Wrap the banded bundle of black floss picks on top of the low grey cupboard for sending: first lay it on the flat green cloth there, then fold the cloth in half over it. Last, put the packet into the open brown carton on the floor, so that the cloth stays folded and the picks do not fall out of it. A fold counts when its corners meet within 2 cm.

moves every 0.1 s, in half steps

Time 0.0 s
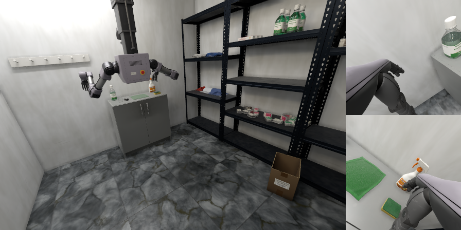C523 R430577775500600500447500585096t515488623i526605624m505606625r484606622l460602603e501557703 L233577685500600500553500415096t515512623i526395624m505394625r484394622l460398603e289575615

hold
R500496500 L500498500
R500490500e500490500 L500490500e500490500
R500480500e500480500 L500480500e500478500
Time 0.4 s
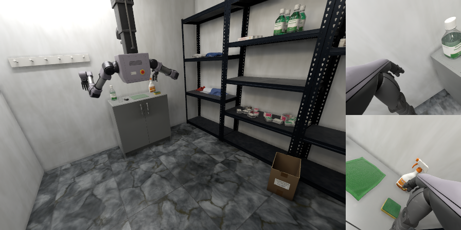C523 R430576775500600500447500585096t515488623i526605624m505606625r484606622l460602603e502556704 L233576685500600500553500415096t515512623i526395624m505394625r484394622l460398603e289574615

R500470500e499470498 L500470500e500468500
R500462500e500462500 L500462500e500462500
R500454500e501456502 L500454500e498456501
R500444500e502448504 L500444500e495452504
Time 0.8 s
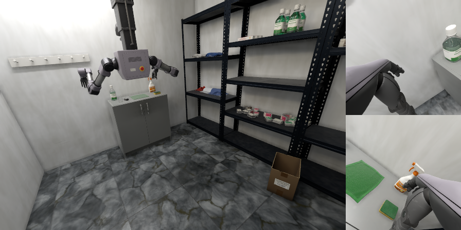C523 R430566775500600500447500585096t515488623i526605624m505606625r484606622l460602603e502548704 L233567685500600500553500415096t515512623i526395624m505394625r484394622l460398603e289566615

R500450500e502452504 L500450500e497454503
R500458500e500458500 L500458500e500458500
R500462500e499460498 L500462500e500458500
R500458500e500458500 L500458500e500456500
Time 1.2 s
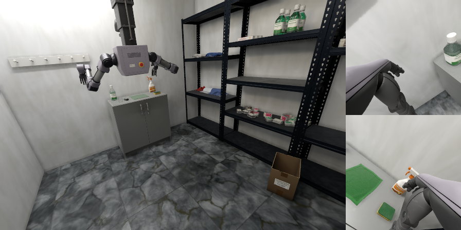C523 R430557775500600500447500585096t515488623i526605624m505606625r484606622l460602603e502538704 L233557685500600500553500415096t515512623i526395624m505394625r484394622l460398603e288557615

R500458500e500458500 L500458500e500458500
R500460500e500458500 L500460500e500458500
R500458500e500456500 L500458500e500456500
R500456500e500456500 L500456500e500456500
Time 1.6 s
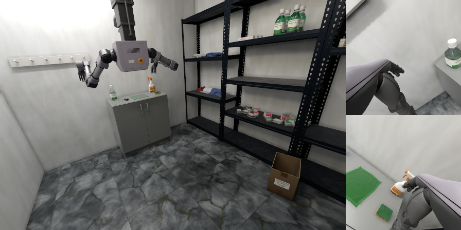C523 R430548775500600500447500585096t515488623i526605624m505606625r484606622l460602603e502529704 L233548685500600500553500415096t515512623i526395624m505394625r484394622l460398603e289548615

R500454500e501456502 L500454500e498456501
R500458500e500458500 L500458500e500458500
R500458500e500458500 L500458500e500458500
R500460500e499460498 L500460500e500458500
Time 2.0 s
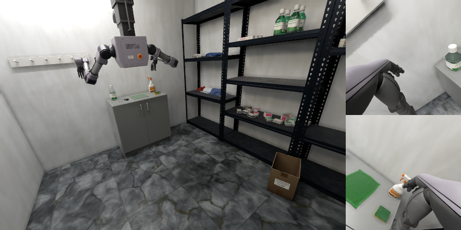C523 R430538775500600500447500585096t515488623i526605624m505606625r484606622l460602603e502520704 L233539685500600500553500415096t515512623i526395624m505394625r484394622l460398603e288539615

R500460500e500458500 L500460500e500458500
R500460500e500458500 L500460500e500458500
R500458500e500458500 L500460500e500458500
R500458500e500458500 L500458500e500456500
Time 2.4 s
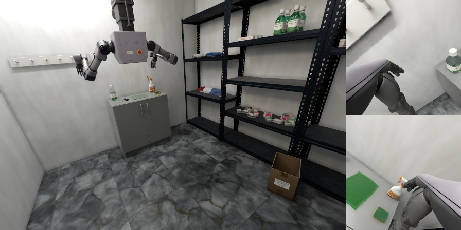C523 R430530775500600500447500585096t515488623i526605624m505606625r484606622l460602603e502511704 L233530685500600500553500415096t515512623i526395624m505394625r484394622l460398603e289530615

R500456500e500456500 L500456500e500456500
R500460500e500458500 L500458500e500458500
R500458500e500458500 L500458500e500458500
R500464500e499462498 L500464500e501460497
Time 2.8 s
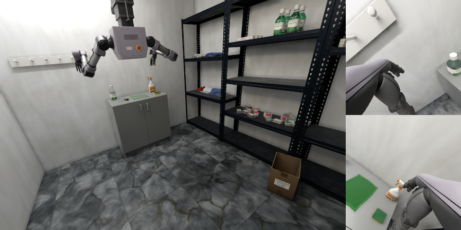C523 R430521775500600500447500585096t515488623i526605624m505606625r484606622l460602603e502502704 L233521685500600500553500415096t515512623i526395624m505394625r484394622l460398603e289521615

R500472500e496470495 L500474500e503466497
R500484500e498482496 L500484500e503478497
hold
L500498500
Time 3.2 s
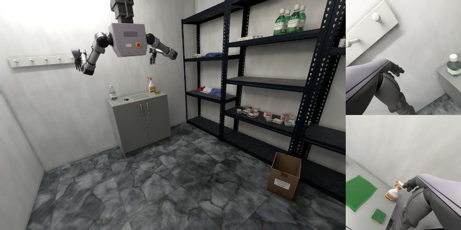C523 R430518775500600500447500585096t515488623i526605624m505606625r484606622l460602603e501497703 L233518685500600500553500415096t515512623i526395624m505394625r484394622l460398603e289516615

hold
hold
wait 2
Lr500502500
Lr502525500l502510504
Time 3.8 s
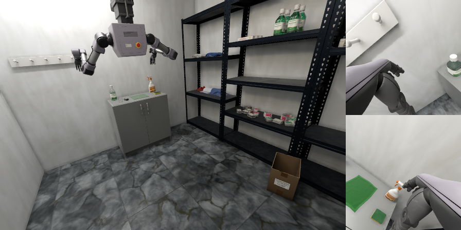C523 R430518775500600500447500585096t515488623i526605624m505606625r484606622l460602603e501498703 L233518685500600500553500415096t515512623i526395624m505394625r484396622l460398603e289516615

Lr505555484l508539504
Lr504558458l512560482
Lr502536447l509549455
Lr500510466l504522458
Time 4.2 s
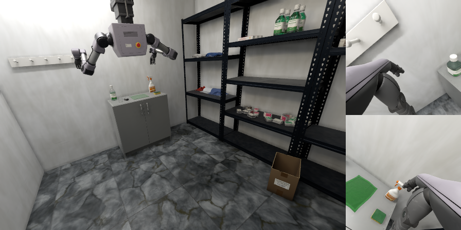C523 R430518775500600500447500585096t515488623i526605624m505606625r484606622l460602603e501498703 L233518685500600500553500415096t515512623i526395624m505394625r489460574l473463574e289516615

Lr500501486
Lr500500495l500501494
Ll500500496
Rr500498500
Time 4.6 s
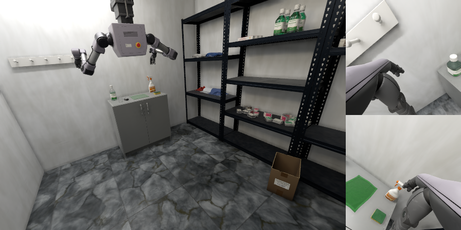C523 R430518775500600500447500585096t515488623i526605624m505606625r484606622l460602603e501498703 L233518685500600500553500415096t515512623i526395624m505394625r489460566l473463561e289516615

Rr502475500l502490504
Rr505445484l508461504
Rr504442458l512440482
Rr502464447l509451455
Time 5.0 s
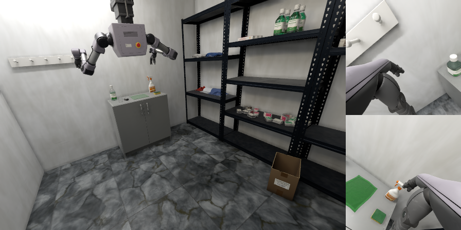C523 R430518775500600500447500585096t515488623i526605624m505606625r489551603l469560605e501498703 L233518685500600500553500415096t515512623i526395624m505394625r489460566l473463560e289516615

Rr500488467l504478458
hold
Rr500501495l500499494
R499504498t500502501i500498501m500498500r500501496l500500496 L502504499t500498501i500502501m500502500
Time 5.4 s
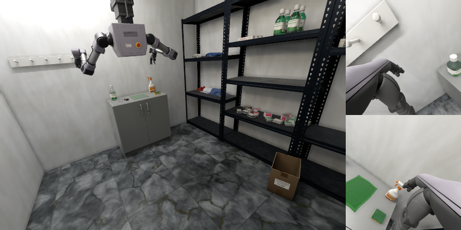C523 R430518775500600500447500585096t515488623i526605624m505606625r489540568l473537562e501498703 L233518685500600500553500415096t515512623i526395624m505394625r489460566l473463560e289516615

R495516493500498500500t500505501i499495501m500494500 L514520496t500495501i499505501m500506500
R488532488501496502500t500508501i499492501m500491500 L527540493498502501500t500492501i499508501m500509500
R483550479501496502500t500510501i499491500m500490500 L541562489499504503500t500490501i499509500m500510500
R478566472501494502500t500510500i499490500m500490500 L552578485499504503500t500490500i499510500m500510500
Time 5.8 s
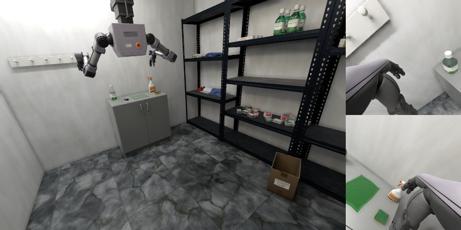C523 R427526772499600500445499583082t515498625i525595626m505595625r489540566l473537560e499504700 L240528683499600499552500414082t515502625i525405626m505405625r489460566l473463560e294521610

R477572466503494501500t500505500i500496500m500495500 L559582480499504503500t500490500i499510500m500510500
R476574462503494503500t500504500i500496500m500495500 L562582477498504501500t500490500i499510500m500511500
R476576458t500505500r500500499l500500499 L567580472500504500500t500489500i499510500m500511500
R476576453501496502500t500515500i499493500m500493499r500500497l500500498 L571576467500504500500t500489500i499510500m500511500
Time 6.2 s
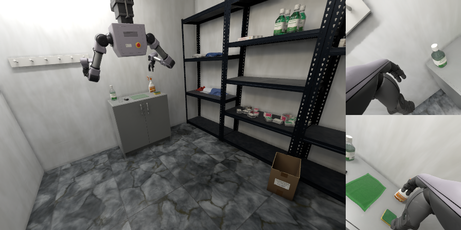C523 R421542763497600502442497581069t515505624i524589626m505589625r489540566l473537559e491520689 L253545678498600499549500413055t515489625i524419626m505418625r489460566l473463560e306532600

R479570448t500501500i500501500m500499500r500501500l500500499 L571570462t500490500i499511500m500511500
R482568447502498499500t500496500i500501500m500501500r500500501l500500501 L574566459500502500500t500490500i499511500m500511500
R483564442l500500501 L573558452502502499500t500490500i499506500m500505500
R484562440501500497500 L574552448t500497500i500505500m500505500
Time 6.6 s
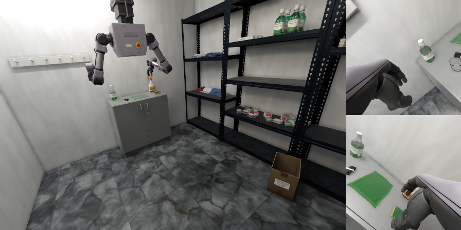C523 R418556752497600503441496580069t515505625i524589626m505589625r489540566l473537560e482532672 L269558669497600500548501412032t515477625i523430626m505429625r489460566l473463560e321538586

R486556441500502496500m500501500 L575546445502500499500t500497500
R490550444 L571540447t500497499i500504499m500502499l500500499
R493536457499502498500 L556528457502500499500t501486497i499508498m500506498r500500498l500500498
R494526470499502498500 L540520471t500499500i500501500m500501500r500500501l500500499
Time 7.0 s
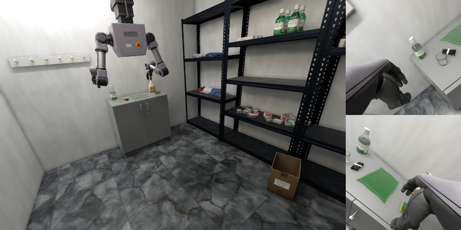C523 R416566741500600503442498581070t515504625i524589626m505589625r489540566l473537560e471538655 L282566658497600501548502412018t516469623i522437624m505435624r489460565l473463559e337539573

R496512486 L518510486t500494499i500502500m500503500r500500499
Lt499505501i500496501m500498501r500500501l500500501
hold
hold
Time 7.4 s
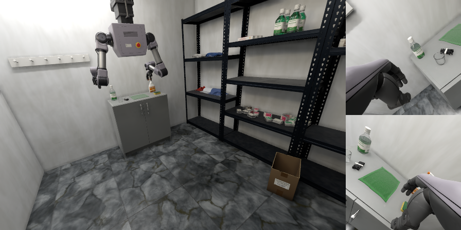C523 R415567740500600503442498581070t515504625i524589626m505589625r489540566l473537560e469539652 L284567657497600501548502412024t515472624i522433625m505434625r489460566l473463559e340539570

hold
B504504500
B511511499
B519518499
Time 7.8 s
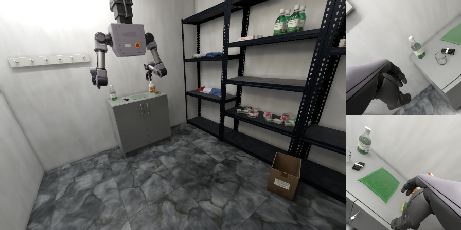C523 R412567741500600503442498581070t515504625i524589626m505589625r489540566l473537560e467539652 L280567658498600501548502412025t515473624i522433625m505433625r489460566l473463559e337539571

B526525498
B532531498
B538537497
B542541497
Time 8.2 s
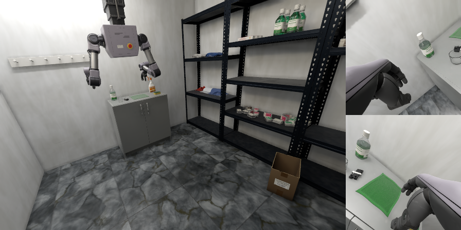C523 R393567745500600503443498582070t515504625i524589626m505589625r489540566l473537560e450539656 L261567664497600501547502412025t515473624i522433625m505433625r489460566l473463559e319539576

B545544497
B547547497
B549548496
B550549496
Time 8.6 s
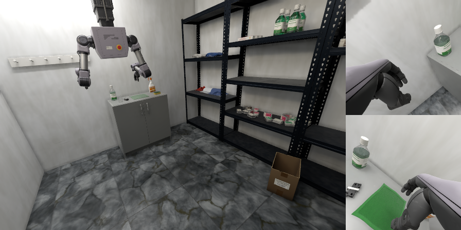C523 R366567752500600503443498582070t515504625i524589626m505589625r489540566l473537560e423539662 L233567672497600501546502411025t515473624i522433625m505433625r489460566l473463559e291539583

B549548496
B546545497
B543541497
B540538497
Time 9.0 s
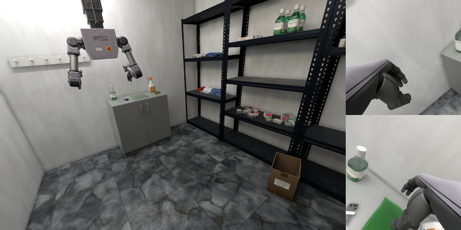C523 R341567759500600503444498583070t515504625i524589626m505589625r489540566l473537560e396539669 L207567681497600501546502411025t515473624i522433625m505433625r489460566l473463559e263539591

B534533498
B528528498
B521521498
B514514499
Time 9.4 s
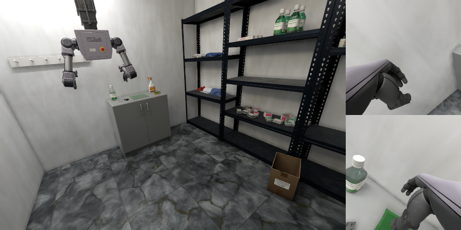C523 R327567763500600503445498583070t515504625i524589626m505589625r489540566l473537560e379539673 L192567685498600501545502411025t515473624i522433625m505433625r489460566l473463559e246539596

B507507500
hold
hold
hold
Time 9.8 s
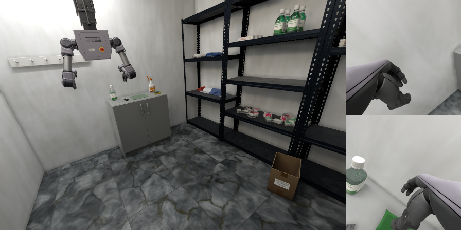C523 R326567764500600503445498583070t515504625i524589626m505589625r489540566l473537560e376539674 L191567685498600501545502411025t515473624i522433625m505433625r489460566l473463559e244539597

hold
R501518491500494500500t500499500i500501500m500501500
R504538479500486500500t500495500i500505500m500505500
R505562465498478501500t500492500i501508500m500508500
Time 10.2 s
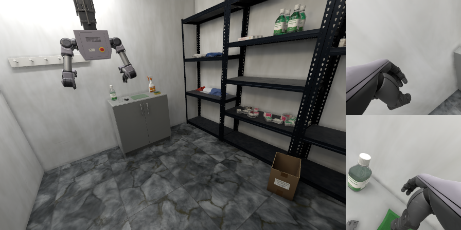C523 R326572761500600503439498579076t515501625i525592626m505593625r489540566l473537560e378538671 L191567685498600501545502411025t515473624i522433625m505433625r489460566l473463559e244539597

R507576458498474501500t500490500i501510500m500510500
R509586453497470499500t500492499i501507500m500508500
R508590451497468499500i500504499
R508590451498468501500t500498500i500502500
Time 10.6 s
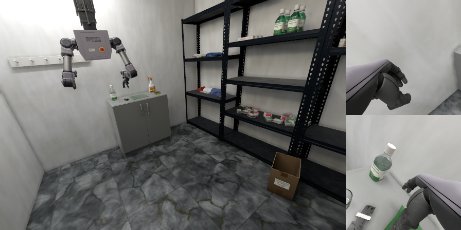C523 R328591751500600501423500564094t515492624i525601625m505602625r489540566l473537560e382536665 L191567686498600501545502411025t515473624i522433625m505433625r489460566l473463559e244539597

R506590452498470501500i500501500
R504586462500478500500
R502582473500484500500
R499566483
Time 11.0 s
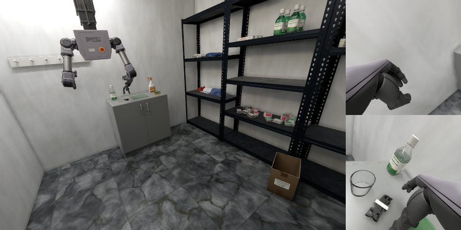C523 R328609743500600500414500551095t515491624i525600626m505602625r489540566l473537560e381536662 L191567685497600501545502411025t515473624i522433625m505433625r489460566l473463559e244539597

R499548492
R497526497
hold
hold
hold
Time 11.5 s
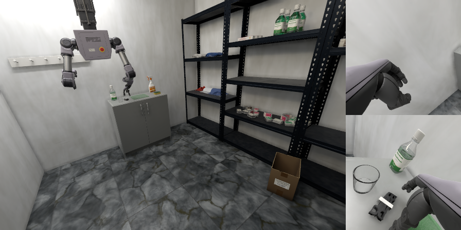C523 R328614742500600500414500551095t515491624i525600626m505602625r489540566l473537560e378537662 L191567686498600501545502411025t515473624i522433625m505433625r489460566l473463559e244539597

R494510490
R487522479
R482528473
R484530476498502501500
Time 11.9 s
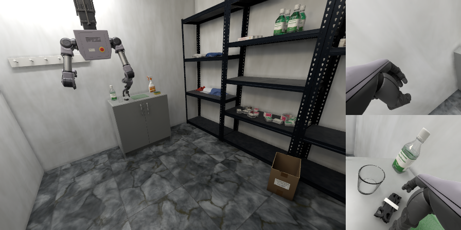C523 R326617739500600500414500551095t515491624i525600626m505602625r489540566l473537560e375538659 L191567685497600501545502411025t515473624i522433625m505433625r489460566l473463559e244539597

R489532483
R494534490
R498532494
R499528498
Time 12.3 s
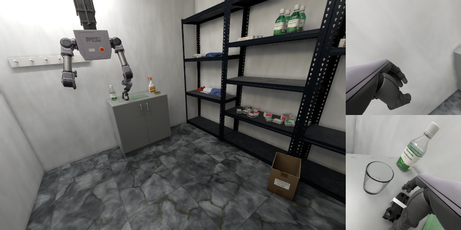C523 R324624736500600499415500552095t515491624i525600626m505602625r489540566l473537560e371539659 L191567686498600501545502411025t515473624i522433625m505433625r489460566l473463559e244539597

R500516500
hold
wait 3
Rt500505500i500501499m500496500
Rt500508500i500497499m500493500
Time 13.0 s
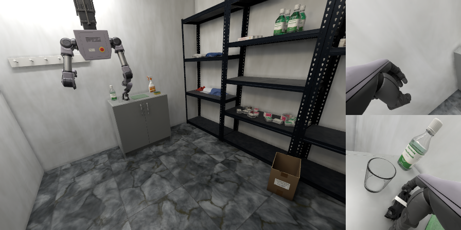C523 R324626736500600500415500552092t515493624i525599626m505601625r489540566l473537560e370539660 L191567686498600501545502411025t515473624i522433625m505433625r489460566l473463559e244539597

Rt500510500i500495499m500490500
Rt500510500i499494499m500489500
Rt500506500i499493499m500495500
Rt500501500i500496500m500500501
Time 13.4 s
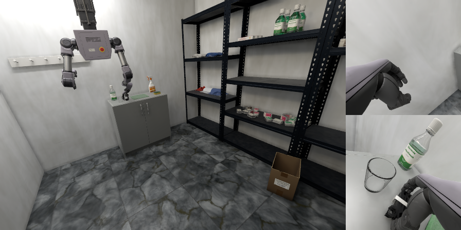C523 R324626736500600500415500552075t515502624i525592626m505592625r489540566l473537560e370539660 L191567686498600501545502411025t515473624i522433625m505433625r489460566l473463559e244539597

Rt500504500i500501500m500498500
Rt500512501i500498501m500495500r500500498l500500499
Rt501519500i500494501m500491499r500500497l500500497
Rt501520500i499491501m500490499r500500497
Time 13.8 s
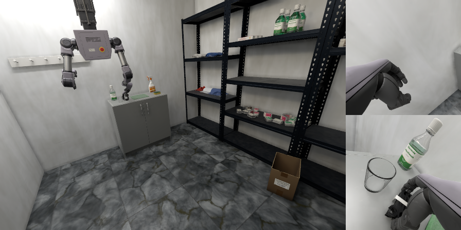C523 R324626736500600500415500552074t515504624i525593626m505592626r489540565l473537559e370539660 L191567686498600501545502411025t515473624i522433625m505433625r489460566l473463559e244539597

Rr500500497l500500497
Rr500500497l500500498
Rr500500497l500500498
Rr500500497l500500498
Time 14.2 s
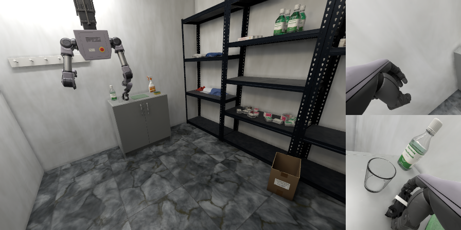C523 R324626736500600500415500552073t515504625i525592626m505592625r489540561l473537555e370539660 L191567686498600501545502411025t515473624i522433625m505433625r489460566l473463559e244539597

hold
R500488500t501518499r500501497l500501498
R500468500
R506444504502496499500
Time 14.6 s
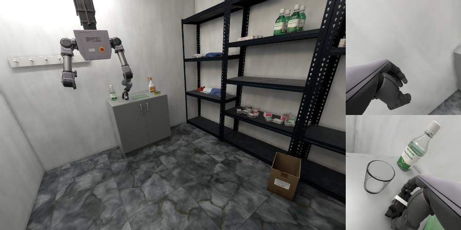C523 R324623736500600500415500552072t515504624i525592626m505592625r488541557l473538553e371539658 L191567686498600501545502411025t515473624i522433625m505433625r489460566l473463559e244539597

R515428509502492499500r500501499l500501499
R532434519500482500500
R549462530500470500500
R563486537500464500500r500501499l500501499
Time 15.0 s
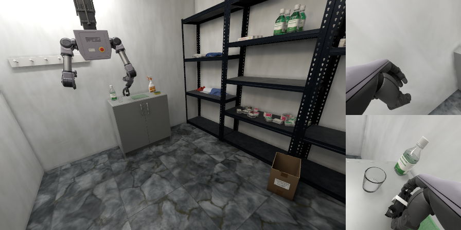C523 R330611740500600501408500540072t515504624i525592626m505592625r488542556l472539552e383535663 L191567685498600501545502411025t515473624i522433625m505433625r489460566l473463559e244539597

R565498538498462501500
R564502539498462501500
R566504540500462500500
R565504538500462500500
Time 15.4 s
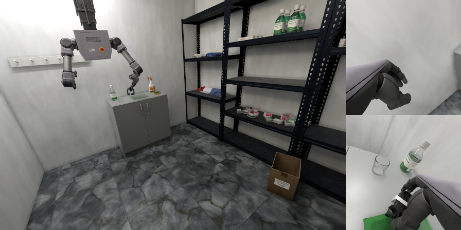C523 R344611748500600500401500513072t515504624i525592626m505592625r488543555l472540551e397529680 L191567686498600501545502411025t515473624i522433625m505433625r489460566l473463559e244539597

R565502538500462500500
R563502537500464500500
R565502536500462500500
R565502536499462498500
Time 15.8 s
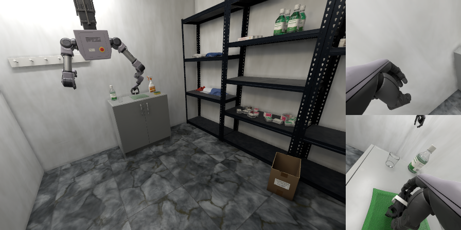C523 R356612755500600501401500489072t515504624i525592626m505592625r488543555l472540551e401525694 L191567686498600501545502411025t515473624i522433625m505433625r489460566l473463559e244539597

R564502539499462498500
R564508539500464500500
R560516536500466500500
R551530529499470498500
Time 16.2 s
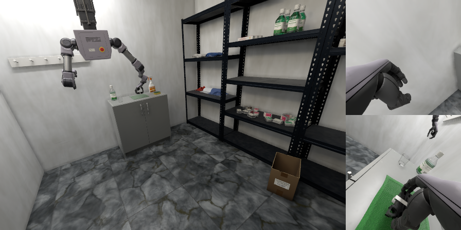C523 R372614764499600501408500460072t515504624i525592626m505592625r488543555l472540551e395524708 L191567686497600501545502411025t515473624i522433625m505433625r489460566l473463559e244539597

R532546519499480498500
R515552509499490498500
R505548502
R500534500501498497500
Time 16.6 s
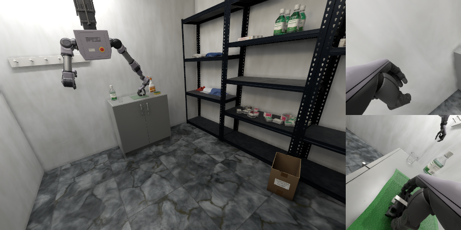C523 R376623766499600500413499451072t515504624i525592626m505592625r488543555l472540551e379524722 L191567685497600501545502411025t515473624i522433625m505433625r489460566l473463559e244539597

hold
hold
R502502499
hold
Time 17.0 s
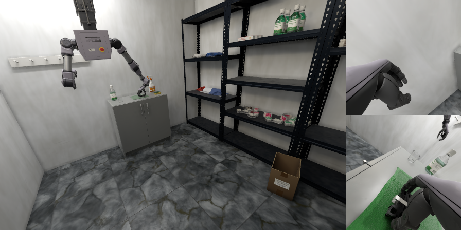C523 R376625766500600500413500451072t515504624i525592626m505592625r488543555l472540551e376524725 L191567686498600501545502411025t515473624i522433625m505433625r489460566l473463559e244539597

hold
Rt501509500i500496500m500495500
Rt499500500i500500501m500499500
Rt500499500i500501500m500501500
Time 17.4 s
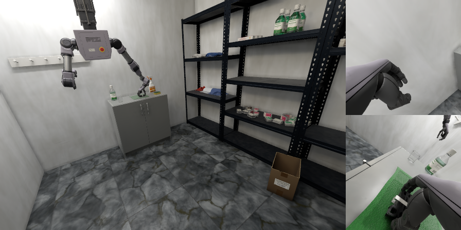C523 R376625766500600500413500451074t515503624i525593626m505592626r488543555l472540551e376524725 L191567686498600501545502411025t515473624i522433625m505433625r489460566l473463559e244539597

hold
Rt501500500i500501500m500501500
Rt500499500i500502500m500501500
Rt500495500i500505500m500505500r500500501
Rt500493500i500505500m500505500r500498505l500499504
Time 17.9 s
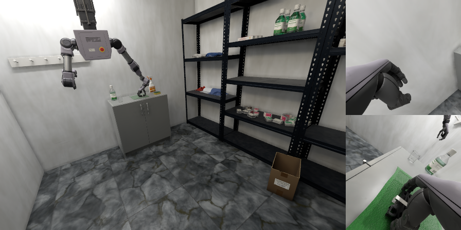C523 R376625766500600500413500451080t515500624i525596626m505595626r488543556l472540551e376524725 L191567686498600501545502411025t515473624i522433625m505433625r489460566l473463559e244539597

Rt500495500m500503500r500497506
Ri500500499r500498507l500499505
Ri500498499r500500505l500499504
Rr500500504l500499504
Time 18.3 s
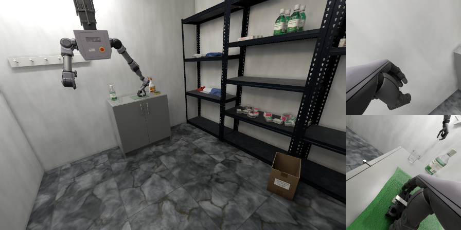C523 R376625766500600500413500451088t515495624i525598625m505598626r489540564l473538557e376524725 L191567686498600501545502411025t515473624i522433625m505433625r489460566l473463559e244539597

hold
hold
R501480502 L504504500
R498458501t500502500i500497500m500499500 L512508502501502497500
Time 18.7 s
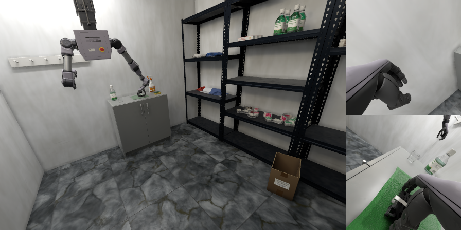C523 R376624767500600501413500451087t515495624i525597625m505598626r489540566l473538559e379525722 L191567686497600501545502411025t515473624i522433625m505433625r489460566l473463559e245539597

R490440491498508501500t500506500i499494500m500495500 L518514501502504495500
R470436486496516502500t500509500i499491500m500492500 L519516503502504495500
R450448478493524503500t500510500i499490500m500490500 L523520503502504495500
R435468473491532504500t500510500i499489500m500490500 L528522506501504493500
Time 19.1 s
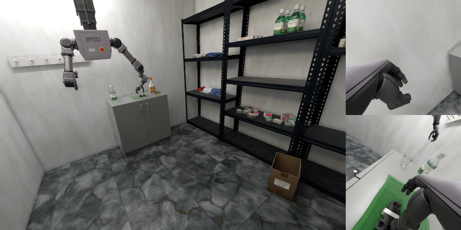C523 R370612764500600498408499460070t515504624i524588625m505590626r489540566l473538559e394524708 L196570686501600503543502410025t515473624i522433625m505433625r489460566l473463559e248540597

R429480471490536502500t500511500i499489500m500489500 L530524505501504493500
R429484471490536502500t500511500i499489500m500489500 L532526504503506492500
R429484471493536503500t500511500i499490500m500489500 L535530505502506490500
R432484472493534503500t500510500i499490500m500489500 L535528505502506490500
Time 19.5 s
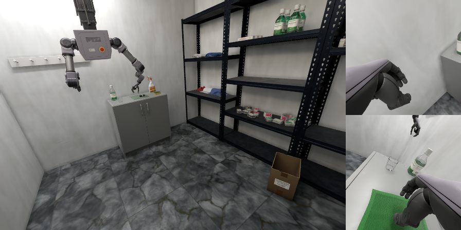C523 R355608757498600492401497485042t515518624i523574625m505576626r489540566l473538559e399525699 L203576687508600504539501408025t515473624i522433625m505433625r489460566l473463559e254540598

R430484473491536504500t500509500i500496500m500494500 L535528505503506492500
R433484474492536501500t500503500i500497500m500495500 L535530505503506492500
R431484470492536501500t500503500 L535530505502506490500
R432484472493534503500t500503499i500497500m500497499 L535528505502506490500
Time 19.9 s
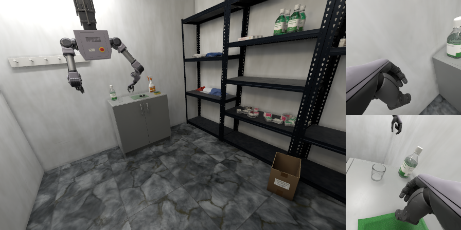C523 R340604751494599487401495512028t515525624i522568625m505568626r489540566l473538559e397528689 L210582689514599505535500406025t515473624i522433625m505433625r489460566l473463559e260540599

R429484471491536504500t500501500i500499500m500499500 L535530505502506490500
R431484470490536502500 L535530505503506492500
R431484470492536501500 L535528505503506492500
R432484472492534501500 L533526506503506492500
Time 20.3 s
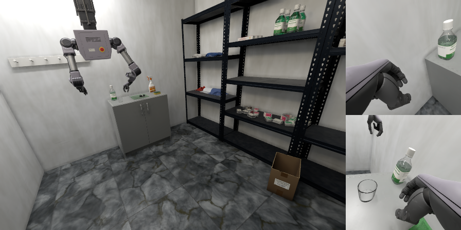C523 R326601745488598483407496537026t515526624i522567625m505567626r489540566l473538559e389534677 L218588690520598507531500405025t515473624i522433625m505433625r489460566l473463559e264540600

R429484471492536501500 L530526505502506490500
R432484472492536501500 L528524504501504493500
R434484471492534501500 L523520503502502495500
R442486474492530501500 L520516502502502495500
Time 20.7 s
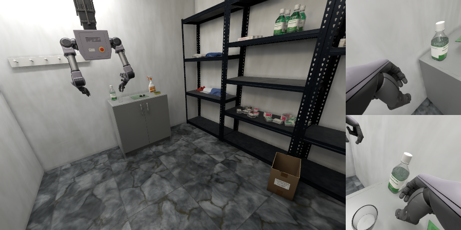C523 R311597739482596480420498560026t515526624i522567625m505567626r489540566l473538559e372539662 L224594691526596507528500404025t515473624i522433625m505433625r489460566l473463559e268540601

R450490479494524500500 L513512501500504496500
R464492487496516500500 L512510502501502497500
R482496494498508501500
hold
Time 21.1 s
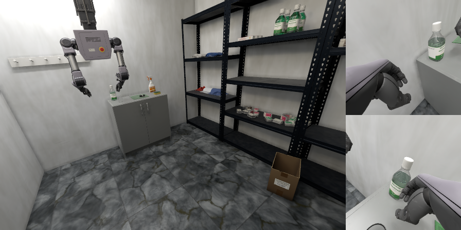C523 R303595736479596479429500570026t515526624i522567625m505567626r489540566l473538559e360540655 L227596691528596508526500404025t515473624i522433625m505433625r489460566l473463559e269540602

hold
R500500500500500500500
B500499500
B499495500
B498488500
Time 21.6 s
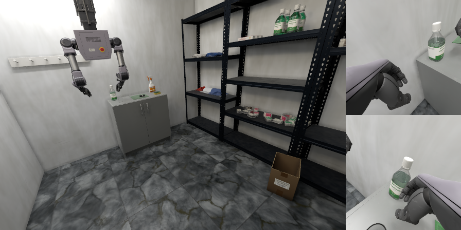C523 R303595736479596479429500571026t515526624i522567625m505567626r489540566l473538559e361540655 L227595691528596508526500404025t515473624i522433625m505433625r489460566l473463559e269540602

B497479500
B496469500
B494460500
B493454500
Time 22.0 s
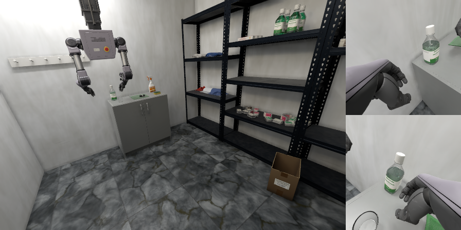C523 R315595740479596479429500570026t515526624i522567625m505567626r489540566l473538559e372540660 L239595696528596508526500404025t515473624i522433625m505433625r489460566l473463559e281540606

B493447500
B492442500
B491436500
B491434500
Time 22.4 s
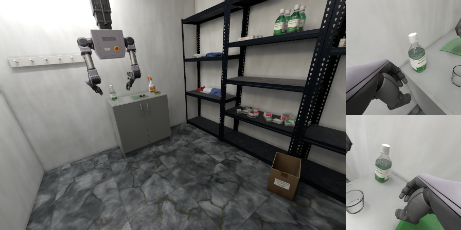C523 R338595750479596479429500570026t515526624i522567625m505567626r489540566l473538559e395540669 L262595705528596508526500404025t515473624i522433625m505433625r489460566l473463559e304540616

B491431500
B490429500
B490429500
B490430500
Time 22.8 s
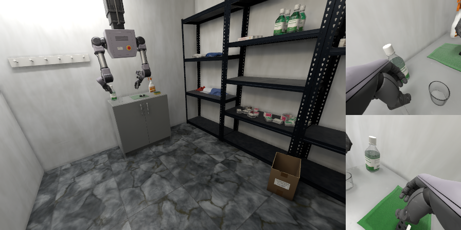C523 R366595761479596479429500570026t515526624i522567625m505567626r489540566l473538559e424540681 L290595717528596508526500404025t515473624i522433625m505433625r489460566l473463559e332540627

B491435500
B491438500
B492441500
B493448500
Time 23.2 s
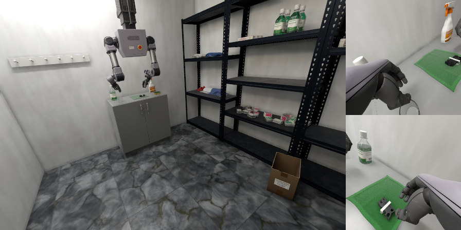C523 R392595772479596479429500570026t515526624i522567625m505567626r489540566l473538559e449540691 L316596727528596508526500404025t515473624i522433625m505433625r489460566l473463559e357540638

B494456500
B495463500
B496470500
B497480500
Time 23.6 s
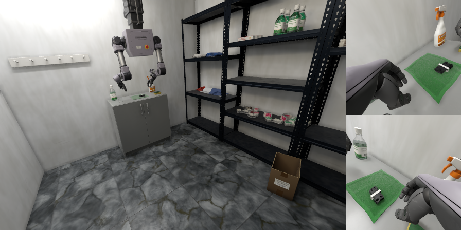C523 R407595778479596479429500570026t515526624i522567625m505567626r489540566l473538559e465540698 L331596734528596508526500404025t515473624i522433625m505433625r489460566l473463559e373540644

B498489501
hold
R497500499
hold
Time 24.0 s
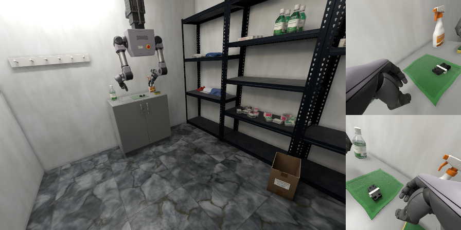C523 R409595779479596479429500570026t515526624i522567625m505567626r489540566l473538559e467540699 L333595734528596508527500404025t515473624i522433625m505433625r489460566l473463559e375540645

hold
hold
R485508511501502502500 L499508518
R466520523499502503500 L497520540502498499500
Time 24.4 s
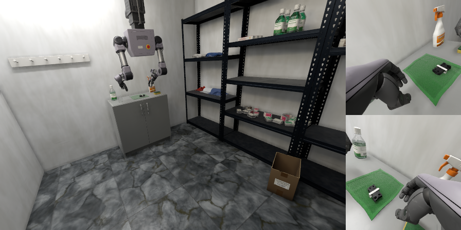C523 R408596779479595479429499571026t515526624i522567625m505567626r489540566l473538559e466540699 L333596735528596508527500404025t515473624i522433625m505433625r489460566l473463559e375540646

R445530540500504504500 L493530566504496498500
R433538547500504506500 L492538579504496498500
R426542550500504506500 L491540588506496498500
R421544554499506507500 L491544593506496498500
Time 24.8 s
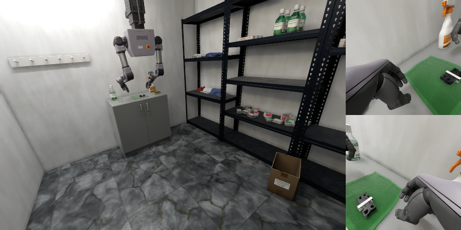C523 R395604788474594479431497572026t515526624i522567625m505567626r489540566l473538559e454542709 L332604751529595511529502404025t515473624i522433625m505433625r489460566l473463559e373542661

R419544555499506509500 L489544593506496500500
R423544554501506508500 L491544593504494500500
R427546549500506506500 L493546587504494498500
R432548545500506506500 L493548577504496498500
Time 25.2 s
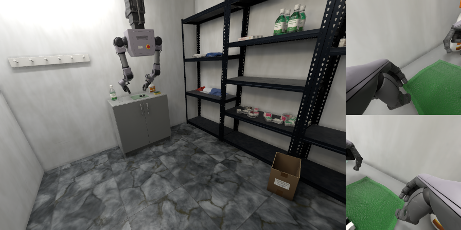C523 R378613800468593480434494575026t515526624i522567625m505567626r489540566l473538559e442542724 L330614771530594515532505406025t515473624i522433625m505433625r489460566l473463559e366542679

R451550533 L494550554504498500500
R473550518501502502500 L497548529503498501500
R492546506501502502500 L500544511
R499534503 L499534503
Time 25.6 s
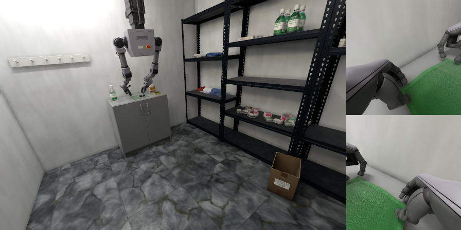C523 R370624805465592481436492576026t515526624i522567625m505567626r489540566l473538559e435539736 L329624779530594517534507406025t515473624i522433625m505433625r489460566l473463559e360539690

R501518502 L500518500
hold
hold
R501500497t500501500
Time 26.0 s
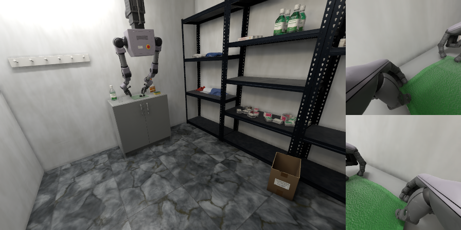C523 R371626805465592481436492577026t515526624i522567625m505567626r489540566l473538559e435538738 L329626780530594518534507406025t515473624i522433625m505433625r489460566l473463559e358539691

hold
R499502498 L500504500
R497504499 L502506499
R497506499 L502506499
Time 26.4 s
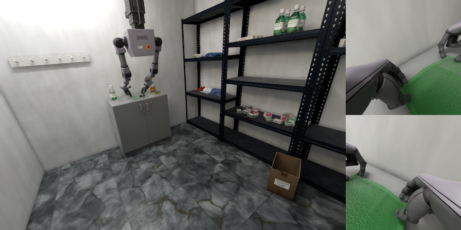C523 R370626805465592481436492577026t515526624i522567625m505567626r489540566l473538559e434538738 L329626780530594518534507406025t515473624i522433625m505433625r489460566l473463559e358539692

R499506498t500502500i500499500m500498500 L502506499t500499500i500502500m500501500
R499506498t500501500i500500501m500499500 Li500501500m500500501
Rt501516496i499493498m500492497r500500499l500500499 Lt502483496i499509498m500507498r500500499l500500499
Rt502531488i499484495m500485494r500500497l500500497 L504506498t503468488i499516494m500514494r500500497l500500497
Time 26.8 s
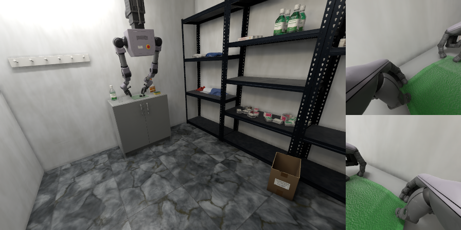C523 R370627805465592481436492577019t516531624i522565625m505564625r489540565l473538559e434538739 L329627780530594518534507406018t515469623i522436625m505436625r489460566l473463559e358539692

Rt504538481i498480492m500481491 Lt505461481i498521492m500519491
Rt503525487i499486495m500487494r500500497l500500498 L502502499i499515494m500515494r500500497l500500497
R500502500t503522489i499488496m500488495r500500497l500500498 Lt503481489i499515495r500500497l500500498
R499504498t502515493i499491497m500491497l500500498 L500502500t503480489i499516494m500511496l500500498
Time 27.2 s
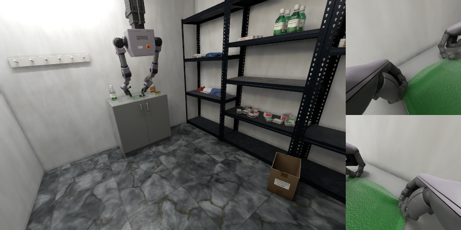C523 R370627805465592481436492577001t516543621i522559623m505558622r489540562l473538556e434538739 L330627780530594518534507406000t516450617i521444623m505447620r489460562l473463556e358538692

Rt501511496i499493498m500493498r500500497l500500498 L500504500t503482490m500510496r500500497l500500498
Rt501514495i499491498m500492498l500501498 L502506499t502486493i499513495m500508497l500499498
R501506497t501516494i499490497m500491497r500501497l500501498 Lt501492497i499510497m500504499r500499497l500499498
Rt501518492i499489496l500501498 Lt501498500i499507498m500501501r500499497l500499498
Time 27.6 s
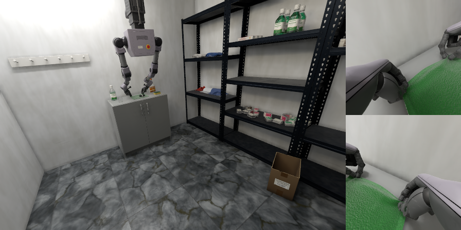C523 R370627805465592481436491577000t516542622i521558625m505556623r489540558l473539553e434538739 L330627780530594518534507406000t516451619i521444624m505449621r488459558l473462553e358538693

Rt502522490i499486495m500489496l500501498 Lt501495499i499508497m500502500r500499498
Rt504532481i498481491m500484492r500501499 Lt502482491i499515494m500508497r500499499l500499499
R502506495t504533480i498480491l500501499 Lt504473484i498520491m500512494r500499500
Rt504534480m500483491r500502499 Lt504473483i498521490r500499500
L502506495t505473482i498521490m500513493l500499500
Ri498480491 Lt505473482r500499499
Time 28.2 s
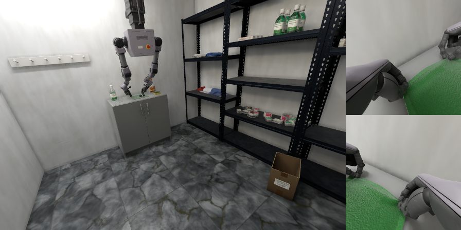C523 R370627805465592481436491577000t517543622i521558625m505555623r488543556l472540551e434538739 L329627780530594518534507406000t516450620i521445625m505450621r488457556l472460551e358538693

Ri498479491m500482491 Lt505472482
R504502494t504534479 L504502494499500498500i498521490m500514493l500500499
R508488488499496503500 L506488489503502497500
R515470483498494505500t505535479i498479490m500482490 L508470482506506493500i498522489
R519452479499490507500t504533481i498480491m500483491 L508452477510510492500t505471481m500514492
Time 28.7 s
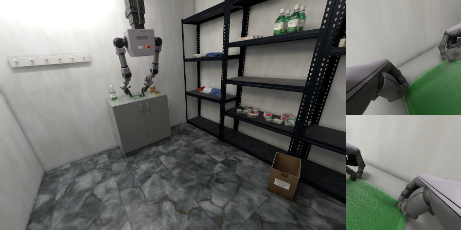C523 R371624803464591480435491575000t517542622i521557625m505555624r488543556l472540551e436539735 L331624778532593519532508406000t516451620i521446625m505451622r488457556l472460550e359540689

R522444476499488509500t503527486i499484493m500486493 L509442475511512491500
R528444469500488511500t503531484i498481492m500484492 L515442468513514490500
R531446461501488513500t504535480i498479491m500482490 L522444459515514489500
R534450451502486516500t505537478i498478490m500481489 L526450448516514491500
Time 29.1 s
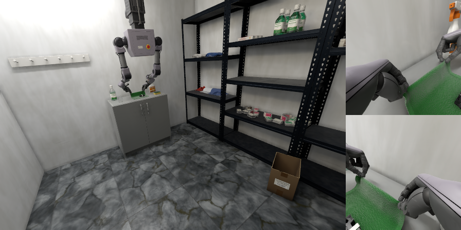C523 R376612797459589477430485569000t517542623i521557625m505554624r488543556l472540551e446542725 L334612772540589524524515404000t516451620i521446625m505451622r488457556l472460550e362542676

R534456445502486516500i498477489 L529458445514512492500
R531466450502488514500m500480489 L527468450512510493500i498522489
R521476463500492511500 L520478464508508494500
R512488482t504537477 L508488482506506498500
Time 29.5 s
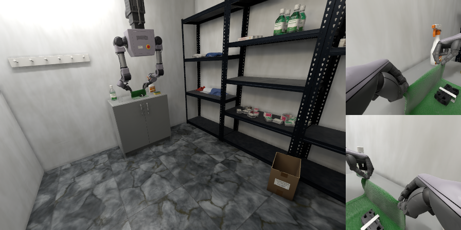C523 R382604787453585475426477563000t517542623i521557625m505553624r488543556l472540551e456543716 L339605762545585528517523404000t516451620i521446625m505451622r488457556l472460550e364543663

R505496496499498503500t504535479i498478490m500482489 Lt505470481
Rt502529485i499482492m500486492r500501499l500501499 L500500500
Rt501521491i499486495m500490495
Rt500517493i499488496m500491496
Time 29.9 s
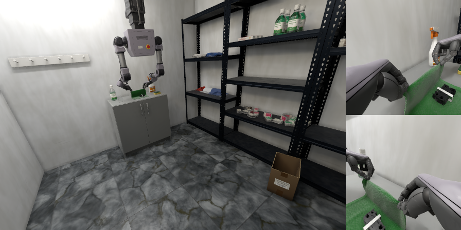C523 R383604786452584475426477563000t517541623i521557626m505554625r488544555l472541550e457543715 L340604761546584529516524404000t516451620i521446625m505451622r488457556l472460550e364543662

hold
R500500500t500518493r500499500
Rl500499501
hold
R506504493r500500501 L505504491502498499500
R515514479503498503500i499487495 L514514477503498501500
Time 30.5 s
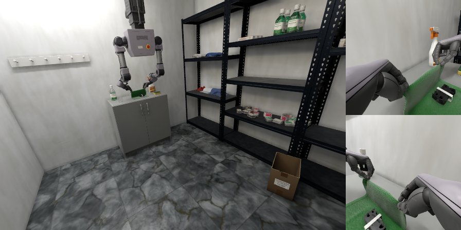C523 R383604785452584475426476563000t517541624i521557626m505554625r488543555l472540551e457543715 L340604760546584530517525405000t516451621i521446625m505451622r488457556l472460550e364543662

R524528464506496504500t500519492 L524526460503496503500
R529540455506498504500 L531536450505496502500
R529542455506498504500 L533542449507496501500
R526542459505498502500 L527542456506496504500
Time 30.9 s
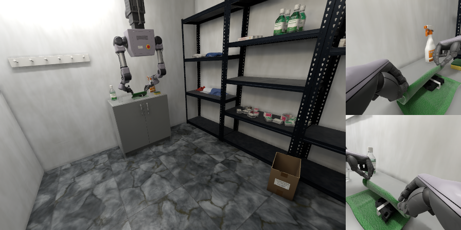C523 R389612776450584478425471560000t517541624i521557626m505554625r488543556l472540551e463542710 L347612751543583534519529406000t516451620i521446625m505451622r488457556l472460550e369542653

R523540467504500500500 L522542465
R517538473503500501500 L518538471
R514536477503500501500 L513536475503500501500
R513532479 L513534479
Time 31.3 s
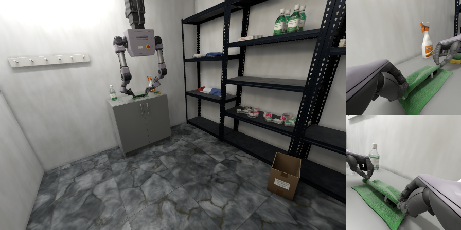C523 R393620770449584480425469559000t517541624i521557626m505554625r488543556l472540551e466542709 L350620745542583536519531407000t516451620i521446625m505451622r488457556l472460550e369542650

R511526485 L508526484501500502500
R504512494 L504512494
hold
hold
hold
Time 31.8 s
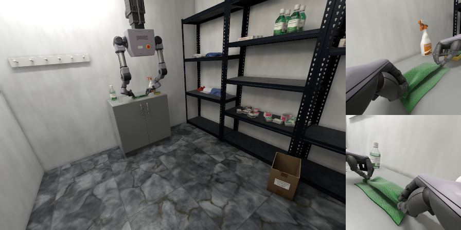C523 R394623769450584480425469559000t517541624i521557626m505554625r488543556l472540551e466542709 L351623743541584536519531407000t516451620i521446625m505451622r488457556l472460550e369542650

Rt500517493i499489496m500492495 Lt505474484i498520490m500512493r500500501l500500501
Rt499506497i500496498m500499498r500498504l500499503 Lt502490494i499509495m500502498r500502504l500501504
Rt498493500i500504499m500508499r500498507l500499504 Lt500511502i501495499m500489502r500503507l500501504
Rt498487500i501508499m500511500r500500507l501497506 Lt499521504i501490500m500484503r500503508l501502506
Rt498486501i501508500m500511501r500499506l501498506 Lt499524505m500482505r500501506l500502506
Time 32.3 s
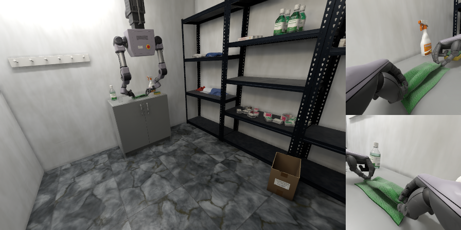C523 R394623769450584480425470559010t516536623i522561625m505561624r488541562l473538555e466542709 L351623743541584536519531407003t516459622i522441624m505442623r489460562l473461555e369542650

Rt499492501m500505501 Lt499514503m500491502
Ri500502500 Lt500504500m500498500l500500502
Li500499500m500501500r500500501
hold
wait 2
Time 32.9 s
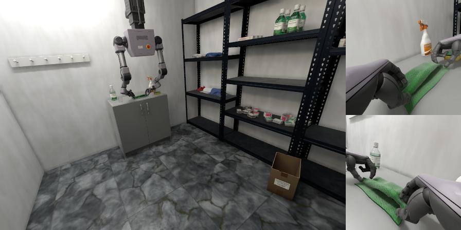C523 R394623769450584480425470559023t515528624i522566625m505566625r489540566l473537559e466542709 L351623743541584536519531407023t515472624i522435625m505434625r489460566l473463560e369542650

R506480493 L501496497
R512460486502498499500t500499500i500502501m500502500 L503492497
R526450489504490494500t500495500i500505501m500505500 L504490494
R536454503505482487500t500492500i501508500m500508500 L502488495
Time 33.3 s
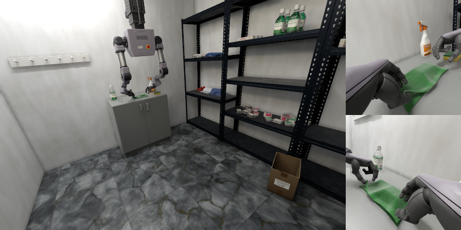C523 R396616767452585479423470556027t515526624i522568626m505568625r489540566l473537559e470541704 L352621742541584536519531407023t515472624i522435625m505434625r489460566l473463560e370541648

R544462518508474482500t500489500i501510500m500510500 L503484497
R547474524509470479500t500489500i501511500m500511500 L504482494
R547478526511468478500t500489500i501511500m500511500 L504480494
R547480526511468478500t500489500i501511500m500511500 L502478495t500502500i500498500m500498500
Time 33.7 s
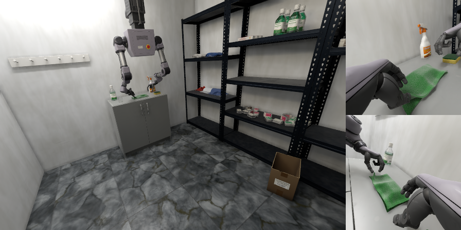C523 R407610771469592477410479537053t515513625i524581626m505581625r489540566l473537559e475540708 L352618741541584536519531407023t515472624i522435625m505434625r489460566l473463560e372540646

R547480526511468478500t500489500i501511500m500511500 L501478491498498501500
R547480524511468478500t500489500i501510500m500511500 L499478492496498502500
R546480522511468478500t500489500i501510500m500511500 L496476491494498502500
R544480523509468481500t501489500i501510500m500510500 L492474492494498502500
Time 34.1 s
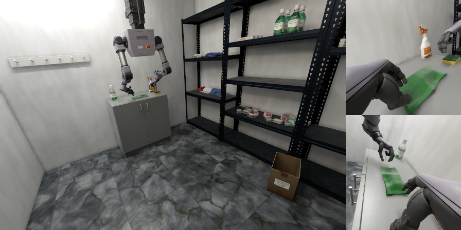C523 R419605777492598481401494511086t514497625i525597626m505597626r489540566l473537559e479540715 L352612739540585534520528406026t515474624i522433625m505433626r489460566l473463560e375539643

R542484517510466483500t501491499i501509499m500509500 L490472491494498502500
R538488513511466485500 L488474492493498503500
R532490509509464485500 L485472491491498504500
R528492506508464488500 L484472492490498502500
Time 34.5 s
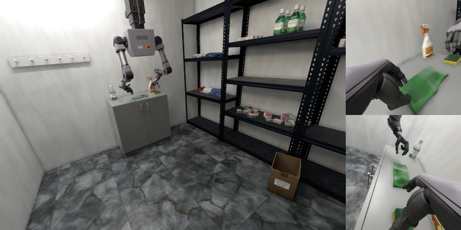C523 R427602780507599488401505485096t515490624i526603625m505604626r489540566l473537559e481540720 L349606737537588530521523405027t515474624i522433625m505432626r489460566l473463560e378538640

R522496502508464492500 L484474492490498502500
R520498496507462495500 L485474491491498504500
R516502491507462497500 L486472493491498504500
R513502490507460497500 L484472493491498504500
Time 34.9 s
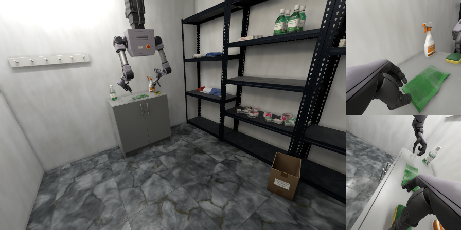C523 R432602779512599497409510459096t515490624i526603625m505604626r489540566l473537559e479540722 L346600735535591524522517404027t515474624i522433625m505432626r489460566l473463560e379537639

R510504487506462498500 L484474492491498504500
R508504488506462500500 L485474491491496504500
R510504487506462500500 L487472490490496502500
R511504489506462500500 L485474491490498502500
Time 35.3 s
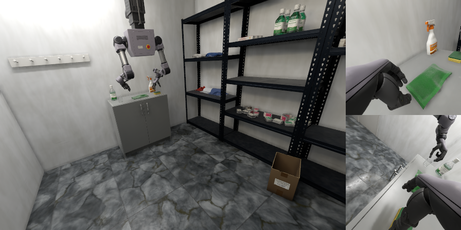C523 R434603777512599505425513435096t515490624i526603625m505604626r489540566l473537559e475541721 L342595733532593518524510403027t515474624i522433625m505432626r489460566l473463560e380537639

R510504487506462500500 L484474492491498504500
R510504487506462498500 L486474493491498504500
R512504486506462498500 L489478494493498503500
R511502489504462500500 L487480495494498502500
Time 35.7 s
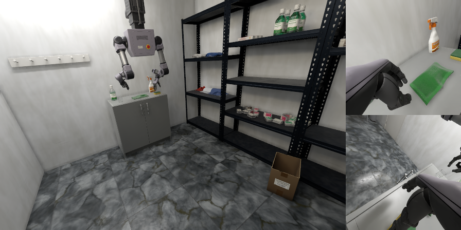C523 R436604775510599513447516417096t515490624i526603625m505604626r489540566l473537559e471542718 L339590731530595513525505403027t515474624i522433625m505432626r489460566l473463560e380537639

R512504488504462500500 L489482494494498500500
R512504486506462500500 L491482495494500502500
R510504487506462498500 L492486497494500502500
R509502490506466498500 L494488496
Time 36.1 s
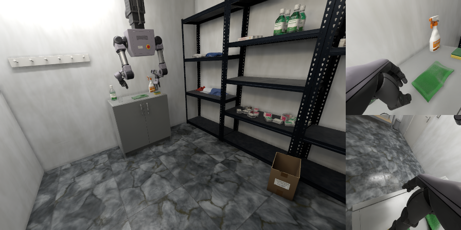C523 R438605772506598519472520406096t515490624i526603625m505604626r489540566l473537559e467542715 L337586730529595509526502403027t515474624i522433625m505432626r489460566l473463560e380537640

R508502492504472500500 L495490498496498502500
R506502493504480498500 L497494497
R506502498 L500496500
R499502498500498500500
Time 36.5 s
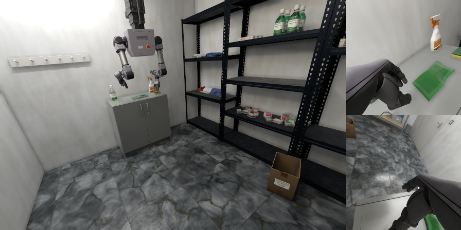C523 R439605771504598522483522404096t515490624i526603625m505604626r489540566l473537559e465542712 L337585730528596508527501404027t515474624i522433625m505432626r489460566l473463560e380538640

hold
R500500500500500500500 L500500500
hold
B500500506
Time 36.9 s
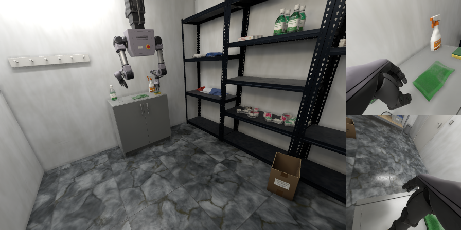C523 R439605771503598522484522404096t515490624i526603625m505604626r489540566l473537559e465542712 L337585729528596508527501404027t515474624i522433625m505432626r489460566l473463560e380538640

B500500517
R500500500 B500500530
B500501542
B500501553
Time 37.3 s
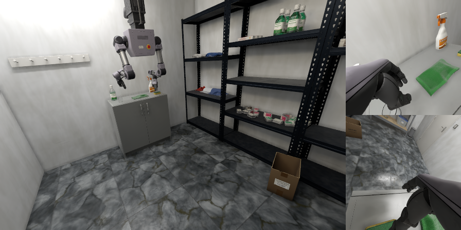C523 R430605773501598522493522403096t515490624i526603625m505604626r489540566l473537559e462542716 L332585722527596511536501407027t515474624i522433625m505432626r489460566l473463560e383538637

B500500561
B500500568
B500500573
B500500577
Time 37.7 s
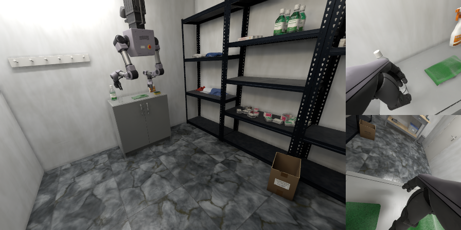C523 R411605775497598522513522403096t515490624i526603625m505604626r489540566l473537559e455542725 L326585704524596516555501416027t515474624i522433625m505432626r489460566l473463560e393538632

B501500579
B501500577
B500500574
B500500569
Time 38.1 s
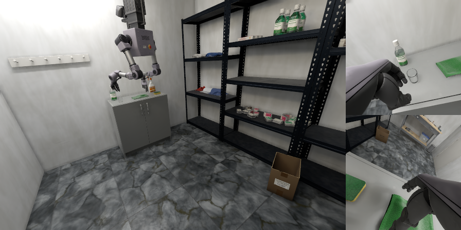C523 R390605772492598520535522409096t515490624i526603625m505604626r489540566l473537559e444542733 L324585684520596522572501431027t515474624i522433625m505432626r489460566l473463560e405538629

B500500563
B500500553
B500501543
B500501532
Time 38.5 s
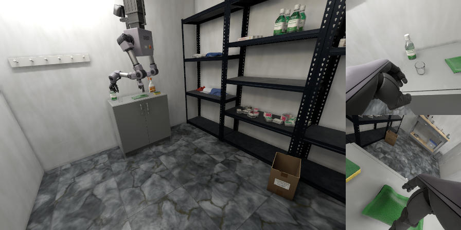C523 R377605767489598519548522415096t515490624i526603625m505604626r489540566l473537559e435542737 L325585670516596524582501442027t515474624i522433625m505432626r489460566l473463560e414538628

B500500521
B500500509
hold
hold
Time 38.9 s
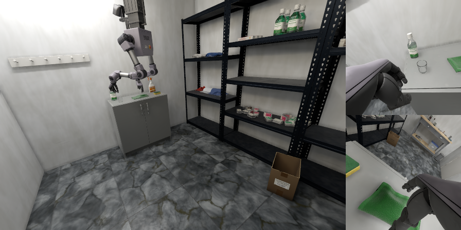C523 R375605766489598519550522416096t515490624i526603625m505604626r489540566l473537559e433542738 L325585667516596525583501445027t515474624i522433625m505432626r489460566l473463560e416538628

R503516501497500499500
R506532504495500498500
R508550508493502494500
R508560508491502495500
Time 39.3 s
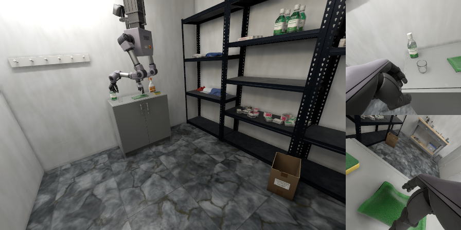C523 R377613767492599515550517415096t515490624i526603625m505604626r489540566l473537559e432543741 L325585667516596524583501445027t515474624i522433625m505432626r489460566l473463560e416538628

R507560506494500496500
R505552502495500498500
R502542499
R501532502
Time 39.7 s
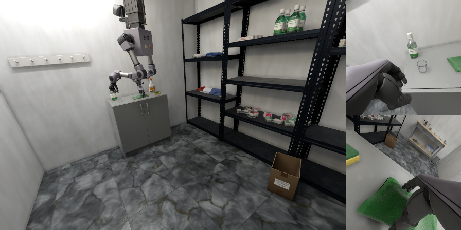C523 R377623767493599511550513415096t515490624i526603625m505604626r489540566l473537559e428543744 L325585667516596524583501445027t515474624i522433625m505432626r489460566l473463560e416538628

R500518500
hold
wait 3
Ri500502499
Rt500503501i500499500m500497500
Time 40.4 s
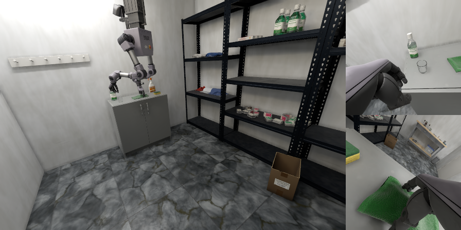C523 R377625768493599511551513415096t515490624i526603625m505605625r489540566l473537559e427543744 L325585668516596525583501445027t515474624i522433625m505432626r489460566l473463560e416538628

R502506499t500508502i500499500
Rt500503500i500501499m500498500
Rt500502500i500499500m500496501
Ri500500499m500495500
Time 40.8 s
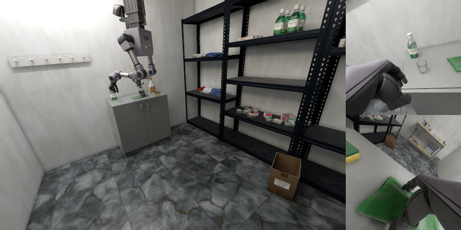C523 R378625767493599510551512415091t515495625i525600626m505603625r489540566l473537559e427543744 L325585668516596525583501445027t515474624i522433625m505432626r489460566l473463560e416538628

Ri500500499m500495501
Ri500501499
Ri500501499
Rt500501500i500504499
Rt500513502i501500500m500492501r500500499l500501499
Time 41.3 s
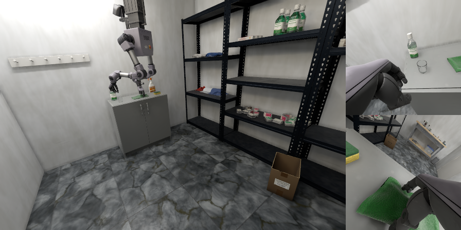C523 R378625767493599510551512415089t515496625i525599627m505600625r489540566l473537559e427543744 L325585668516596524583501445027t515474624i522433625m505432626r489460566l473463560e416538628

Rt500524501i500494501m500487500r500500497l500500497
R500504500t501528500i499489502m500485500
Rt501523498i499488502m500487500r500500497l500500498
Rt501513497i499488499m500489499r500500497l500500498
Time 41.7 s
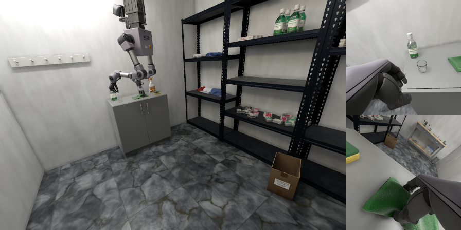C523 R377625767493599511551512415056t516519626i525592628m505589625r489540562l473537556e427543744 L325585668516596524583501445027t515474624i522433625m505432626r489460566l473463560e416538628

R500506500t500508498i499491499m500491499r500500498
Rt500498499i500496498m500497499r500500501l500500501
Rt500488500i500501499m500504501r500500505l500500504
Rt500485499i500503499m500506500l500500504
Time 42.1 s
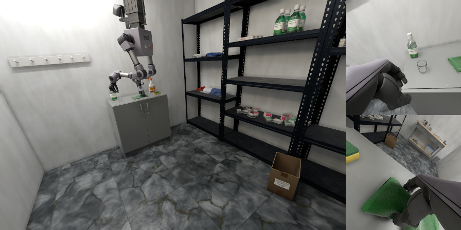C523 R377625767493599511551513415063t515511625i524590626m505587625r489540564l473537558e427543744 L325585668516596525583501445027t515474624i522433625m505432626r489460566l473463560e416538628

Rt500485499m500507501
Rt500493500i500503500m500507501r500500501
Rt500498500i500502500m500506501
Rm500506501
R502506499t500504500i500497500m500500501
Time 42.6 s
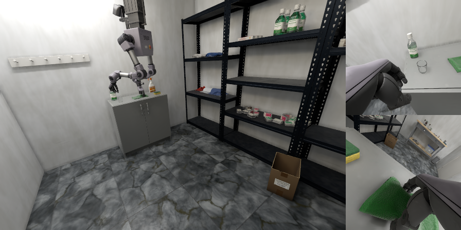C523 R377625768493599511551513415076t515501624i525593625m505591625r489540566l473537559e427543744 L325585668516596525583501445027t515474624i522433625m505432626r489460566l473463560e416538628

Rt500507500i500496500m500496500
Rt500519500i499490501m500490500r500500497l500500498
R502504499t501528497i499485500m500484498
R500504500t501527496i499484499m500484498r500500497l500500497
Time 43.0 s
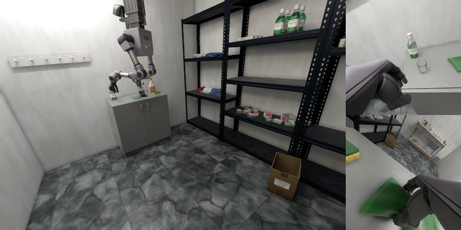C523 R377625767493599511551513415055t515515624i524585626m505584624r489540563l473537557e427543744 L325585668516596525583501445027t515474624i522433625m505432626r489460566l473463560e416538628

Rt501517497i499488499m500487499r500500497
R500506500t501512498i499490499m500489499l500500498
Rt501508499i499493499m500491500r500500497l500500498
Rt501517498i499489499m500488499r500501497l500500498
Rt502523497i499487499m500486499l500501498
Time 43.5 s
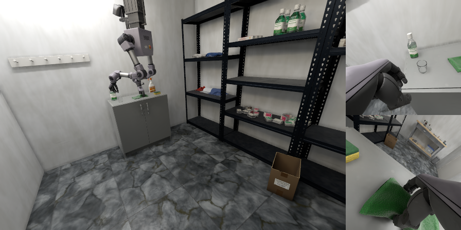C523 R378626767493599511551513415055t515513624i524583625m505582624r488541558l473538554e427543744 L325585667516596524583501445027t515474624i522433625m505432626r489460566l473463560e416538628

Rt502528495i499485499m500484498r500501498l500501498
Rt502529494i499485498m500483497r500501498l500501498
Ri499484498
Rt503529494r500501499l500501499
Rm500482497
Rl500501499
Rt503530494i499484498l500501499
R500494500
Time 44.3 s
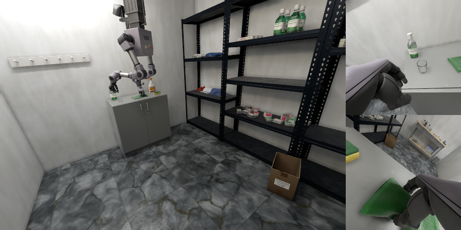C523 R378626767493599510551513415053t514513624i524582625m505581625r488543556l472540551e427543744 L325585668516596524583501445027t515474624i522433625m505432626r489460566l473463560e416538628

R500482500508500503500
R500470500510500504500i499483498m500482496
R501460497510502504500t503530493
R502460499508502503500m500482495
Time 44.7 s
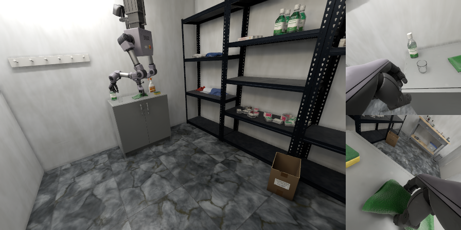C523 R377620767491598516550519415053t514513624i524582626m505580626r488543556l472540551e431543741 L325585667516596525583501445027t515474624i522433625m505432626r489460566l473463560e416538628

R500464500505500502500t503531493
R500472500505500502500
R500486500503500501500
hold
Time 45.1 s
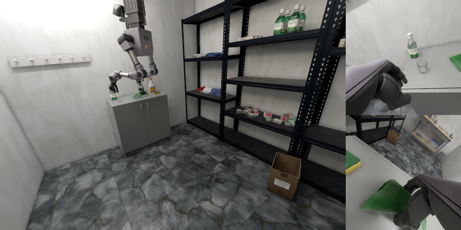C523 R378614767489597520549523416053t514513624i524582626m505580626r488543556l472540551e434542739 L325585667516596524583501445027t515474624i522433625m505432626r489460566l473463560e416538628

hold
hold
hold
R500480506503504501500 L492496492498498501500
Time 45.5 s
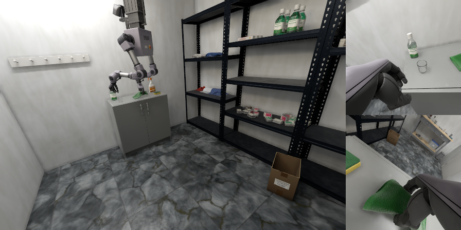C523 R378614767489597520549522416053t514513624i524582626m505580626r488543556l472540551e434542739 L325585667516596524583500445027t515474624i522433625m505432626r489460566l473463560e416538628

R499458513504506505500 L482492483494496502500
R499438520508510508500 L470486474491496504500
R500424526508514510500 L460482467489494505500
R500414530508516510500 L455476458487492505500
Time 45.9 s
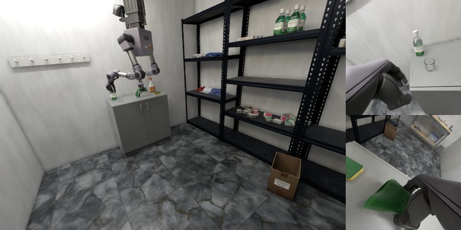C523 R377602771486596525542529414052t514514624i524582626m505580626r488543556l472540551e440541742 L319582662513597519585499447027t515474624i522433625m505432626r489460566l473463560e412539624

R499412535506518508500 L452474457486492508500
R499412539502518506500 L449472456486492508500
R499406544500518504500 L449468456486490508500
R500404541498518501500 L452466457486488508500
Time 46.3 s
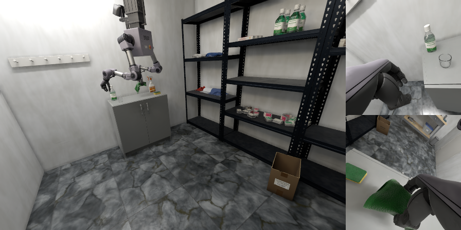C523 R377580781485594530527533410052t514514624i524582626m505580626r488543556l472540551e448537760 L307575651506599509589499454027t515474624i522433625m505432626r489460566l473463560e403539616

R500402537494516496500 L453464461487488510500
R500404530491512493500 L457466464487490510500
R500408526490508491500 L461468469489492509500
R502426521490506491500 L472476475492494508500
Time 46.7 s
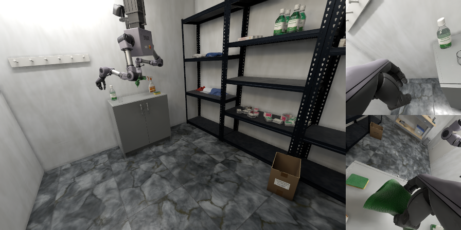C523 R378560787492596527522528406052t514514624i524582626m505580626r488543556l472540551e452517793 L298568643499600501592501460027t515474624i522433625m505432626r489460566l473463560e396539611

R501448513491506493500 L482484482495496504500
R498474505 L492492490
R497492503 L497498497498498501500
hold
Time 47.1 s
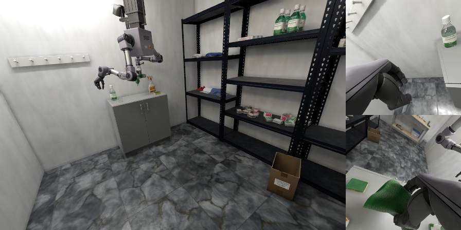C523 R378555788495597524520524405052t514514624i524582626m505580626r488543556l472540551e452504805 L296567641498600499593502462027t515474624i522433625m505432626r489460566l473463560e394539609

R501500502
hold
hold
L500500500
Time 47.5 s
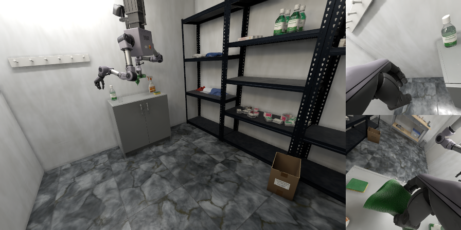C523 R378555788495597524520524405052t514514624i524582626m505580626r488543556l472540551e452503806 L296567641498600499593502462027t515474624i522433625m505432626r489460566l473463560e394539609

hold
hold
hold
hold
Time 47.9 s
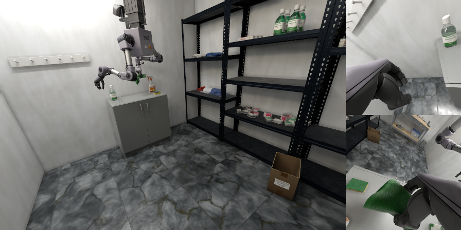C523 R378555788495597524520524405052t514514624i524582626m505580626r488543556l472540551e452504806 L296567641498600499593502462027t515474624i522433625m505432626r489460566l473463560e394539609

hold
hold
hold
hold
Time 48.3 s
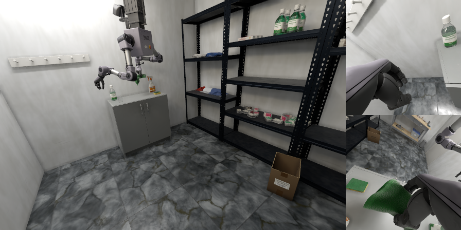C523 R378555788495597524520524405052t514514624i524582626m505580626r488543556l472540551e452504806 L296567641498600499593502462027t515474624i522433625m505432626r489460566l473463560e394539609

hold
hold
hold
hold
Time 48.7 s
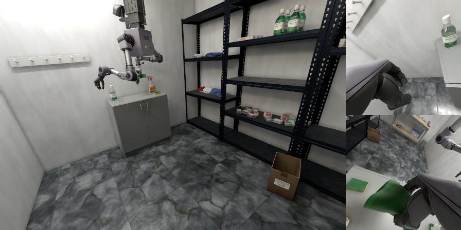C523 R378555788495597524520524405052t514514624i524582626m505580626r488543556l472540551e452504806 L296567641498600499593502462027t515474624i522433625m505432626r489460566l473463560e394539609

hold
hold
hold
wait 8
B497499495
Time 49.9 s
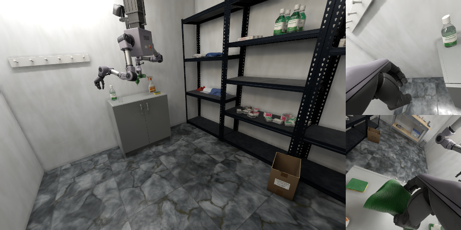C523 R378555788495597524520524405052t514514624i524582626m505580626r488543556l472540551e452504806 L296567642498600499592502462027t515474624i522433625m505432626r489460566l473463560e394539609

B491497487
B485495478
B478493469
Ri499483497 B472491461
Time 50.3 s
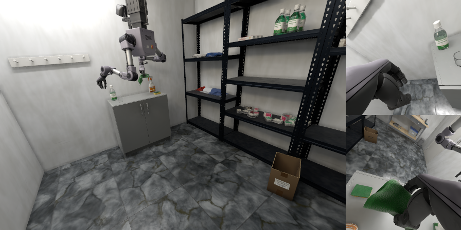C523 R390555790496597524515524404052t514514624i524582626m505580626r488543556l472540551e465504803 L299567648497600499590502457027t515474624i522433625m505432626r489460566l473463560e396539610

B466489452
B462488445
B457487438
B452486432
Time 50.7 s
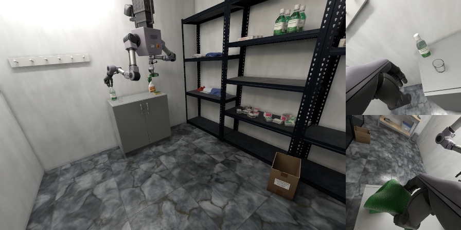C523 R429555791501597524497524403052t514514624i524581625m505580626r488543556l472540551e500503793 L314567669497600500581502441027t515474624i522433625m505432626r489460566l473463560e401539613

B449485428
B446485423
Rm500482495 B444484420
B441484417
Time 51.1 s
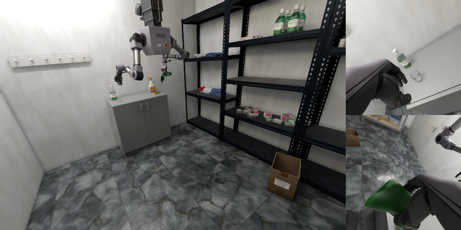C523 R477555782506597523475524406052t514514624i524581625m505580626r488543556l472540551e546503768 L338567689498600500565502424027t515474624i522433625m505432626r489460566l473463560e409539616

B441484417
B441484416
B442484417
Ri499483498 B443484418
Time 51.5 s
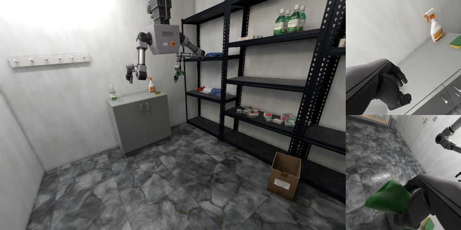C523 R526555760512597521452524415052t514514624i524581625m505580626r488543556l472540551e589503730 L368567705498600501544502410027t515474624i522433625m505432626r489460566l473463560e419539616

B447485424
B449485428
B452486432
B456487437
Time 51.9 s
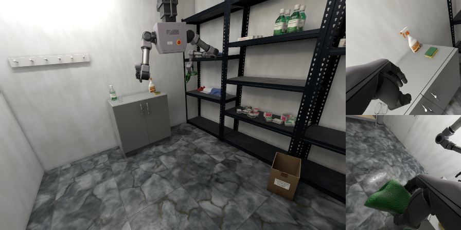C523 R558555736515597518437524426052t514514624i524581626m505580626r488543556l472540551e618503689 L393567711498600501527502404027t515474624i522433625m505432626r489460566l473463560e427539614

B462488445
B467490452
B472491459
B478493468
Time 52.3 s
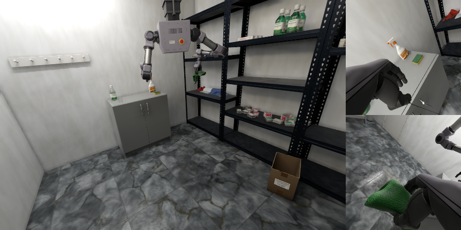C523 R580555713518597516427524436052t513514624i524581626m505580626r488543556l472540551e631503658 L412567713498600501512502401027t515474624i522433625m505432626r489460566l473463560e432539612

B483494476
B490497486
B496498494
B497498499
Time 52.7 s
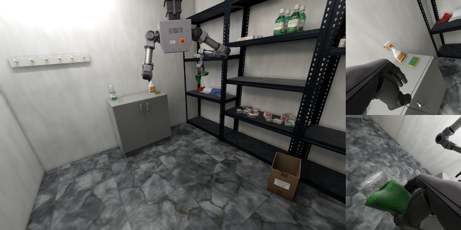C523 R586555705519597515424524440052t513514624i524581626m505580626r488543556l472540551e635503647 L419567713498600502507502400027t515474624i522433625m505432626r489460566l473463560e433539611

B494496500
B489493499
B484490498
B480487498
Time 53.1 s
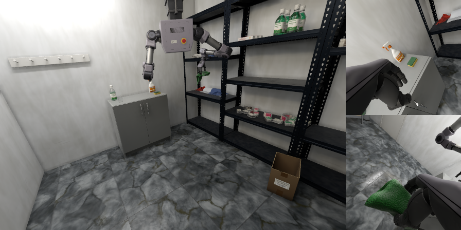C523 R590555700519597515424524440052t513514624i524581626m505580626r488543556l472540551e638504643 L423567709498600502507502400027t515474624i522433625m505432626r489460566l473463560e436539608

B475484498
B471481497
B467479497
B464477496
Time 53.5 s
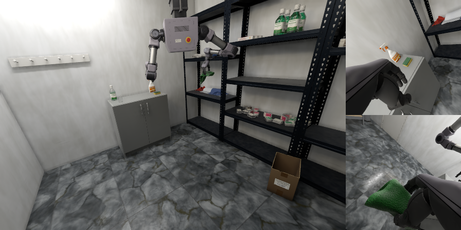C523 R601555688519597515423524440052t513514624i524581626m505580626r488543556l472540551e647504631 L433567698498600502506502400027t515474624i522433625m505432626r489460566l473463560e445539597

B460475496
B456473495
B453470495
B450468495
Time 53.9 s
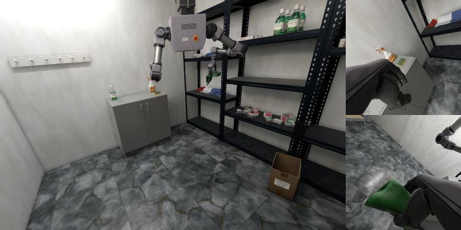C523 R616555669519597515423524442052t513514624i524581626m505580626r488543556l472540551e661504613 L449567682498600502505502400027t515474624i522433625m505432626r489460566l473463560e459539582

B447466495
B445465495
B442464494
B440462494
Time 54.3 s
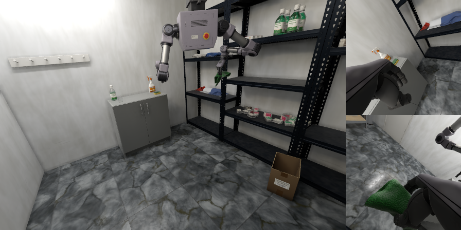C523 R632555649520597514422524443052t513514624i524581626m505580626r488543556l472540551e678504589 L465567664498600502503502400027t515474624i522433625m505432626r489460566l473463560e476539561

B440462494
B439461494
B437460493
B436460493
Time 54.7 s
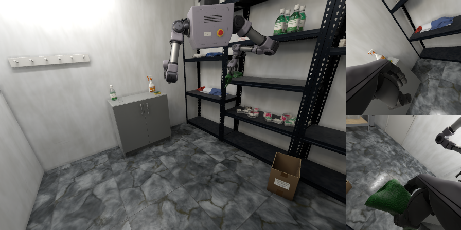C523 R652555623520597514421524444052t513514624i524581626m505580626r488543556l472540551e698504562 L486567641498600502501502400027t515474624i522433625m505432626r489460566l473463560e494539538

B436460494
B436459494
B436459493
B437460493
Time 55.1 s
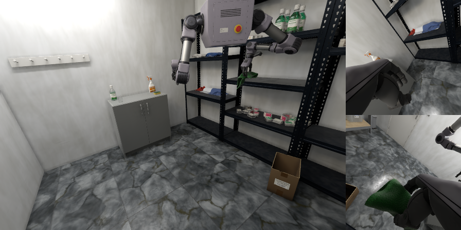C523 R676555591520597513419524446052t513514624i524581626m505580626r488543556l472540551e717504533 L510567613498600502499502400027t515474624i522433625m505432626r489460566l473463560e514539513

B438461494
B438461494
B440462494
B442463494
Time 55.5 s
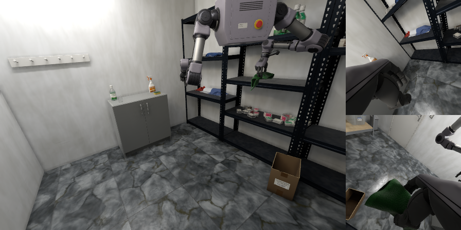C523 R695555564520597513418524447052t513514624i524581626m505580626r488543556l472540551e735504505 L529567589498600502497502400027t515474624i522433625m505432626r489460566l473463560e531539489

B444464494
B446466495
B449468495
B451470495
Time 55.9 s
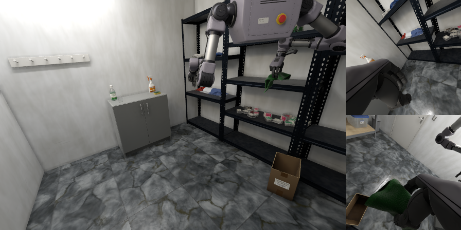C523 R711555541520597513418524449052t513514624i524581626m505580626r488543556l472540551e751503480 L545567568498600502496502400027t515474624i522433625m505432626r489460566l473463560e547539467

B454471495
B459474496
B463476496
B466478497
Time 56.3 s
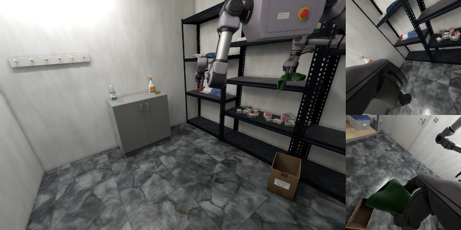C523 R723555522521597513417524450052t513514624i524581626m505580626r488543556l472540551e763503460 L558567552498600502494502400027t515474624i522433625m505432626r489460566l473463560e558539450

B469480497
B474483497
B478486498
B482489498
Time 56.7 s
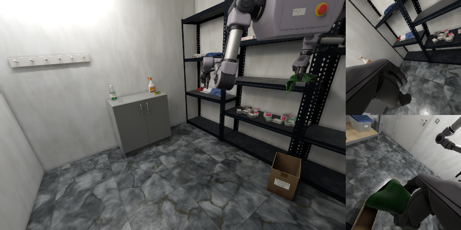C523 R730555512521597512417524450052t513514624i524581626m505580626r488543556l472540551e770503448 L565567542498600502494502400027t515474624i522433625m505432626r489460566l473463560e566539439

B486492499
B491494499
hold
hold
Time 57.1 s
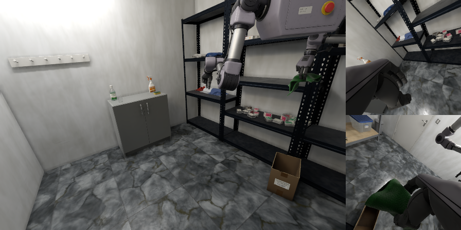C523 R733555507521597512417524451052t513514624i524581626m505580626r488543556l472540551e773503443 L568567538499600502493502400027t515474624i522433625m505432626r489460566l473463560e569539435

hold
hold
hold
hold
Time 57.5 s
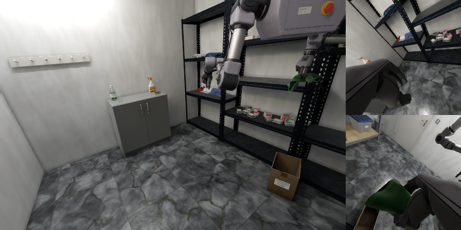C523 R733555507521597512417524451052t513514624i524581626m505580626r488543556l472540551e773504443 L568567538498600502493502400027t515474624i522433625m505432626r489460566l473463560e568539435

hold
hold
hold
hold
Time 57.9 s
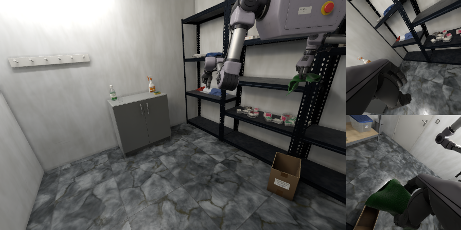C523 R733555507521597512417524451052t513514624i524581626m505580626r488543556l472540551e773504443 L568567538498600502493502400027t515474624i522433625m505432626r489460566l473463560e569539435

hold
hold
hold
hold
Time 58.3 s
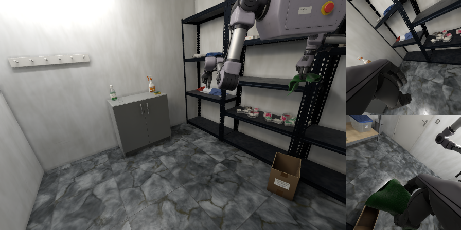C523 R733555507521597512417524451052t513514624i524581626m505580626r488543556l472540551e773504443 L568567538498600502493502400027t515474624i522433625m505432626r489460566l473463560e569539435

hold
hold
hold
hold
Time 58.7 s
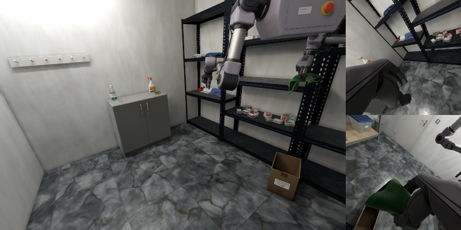C523 R733555507521597512417524451052t513514624i524581626m505580626r488543556l472540551e773504443 L568567538498600502493502400027t515474624i522433625m505432626r489460566l473463560e569539435

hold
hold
R500502500 L500502500
R500508500e500506500 L500508500e500508500
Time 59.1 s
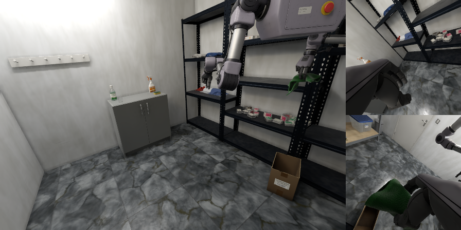C523 R733555507521597512417524451052t513514624i524581626m505580626r488543556l472540551e773504443 L568567538498600502493502400027t515474624i522433625m505432626r489460566l473463560e569539435

R500516500e503514501 L500516500e500516500
R500522500e503522501 L500522500e500524500
R500528500e503528501 L500528500e500532500
R500536500e501536502 L500536500e500538500
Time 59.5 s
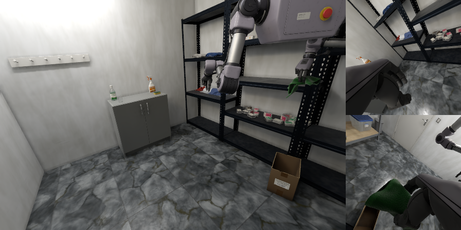C523 R733561507521597512417524450052t513514624i524581626m505580626r488543556l472540551e773508443 L568573538498600502494502400027t515474624i522433625m505432626r489460566l473463560e569544435

R500544500e496548500 L500544500e502542499
R500552500e490558496 L500552500e504542498
R500550500e490556496 L500550500e503542497
R500544500e496548500 L500546500e502542499
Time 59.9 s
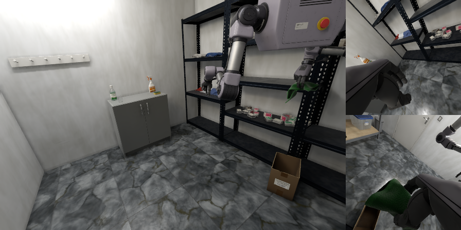C523 R733572507521597512417524450052t513514624i524581626m505580626r488543556l472540551e771520442 L568583538498600502494502400027t515474624i522433625m505432626r489460566l473463560e569553435

R500538500e501540502 L500540500e500542500
R500538500e501538502 L500538500e500540500
R500542500e500542500 L500542500e500542500
R500544500e498544501 L500544500e500542500
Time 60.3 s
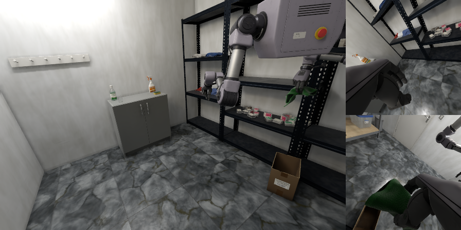C523 R733580507521597512417524450052t513514624i524581626m505580626r488543556l472540551e771529442 L568592538498600502494502400027t515474624i522433625m505432626r489460566l473463560e569561435

R500540500e501542502 L500542500e500542500
R498538501e503538501 L500538500e498542501
R500540500e503540501 L500540500e500542500
R500542500e503542501 L500542500e500544500
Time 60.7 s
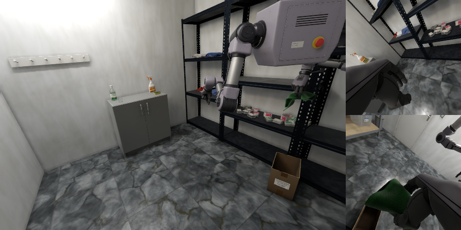C523 R733589507521597512417524450052t513514624i524581626m505580626r488543556l472540551e771538442 L568601538498600502494502400027t515474624i522433625m505432626r489460566l473463560e569570435

R500544500e500544500 L500544500e500544500
R500542500e501542502 L500542500e500542500
R500540500e503538501 L500540500e500542500
R500542500e500542500 L500542500e500542500
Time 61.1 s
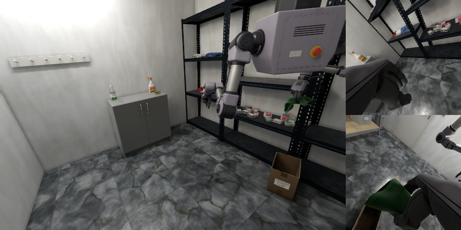C523 R733598507521597512417524450052t513514624i524581626m505580626r488543556l472540551e771547442 L568610538498600502493502400027t515474624i522433625m505432626r489460566l473463560e569580435

R500542500e500542500 L500542500e500542500
R500540500e503540501 L500540500e500542500
R500540500e500542500 L500540500e500540500
R501540502e500542500 L500542500e500540500
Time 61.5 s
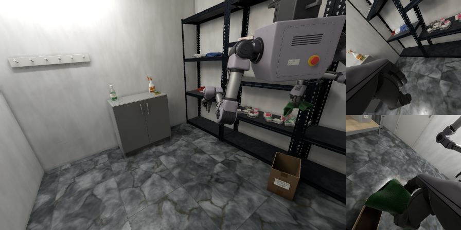C523 R733607507521597512417524450052t513514624i524581626m505580626r488543556l472540551e771556442 L568619538498600502494502400027t515474624i522433625m505432626r489460566l473463560e569589435

R498538501e503538501 L500540500e500540500
R500540500e503540501 L500542500e500542500
R500542500e500542500 L500540500e500540500
R500544500e500544500 L500542500e500542500
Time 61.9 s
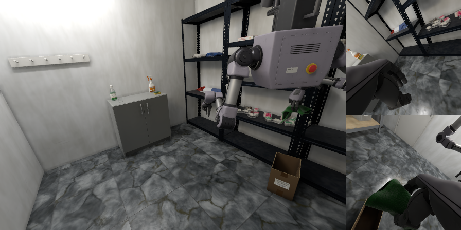C523 R733615507521597512417524451052t513514624i524581626m505580626r488543556l472540551e771565442 L568627538498600502493502400027t515474624i522433625m505432626r489460566l473463560e569597435

R500540500e503540501 L500540500e500542500
R500538500e503536501 L500540500e500542500
R500540500e503540501 L500540500e500542500
R500542500e500544500 L500542500e500542500
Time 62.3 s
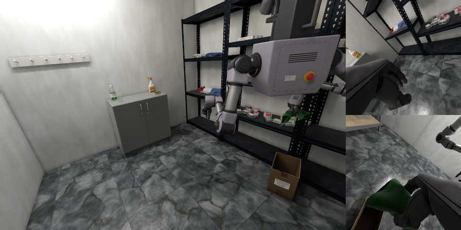C523 R733624507521597512417524450052t513514624i524581626m505580626r488543556l472540551e771573442 L568635538498600502494502400027t515474624i522433625m505432626r489460566l473463560e569606435

R500542500e500542500 L500542500e500542500
R500542500e500540500 L500542500e500542500
R500540500e500540500 L500542500e500542500
R500538500e503536501 L500538500e498542501
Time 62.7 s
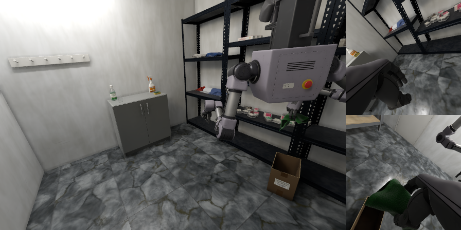C523 R733633507521597512417524450052t513514624i524581626m505580626r488543556l472540551e771582442 L568645538498600502493502400027t515474624i522433625m505432626r489460566l473463560e569615435

R500532500e510524504 L500532500e497540503
R500524500e515516505 L500524500e497536503
R500516500e508512503 L500516500e498524501
Re503508501 L500508500
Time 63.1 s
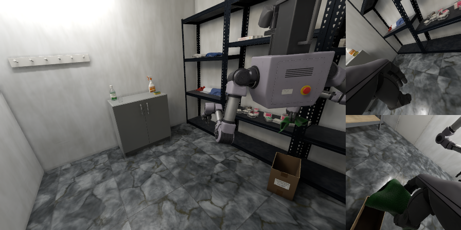C523 R733638507521597512417524450052t513514624i524581626m505580626r488543556l472540551e773587443 L568650538498600502494502400027t515474624i522433625m505432626r489460566l473463560e568622435

hold
hold
hold
hold
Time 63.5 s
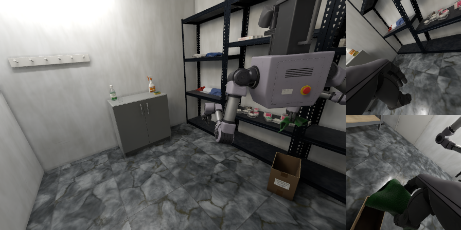C523 R733638507521597512417524450052t513514624i524581626m505580626r488543556l472540551e773587443 L568650538498600502493502400027t515474624i522433625m505432626r489460566l473463560e568622435

hold
R500502500
R500504500 L500504500
R500510500e501510502 L500512500e501512502
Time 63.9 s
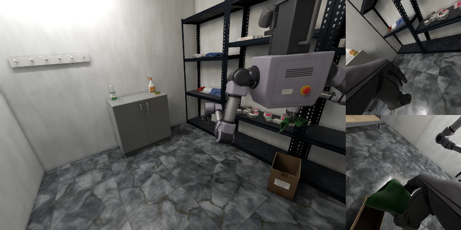C523 R733639507521597512417524451052t513514624i524581626m505580626r488543556l472540551e773587443 L568651538498600502493502400027t515474624i522433625m505432626r489460566l473463560e569622435

R500520500e503518501 L500520500e501522502
R500526500e503526501 L500526500e499530503
R500532500e503532501 L501532502e498534501
R500540500e500540500 L500540500e500540500
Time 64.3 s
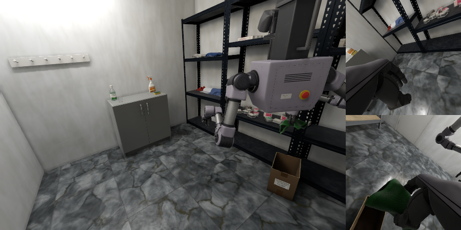C523 R733645507521597512417524450052t513514624i524581626m505580626r488543556l472540551e773593443 L568657539499600502493502400027t515474624i522433625m505432626r489460566l473463560e569628435

R500546500e495550498 L500546500e502542499
R500552500e485562495 L500552500e503542497
R500552500e488558496 L500552500e504542498
R498544501e497546499 L500544500e502542499
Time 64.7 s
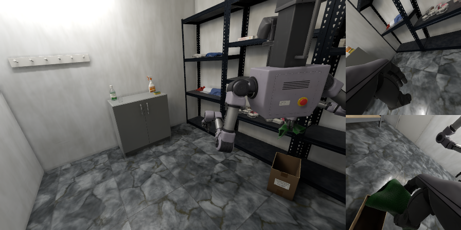C523 R733656507521597512417524450052t513514624i524581626m505580626r488543556l472540551e771605442 L568668538498600502494502400027t515474624i522433625m505432626r489460566l473463560e569637435

R501538502e503538501 L500540500e500542500
R501540502e501540502 L500540500e500542500
R500542500e500544500 L500544500e500542500
R499540498e503538501 L500540500e500542500
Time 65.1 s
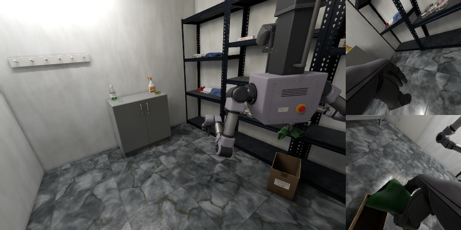C523 R733665507521597512417524450052t513514624i524581626m505580626r488543556l472540551e771613442 L568677538498600502494502400027t515474624i522433625m505432626r489460566l473463560e569646435

R500542500e502540499 L500542500e500542500
R500540500e503540501 L500540500e498542501
R500542500e500542500 L500542500e500542500
R500542500e500542500 L500542500e500542500
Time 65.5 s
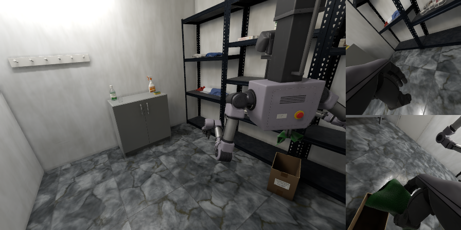C523 R733674507521597512417524450052t513514624i524581626m505580626r488543556l472540551e771622442 L568686538498600502493502400027t515474624i522433625m505432626r489460566l473463560e569655435

R500540500e501540502 L500540500e500540500
R500538500e503538501 L500540500e500542500
R500542500e498544501 L500544500e500542500
R500542500e498544501 L500542500e500542500
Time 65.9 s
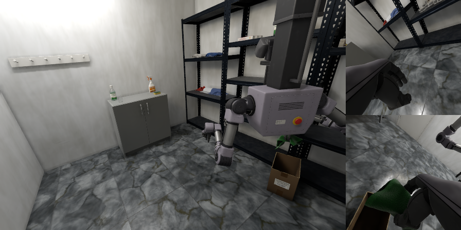C523 R733683507521597512417524450052t513514624i524581626m505580626r488543556l472540551e771631442 L568695538498600502493502400027t515474624i522433625m505432626r489460566l473463560e569664435

R500542500e500540500 L500540500e500542500
R500540500e503538501 L500538500e500542500
R500542500e500542500 L500542500e500542500
R500540500e501540502 L500542500e500542500
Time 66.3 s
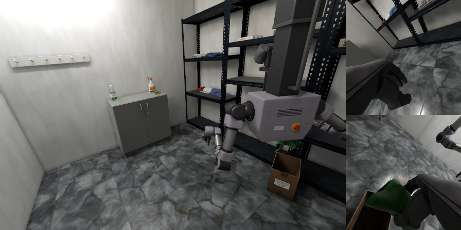C523 R733691507521597512417524450052t513514624i524581626m505580626r488543556l472540551e771640442 L568703538498600502494502400027t515474624i522433625m505432626r489460566l473463560e569673435

R500542500e500542500 L500544500e500542500
R500540500e503540501 L500540500e500542500
R500540500e501540502 L500540500e500542500
R500540500e501540502 L500540500e500542500
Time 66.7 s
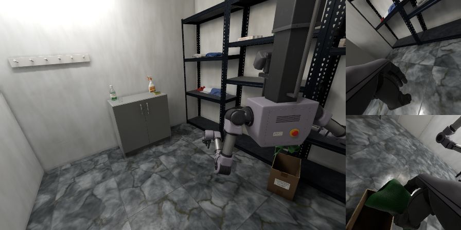C523 R733700507521597512417524450052t513514624i524581626m505580626r488543556l472540551e771649442 L568712538498600502494502400027t515474624i522433625m505432626r489460566l473463560e569682435

R500540500e501540502 L500540500e500542500
R500542500e500542500 L500542500e500542500
R500542500e500544500 L500544500e500542500
R500540500e500540500 L500540500e500540500
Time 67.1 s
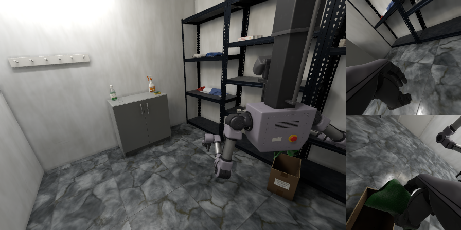C523 R733709507521597512417524450052t513514624i524581626m505580626r488543556l472540551e771658442 L568721538498600502493502400027t515474624i522433625m505432626r489460566l473463560e569691435

R500540500e500540500 L500540500e500542500
R500540500e503538501 L500540500e500542500
R500538500e503536501 L500538500e500542500
R500536500e505534502 L500536500e498542501
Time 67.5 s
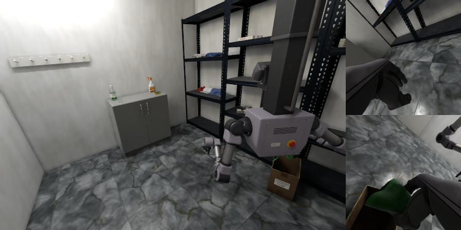C523 R733718507521597512417524450052t513514624i524581626m505580626r488543556l472540551e771666442 L568729538498600502494502400027t515474624i522433625m505432626r489460566l473463560e569699435

R500530500e513522505 L500530500e497540503
R501524502e513516505 L500524500e497534503
R501514502e505512502 L501514502e499520503
R500506500e500508500 L501508502e500506500
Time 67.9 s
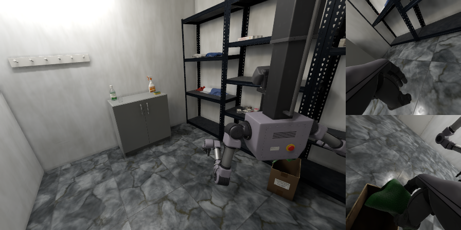C523 R733722507521597512417524451052t513514624i524581626m505580626r488543556l472540551e773670443 L568733538498600502493502400027t515474624i522433625m505432626r489460566l473463560e568706435

L500504500
hold
hold
hold
hold
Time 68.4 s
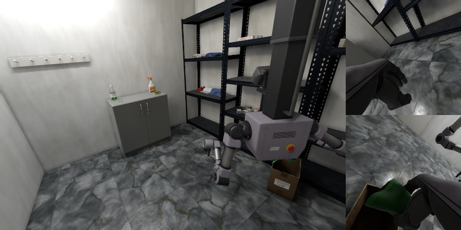C523 R733722507521597512417524451052t513514624i524581626m505580626r488543556l472540551e773670443 L568734538498600502493502400027t515474624i522433625m505432626r489460566l473463560e569706435

hold
hold
hold
hold
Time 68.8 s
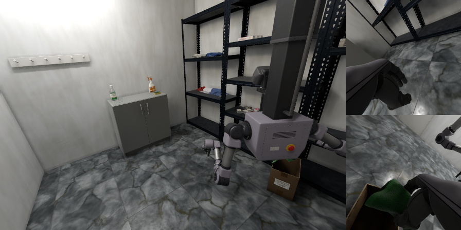C523 R733722507521597512417524451052t513514624i524581626m505580626r488543556l472540551e773670443 L568734538498600502493502400027t515474624i522433625m505432626r489460566l473463560e569706435

hold
hold
hold
hold
hold
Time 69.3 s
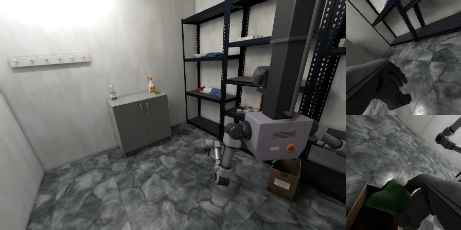C523 R733722507521597512417524451052t513514624i524581626m505580626r488543556l472540551e773670443 L568734538498600502493502400027t515474624i522433625m505432626r489460566l473463560e569706435

hold
R503500503500508500500
R507502506499516498500
R513502510498526496500
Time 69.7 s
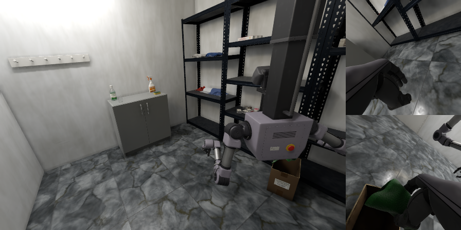C523 R734722508523597510413525457052t513514624i524581626m505580626r488543556l472540551e774669443 L568734538498600502493502400027t515474624i522433625m505432626r489460566l473463560e569706435

R516502513498532496500
R518502512498536496500
R518504512500538496500
R519504514500538496500
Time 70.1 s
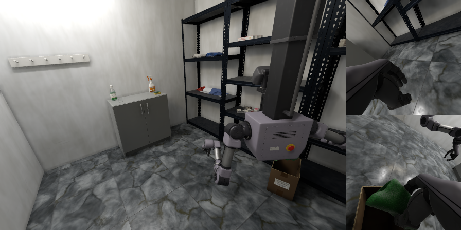C523 R738723510528596503406528482052t513514624i524581626m505580626r488543556l472540551e779660444 L568734538499600502493502400027t515474624i522433625m505432626r489460566l473463560e569706435

R519502514500538496500
R519502514498538496500
R519504514498538496500
R519504514500538496500
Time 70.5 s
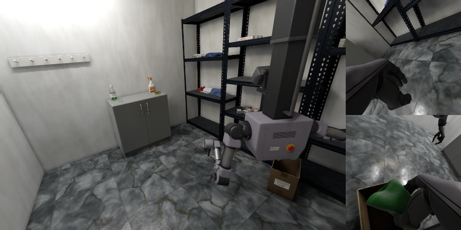C523 R742723513530595493405531508052t513514624i524581626m505580626r488543556l472540551e782652445 L568734538498600502493502400027t515474624i522433625m505432626r489460566l473463560e569706435

R519504514500538496500
R519504514498538496500
R519506514498536496500
R519516514500536494500
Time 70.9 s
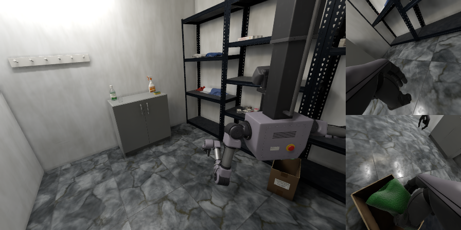C523 R746724515530594485411533531052t513514624i524581626m505580626r488543556l472540551e784646447 L568734538499600502493502400027t515474624i522433625m505432626r489460566l473463560e569706435

R521532515501538493500
R518558517502536495500
R518580517502532495500
R512592514503524497500t504531493
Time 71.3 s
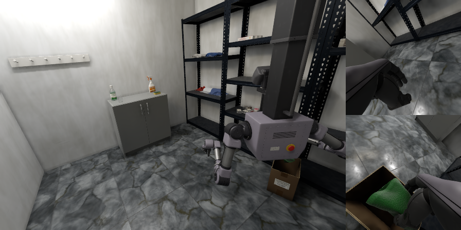C523 R750735518529593478423536553052t513514624i524582626m505579626r488543556l472540551e772671440 L568734538498600502494502400027t515474624i522433625m505432626r489460566l473463560e569706435

R512600514502518495500
R512604512504512494500
R508602510
R508602508505500496500
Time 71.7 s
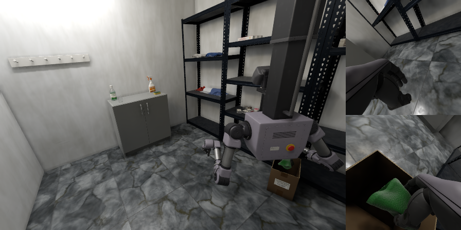C523 R753760521528593476430537561052t513514624i524582626m505579626r488543556l472540551e753692440 L568734538498600502494502400027t515474624i522433625m505432626r489460566l473463560e569706435

R508598508506496493500
R508596510506496493500
R510588513508496492500
R513580516508496492500
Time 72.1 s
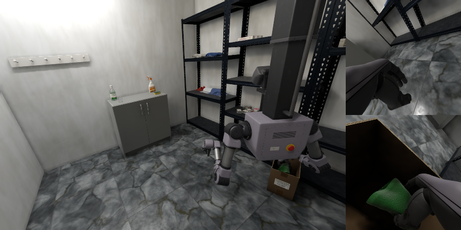C523 R755780523533592481431538561052t513514624i524582626m505579626r488543556l472540551e740700445 L568734538498600502494502400027t515474624i522433625m505432626r489460566l473463560e569706435

R515576515508496494500
R506568504
R492558490
R481550480
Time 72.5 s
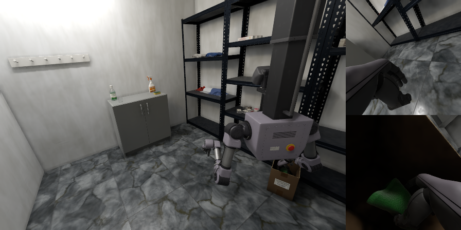C523 R755793523535592484430537561052t513514624i524582626m505579626r488543556l472540551e734704451 L568734539498600502493502400027t515474624i522433625m505432626r489460566l473463560e569706435

R476546473498500501500
R476542473
R479540476498502501500
R479540476497502503500
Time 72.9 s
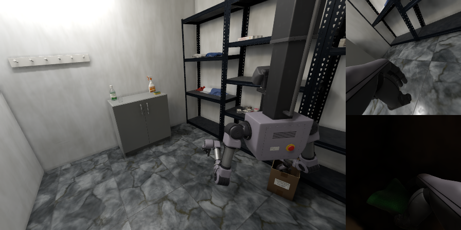C523 R750803518534592482430538561052t513514624i524582626m505579626r488543556l472540551e728706451 L568734538498600502493502400027t515474624i522433625m505432626r489460566l473463560e569706435

R480538478495502504500
R480536478493504505500
R480536478494504507500
R480538478494504507500
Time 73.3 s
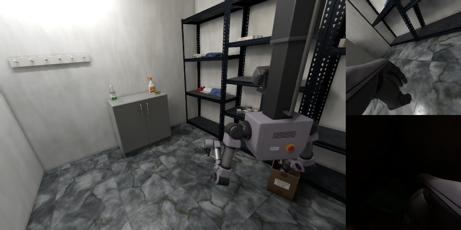C523 R746811512529593477430537561052t513514624i524582626m505579626r488543556l472540551e725707453 L568734538498600502493502400027t515474624i522433625m505432626r489460566l473463560e569706435

R480538478493504505500
R484536483495502504500
R490534487
R496532495
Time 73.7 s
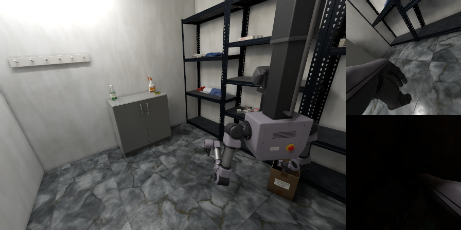C523 R743819509527593474430537561052t513514624i524582626m505579626r488543556l472540551e722707459 L568734538498600502493502400027t515474624i522433625m505432626r489460566l473463560e569706435

R499530498
R499518503
hold
R500500500i499483497
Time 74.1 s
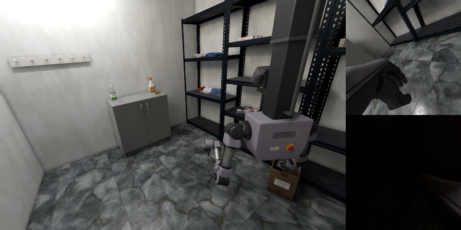C523 R742822509527593474430537561051t513513624i524581626m505579626r488543556l472540551e721706465 L568734539498600502493502400027t515474624i522433625m505432626r489460566l473463560e569706435

hold
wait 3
Rt503526495i499487498m500487496r500500501l500500501
Rt502509500i500498500m500499499r500499505l500499504
Rt502493500i501508500m500510500r500499505l500498505
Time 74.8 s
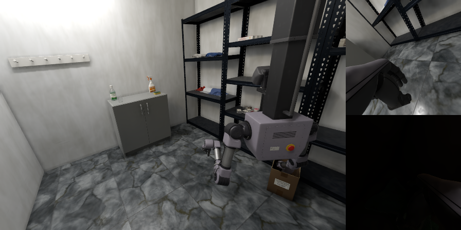C523 R743822509527593474430537561053t513513624i524582626m505580625r488542558l472540552e722706465 L568734538498600502493502400027t515474624i522433625m505432626r489460566l473463560e569706435

Rt502488500i501510500m500513500r500498507l500499505
Rt501487500i501510500m500512500r500498506l500499505
Rt500493500i500504500m500510500l500499504
Rt500499500m500509500
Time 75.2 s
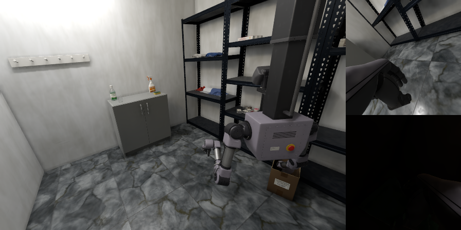C523 R743822509527593474430537561076t515500625i525593626m505589625r489540566l473538559e722706465 L568734538498600502493502400027t515474624i522433625m505432626r489460566l473463560e569706435

Rm500508500
hold
Rm500507500
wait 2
R497482503m500507501
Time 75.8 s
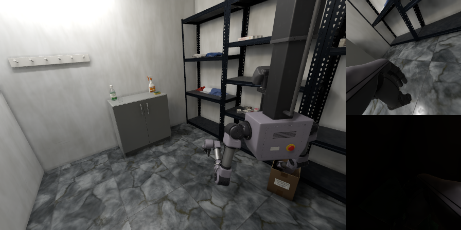C523 R743821509527593474430537561076t515502625i525592626m505593625r489540566l473538560e722706465 L568734538499600502493502400027t515474624i522433625m505432626r489460566l473463560e569706435

R498462505
R500446504501500497500m500501501
R507440506502500499500t500501500m500499500
R519438520506498500500t500504500i500496500m500495500
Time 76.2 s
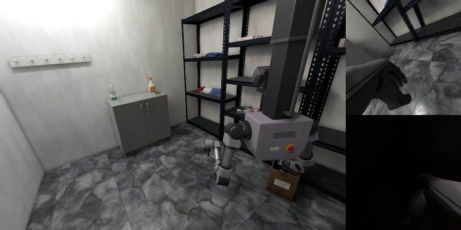C523 R743810511527593475430537561077t515502625i525592626m505597626r489540566l473538560e724707452 L568734538498600502493502400027t515474624i522433625m505432626r489460566l473463560e569706435

R534440536510496498500t500508500i499493500m500492500
R543444547514496496500t500510500i499490500m500489500
R547450552516496496500t500511500i499490500m500489500
R548450554516496498500t500510500i499489500m500489500
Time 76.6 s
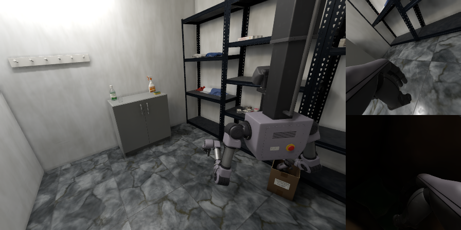C523 R753798521530594486429532563053t515514625i523580626m505584626r489540566l473538560e731705449 L568734539499600502493502400027t515474624i522433625m505432626r489460566l473463560e569706435

R547454550516496498500t500509500i499489500m500489500
R541460541514496496500t500509500i500495500m500489500
R529472529510496498500t500502500i500495500m500494500
R516484517t500503500m500494500
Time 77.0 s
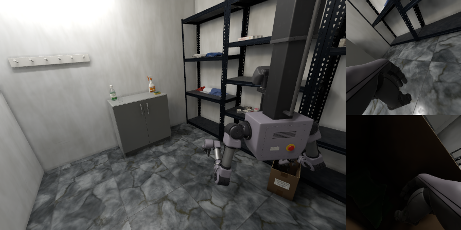C523 R760791529532595495428528563035t515522625i523572626m505573626r489540566l473538560e738702451 L568734538499600502493502400027t515474624i522433625m505432626r489460566l473463560e569706435

Rt500503499i500496499m500498499
Rt501513497i499493498m500493498r500501498l500500498
Rt499500500i500499500m500499500r500501500l500499500
Rt499498501i500502501r500500501l500500501
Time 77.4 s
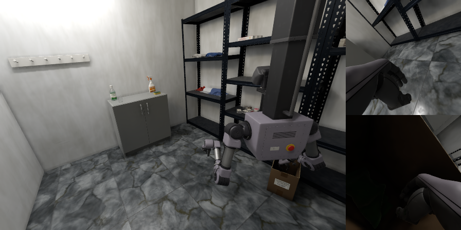C523 R760790529532595495428528563025t515527624i522567625m505568625r489541565l473537559e739701452 L568734538498600502493502400027t515474624i522433625m505432626r489460566l473463560e569706435

R503500497l500500501 B500500501
R504500494500502500500 B500500503
R507500491 B500500506
R510500487500504500500 B500500508
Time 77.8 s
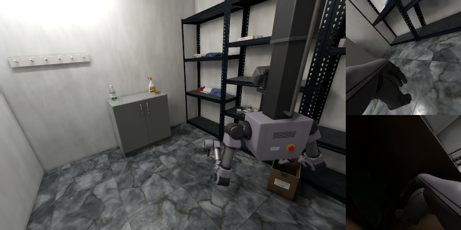C523 R761790529532595495428528563029t515525625i522569626m505569625r489540566l473537560e739701451 L567734538498600502495502400027t515474624i522433625m505432626r489460566l473463560e569706434

R512500482 B500500510
R515500479500504500500 B500500512
R517500478500506500500 B500500515
R520500475500508500500 B500500517
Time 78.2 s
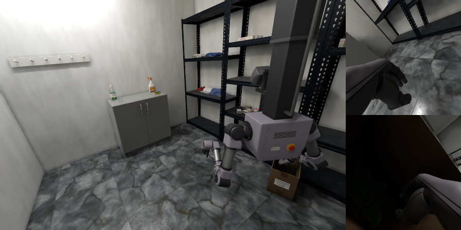C523 R760790529532595495428528563029t515525625i522569626m505569625r489540566l473537560e741700451 L563734534498600502499502400027t515474624i522433625m505432626r489460566l473463560e569706432

R521500472500508500500 B501499518
R523502467500508500500 B501499519
R525500466500508500500 B500500521
R527500465500508500500 B500500522
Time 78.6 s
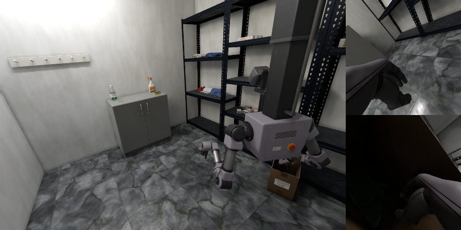C523 R761790530532595495428528564029t515525625i522569626m505569625r489540566l473537560e745697451 L559734531498600502504502400027t515474624i522433625m505432626r489460566l473463560e570706428

R525500461500508500500 B500500522
R525500461500510500500 B500500524
R528500463500510500500 B500499525
R528500463500510500500 B500499524
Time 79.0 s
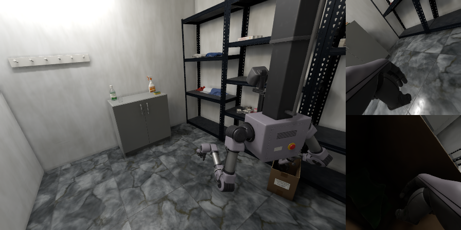C523 R760790530532595495428528563029t515525625i522569626m505569625r489540566l473537560e749693453 L553734524498600502511502401027t515474624i522433625m505432626r489460566l473463560e571706422

R530500462500510500500 B500500524
R530500462500508500500 B500500523
R525502461500508500500 B500499523
R524500464500508500500 B500499523
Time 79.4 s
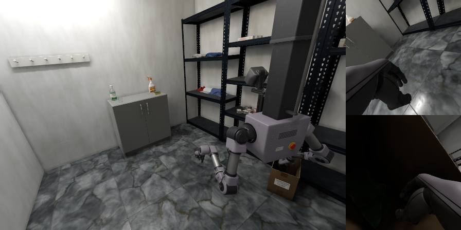C523 R760791530532595495428528563029t515525625i522569626m505569625r489540566l473537560e754689455 L547734516498600502518502402027t515474624i522433625m505432626r489460566l473463560e573706417

R527500465500508500500 B501500522
R526500468500508500500 B501500520
R523500471500508500500 B500500519
R519500473500508500500 B500500518
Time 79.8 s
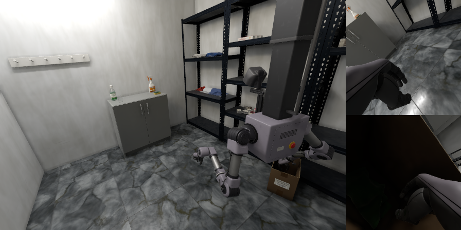C523 R760790530532595496428528563029t515525625i522569626m505569625r489540566l473537560e757685458 L543734512498600502524502403027t515474624i522433625m505432626r489460566l473463560e574706413

R519500473500506500500 B500500516
R517500478500504500500 B500500514
R515500483500504500500 B500500512
R512500486500504500500 B500500510
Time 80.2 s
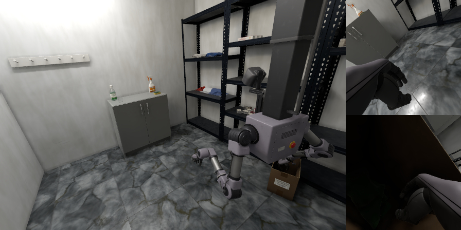C523 R760790530532595496427528563029t515525625i522569626m505569625r489540566l473537560e758682460 L540734506498600501528502404027t515474624i522433625m505432626r489460566l473463560e575706410

R507500491500504500500 B500500507
R505500491 B500500505
hold
hold
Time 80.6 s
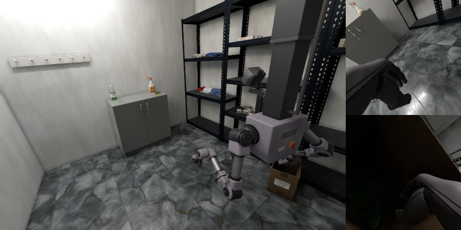C523 R760790530532595496427528563029t515525625i522569626m505569625r489540566l473537560e759681461 L539734505498600501529502404027t515474624i522433625m505432626r489460566l473463560e576706409

hold
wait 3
Rt501500500i500501500
Rt515506500i501513501m500505501r500500501
Rt539524492i504539496m500526504r500501518l500500506
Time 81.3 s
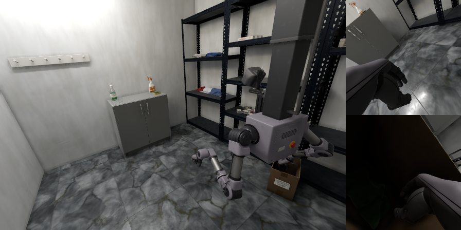C523 R760790530532595496427528563031t519526625i523573626m505570626r489540567l473537560e759681461 L539734505498600501529502404027t515474624i522433625m505432626r489460566l473463560e576706409

Rt549543477i506557484m500557496r499523546l499507527
Rt534557462i506553475m500570480r494574546l492543543
Rt500557458m500548479r491599511l484578522
Rt487537472i502513489m500521485r493576484l484574494
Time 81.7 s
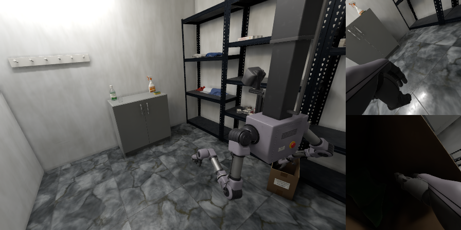C523 R760790530532594496427528563032t566594581i530637603m505644612r482625613l461598602e759681461 L539734505498600501529502404027t515474624i522433625m505432626r489460566l473463560e576706409

Rt492513491i501506494m500507493r497525487l493534487
Rt496501502i500499501m500498501r500503498l498508494
Rt495492510i499488510m500452518r502476514l502493506
Rt487487514i498481515m500404498r507424508l508461514
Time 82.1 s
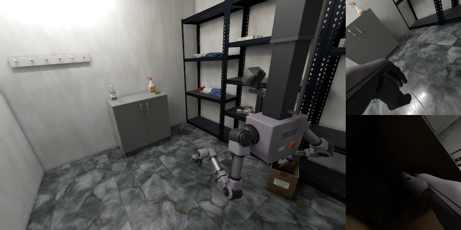C523 R760790530532595496427528563012t556597583i529632608m505615625r482622614l458611595e759681461 L539734505498600501529502404027t515474624i522433625m505432626r489460566l473463560e576706409

Rt479482514i498479515m500407456r508404469l515426493
Rt481485508m500447442r505432443l513432460
Rt487493502i499491505r501478450l507465452
Rt495495502i499493503m500499489
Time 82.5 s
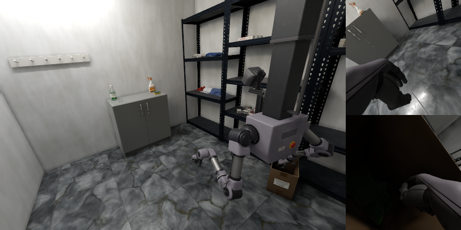C523 R760790530532595496427528563000t535581593i527614620m505539569r489537563l473536560e759681461 L539734505498600501529502404027t515474624i522433625m505432626r489460566l473463560e576706409

Rt497497502m500500494r500501493
Rm500501495r500501497l500500497
R499504498498508501500t499499500
R497506497498516501500
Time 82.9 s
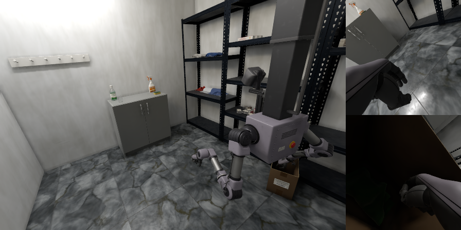C523 R760791530532595494430528565000t533578595i526610621m505540564r489538559l473536554e758681461 L539734505498600501529502404027t515474624i522433625m505432626r489460566l473463560e576706409

R494510496497524503500
R493514494495530504500
R494516492495534504500
R494516492495536504500
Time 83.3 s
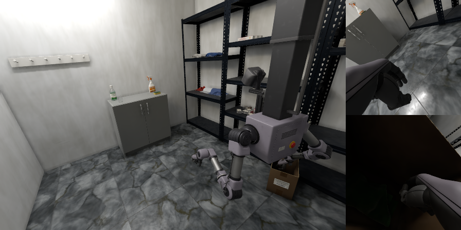C523 R758793528527595485443528577000t533578595i526610621m505540564r489538559l473536554e755684460 L539734505498600501529502404027t515474624i522433625m505432626r489460566l473463560e576706409

R495516493497536503500
R494518492495538504500
R492516492495536504500
R492516492494536502500
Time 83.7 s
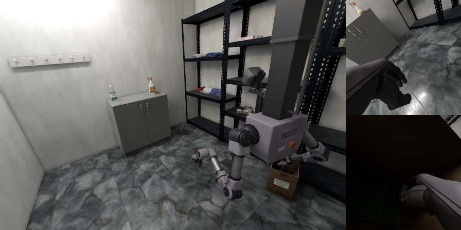C523 R757797526518595475468530590000t533578595i526610621m505540564r489538559l473536554e751688459 L539734505498600501529502404027t515474624i522433625m505432626r489460566l473463560e576706409

R495516493494536502500
R494516492495536504500
R496516491495536504500
R494516492495536504500
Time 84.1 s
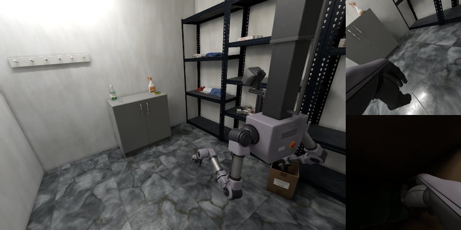C523 R755801524507594467492533594000t533578595i526610621m505540564r489538559l473536554e747691459 L539734505498600501529502404027t515474624i522433625m505432626r489460566l473463560e576706409

R494516492495536504500
R495516493497536503500
R494518492494536502500
R494518492495536504500
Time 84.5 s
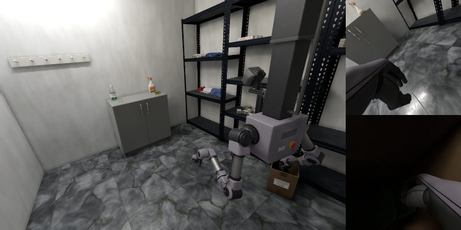C523 R754804522497593464513536592000t533578595i526610621m505540564r489538559l473536554e743694459 L539734505498600501529502404027t515474624i522433625m505432626r489460566l473463560e576706409

R496516491495536504500
R496516491495536504500
R496516491494534502500
R494514492494532502500
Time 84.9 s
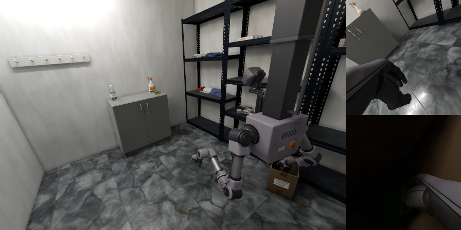C523 R752808520483591463538541583000t533578595i526610621m505540564r489538559l473536554e740696460 L539734505498600501529502404027t515474624i522433625m505432626r489460566l473463560e576706409

R495512493497526503500
R496508495499520503500
R498504496
hold
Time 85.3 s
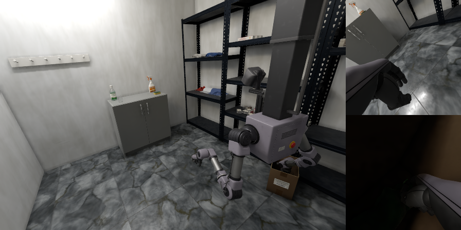C523 R751809519477591464547542578000t533578595i526610621m505540564r489538559l473536554e739697460 L539734505498600501529502404027t515474624i522433625m505432626r489460566l473463560e576706409

hold
hold
R500512504
R498524510501498502500
R496530512
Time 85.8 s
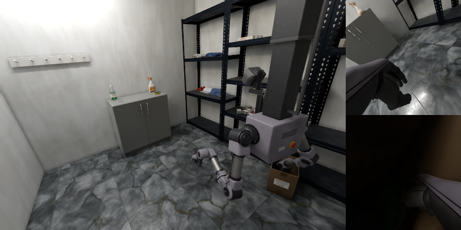C523 R751812520477591464546542578000t533578595i526610621m505540564r489538559l473536554e736699463 L539734505498600501529502404027t515474624i522433625m505432626r489460566l473463560e576706409

R496530512501498502500
R499528507501498502500
R499524503
R500520500
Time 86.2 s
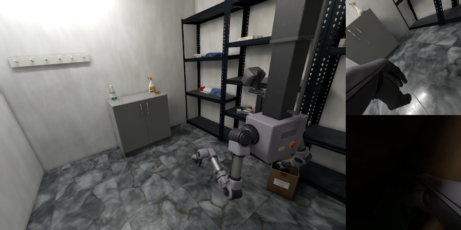C523 R750818522476590465545543579000t533578595i526610621m505540564r489538559l473536554e732702470 L539734505498600501529502404027t515474624i522433625m505432626r489460566l473463560e576706409

R500518500
hold
hold
hold
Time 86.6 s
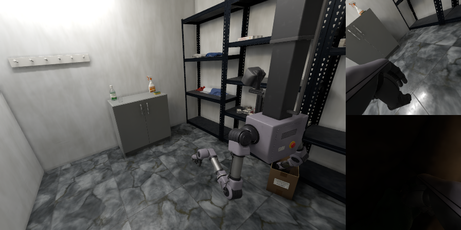C523 R750820522476591465545542579000t533578595i526610621m505540564r489538559l473536554e729703473 L539734505498600501529502404027t515474624i522433625m505432626r489460566l473463560e576706409

hold
hold
hold
hold
R500502500
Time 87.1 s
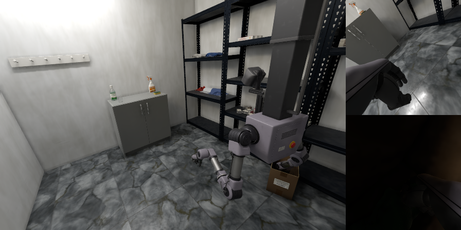C523 R750820522476591465545542579000t533578595i526610621m505540564r489538559l473536554e729703473 L539734505498600501529502404027t515474624i522433625m505432626r489460566l473463560e576706409

hold
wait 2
R503500501
R506502504
R509500507
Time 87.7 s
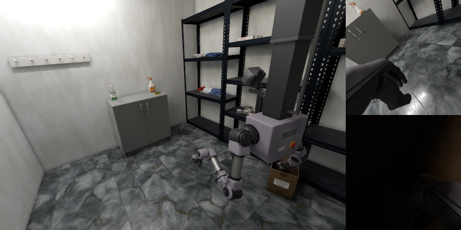C523 R751820522476591465545542579000t533578595i526610621m505540564r489538559l473536554e729703474 L539734505498600501529502404027t515474624i522433625m505432626r489460566l473463560e576706409

R509500511
R511500511
R511500511
R511500511
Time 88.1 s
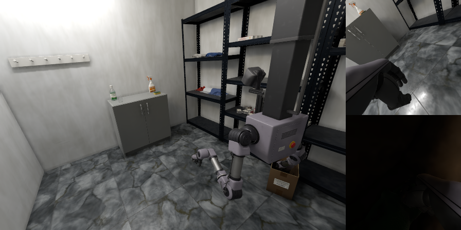C523 R753820524476590465545542579000t533578595i526610621m505540564r489538559l473536554e729702477 L539734505498600501529502404027t515474624i522433625m505432626r489460566l473463560e576706409

R511502511
R512502508
R510500509
R512500508
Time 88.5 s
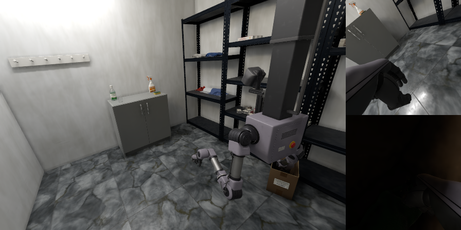C523 R755820526476591465545542579000t533578595i526609622m505540564r489538559l473536554e728702482 L539734505498600501529502404027t515474624i522433625m505432626r489460566l473463560e576706409

R512502508i500502499
R511502506
R509500505
R508500503
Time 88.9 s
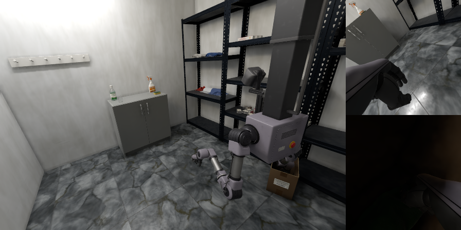C523 R757821528476591465545542579000t533578595i526609621m505540564r489538559l473536554e728701487 L539734505498600501529502404027t515474624i522433625m505432626r489460566l473463560e576706409

R507500501
hold
Ri500502500
hold
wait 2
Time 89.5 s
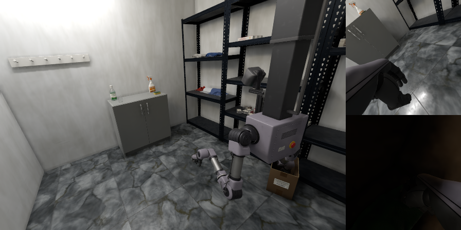C523 R758821528477591465545542579000t533578595i526610622m505540564r489538559l473536554e727701489 L539734505498600501529502404027t515474624i522433625m505432626r489460566l473463560e576706409

Ri500502499
R500500500500500500500
R500492500
R500480500
R500464496
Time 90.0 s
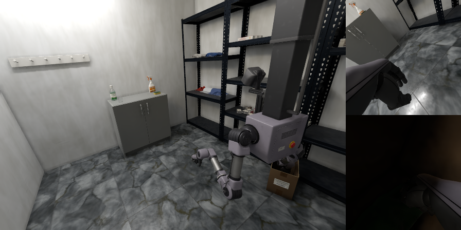C523 R758818528477591465545542579000t533578595i527612621m505540564r489538559l473536554e730701484 L539734505498600501529502404027t515474624i522433625m505432626r489460566l473463560e576706409

R500452494i500499500
R497442488500498500500
R495432487i500499500
R492436486502500499500
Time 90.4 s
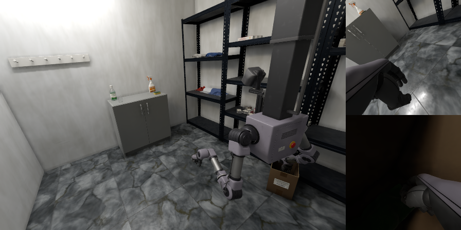C523 R758805526478591465544541580000t533578595i526610621m505540564r489538559l473536554e742696467 L539734505498600501529502404027t515474624i522433625m505432626r489460566l473463560e576706409

R493446488
R494466492500500500500
hold
R498498501
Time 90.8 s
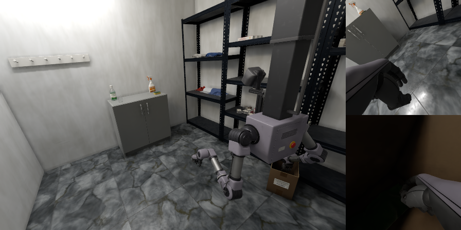C523 R757799524478591465545541580000t533578595i526610621m505540564r489538559l473536554e748691460 L539734505498600501529502404027t515474624i522433625m505432626r489460566l473463560e576706409

hold
hold
R502510499497500499500
R502528499494502496500
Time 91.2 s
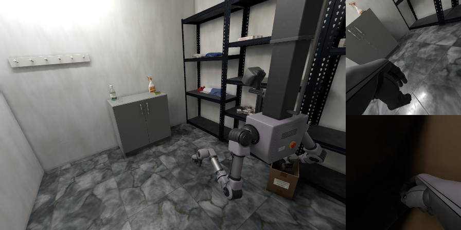C523 R757800524479591464545542579000t533578595i526610621m505540564r489538559l473536554e747691460 L539734505498600501529502404027t515474624i522433625m505432626r489460566l473463560e576706409

R500544500490504496500
R499552503487506495500
R499550503489504494500
R501548502491504493500
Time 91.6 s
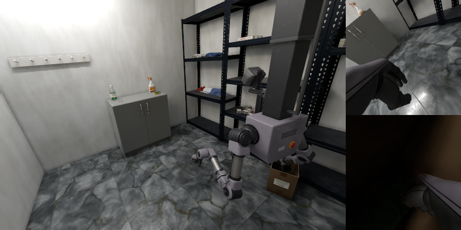C523 R757811524481588457549546574000t533578595i526610621m505540564r489538559l473536554e738698469 L539734505498600501529502404027t515474624i522433625m505432626r489460566l473463560e576706409

R502540499
R502530499497500497500
R501522497
R500520500
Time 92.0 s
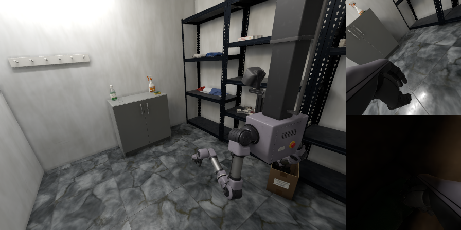C523 R758816524482588455550547572000t533578595i526610621m505540564r489538559l473536554e730702478 L539734505498600501529502404027t515474624i522433625m505432626r489460566l473463560e576706409

R500514500
hold
hold
hold
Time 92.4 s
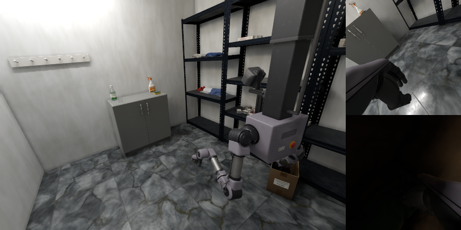C523 R758818524482588455550547572000t533578595i526610621m505540564r489538559l473536554e729702481 L539734505498600501529502404027t515474624i522433625m505432626r489460566l473463560e576706409

hold
Ri500500501
hold
R500502500
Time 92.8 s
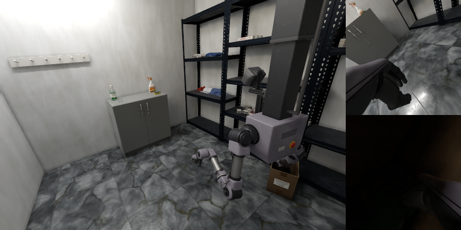C523 R758818524482588456550547572000t533578595i526610622m505540564r489538559l473536554e729702481 L539734505498600501529502404027t515474624i522433625m505432626r489460566l473463560e576706409

hold
R502500499
R506500498i500500499
R510500498
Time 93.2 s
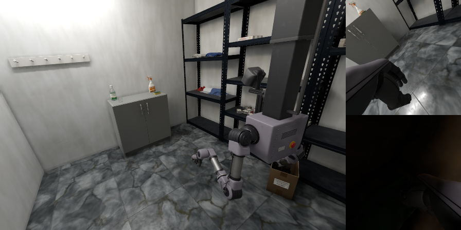C523 R758818524482588456550547573000t533578595i526609622m505540564r489538559l473536554e729702481 L539734505498600501529502404027t515474624i522433625m505432626r489460566l473463560e576706409

R512500497
R514500496
R512500497
R512500497
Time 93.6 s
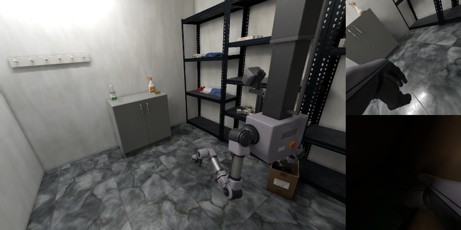C523 R761818523482588456550547573000t533578595i526609621m505540564r489538559l473536554e729702482 L539734505498600501529502404027t515474624i522433625m505432626r489460566l473463560e576706409

R512500497
R512500497
R510500498i500501500
hold
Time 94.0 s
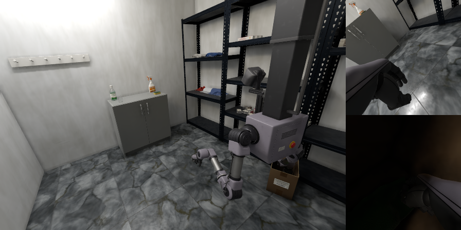C523 R763818523482588456550547573000t533578595i526610621m505540564r489538559l473536554e729701484 L539734505498600501529502404027t515474624i522433625m505432626r489460566l473463560e576706409

Ri500502499
hold
hold
hold
Ri500501500
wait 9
R496502502
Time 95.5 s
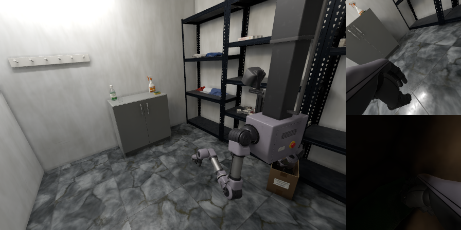C523 R763818523482588456550547573000t533578595i526610621m505540564r489538559l473536554e729701484 L539734505498600501529502404027t515474624i522433625m505432626r489460566l473463560e576706409

R493500503
R489500505
R488500503
R486502504
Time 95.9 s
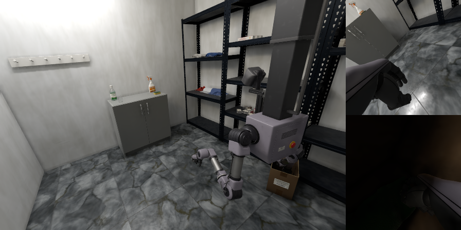C523 R761818523482588456550547573000t533578595i527611621m505540564r489538559l473536554e729702483 L539734505498600501529502404027t515474624i522433625m505432626r489460566l473463560e576706409

R487502505
R487500505i500499501
R489500505
R490502502
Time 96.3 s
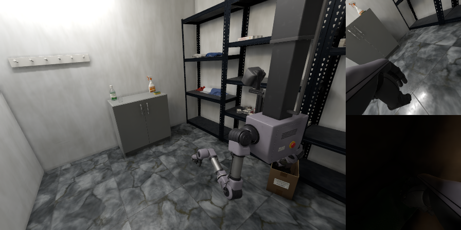C523 R759818524482588456550547573000t533578595i526611622m505540564r489538559l473536554e728702482 L539734505498600501529502404027t515474624i522433625m505432626r489460566l473463560e576706409

R493502503
hold
hold
Ri500500499
hold
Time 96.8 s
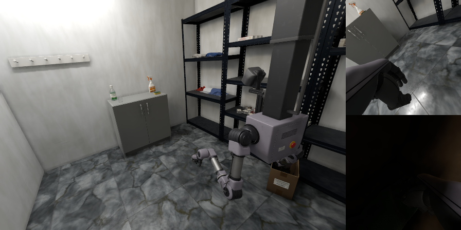C523 R758819525482588456551547573000t533578595i526610622m505540564r489538559l473536554e728702483 L539734505498600501529502404027t515474624i522433625m505432626r489460566l473463560e576706409

R500496500500500500500
R500484500
R498476501504498500500
R497476503508496503500
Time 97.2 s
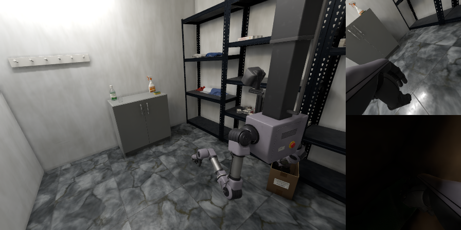C523 R758816525483589457550546573000t533578595i526610621m505540564r489538559l473536554e731702477 L539734505498600501529502404027t515474624i522433625m505432626r489460566l473463560e576706409

R495484509513496505500
R491492519518494508500
R488504522519494509500
R487516521516496508500
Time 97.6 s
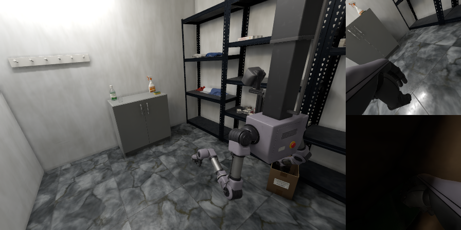C523 R756814528480592465546540579000t533578595i526610621m505540564r489538559l473536554e734701473 L539734505498600501529502404027t515474624i522433625m505432626r489460566l473463560e576706409

R491522515511498506500
R494524511507500506500
R495520509504500505500
R498512505
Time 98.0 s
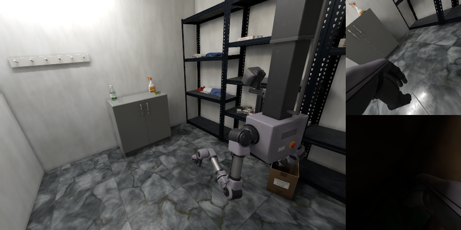C523 R754819531476593472543536583000t533578595i526610621m505540564r489538559l473536554e730702481 L539734505498600501529502404027t515474624i522433625m505432626r489460566l473463560e576706409

hold
hold
hold
hold
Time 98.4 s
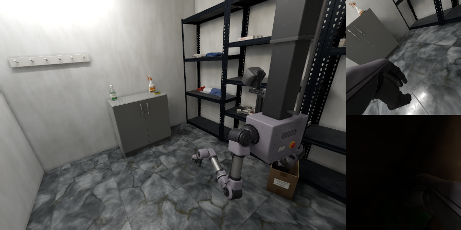C523 R754819531476593472543536583000t533578595i526610621m505540564r489538559l473536554e729702482 L539734505498600501529502404027t515474624i522433625m505432626r489460566l473463560e576706409

hold
R500502500
R501508497499500498500
R503510497
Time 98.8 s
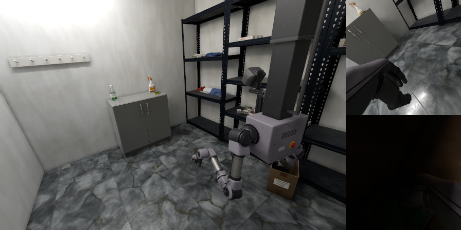C523 R754820531476593472543536583000t533578595i526610621m505540564r489538559l473536554e728702483 L539734505498600501529502404027t515474624i522433625m505432626r489460566l473463560e576706409

R504512498499498498500
R506508500498498496500
R506502498498498494500
R508500494498498494500
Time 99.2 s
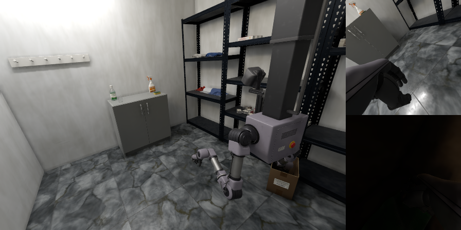C523 R755822531479593471543536583000t533578595i526610621m505540564r489538559l473536554e726702487 L539734506498600501529502404027t515474624i522433625m505432626r489460566l473463560e576706409

R509500490498498494500
R508500494498498496500
R508500494498498496500
R508498499498498494500
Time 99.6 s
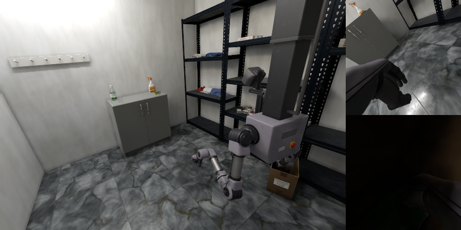C523 R757822529482593469543536583000t533578595i526610621m505540564r489538559l473536554e726702486 L539734505498600501529502404027t515474624i522433625m505432626r489460566l473463560e576706409

R509500496498498494500
R507500495498498494500
R508500494
R505500496498498496500
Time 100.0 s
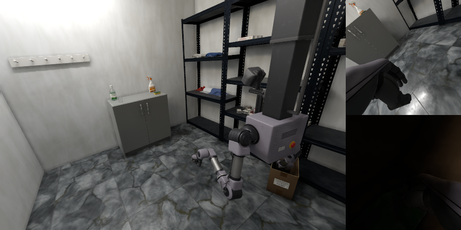C523 R759822528486593467543536583000t533578595i526610621m505540564r489538559l473536554e726703486 L539734505498600501529502404027t515474624i522433625m505432626r489460566l473463560e576706409

R504500500499500498500
hold
hold
hold
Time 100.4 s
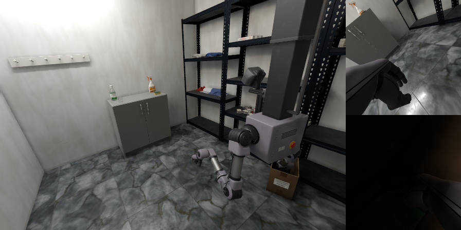C523 R760822528486593467543536583000t533578595i526610621m505540564r489538559l473536554e726703486 L539734505498600501529502404027t515474624i522433625m505432626r489460566l473463560e576706409

R498490501
R496478502501500502500
R496466495500500504500
R494456492
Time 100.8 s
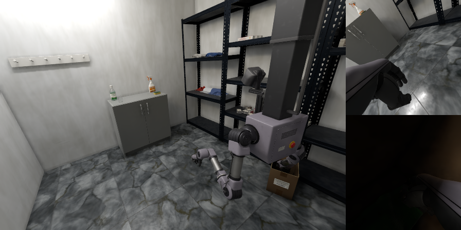C523 R759817528485593467543536583000t533578595i526610621m505540564r489538559l473536554e731702477 L539734505498600501529502404027t515474624i522433625m505432626r489460566l473463560e576706409

R491450489502502504500
R489446489502502506500
R486446488
R489446489500502504500
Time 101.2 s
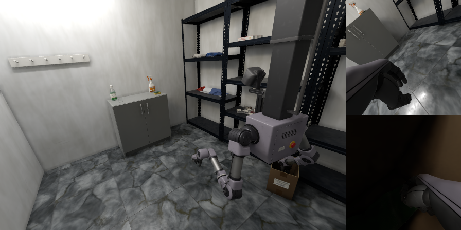C523 R757806526483593468543536583000t533578595i526610621m505540564r489538559l473536554e741696463 L539734505498600501529502404027t515474624i522433625m505432626r489460566l473463560e576706409

R489452489500502504500
R491460493500500504500
R494478496500500504500
hold
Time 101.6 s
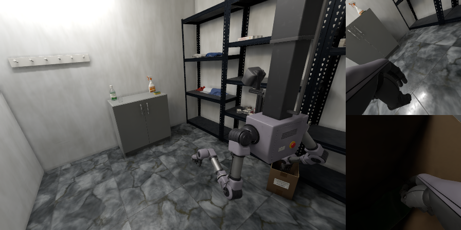C523 R755798524480593468542537583000t533578595i526610621m505540564r489538559l473536554e748690458 L539734505498600501529502404027t515474624i522433625m505432626r489460566l473463560e576706409

hold
hold
R506486498498502494500
R514468496496504491500
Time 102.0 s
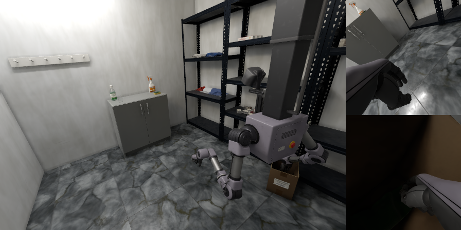C523 R755797524481593468543538582000t533578595i526610621m505540564r489538559l473536554e749690457 L539734505498600501529502404027t515474624i522433625m505432626r489460566l473463560e576706409

R518458497493504488500
R519454499493504488500
R515458500493504488500
R512466497494504490500
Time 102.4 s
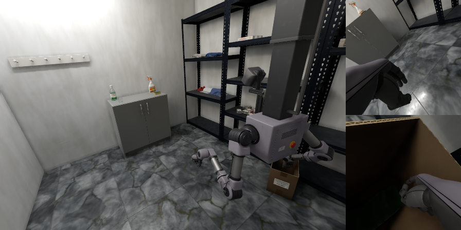C523 R759788524488592464549537579000t533578595i526610621m505540564r489538559l473536554e755684456 L539734505498600501529502404027t515474624i522433625m505432626r489460566l473463560e576706409

R506480498
hold
hold
hold
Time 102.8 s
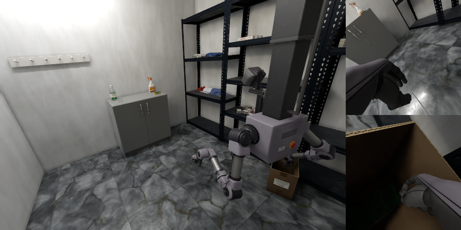C523 R760785523490592462551537578000t533578595i526610621m505540564r489538559l473536554e756682456 L539734505498600501529502404027t515474624i522433625m505432626r489460566l473463560e576706409

R503534501498500501500
R504568500497498499500
R503590497497496499500
R503594497497496497500
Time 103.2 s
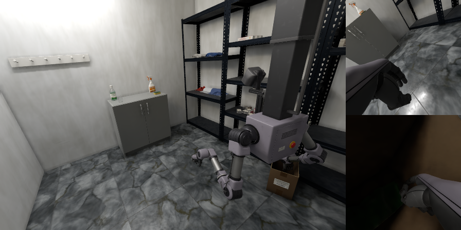C523 R761797523490591461550539578000t533578595i526610621m505540564r489538559l473536554e747691459 L539734505498600501529502404027t515474624i522433625m505432626r489460566l473463560e576706409

R506590498495496498500
R506578500496494500500
R506566500
R504550498
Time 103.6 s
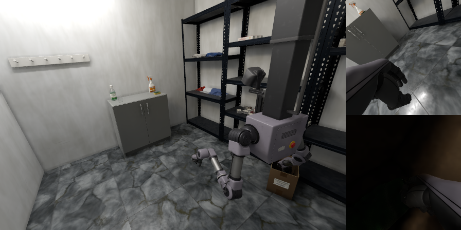C523 R762814523492590457547541578000t533578595i526610621m505540564r489538559l473536554e733701472 L539734505498600501529502404027t515474624i522433625m505432626r489460566l473463560e576706409

R501534497
R499520498
R502510499
R502504499
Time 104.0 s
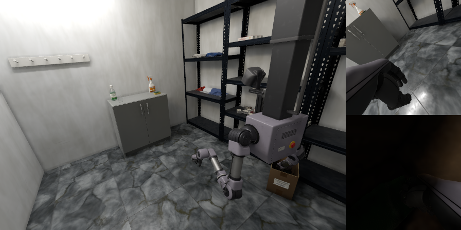C523 R762819522492590458547541578000t533578595i526610621m505540564r489538559l473536554e728703479 L539734505498600501529502404027t515474624i522433625m505432626r489460566l473463560e576706409

R499502503
R495502504501502502500
R492502508502502504500i500501500
R489500511502502504500
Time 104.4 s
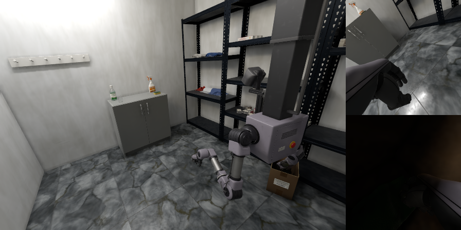C523 R761820523491591459547541578000t533578595i526609621m505540564r489538559l473536554e727703480 L539734505498600501529502404027t515474624i522433625m505432626r489460566l473463560e576706409

R488500514502502506500i500502500
R488502514502502506500
R491500510502502504500
R492500508502502504500
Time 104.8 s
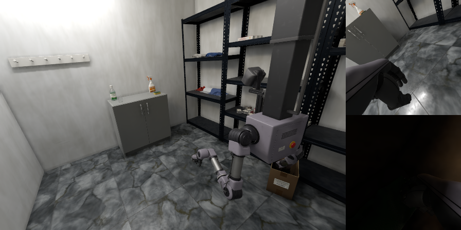C523 R759820526487591460548541578000t533578595i526609622m505540564r489538559l473536554e727703481 L539734505498600501529502404027t515474624i522433625m505432626r489460566l473463560e576706409

R495494504
R499484503
R501464497
R504444494
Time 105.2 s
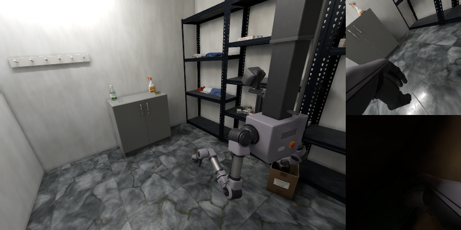C523 R758814526487591461548541578000t533578595i527611621m505540564r489538559l473536554e731702476 L538734505498600501529502404027t515474624i522433625m505432626r489460566l473463560e576706409

R506422489497500499500i500499500
R505412487
R503410486496500500500
R499416487495500498500
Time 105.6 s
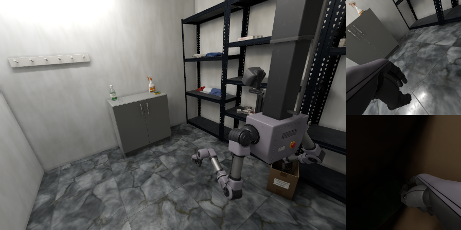C523 R759798524488591459548541577000t533578595i526610621m505540564r489538559l473536554e746692461 L539734505498600501529502404027t515474624i522433625m505432626r489460566l473463560e576706409

R497436488
R495456489
R497478493
hold
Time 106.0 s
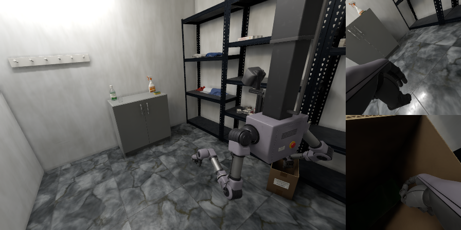C523 R759788521489590458548542577000t533578595i526610621m505540564r489538559l473536554e754685457 L539734505498600501529502404027t515474624i522433625m505432626r489460566l473463560e576706409

hold
hold
hold
R489510485494500507500
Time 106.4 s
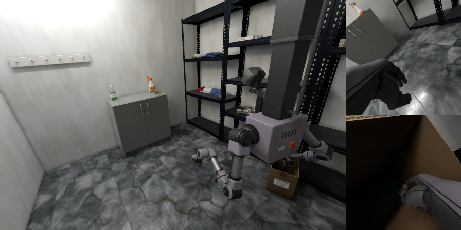C523 R759788522488590458548542577000t533578595i526610621m505540564r489538559l473536554e754685457 L539734505498600501529502404027t515474624i522433625m505432626r489460566l473463560e576706409

R474520468488498514500
R460532451485496517500
R454540446483496518500
R454546447483498516500
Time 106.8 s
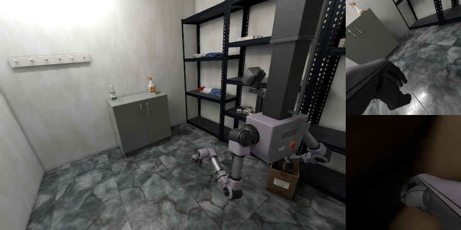C523 R750795511478582448541556572000t533578595i526610621m505540564r489538559l473536554e750688455 L539734505498600501529502404027t515474624i522433625m505432626r489460566l473463560e576706409

R460546456486500512500
R468548465489500509500
R477550475492498506500
R488544486
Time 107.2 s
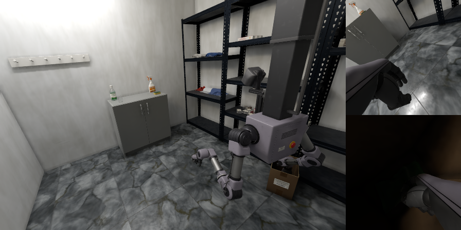C523 R744806504474577441536564568000t533578595i526610621m505540564r489538559l473536554e742695456 L539734505498600501529502404027t515474624i522433625m505432626r489460566l473463560e576706409

R496536495498500501500
R500520500
R501506502
hold
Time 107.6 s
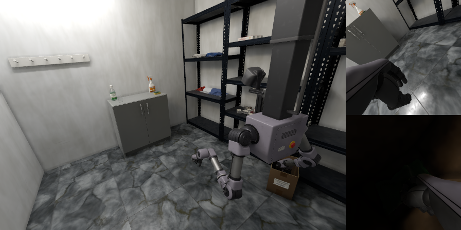C523 R743809504474576441536565567000t533578595i526610621m505540564r489538559l473536554e738698459 L539734505498600501529502404027t515474624i522433625m505432626r489460566l473463560e576706409

hold
hold
hold
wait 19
R500502500
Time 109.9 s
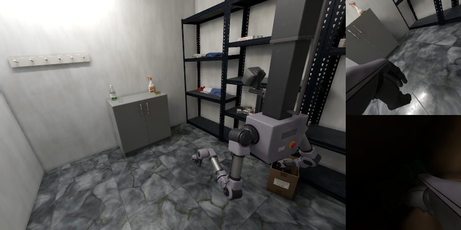C523 R743809503474576441537564567000t533578595i526610621m505540564r489538559l473536554e738698459 L539734505498600501529502404027t515474624i522433625m505432626r489460566l473463560e576706409

hold
R500500500
hold
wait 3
R500502500
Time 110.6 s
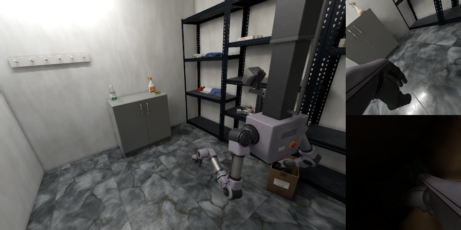C523 R743809503474576441537564567000t533578595i526610621m505540564r489538559l473536554e738698459 L539734505498600501529502404027t515474624i522433625m505432626r489460566l473463560e576706409

R500504500
hold
R500504500
R500500500i500501500
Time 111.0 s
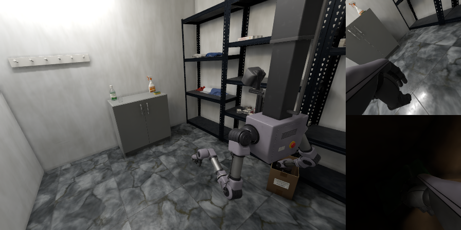C523 R743810504474576441536564567000t533578595i526609622m505540564r489538559l473536554e737698459 L539734505498600501529502404027t515474624i522433625m505432626r489460566l473463560e576706409

hold
Ri500502499
hold
hold
R500500500
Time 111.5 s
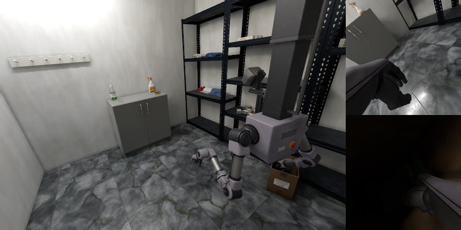C523 R743810504474576441537564567000t533578595i526610621m505540564r489538559l473536554e737698459 L539734505498600501529502404027t515474624i522433625m505432626r489460566l473463560e576706409

hold
R501500497499498498500
R503500497
R505500496497496497500
R507500495496494495500
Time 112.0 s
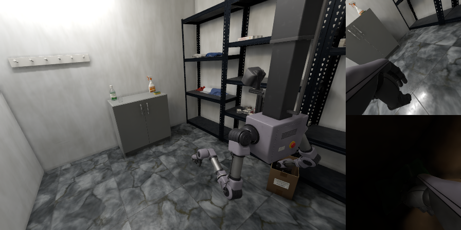C523 R744810503475576440536564567000t533578595i526610621m505540564r489538559l473536554e737698459 L539734505498600501529502404027t515474624i522433625m505432626r489460566l473463560e576706409

R507500495498494494500
R506500493498496494500
R506500493496496495500
R504500494496496495500
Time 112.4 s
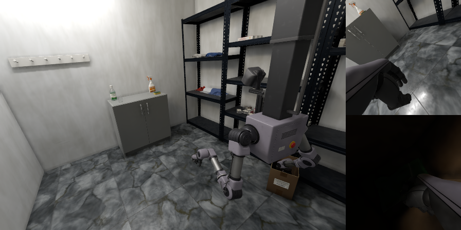C523 R746809502481576438536565567000t533578595i527611621m505540564r489538559l473536554e737698459 L539734505498600501529502404027t515474624i522433625m505432626r489460566l473463560e576706409

R504500498
R504502498
hold
hold
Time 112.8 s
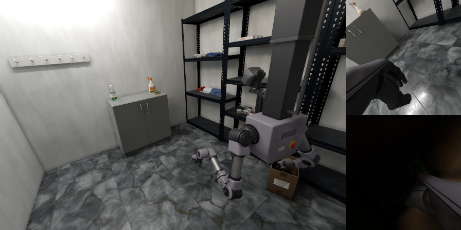C523 R746810501483576437536564567000t533578595i526610621m505540564r489538559l473536554e736698459 L539734505498600501529502404027t515474624i522433625m505432626r489460566l473463560e576706409

R499500498
hold
Ri500500501
hold
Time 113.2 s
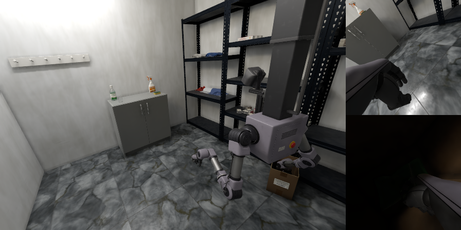C523 R746809501483576437536564567000t533578595i527611621m505540564r489538559l473536554e736698459 L539734505498600501529502404027t515474624i522433625m505432626r489460566l473463560e576706409

R502500499
R504500500499498498500
R505502502498498496500i500501499
R506502504497498497500
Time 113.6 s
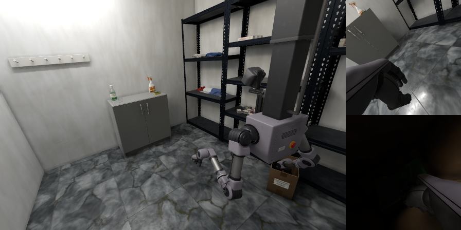C523 R747810502485576436537564567000t533578595i526609622m505540564r489538559l473536554e736698459 L539734505498600501529502404027t515474624i522433625m505432626r489460566l473463560e576706409

R506500504497498497500
R506500504499498498500
R504496500i500502499
R502490499
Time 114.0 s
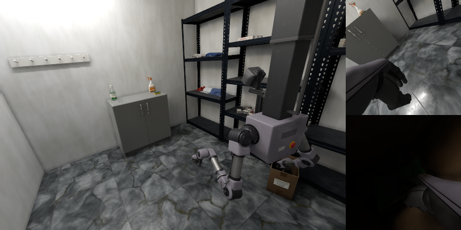C523 R748809502486575436536564567000t533578595i526610621m505540564r489538559l473536554e736699460 L539734505498600501529502404027t515474624i522433625m505432626r489460566l473463560e576706409

R501478502502502499500
R502462510506504500500i500499500
R505452524511506500500i500499500
R517450541518508497500
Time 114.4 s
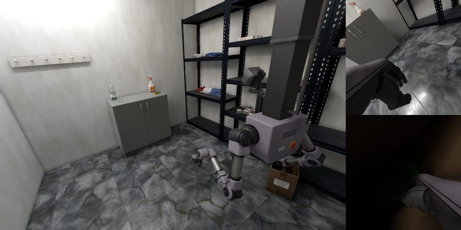C523 R748802505485578439538561569000t533578595i526610621m505540564r489538559l473536554e742694456 L539734505498600501529502404027t515474624i522433625m505432626r489460566l473463560e576706409

R529458555522510495500
R538474565523508493500
R539492564520508492500
R534506555517506493500
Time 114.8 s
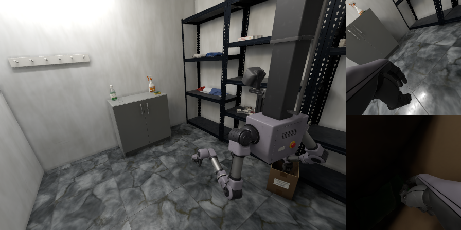C523 R757797519486588455547546575000t533578595i526610621m505540564r489538559l473536554e748691458 L539734505498600501529502404027t515474624i522433625m505432626r489460566l473463560e576706409

R522512537511504495500
hold
R503504501
hold
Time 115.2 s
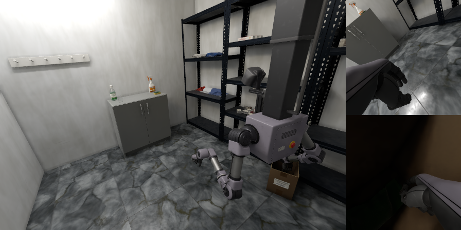C523 R759798523487590458548543576000t533578595i526610621m505540564r489538559l473536554e746692461 L539734505498600501529502404027t515474624i522433625m505432626r489460566l473463560e576706409

hold
R489532505510500504500
R480564510516500508500
R472578511517498510500
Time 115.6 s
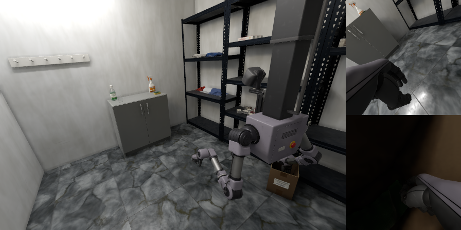C523 R757807524483592465546539580000t533578595i526610621m505540564r489538559l473536554e742696462 L539734505498600501529502404027t515474624i522433625m505432626r489460566l473463560e576706409

R472576511516498508500
R480564510513498505500
R490546508510498502500
R498530505
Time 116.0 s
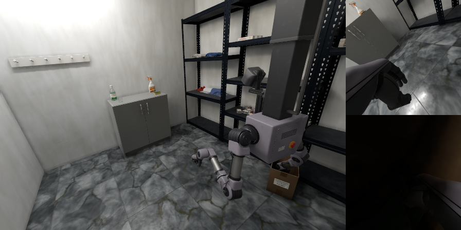C523 R752819526480594472543534583000t533578595i526610621m505540564r489538559l473536554e730702472 L539734505498600501529502404027t515474624i522433625m505432626r489460566l473463560e576706409

R501518502
R502512499
hold
R500502500
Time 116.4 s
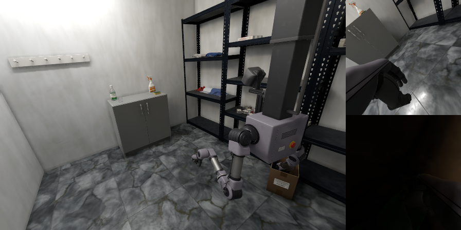C523 R753821527480594473544534583000t533578595i526610621m505540564r489538559l473536554e727703477 L539734505498600501529502404027t515474624i522433625m505432626r489460566l473463560e576706409

hold
hold
R503502501499498498500i500500501
R504502505497498499500
R508500508
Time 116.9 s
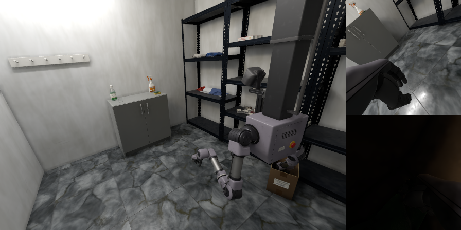C523 R753822527481594472543534584000t533578595i526609622m505540564r489538559l473536554e727703478 L539734505498600501529502404027t515474624i522433625m505432626r489460566l473463560e576706409

R511500511
R512500512499498498500
R512500512i500502499
R509500511
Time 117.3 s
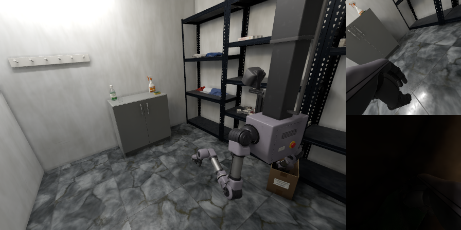C523 R756822529482594472543534584000t533578595i526609622m505540564r489538559l473536554e726703483 L539734505498600501529502404027t515474624i522433625m505432626r489460566l473463560e576706409

R508500508497500499500i500502498
R504496505
R503486501i500503499
R502470495
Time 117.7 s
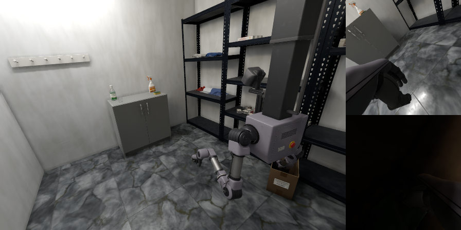C523 R756820531482594470543534584000t533578595i527612621m505540564r489538559l473536554e727703482 L539734506498600501529502404027t515474624i522433625m505432626r489460566l473463560e576706409

R502452490497502499500i500500501
R505430485492502497500i500498501
R508416482489502494500
R509412481488502492500
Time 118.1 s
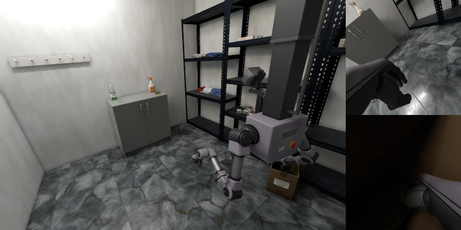C523 R758804527486593465545537581000t533578595i526610622m505540564r489538559l473536554e740697465 L539734505498600501529502404027t515474624i522433625m505432626r489460566l473463560e576706409

R509420481491504493500
R508438482493504494500
R505456485
R501476493497502499500
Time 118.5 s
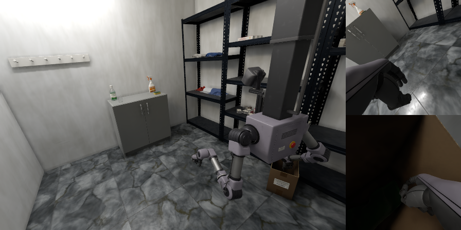C523 R759792523489592462549538578000t533578595i526610622m505540564r489538559l473536554e751688457 L539734505498600501529502404027t515474624i522433625m505432626r489460566l473463560e576706409

R499492498
hold
hold
hold
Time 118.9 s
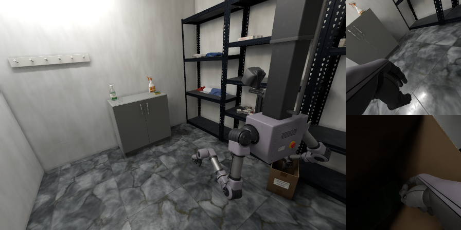C523 R759792523488592462549539578000t533578595i526610622m505540564r489538559l473536554e751687457 L539734505498600501529502404027t515474624i522433625m505432626r489460566l473463560e576706409

R502496499 L500496500
R502488499e501488502 L500488500e500486500
R500478500e498478501 L500476500e502474499
R499468503e496468502 L500468500e502466499
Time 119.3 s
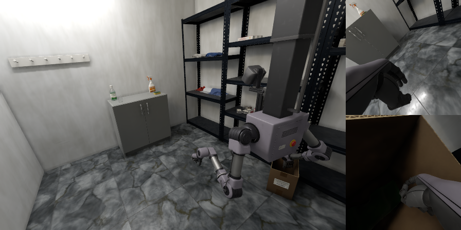C523 R759788523488592462549539578000t533578595i526610622m505540564r489538559l473536554e752684457 L539730505498600501529502404027t515474624i522433625m505432626r489460566l473463560e576703409

R498462501e500462500 L500462500e500462500
R500452500e504454498 L500454500e498458501
R502446499e510448498 L500448500e496458502
R500452500e506452500 L500452500e498458501
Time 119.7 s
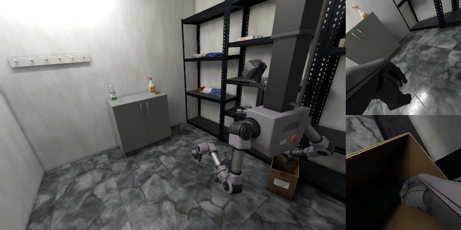C523 R759777523489592462549539578000t533578595i526610622m505540564r489538559l473536554e753675457 L539720505498600501529502404027t515474624i522433625m505432626r489460566l473463560e575695409

R500458500e500458500 L500458500e500458500
R499462498e498460501 L500460500e502458499
R500460500e498460501 L500458500e500458500
R500456500e500458500 L500456500e500456500
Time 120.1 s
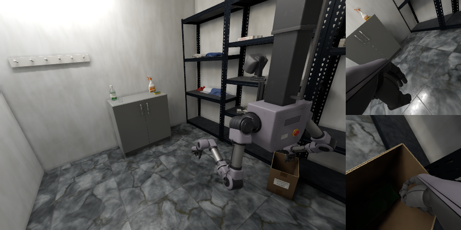C523 R759770523488592462549539578000t533578595i526610622m505540564r489538559l473536554e753666457 L539712505498600501529502404027t515474624i522433625m505432626r489460566l473463560e575686409

R500456500e500456500 L500456500e500458500
R500458500e498460501 L500460500e500458500
R500458500e500458500 L500456500e500456500
R500460500e498458501 L500458500e502458499
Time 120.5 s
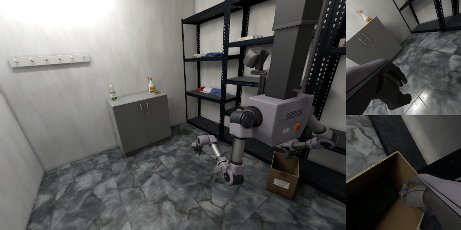C523 R759761523488592462549539578000t533578595i526610622m505540564r489538559l473536554e753657457 L539703505498600501529502404027t515474624i522433625m505432626r489460566l473463560e575677409

R500456500e500458500 L500456500e500458500
R500460500e500460500 L500462500e500458500
R500458500e500458500 L500460500e500458500
R500456500e500456500 L500456500e500456500
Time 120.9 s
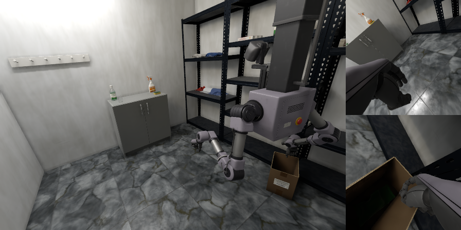C523 R759750523488592462549539578000t533578595i526610622m505540564r489538559l473536554e753648457 L539692505498600501529502404027t515474624i522433625m505432626r489460566l473463560e575668409

R500456500e500456500 L500456500e500456500
R500458500e498458501 L500458500e500458500
R500458500e500458500 L500456500e500458500
R500460500e498458501 L500458500e500458500
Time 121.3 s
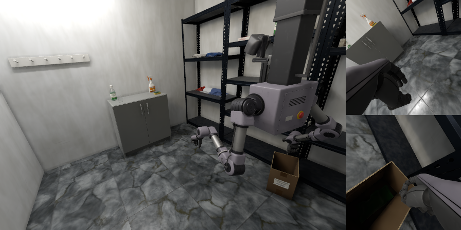C523 R759741523488592462549539578000t533578595i526610622m505540564r489538559l473536554e753638457 L539683505498600501529502404027t515474624i522433625m505432626r489460566l473463560e575658409

R500458500e498458501 L500460500e502458499
R500458500e500458500 L500458500e502456499
R500458500e500458500 L500458500e500458500
R500458500e500458500 L500458500e500456500
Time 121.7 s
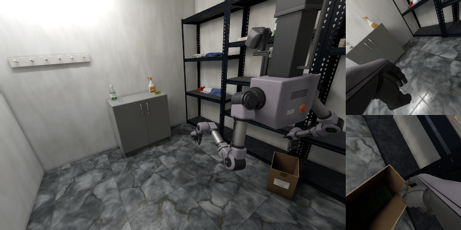C523 R759732523488592462549539578000t533578595i526610622m505540564r489538559l473536554e753629457 L539674505498600501529502404027t515474624i522433625m505432626r489460566l473463560e575649409

R500464500e496462502 L500464500e502458499
R500472500e490468502 L500472500e506460498
R498480501e492480501 L500482500e504472498
L500490500
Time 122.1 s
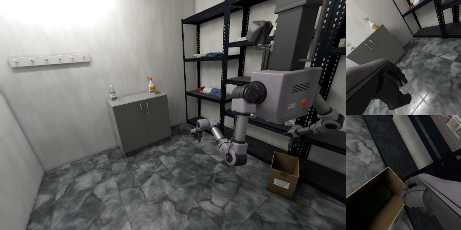C523 R759727523488592462549539578000t533578595i526610622m505540564r489538559l473536554e751623457 L539669505498600501529502404027t515474624i522433625m505432626r489460566l473463560e576641409

hold
hold
hold
hold
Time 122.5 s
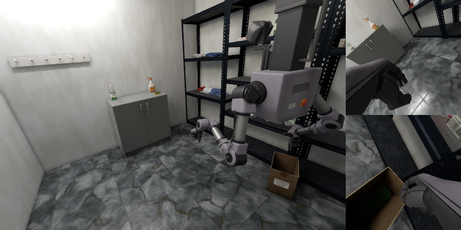C523 R759727523488592462549539578000t533578595i526610622m505540564r489538559l473536554e751623457 L539669505498600501529502404027t515474624i522433625m505432626r489460566l473463560e576641409

R500498500
hold
hold
hold
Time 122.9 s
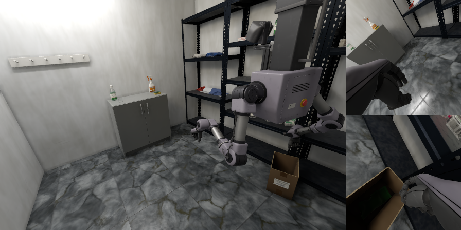C523 R759727523488592462549539578000t533578595i526610622m505540564r489538559l473536554e751622457 L539669505498600501529502404027t515474624i522433625m505432626r489460566l473463560e576641409

hold
hold
hold
hold
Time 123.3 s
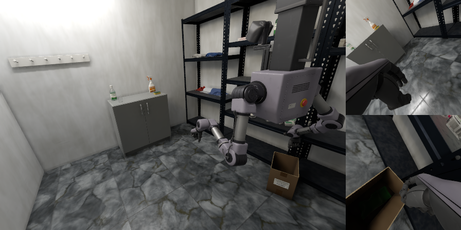C523 R759727523488592462549539578000t533578595i526610622m505540564r489538559l473536554e751622457 L539669505498600501529502404027t515474624i522433625m505432626r489460566l473463560e576641409

done
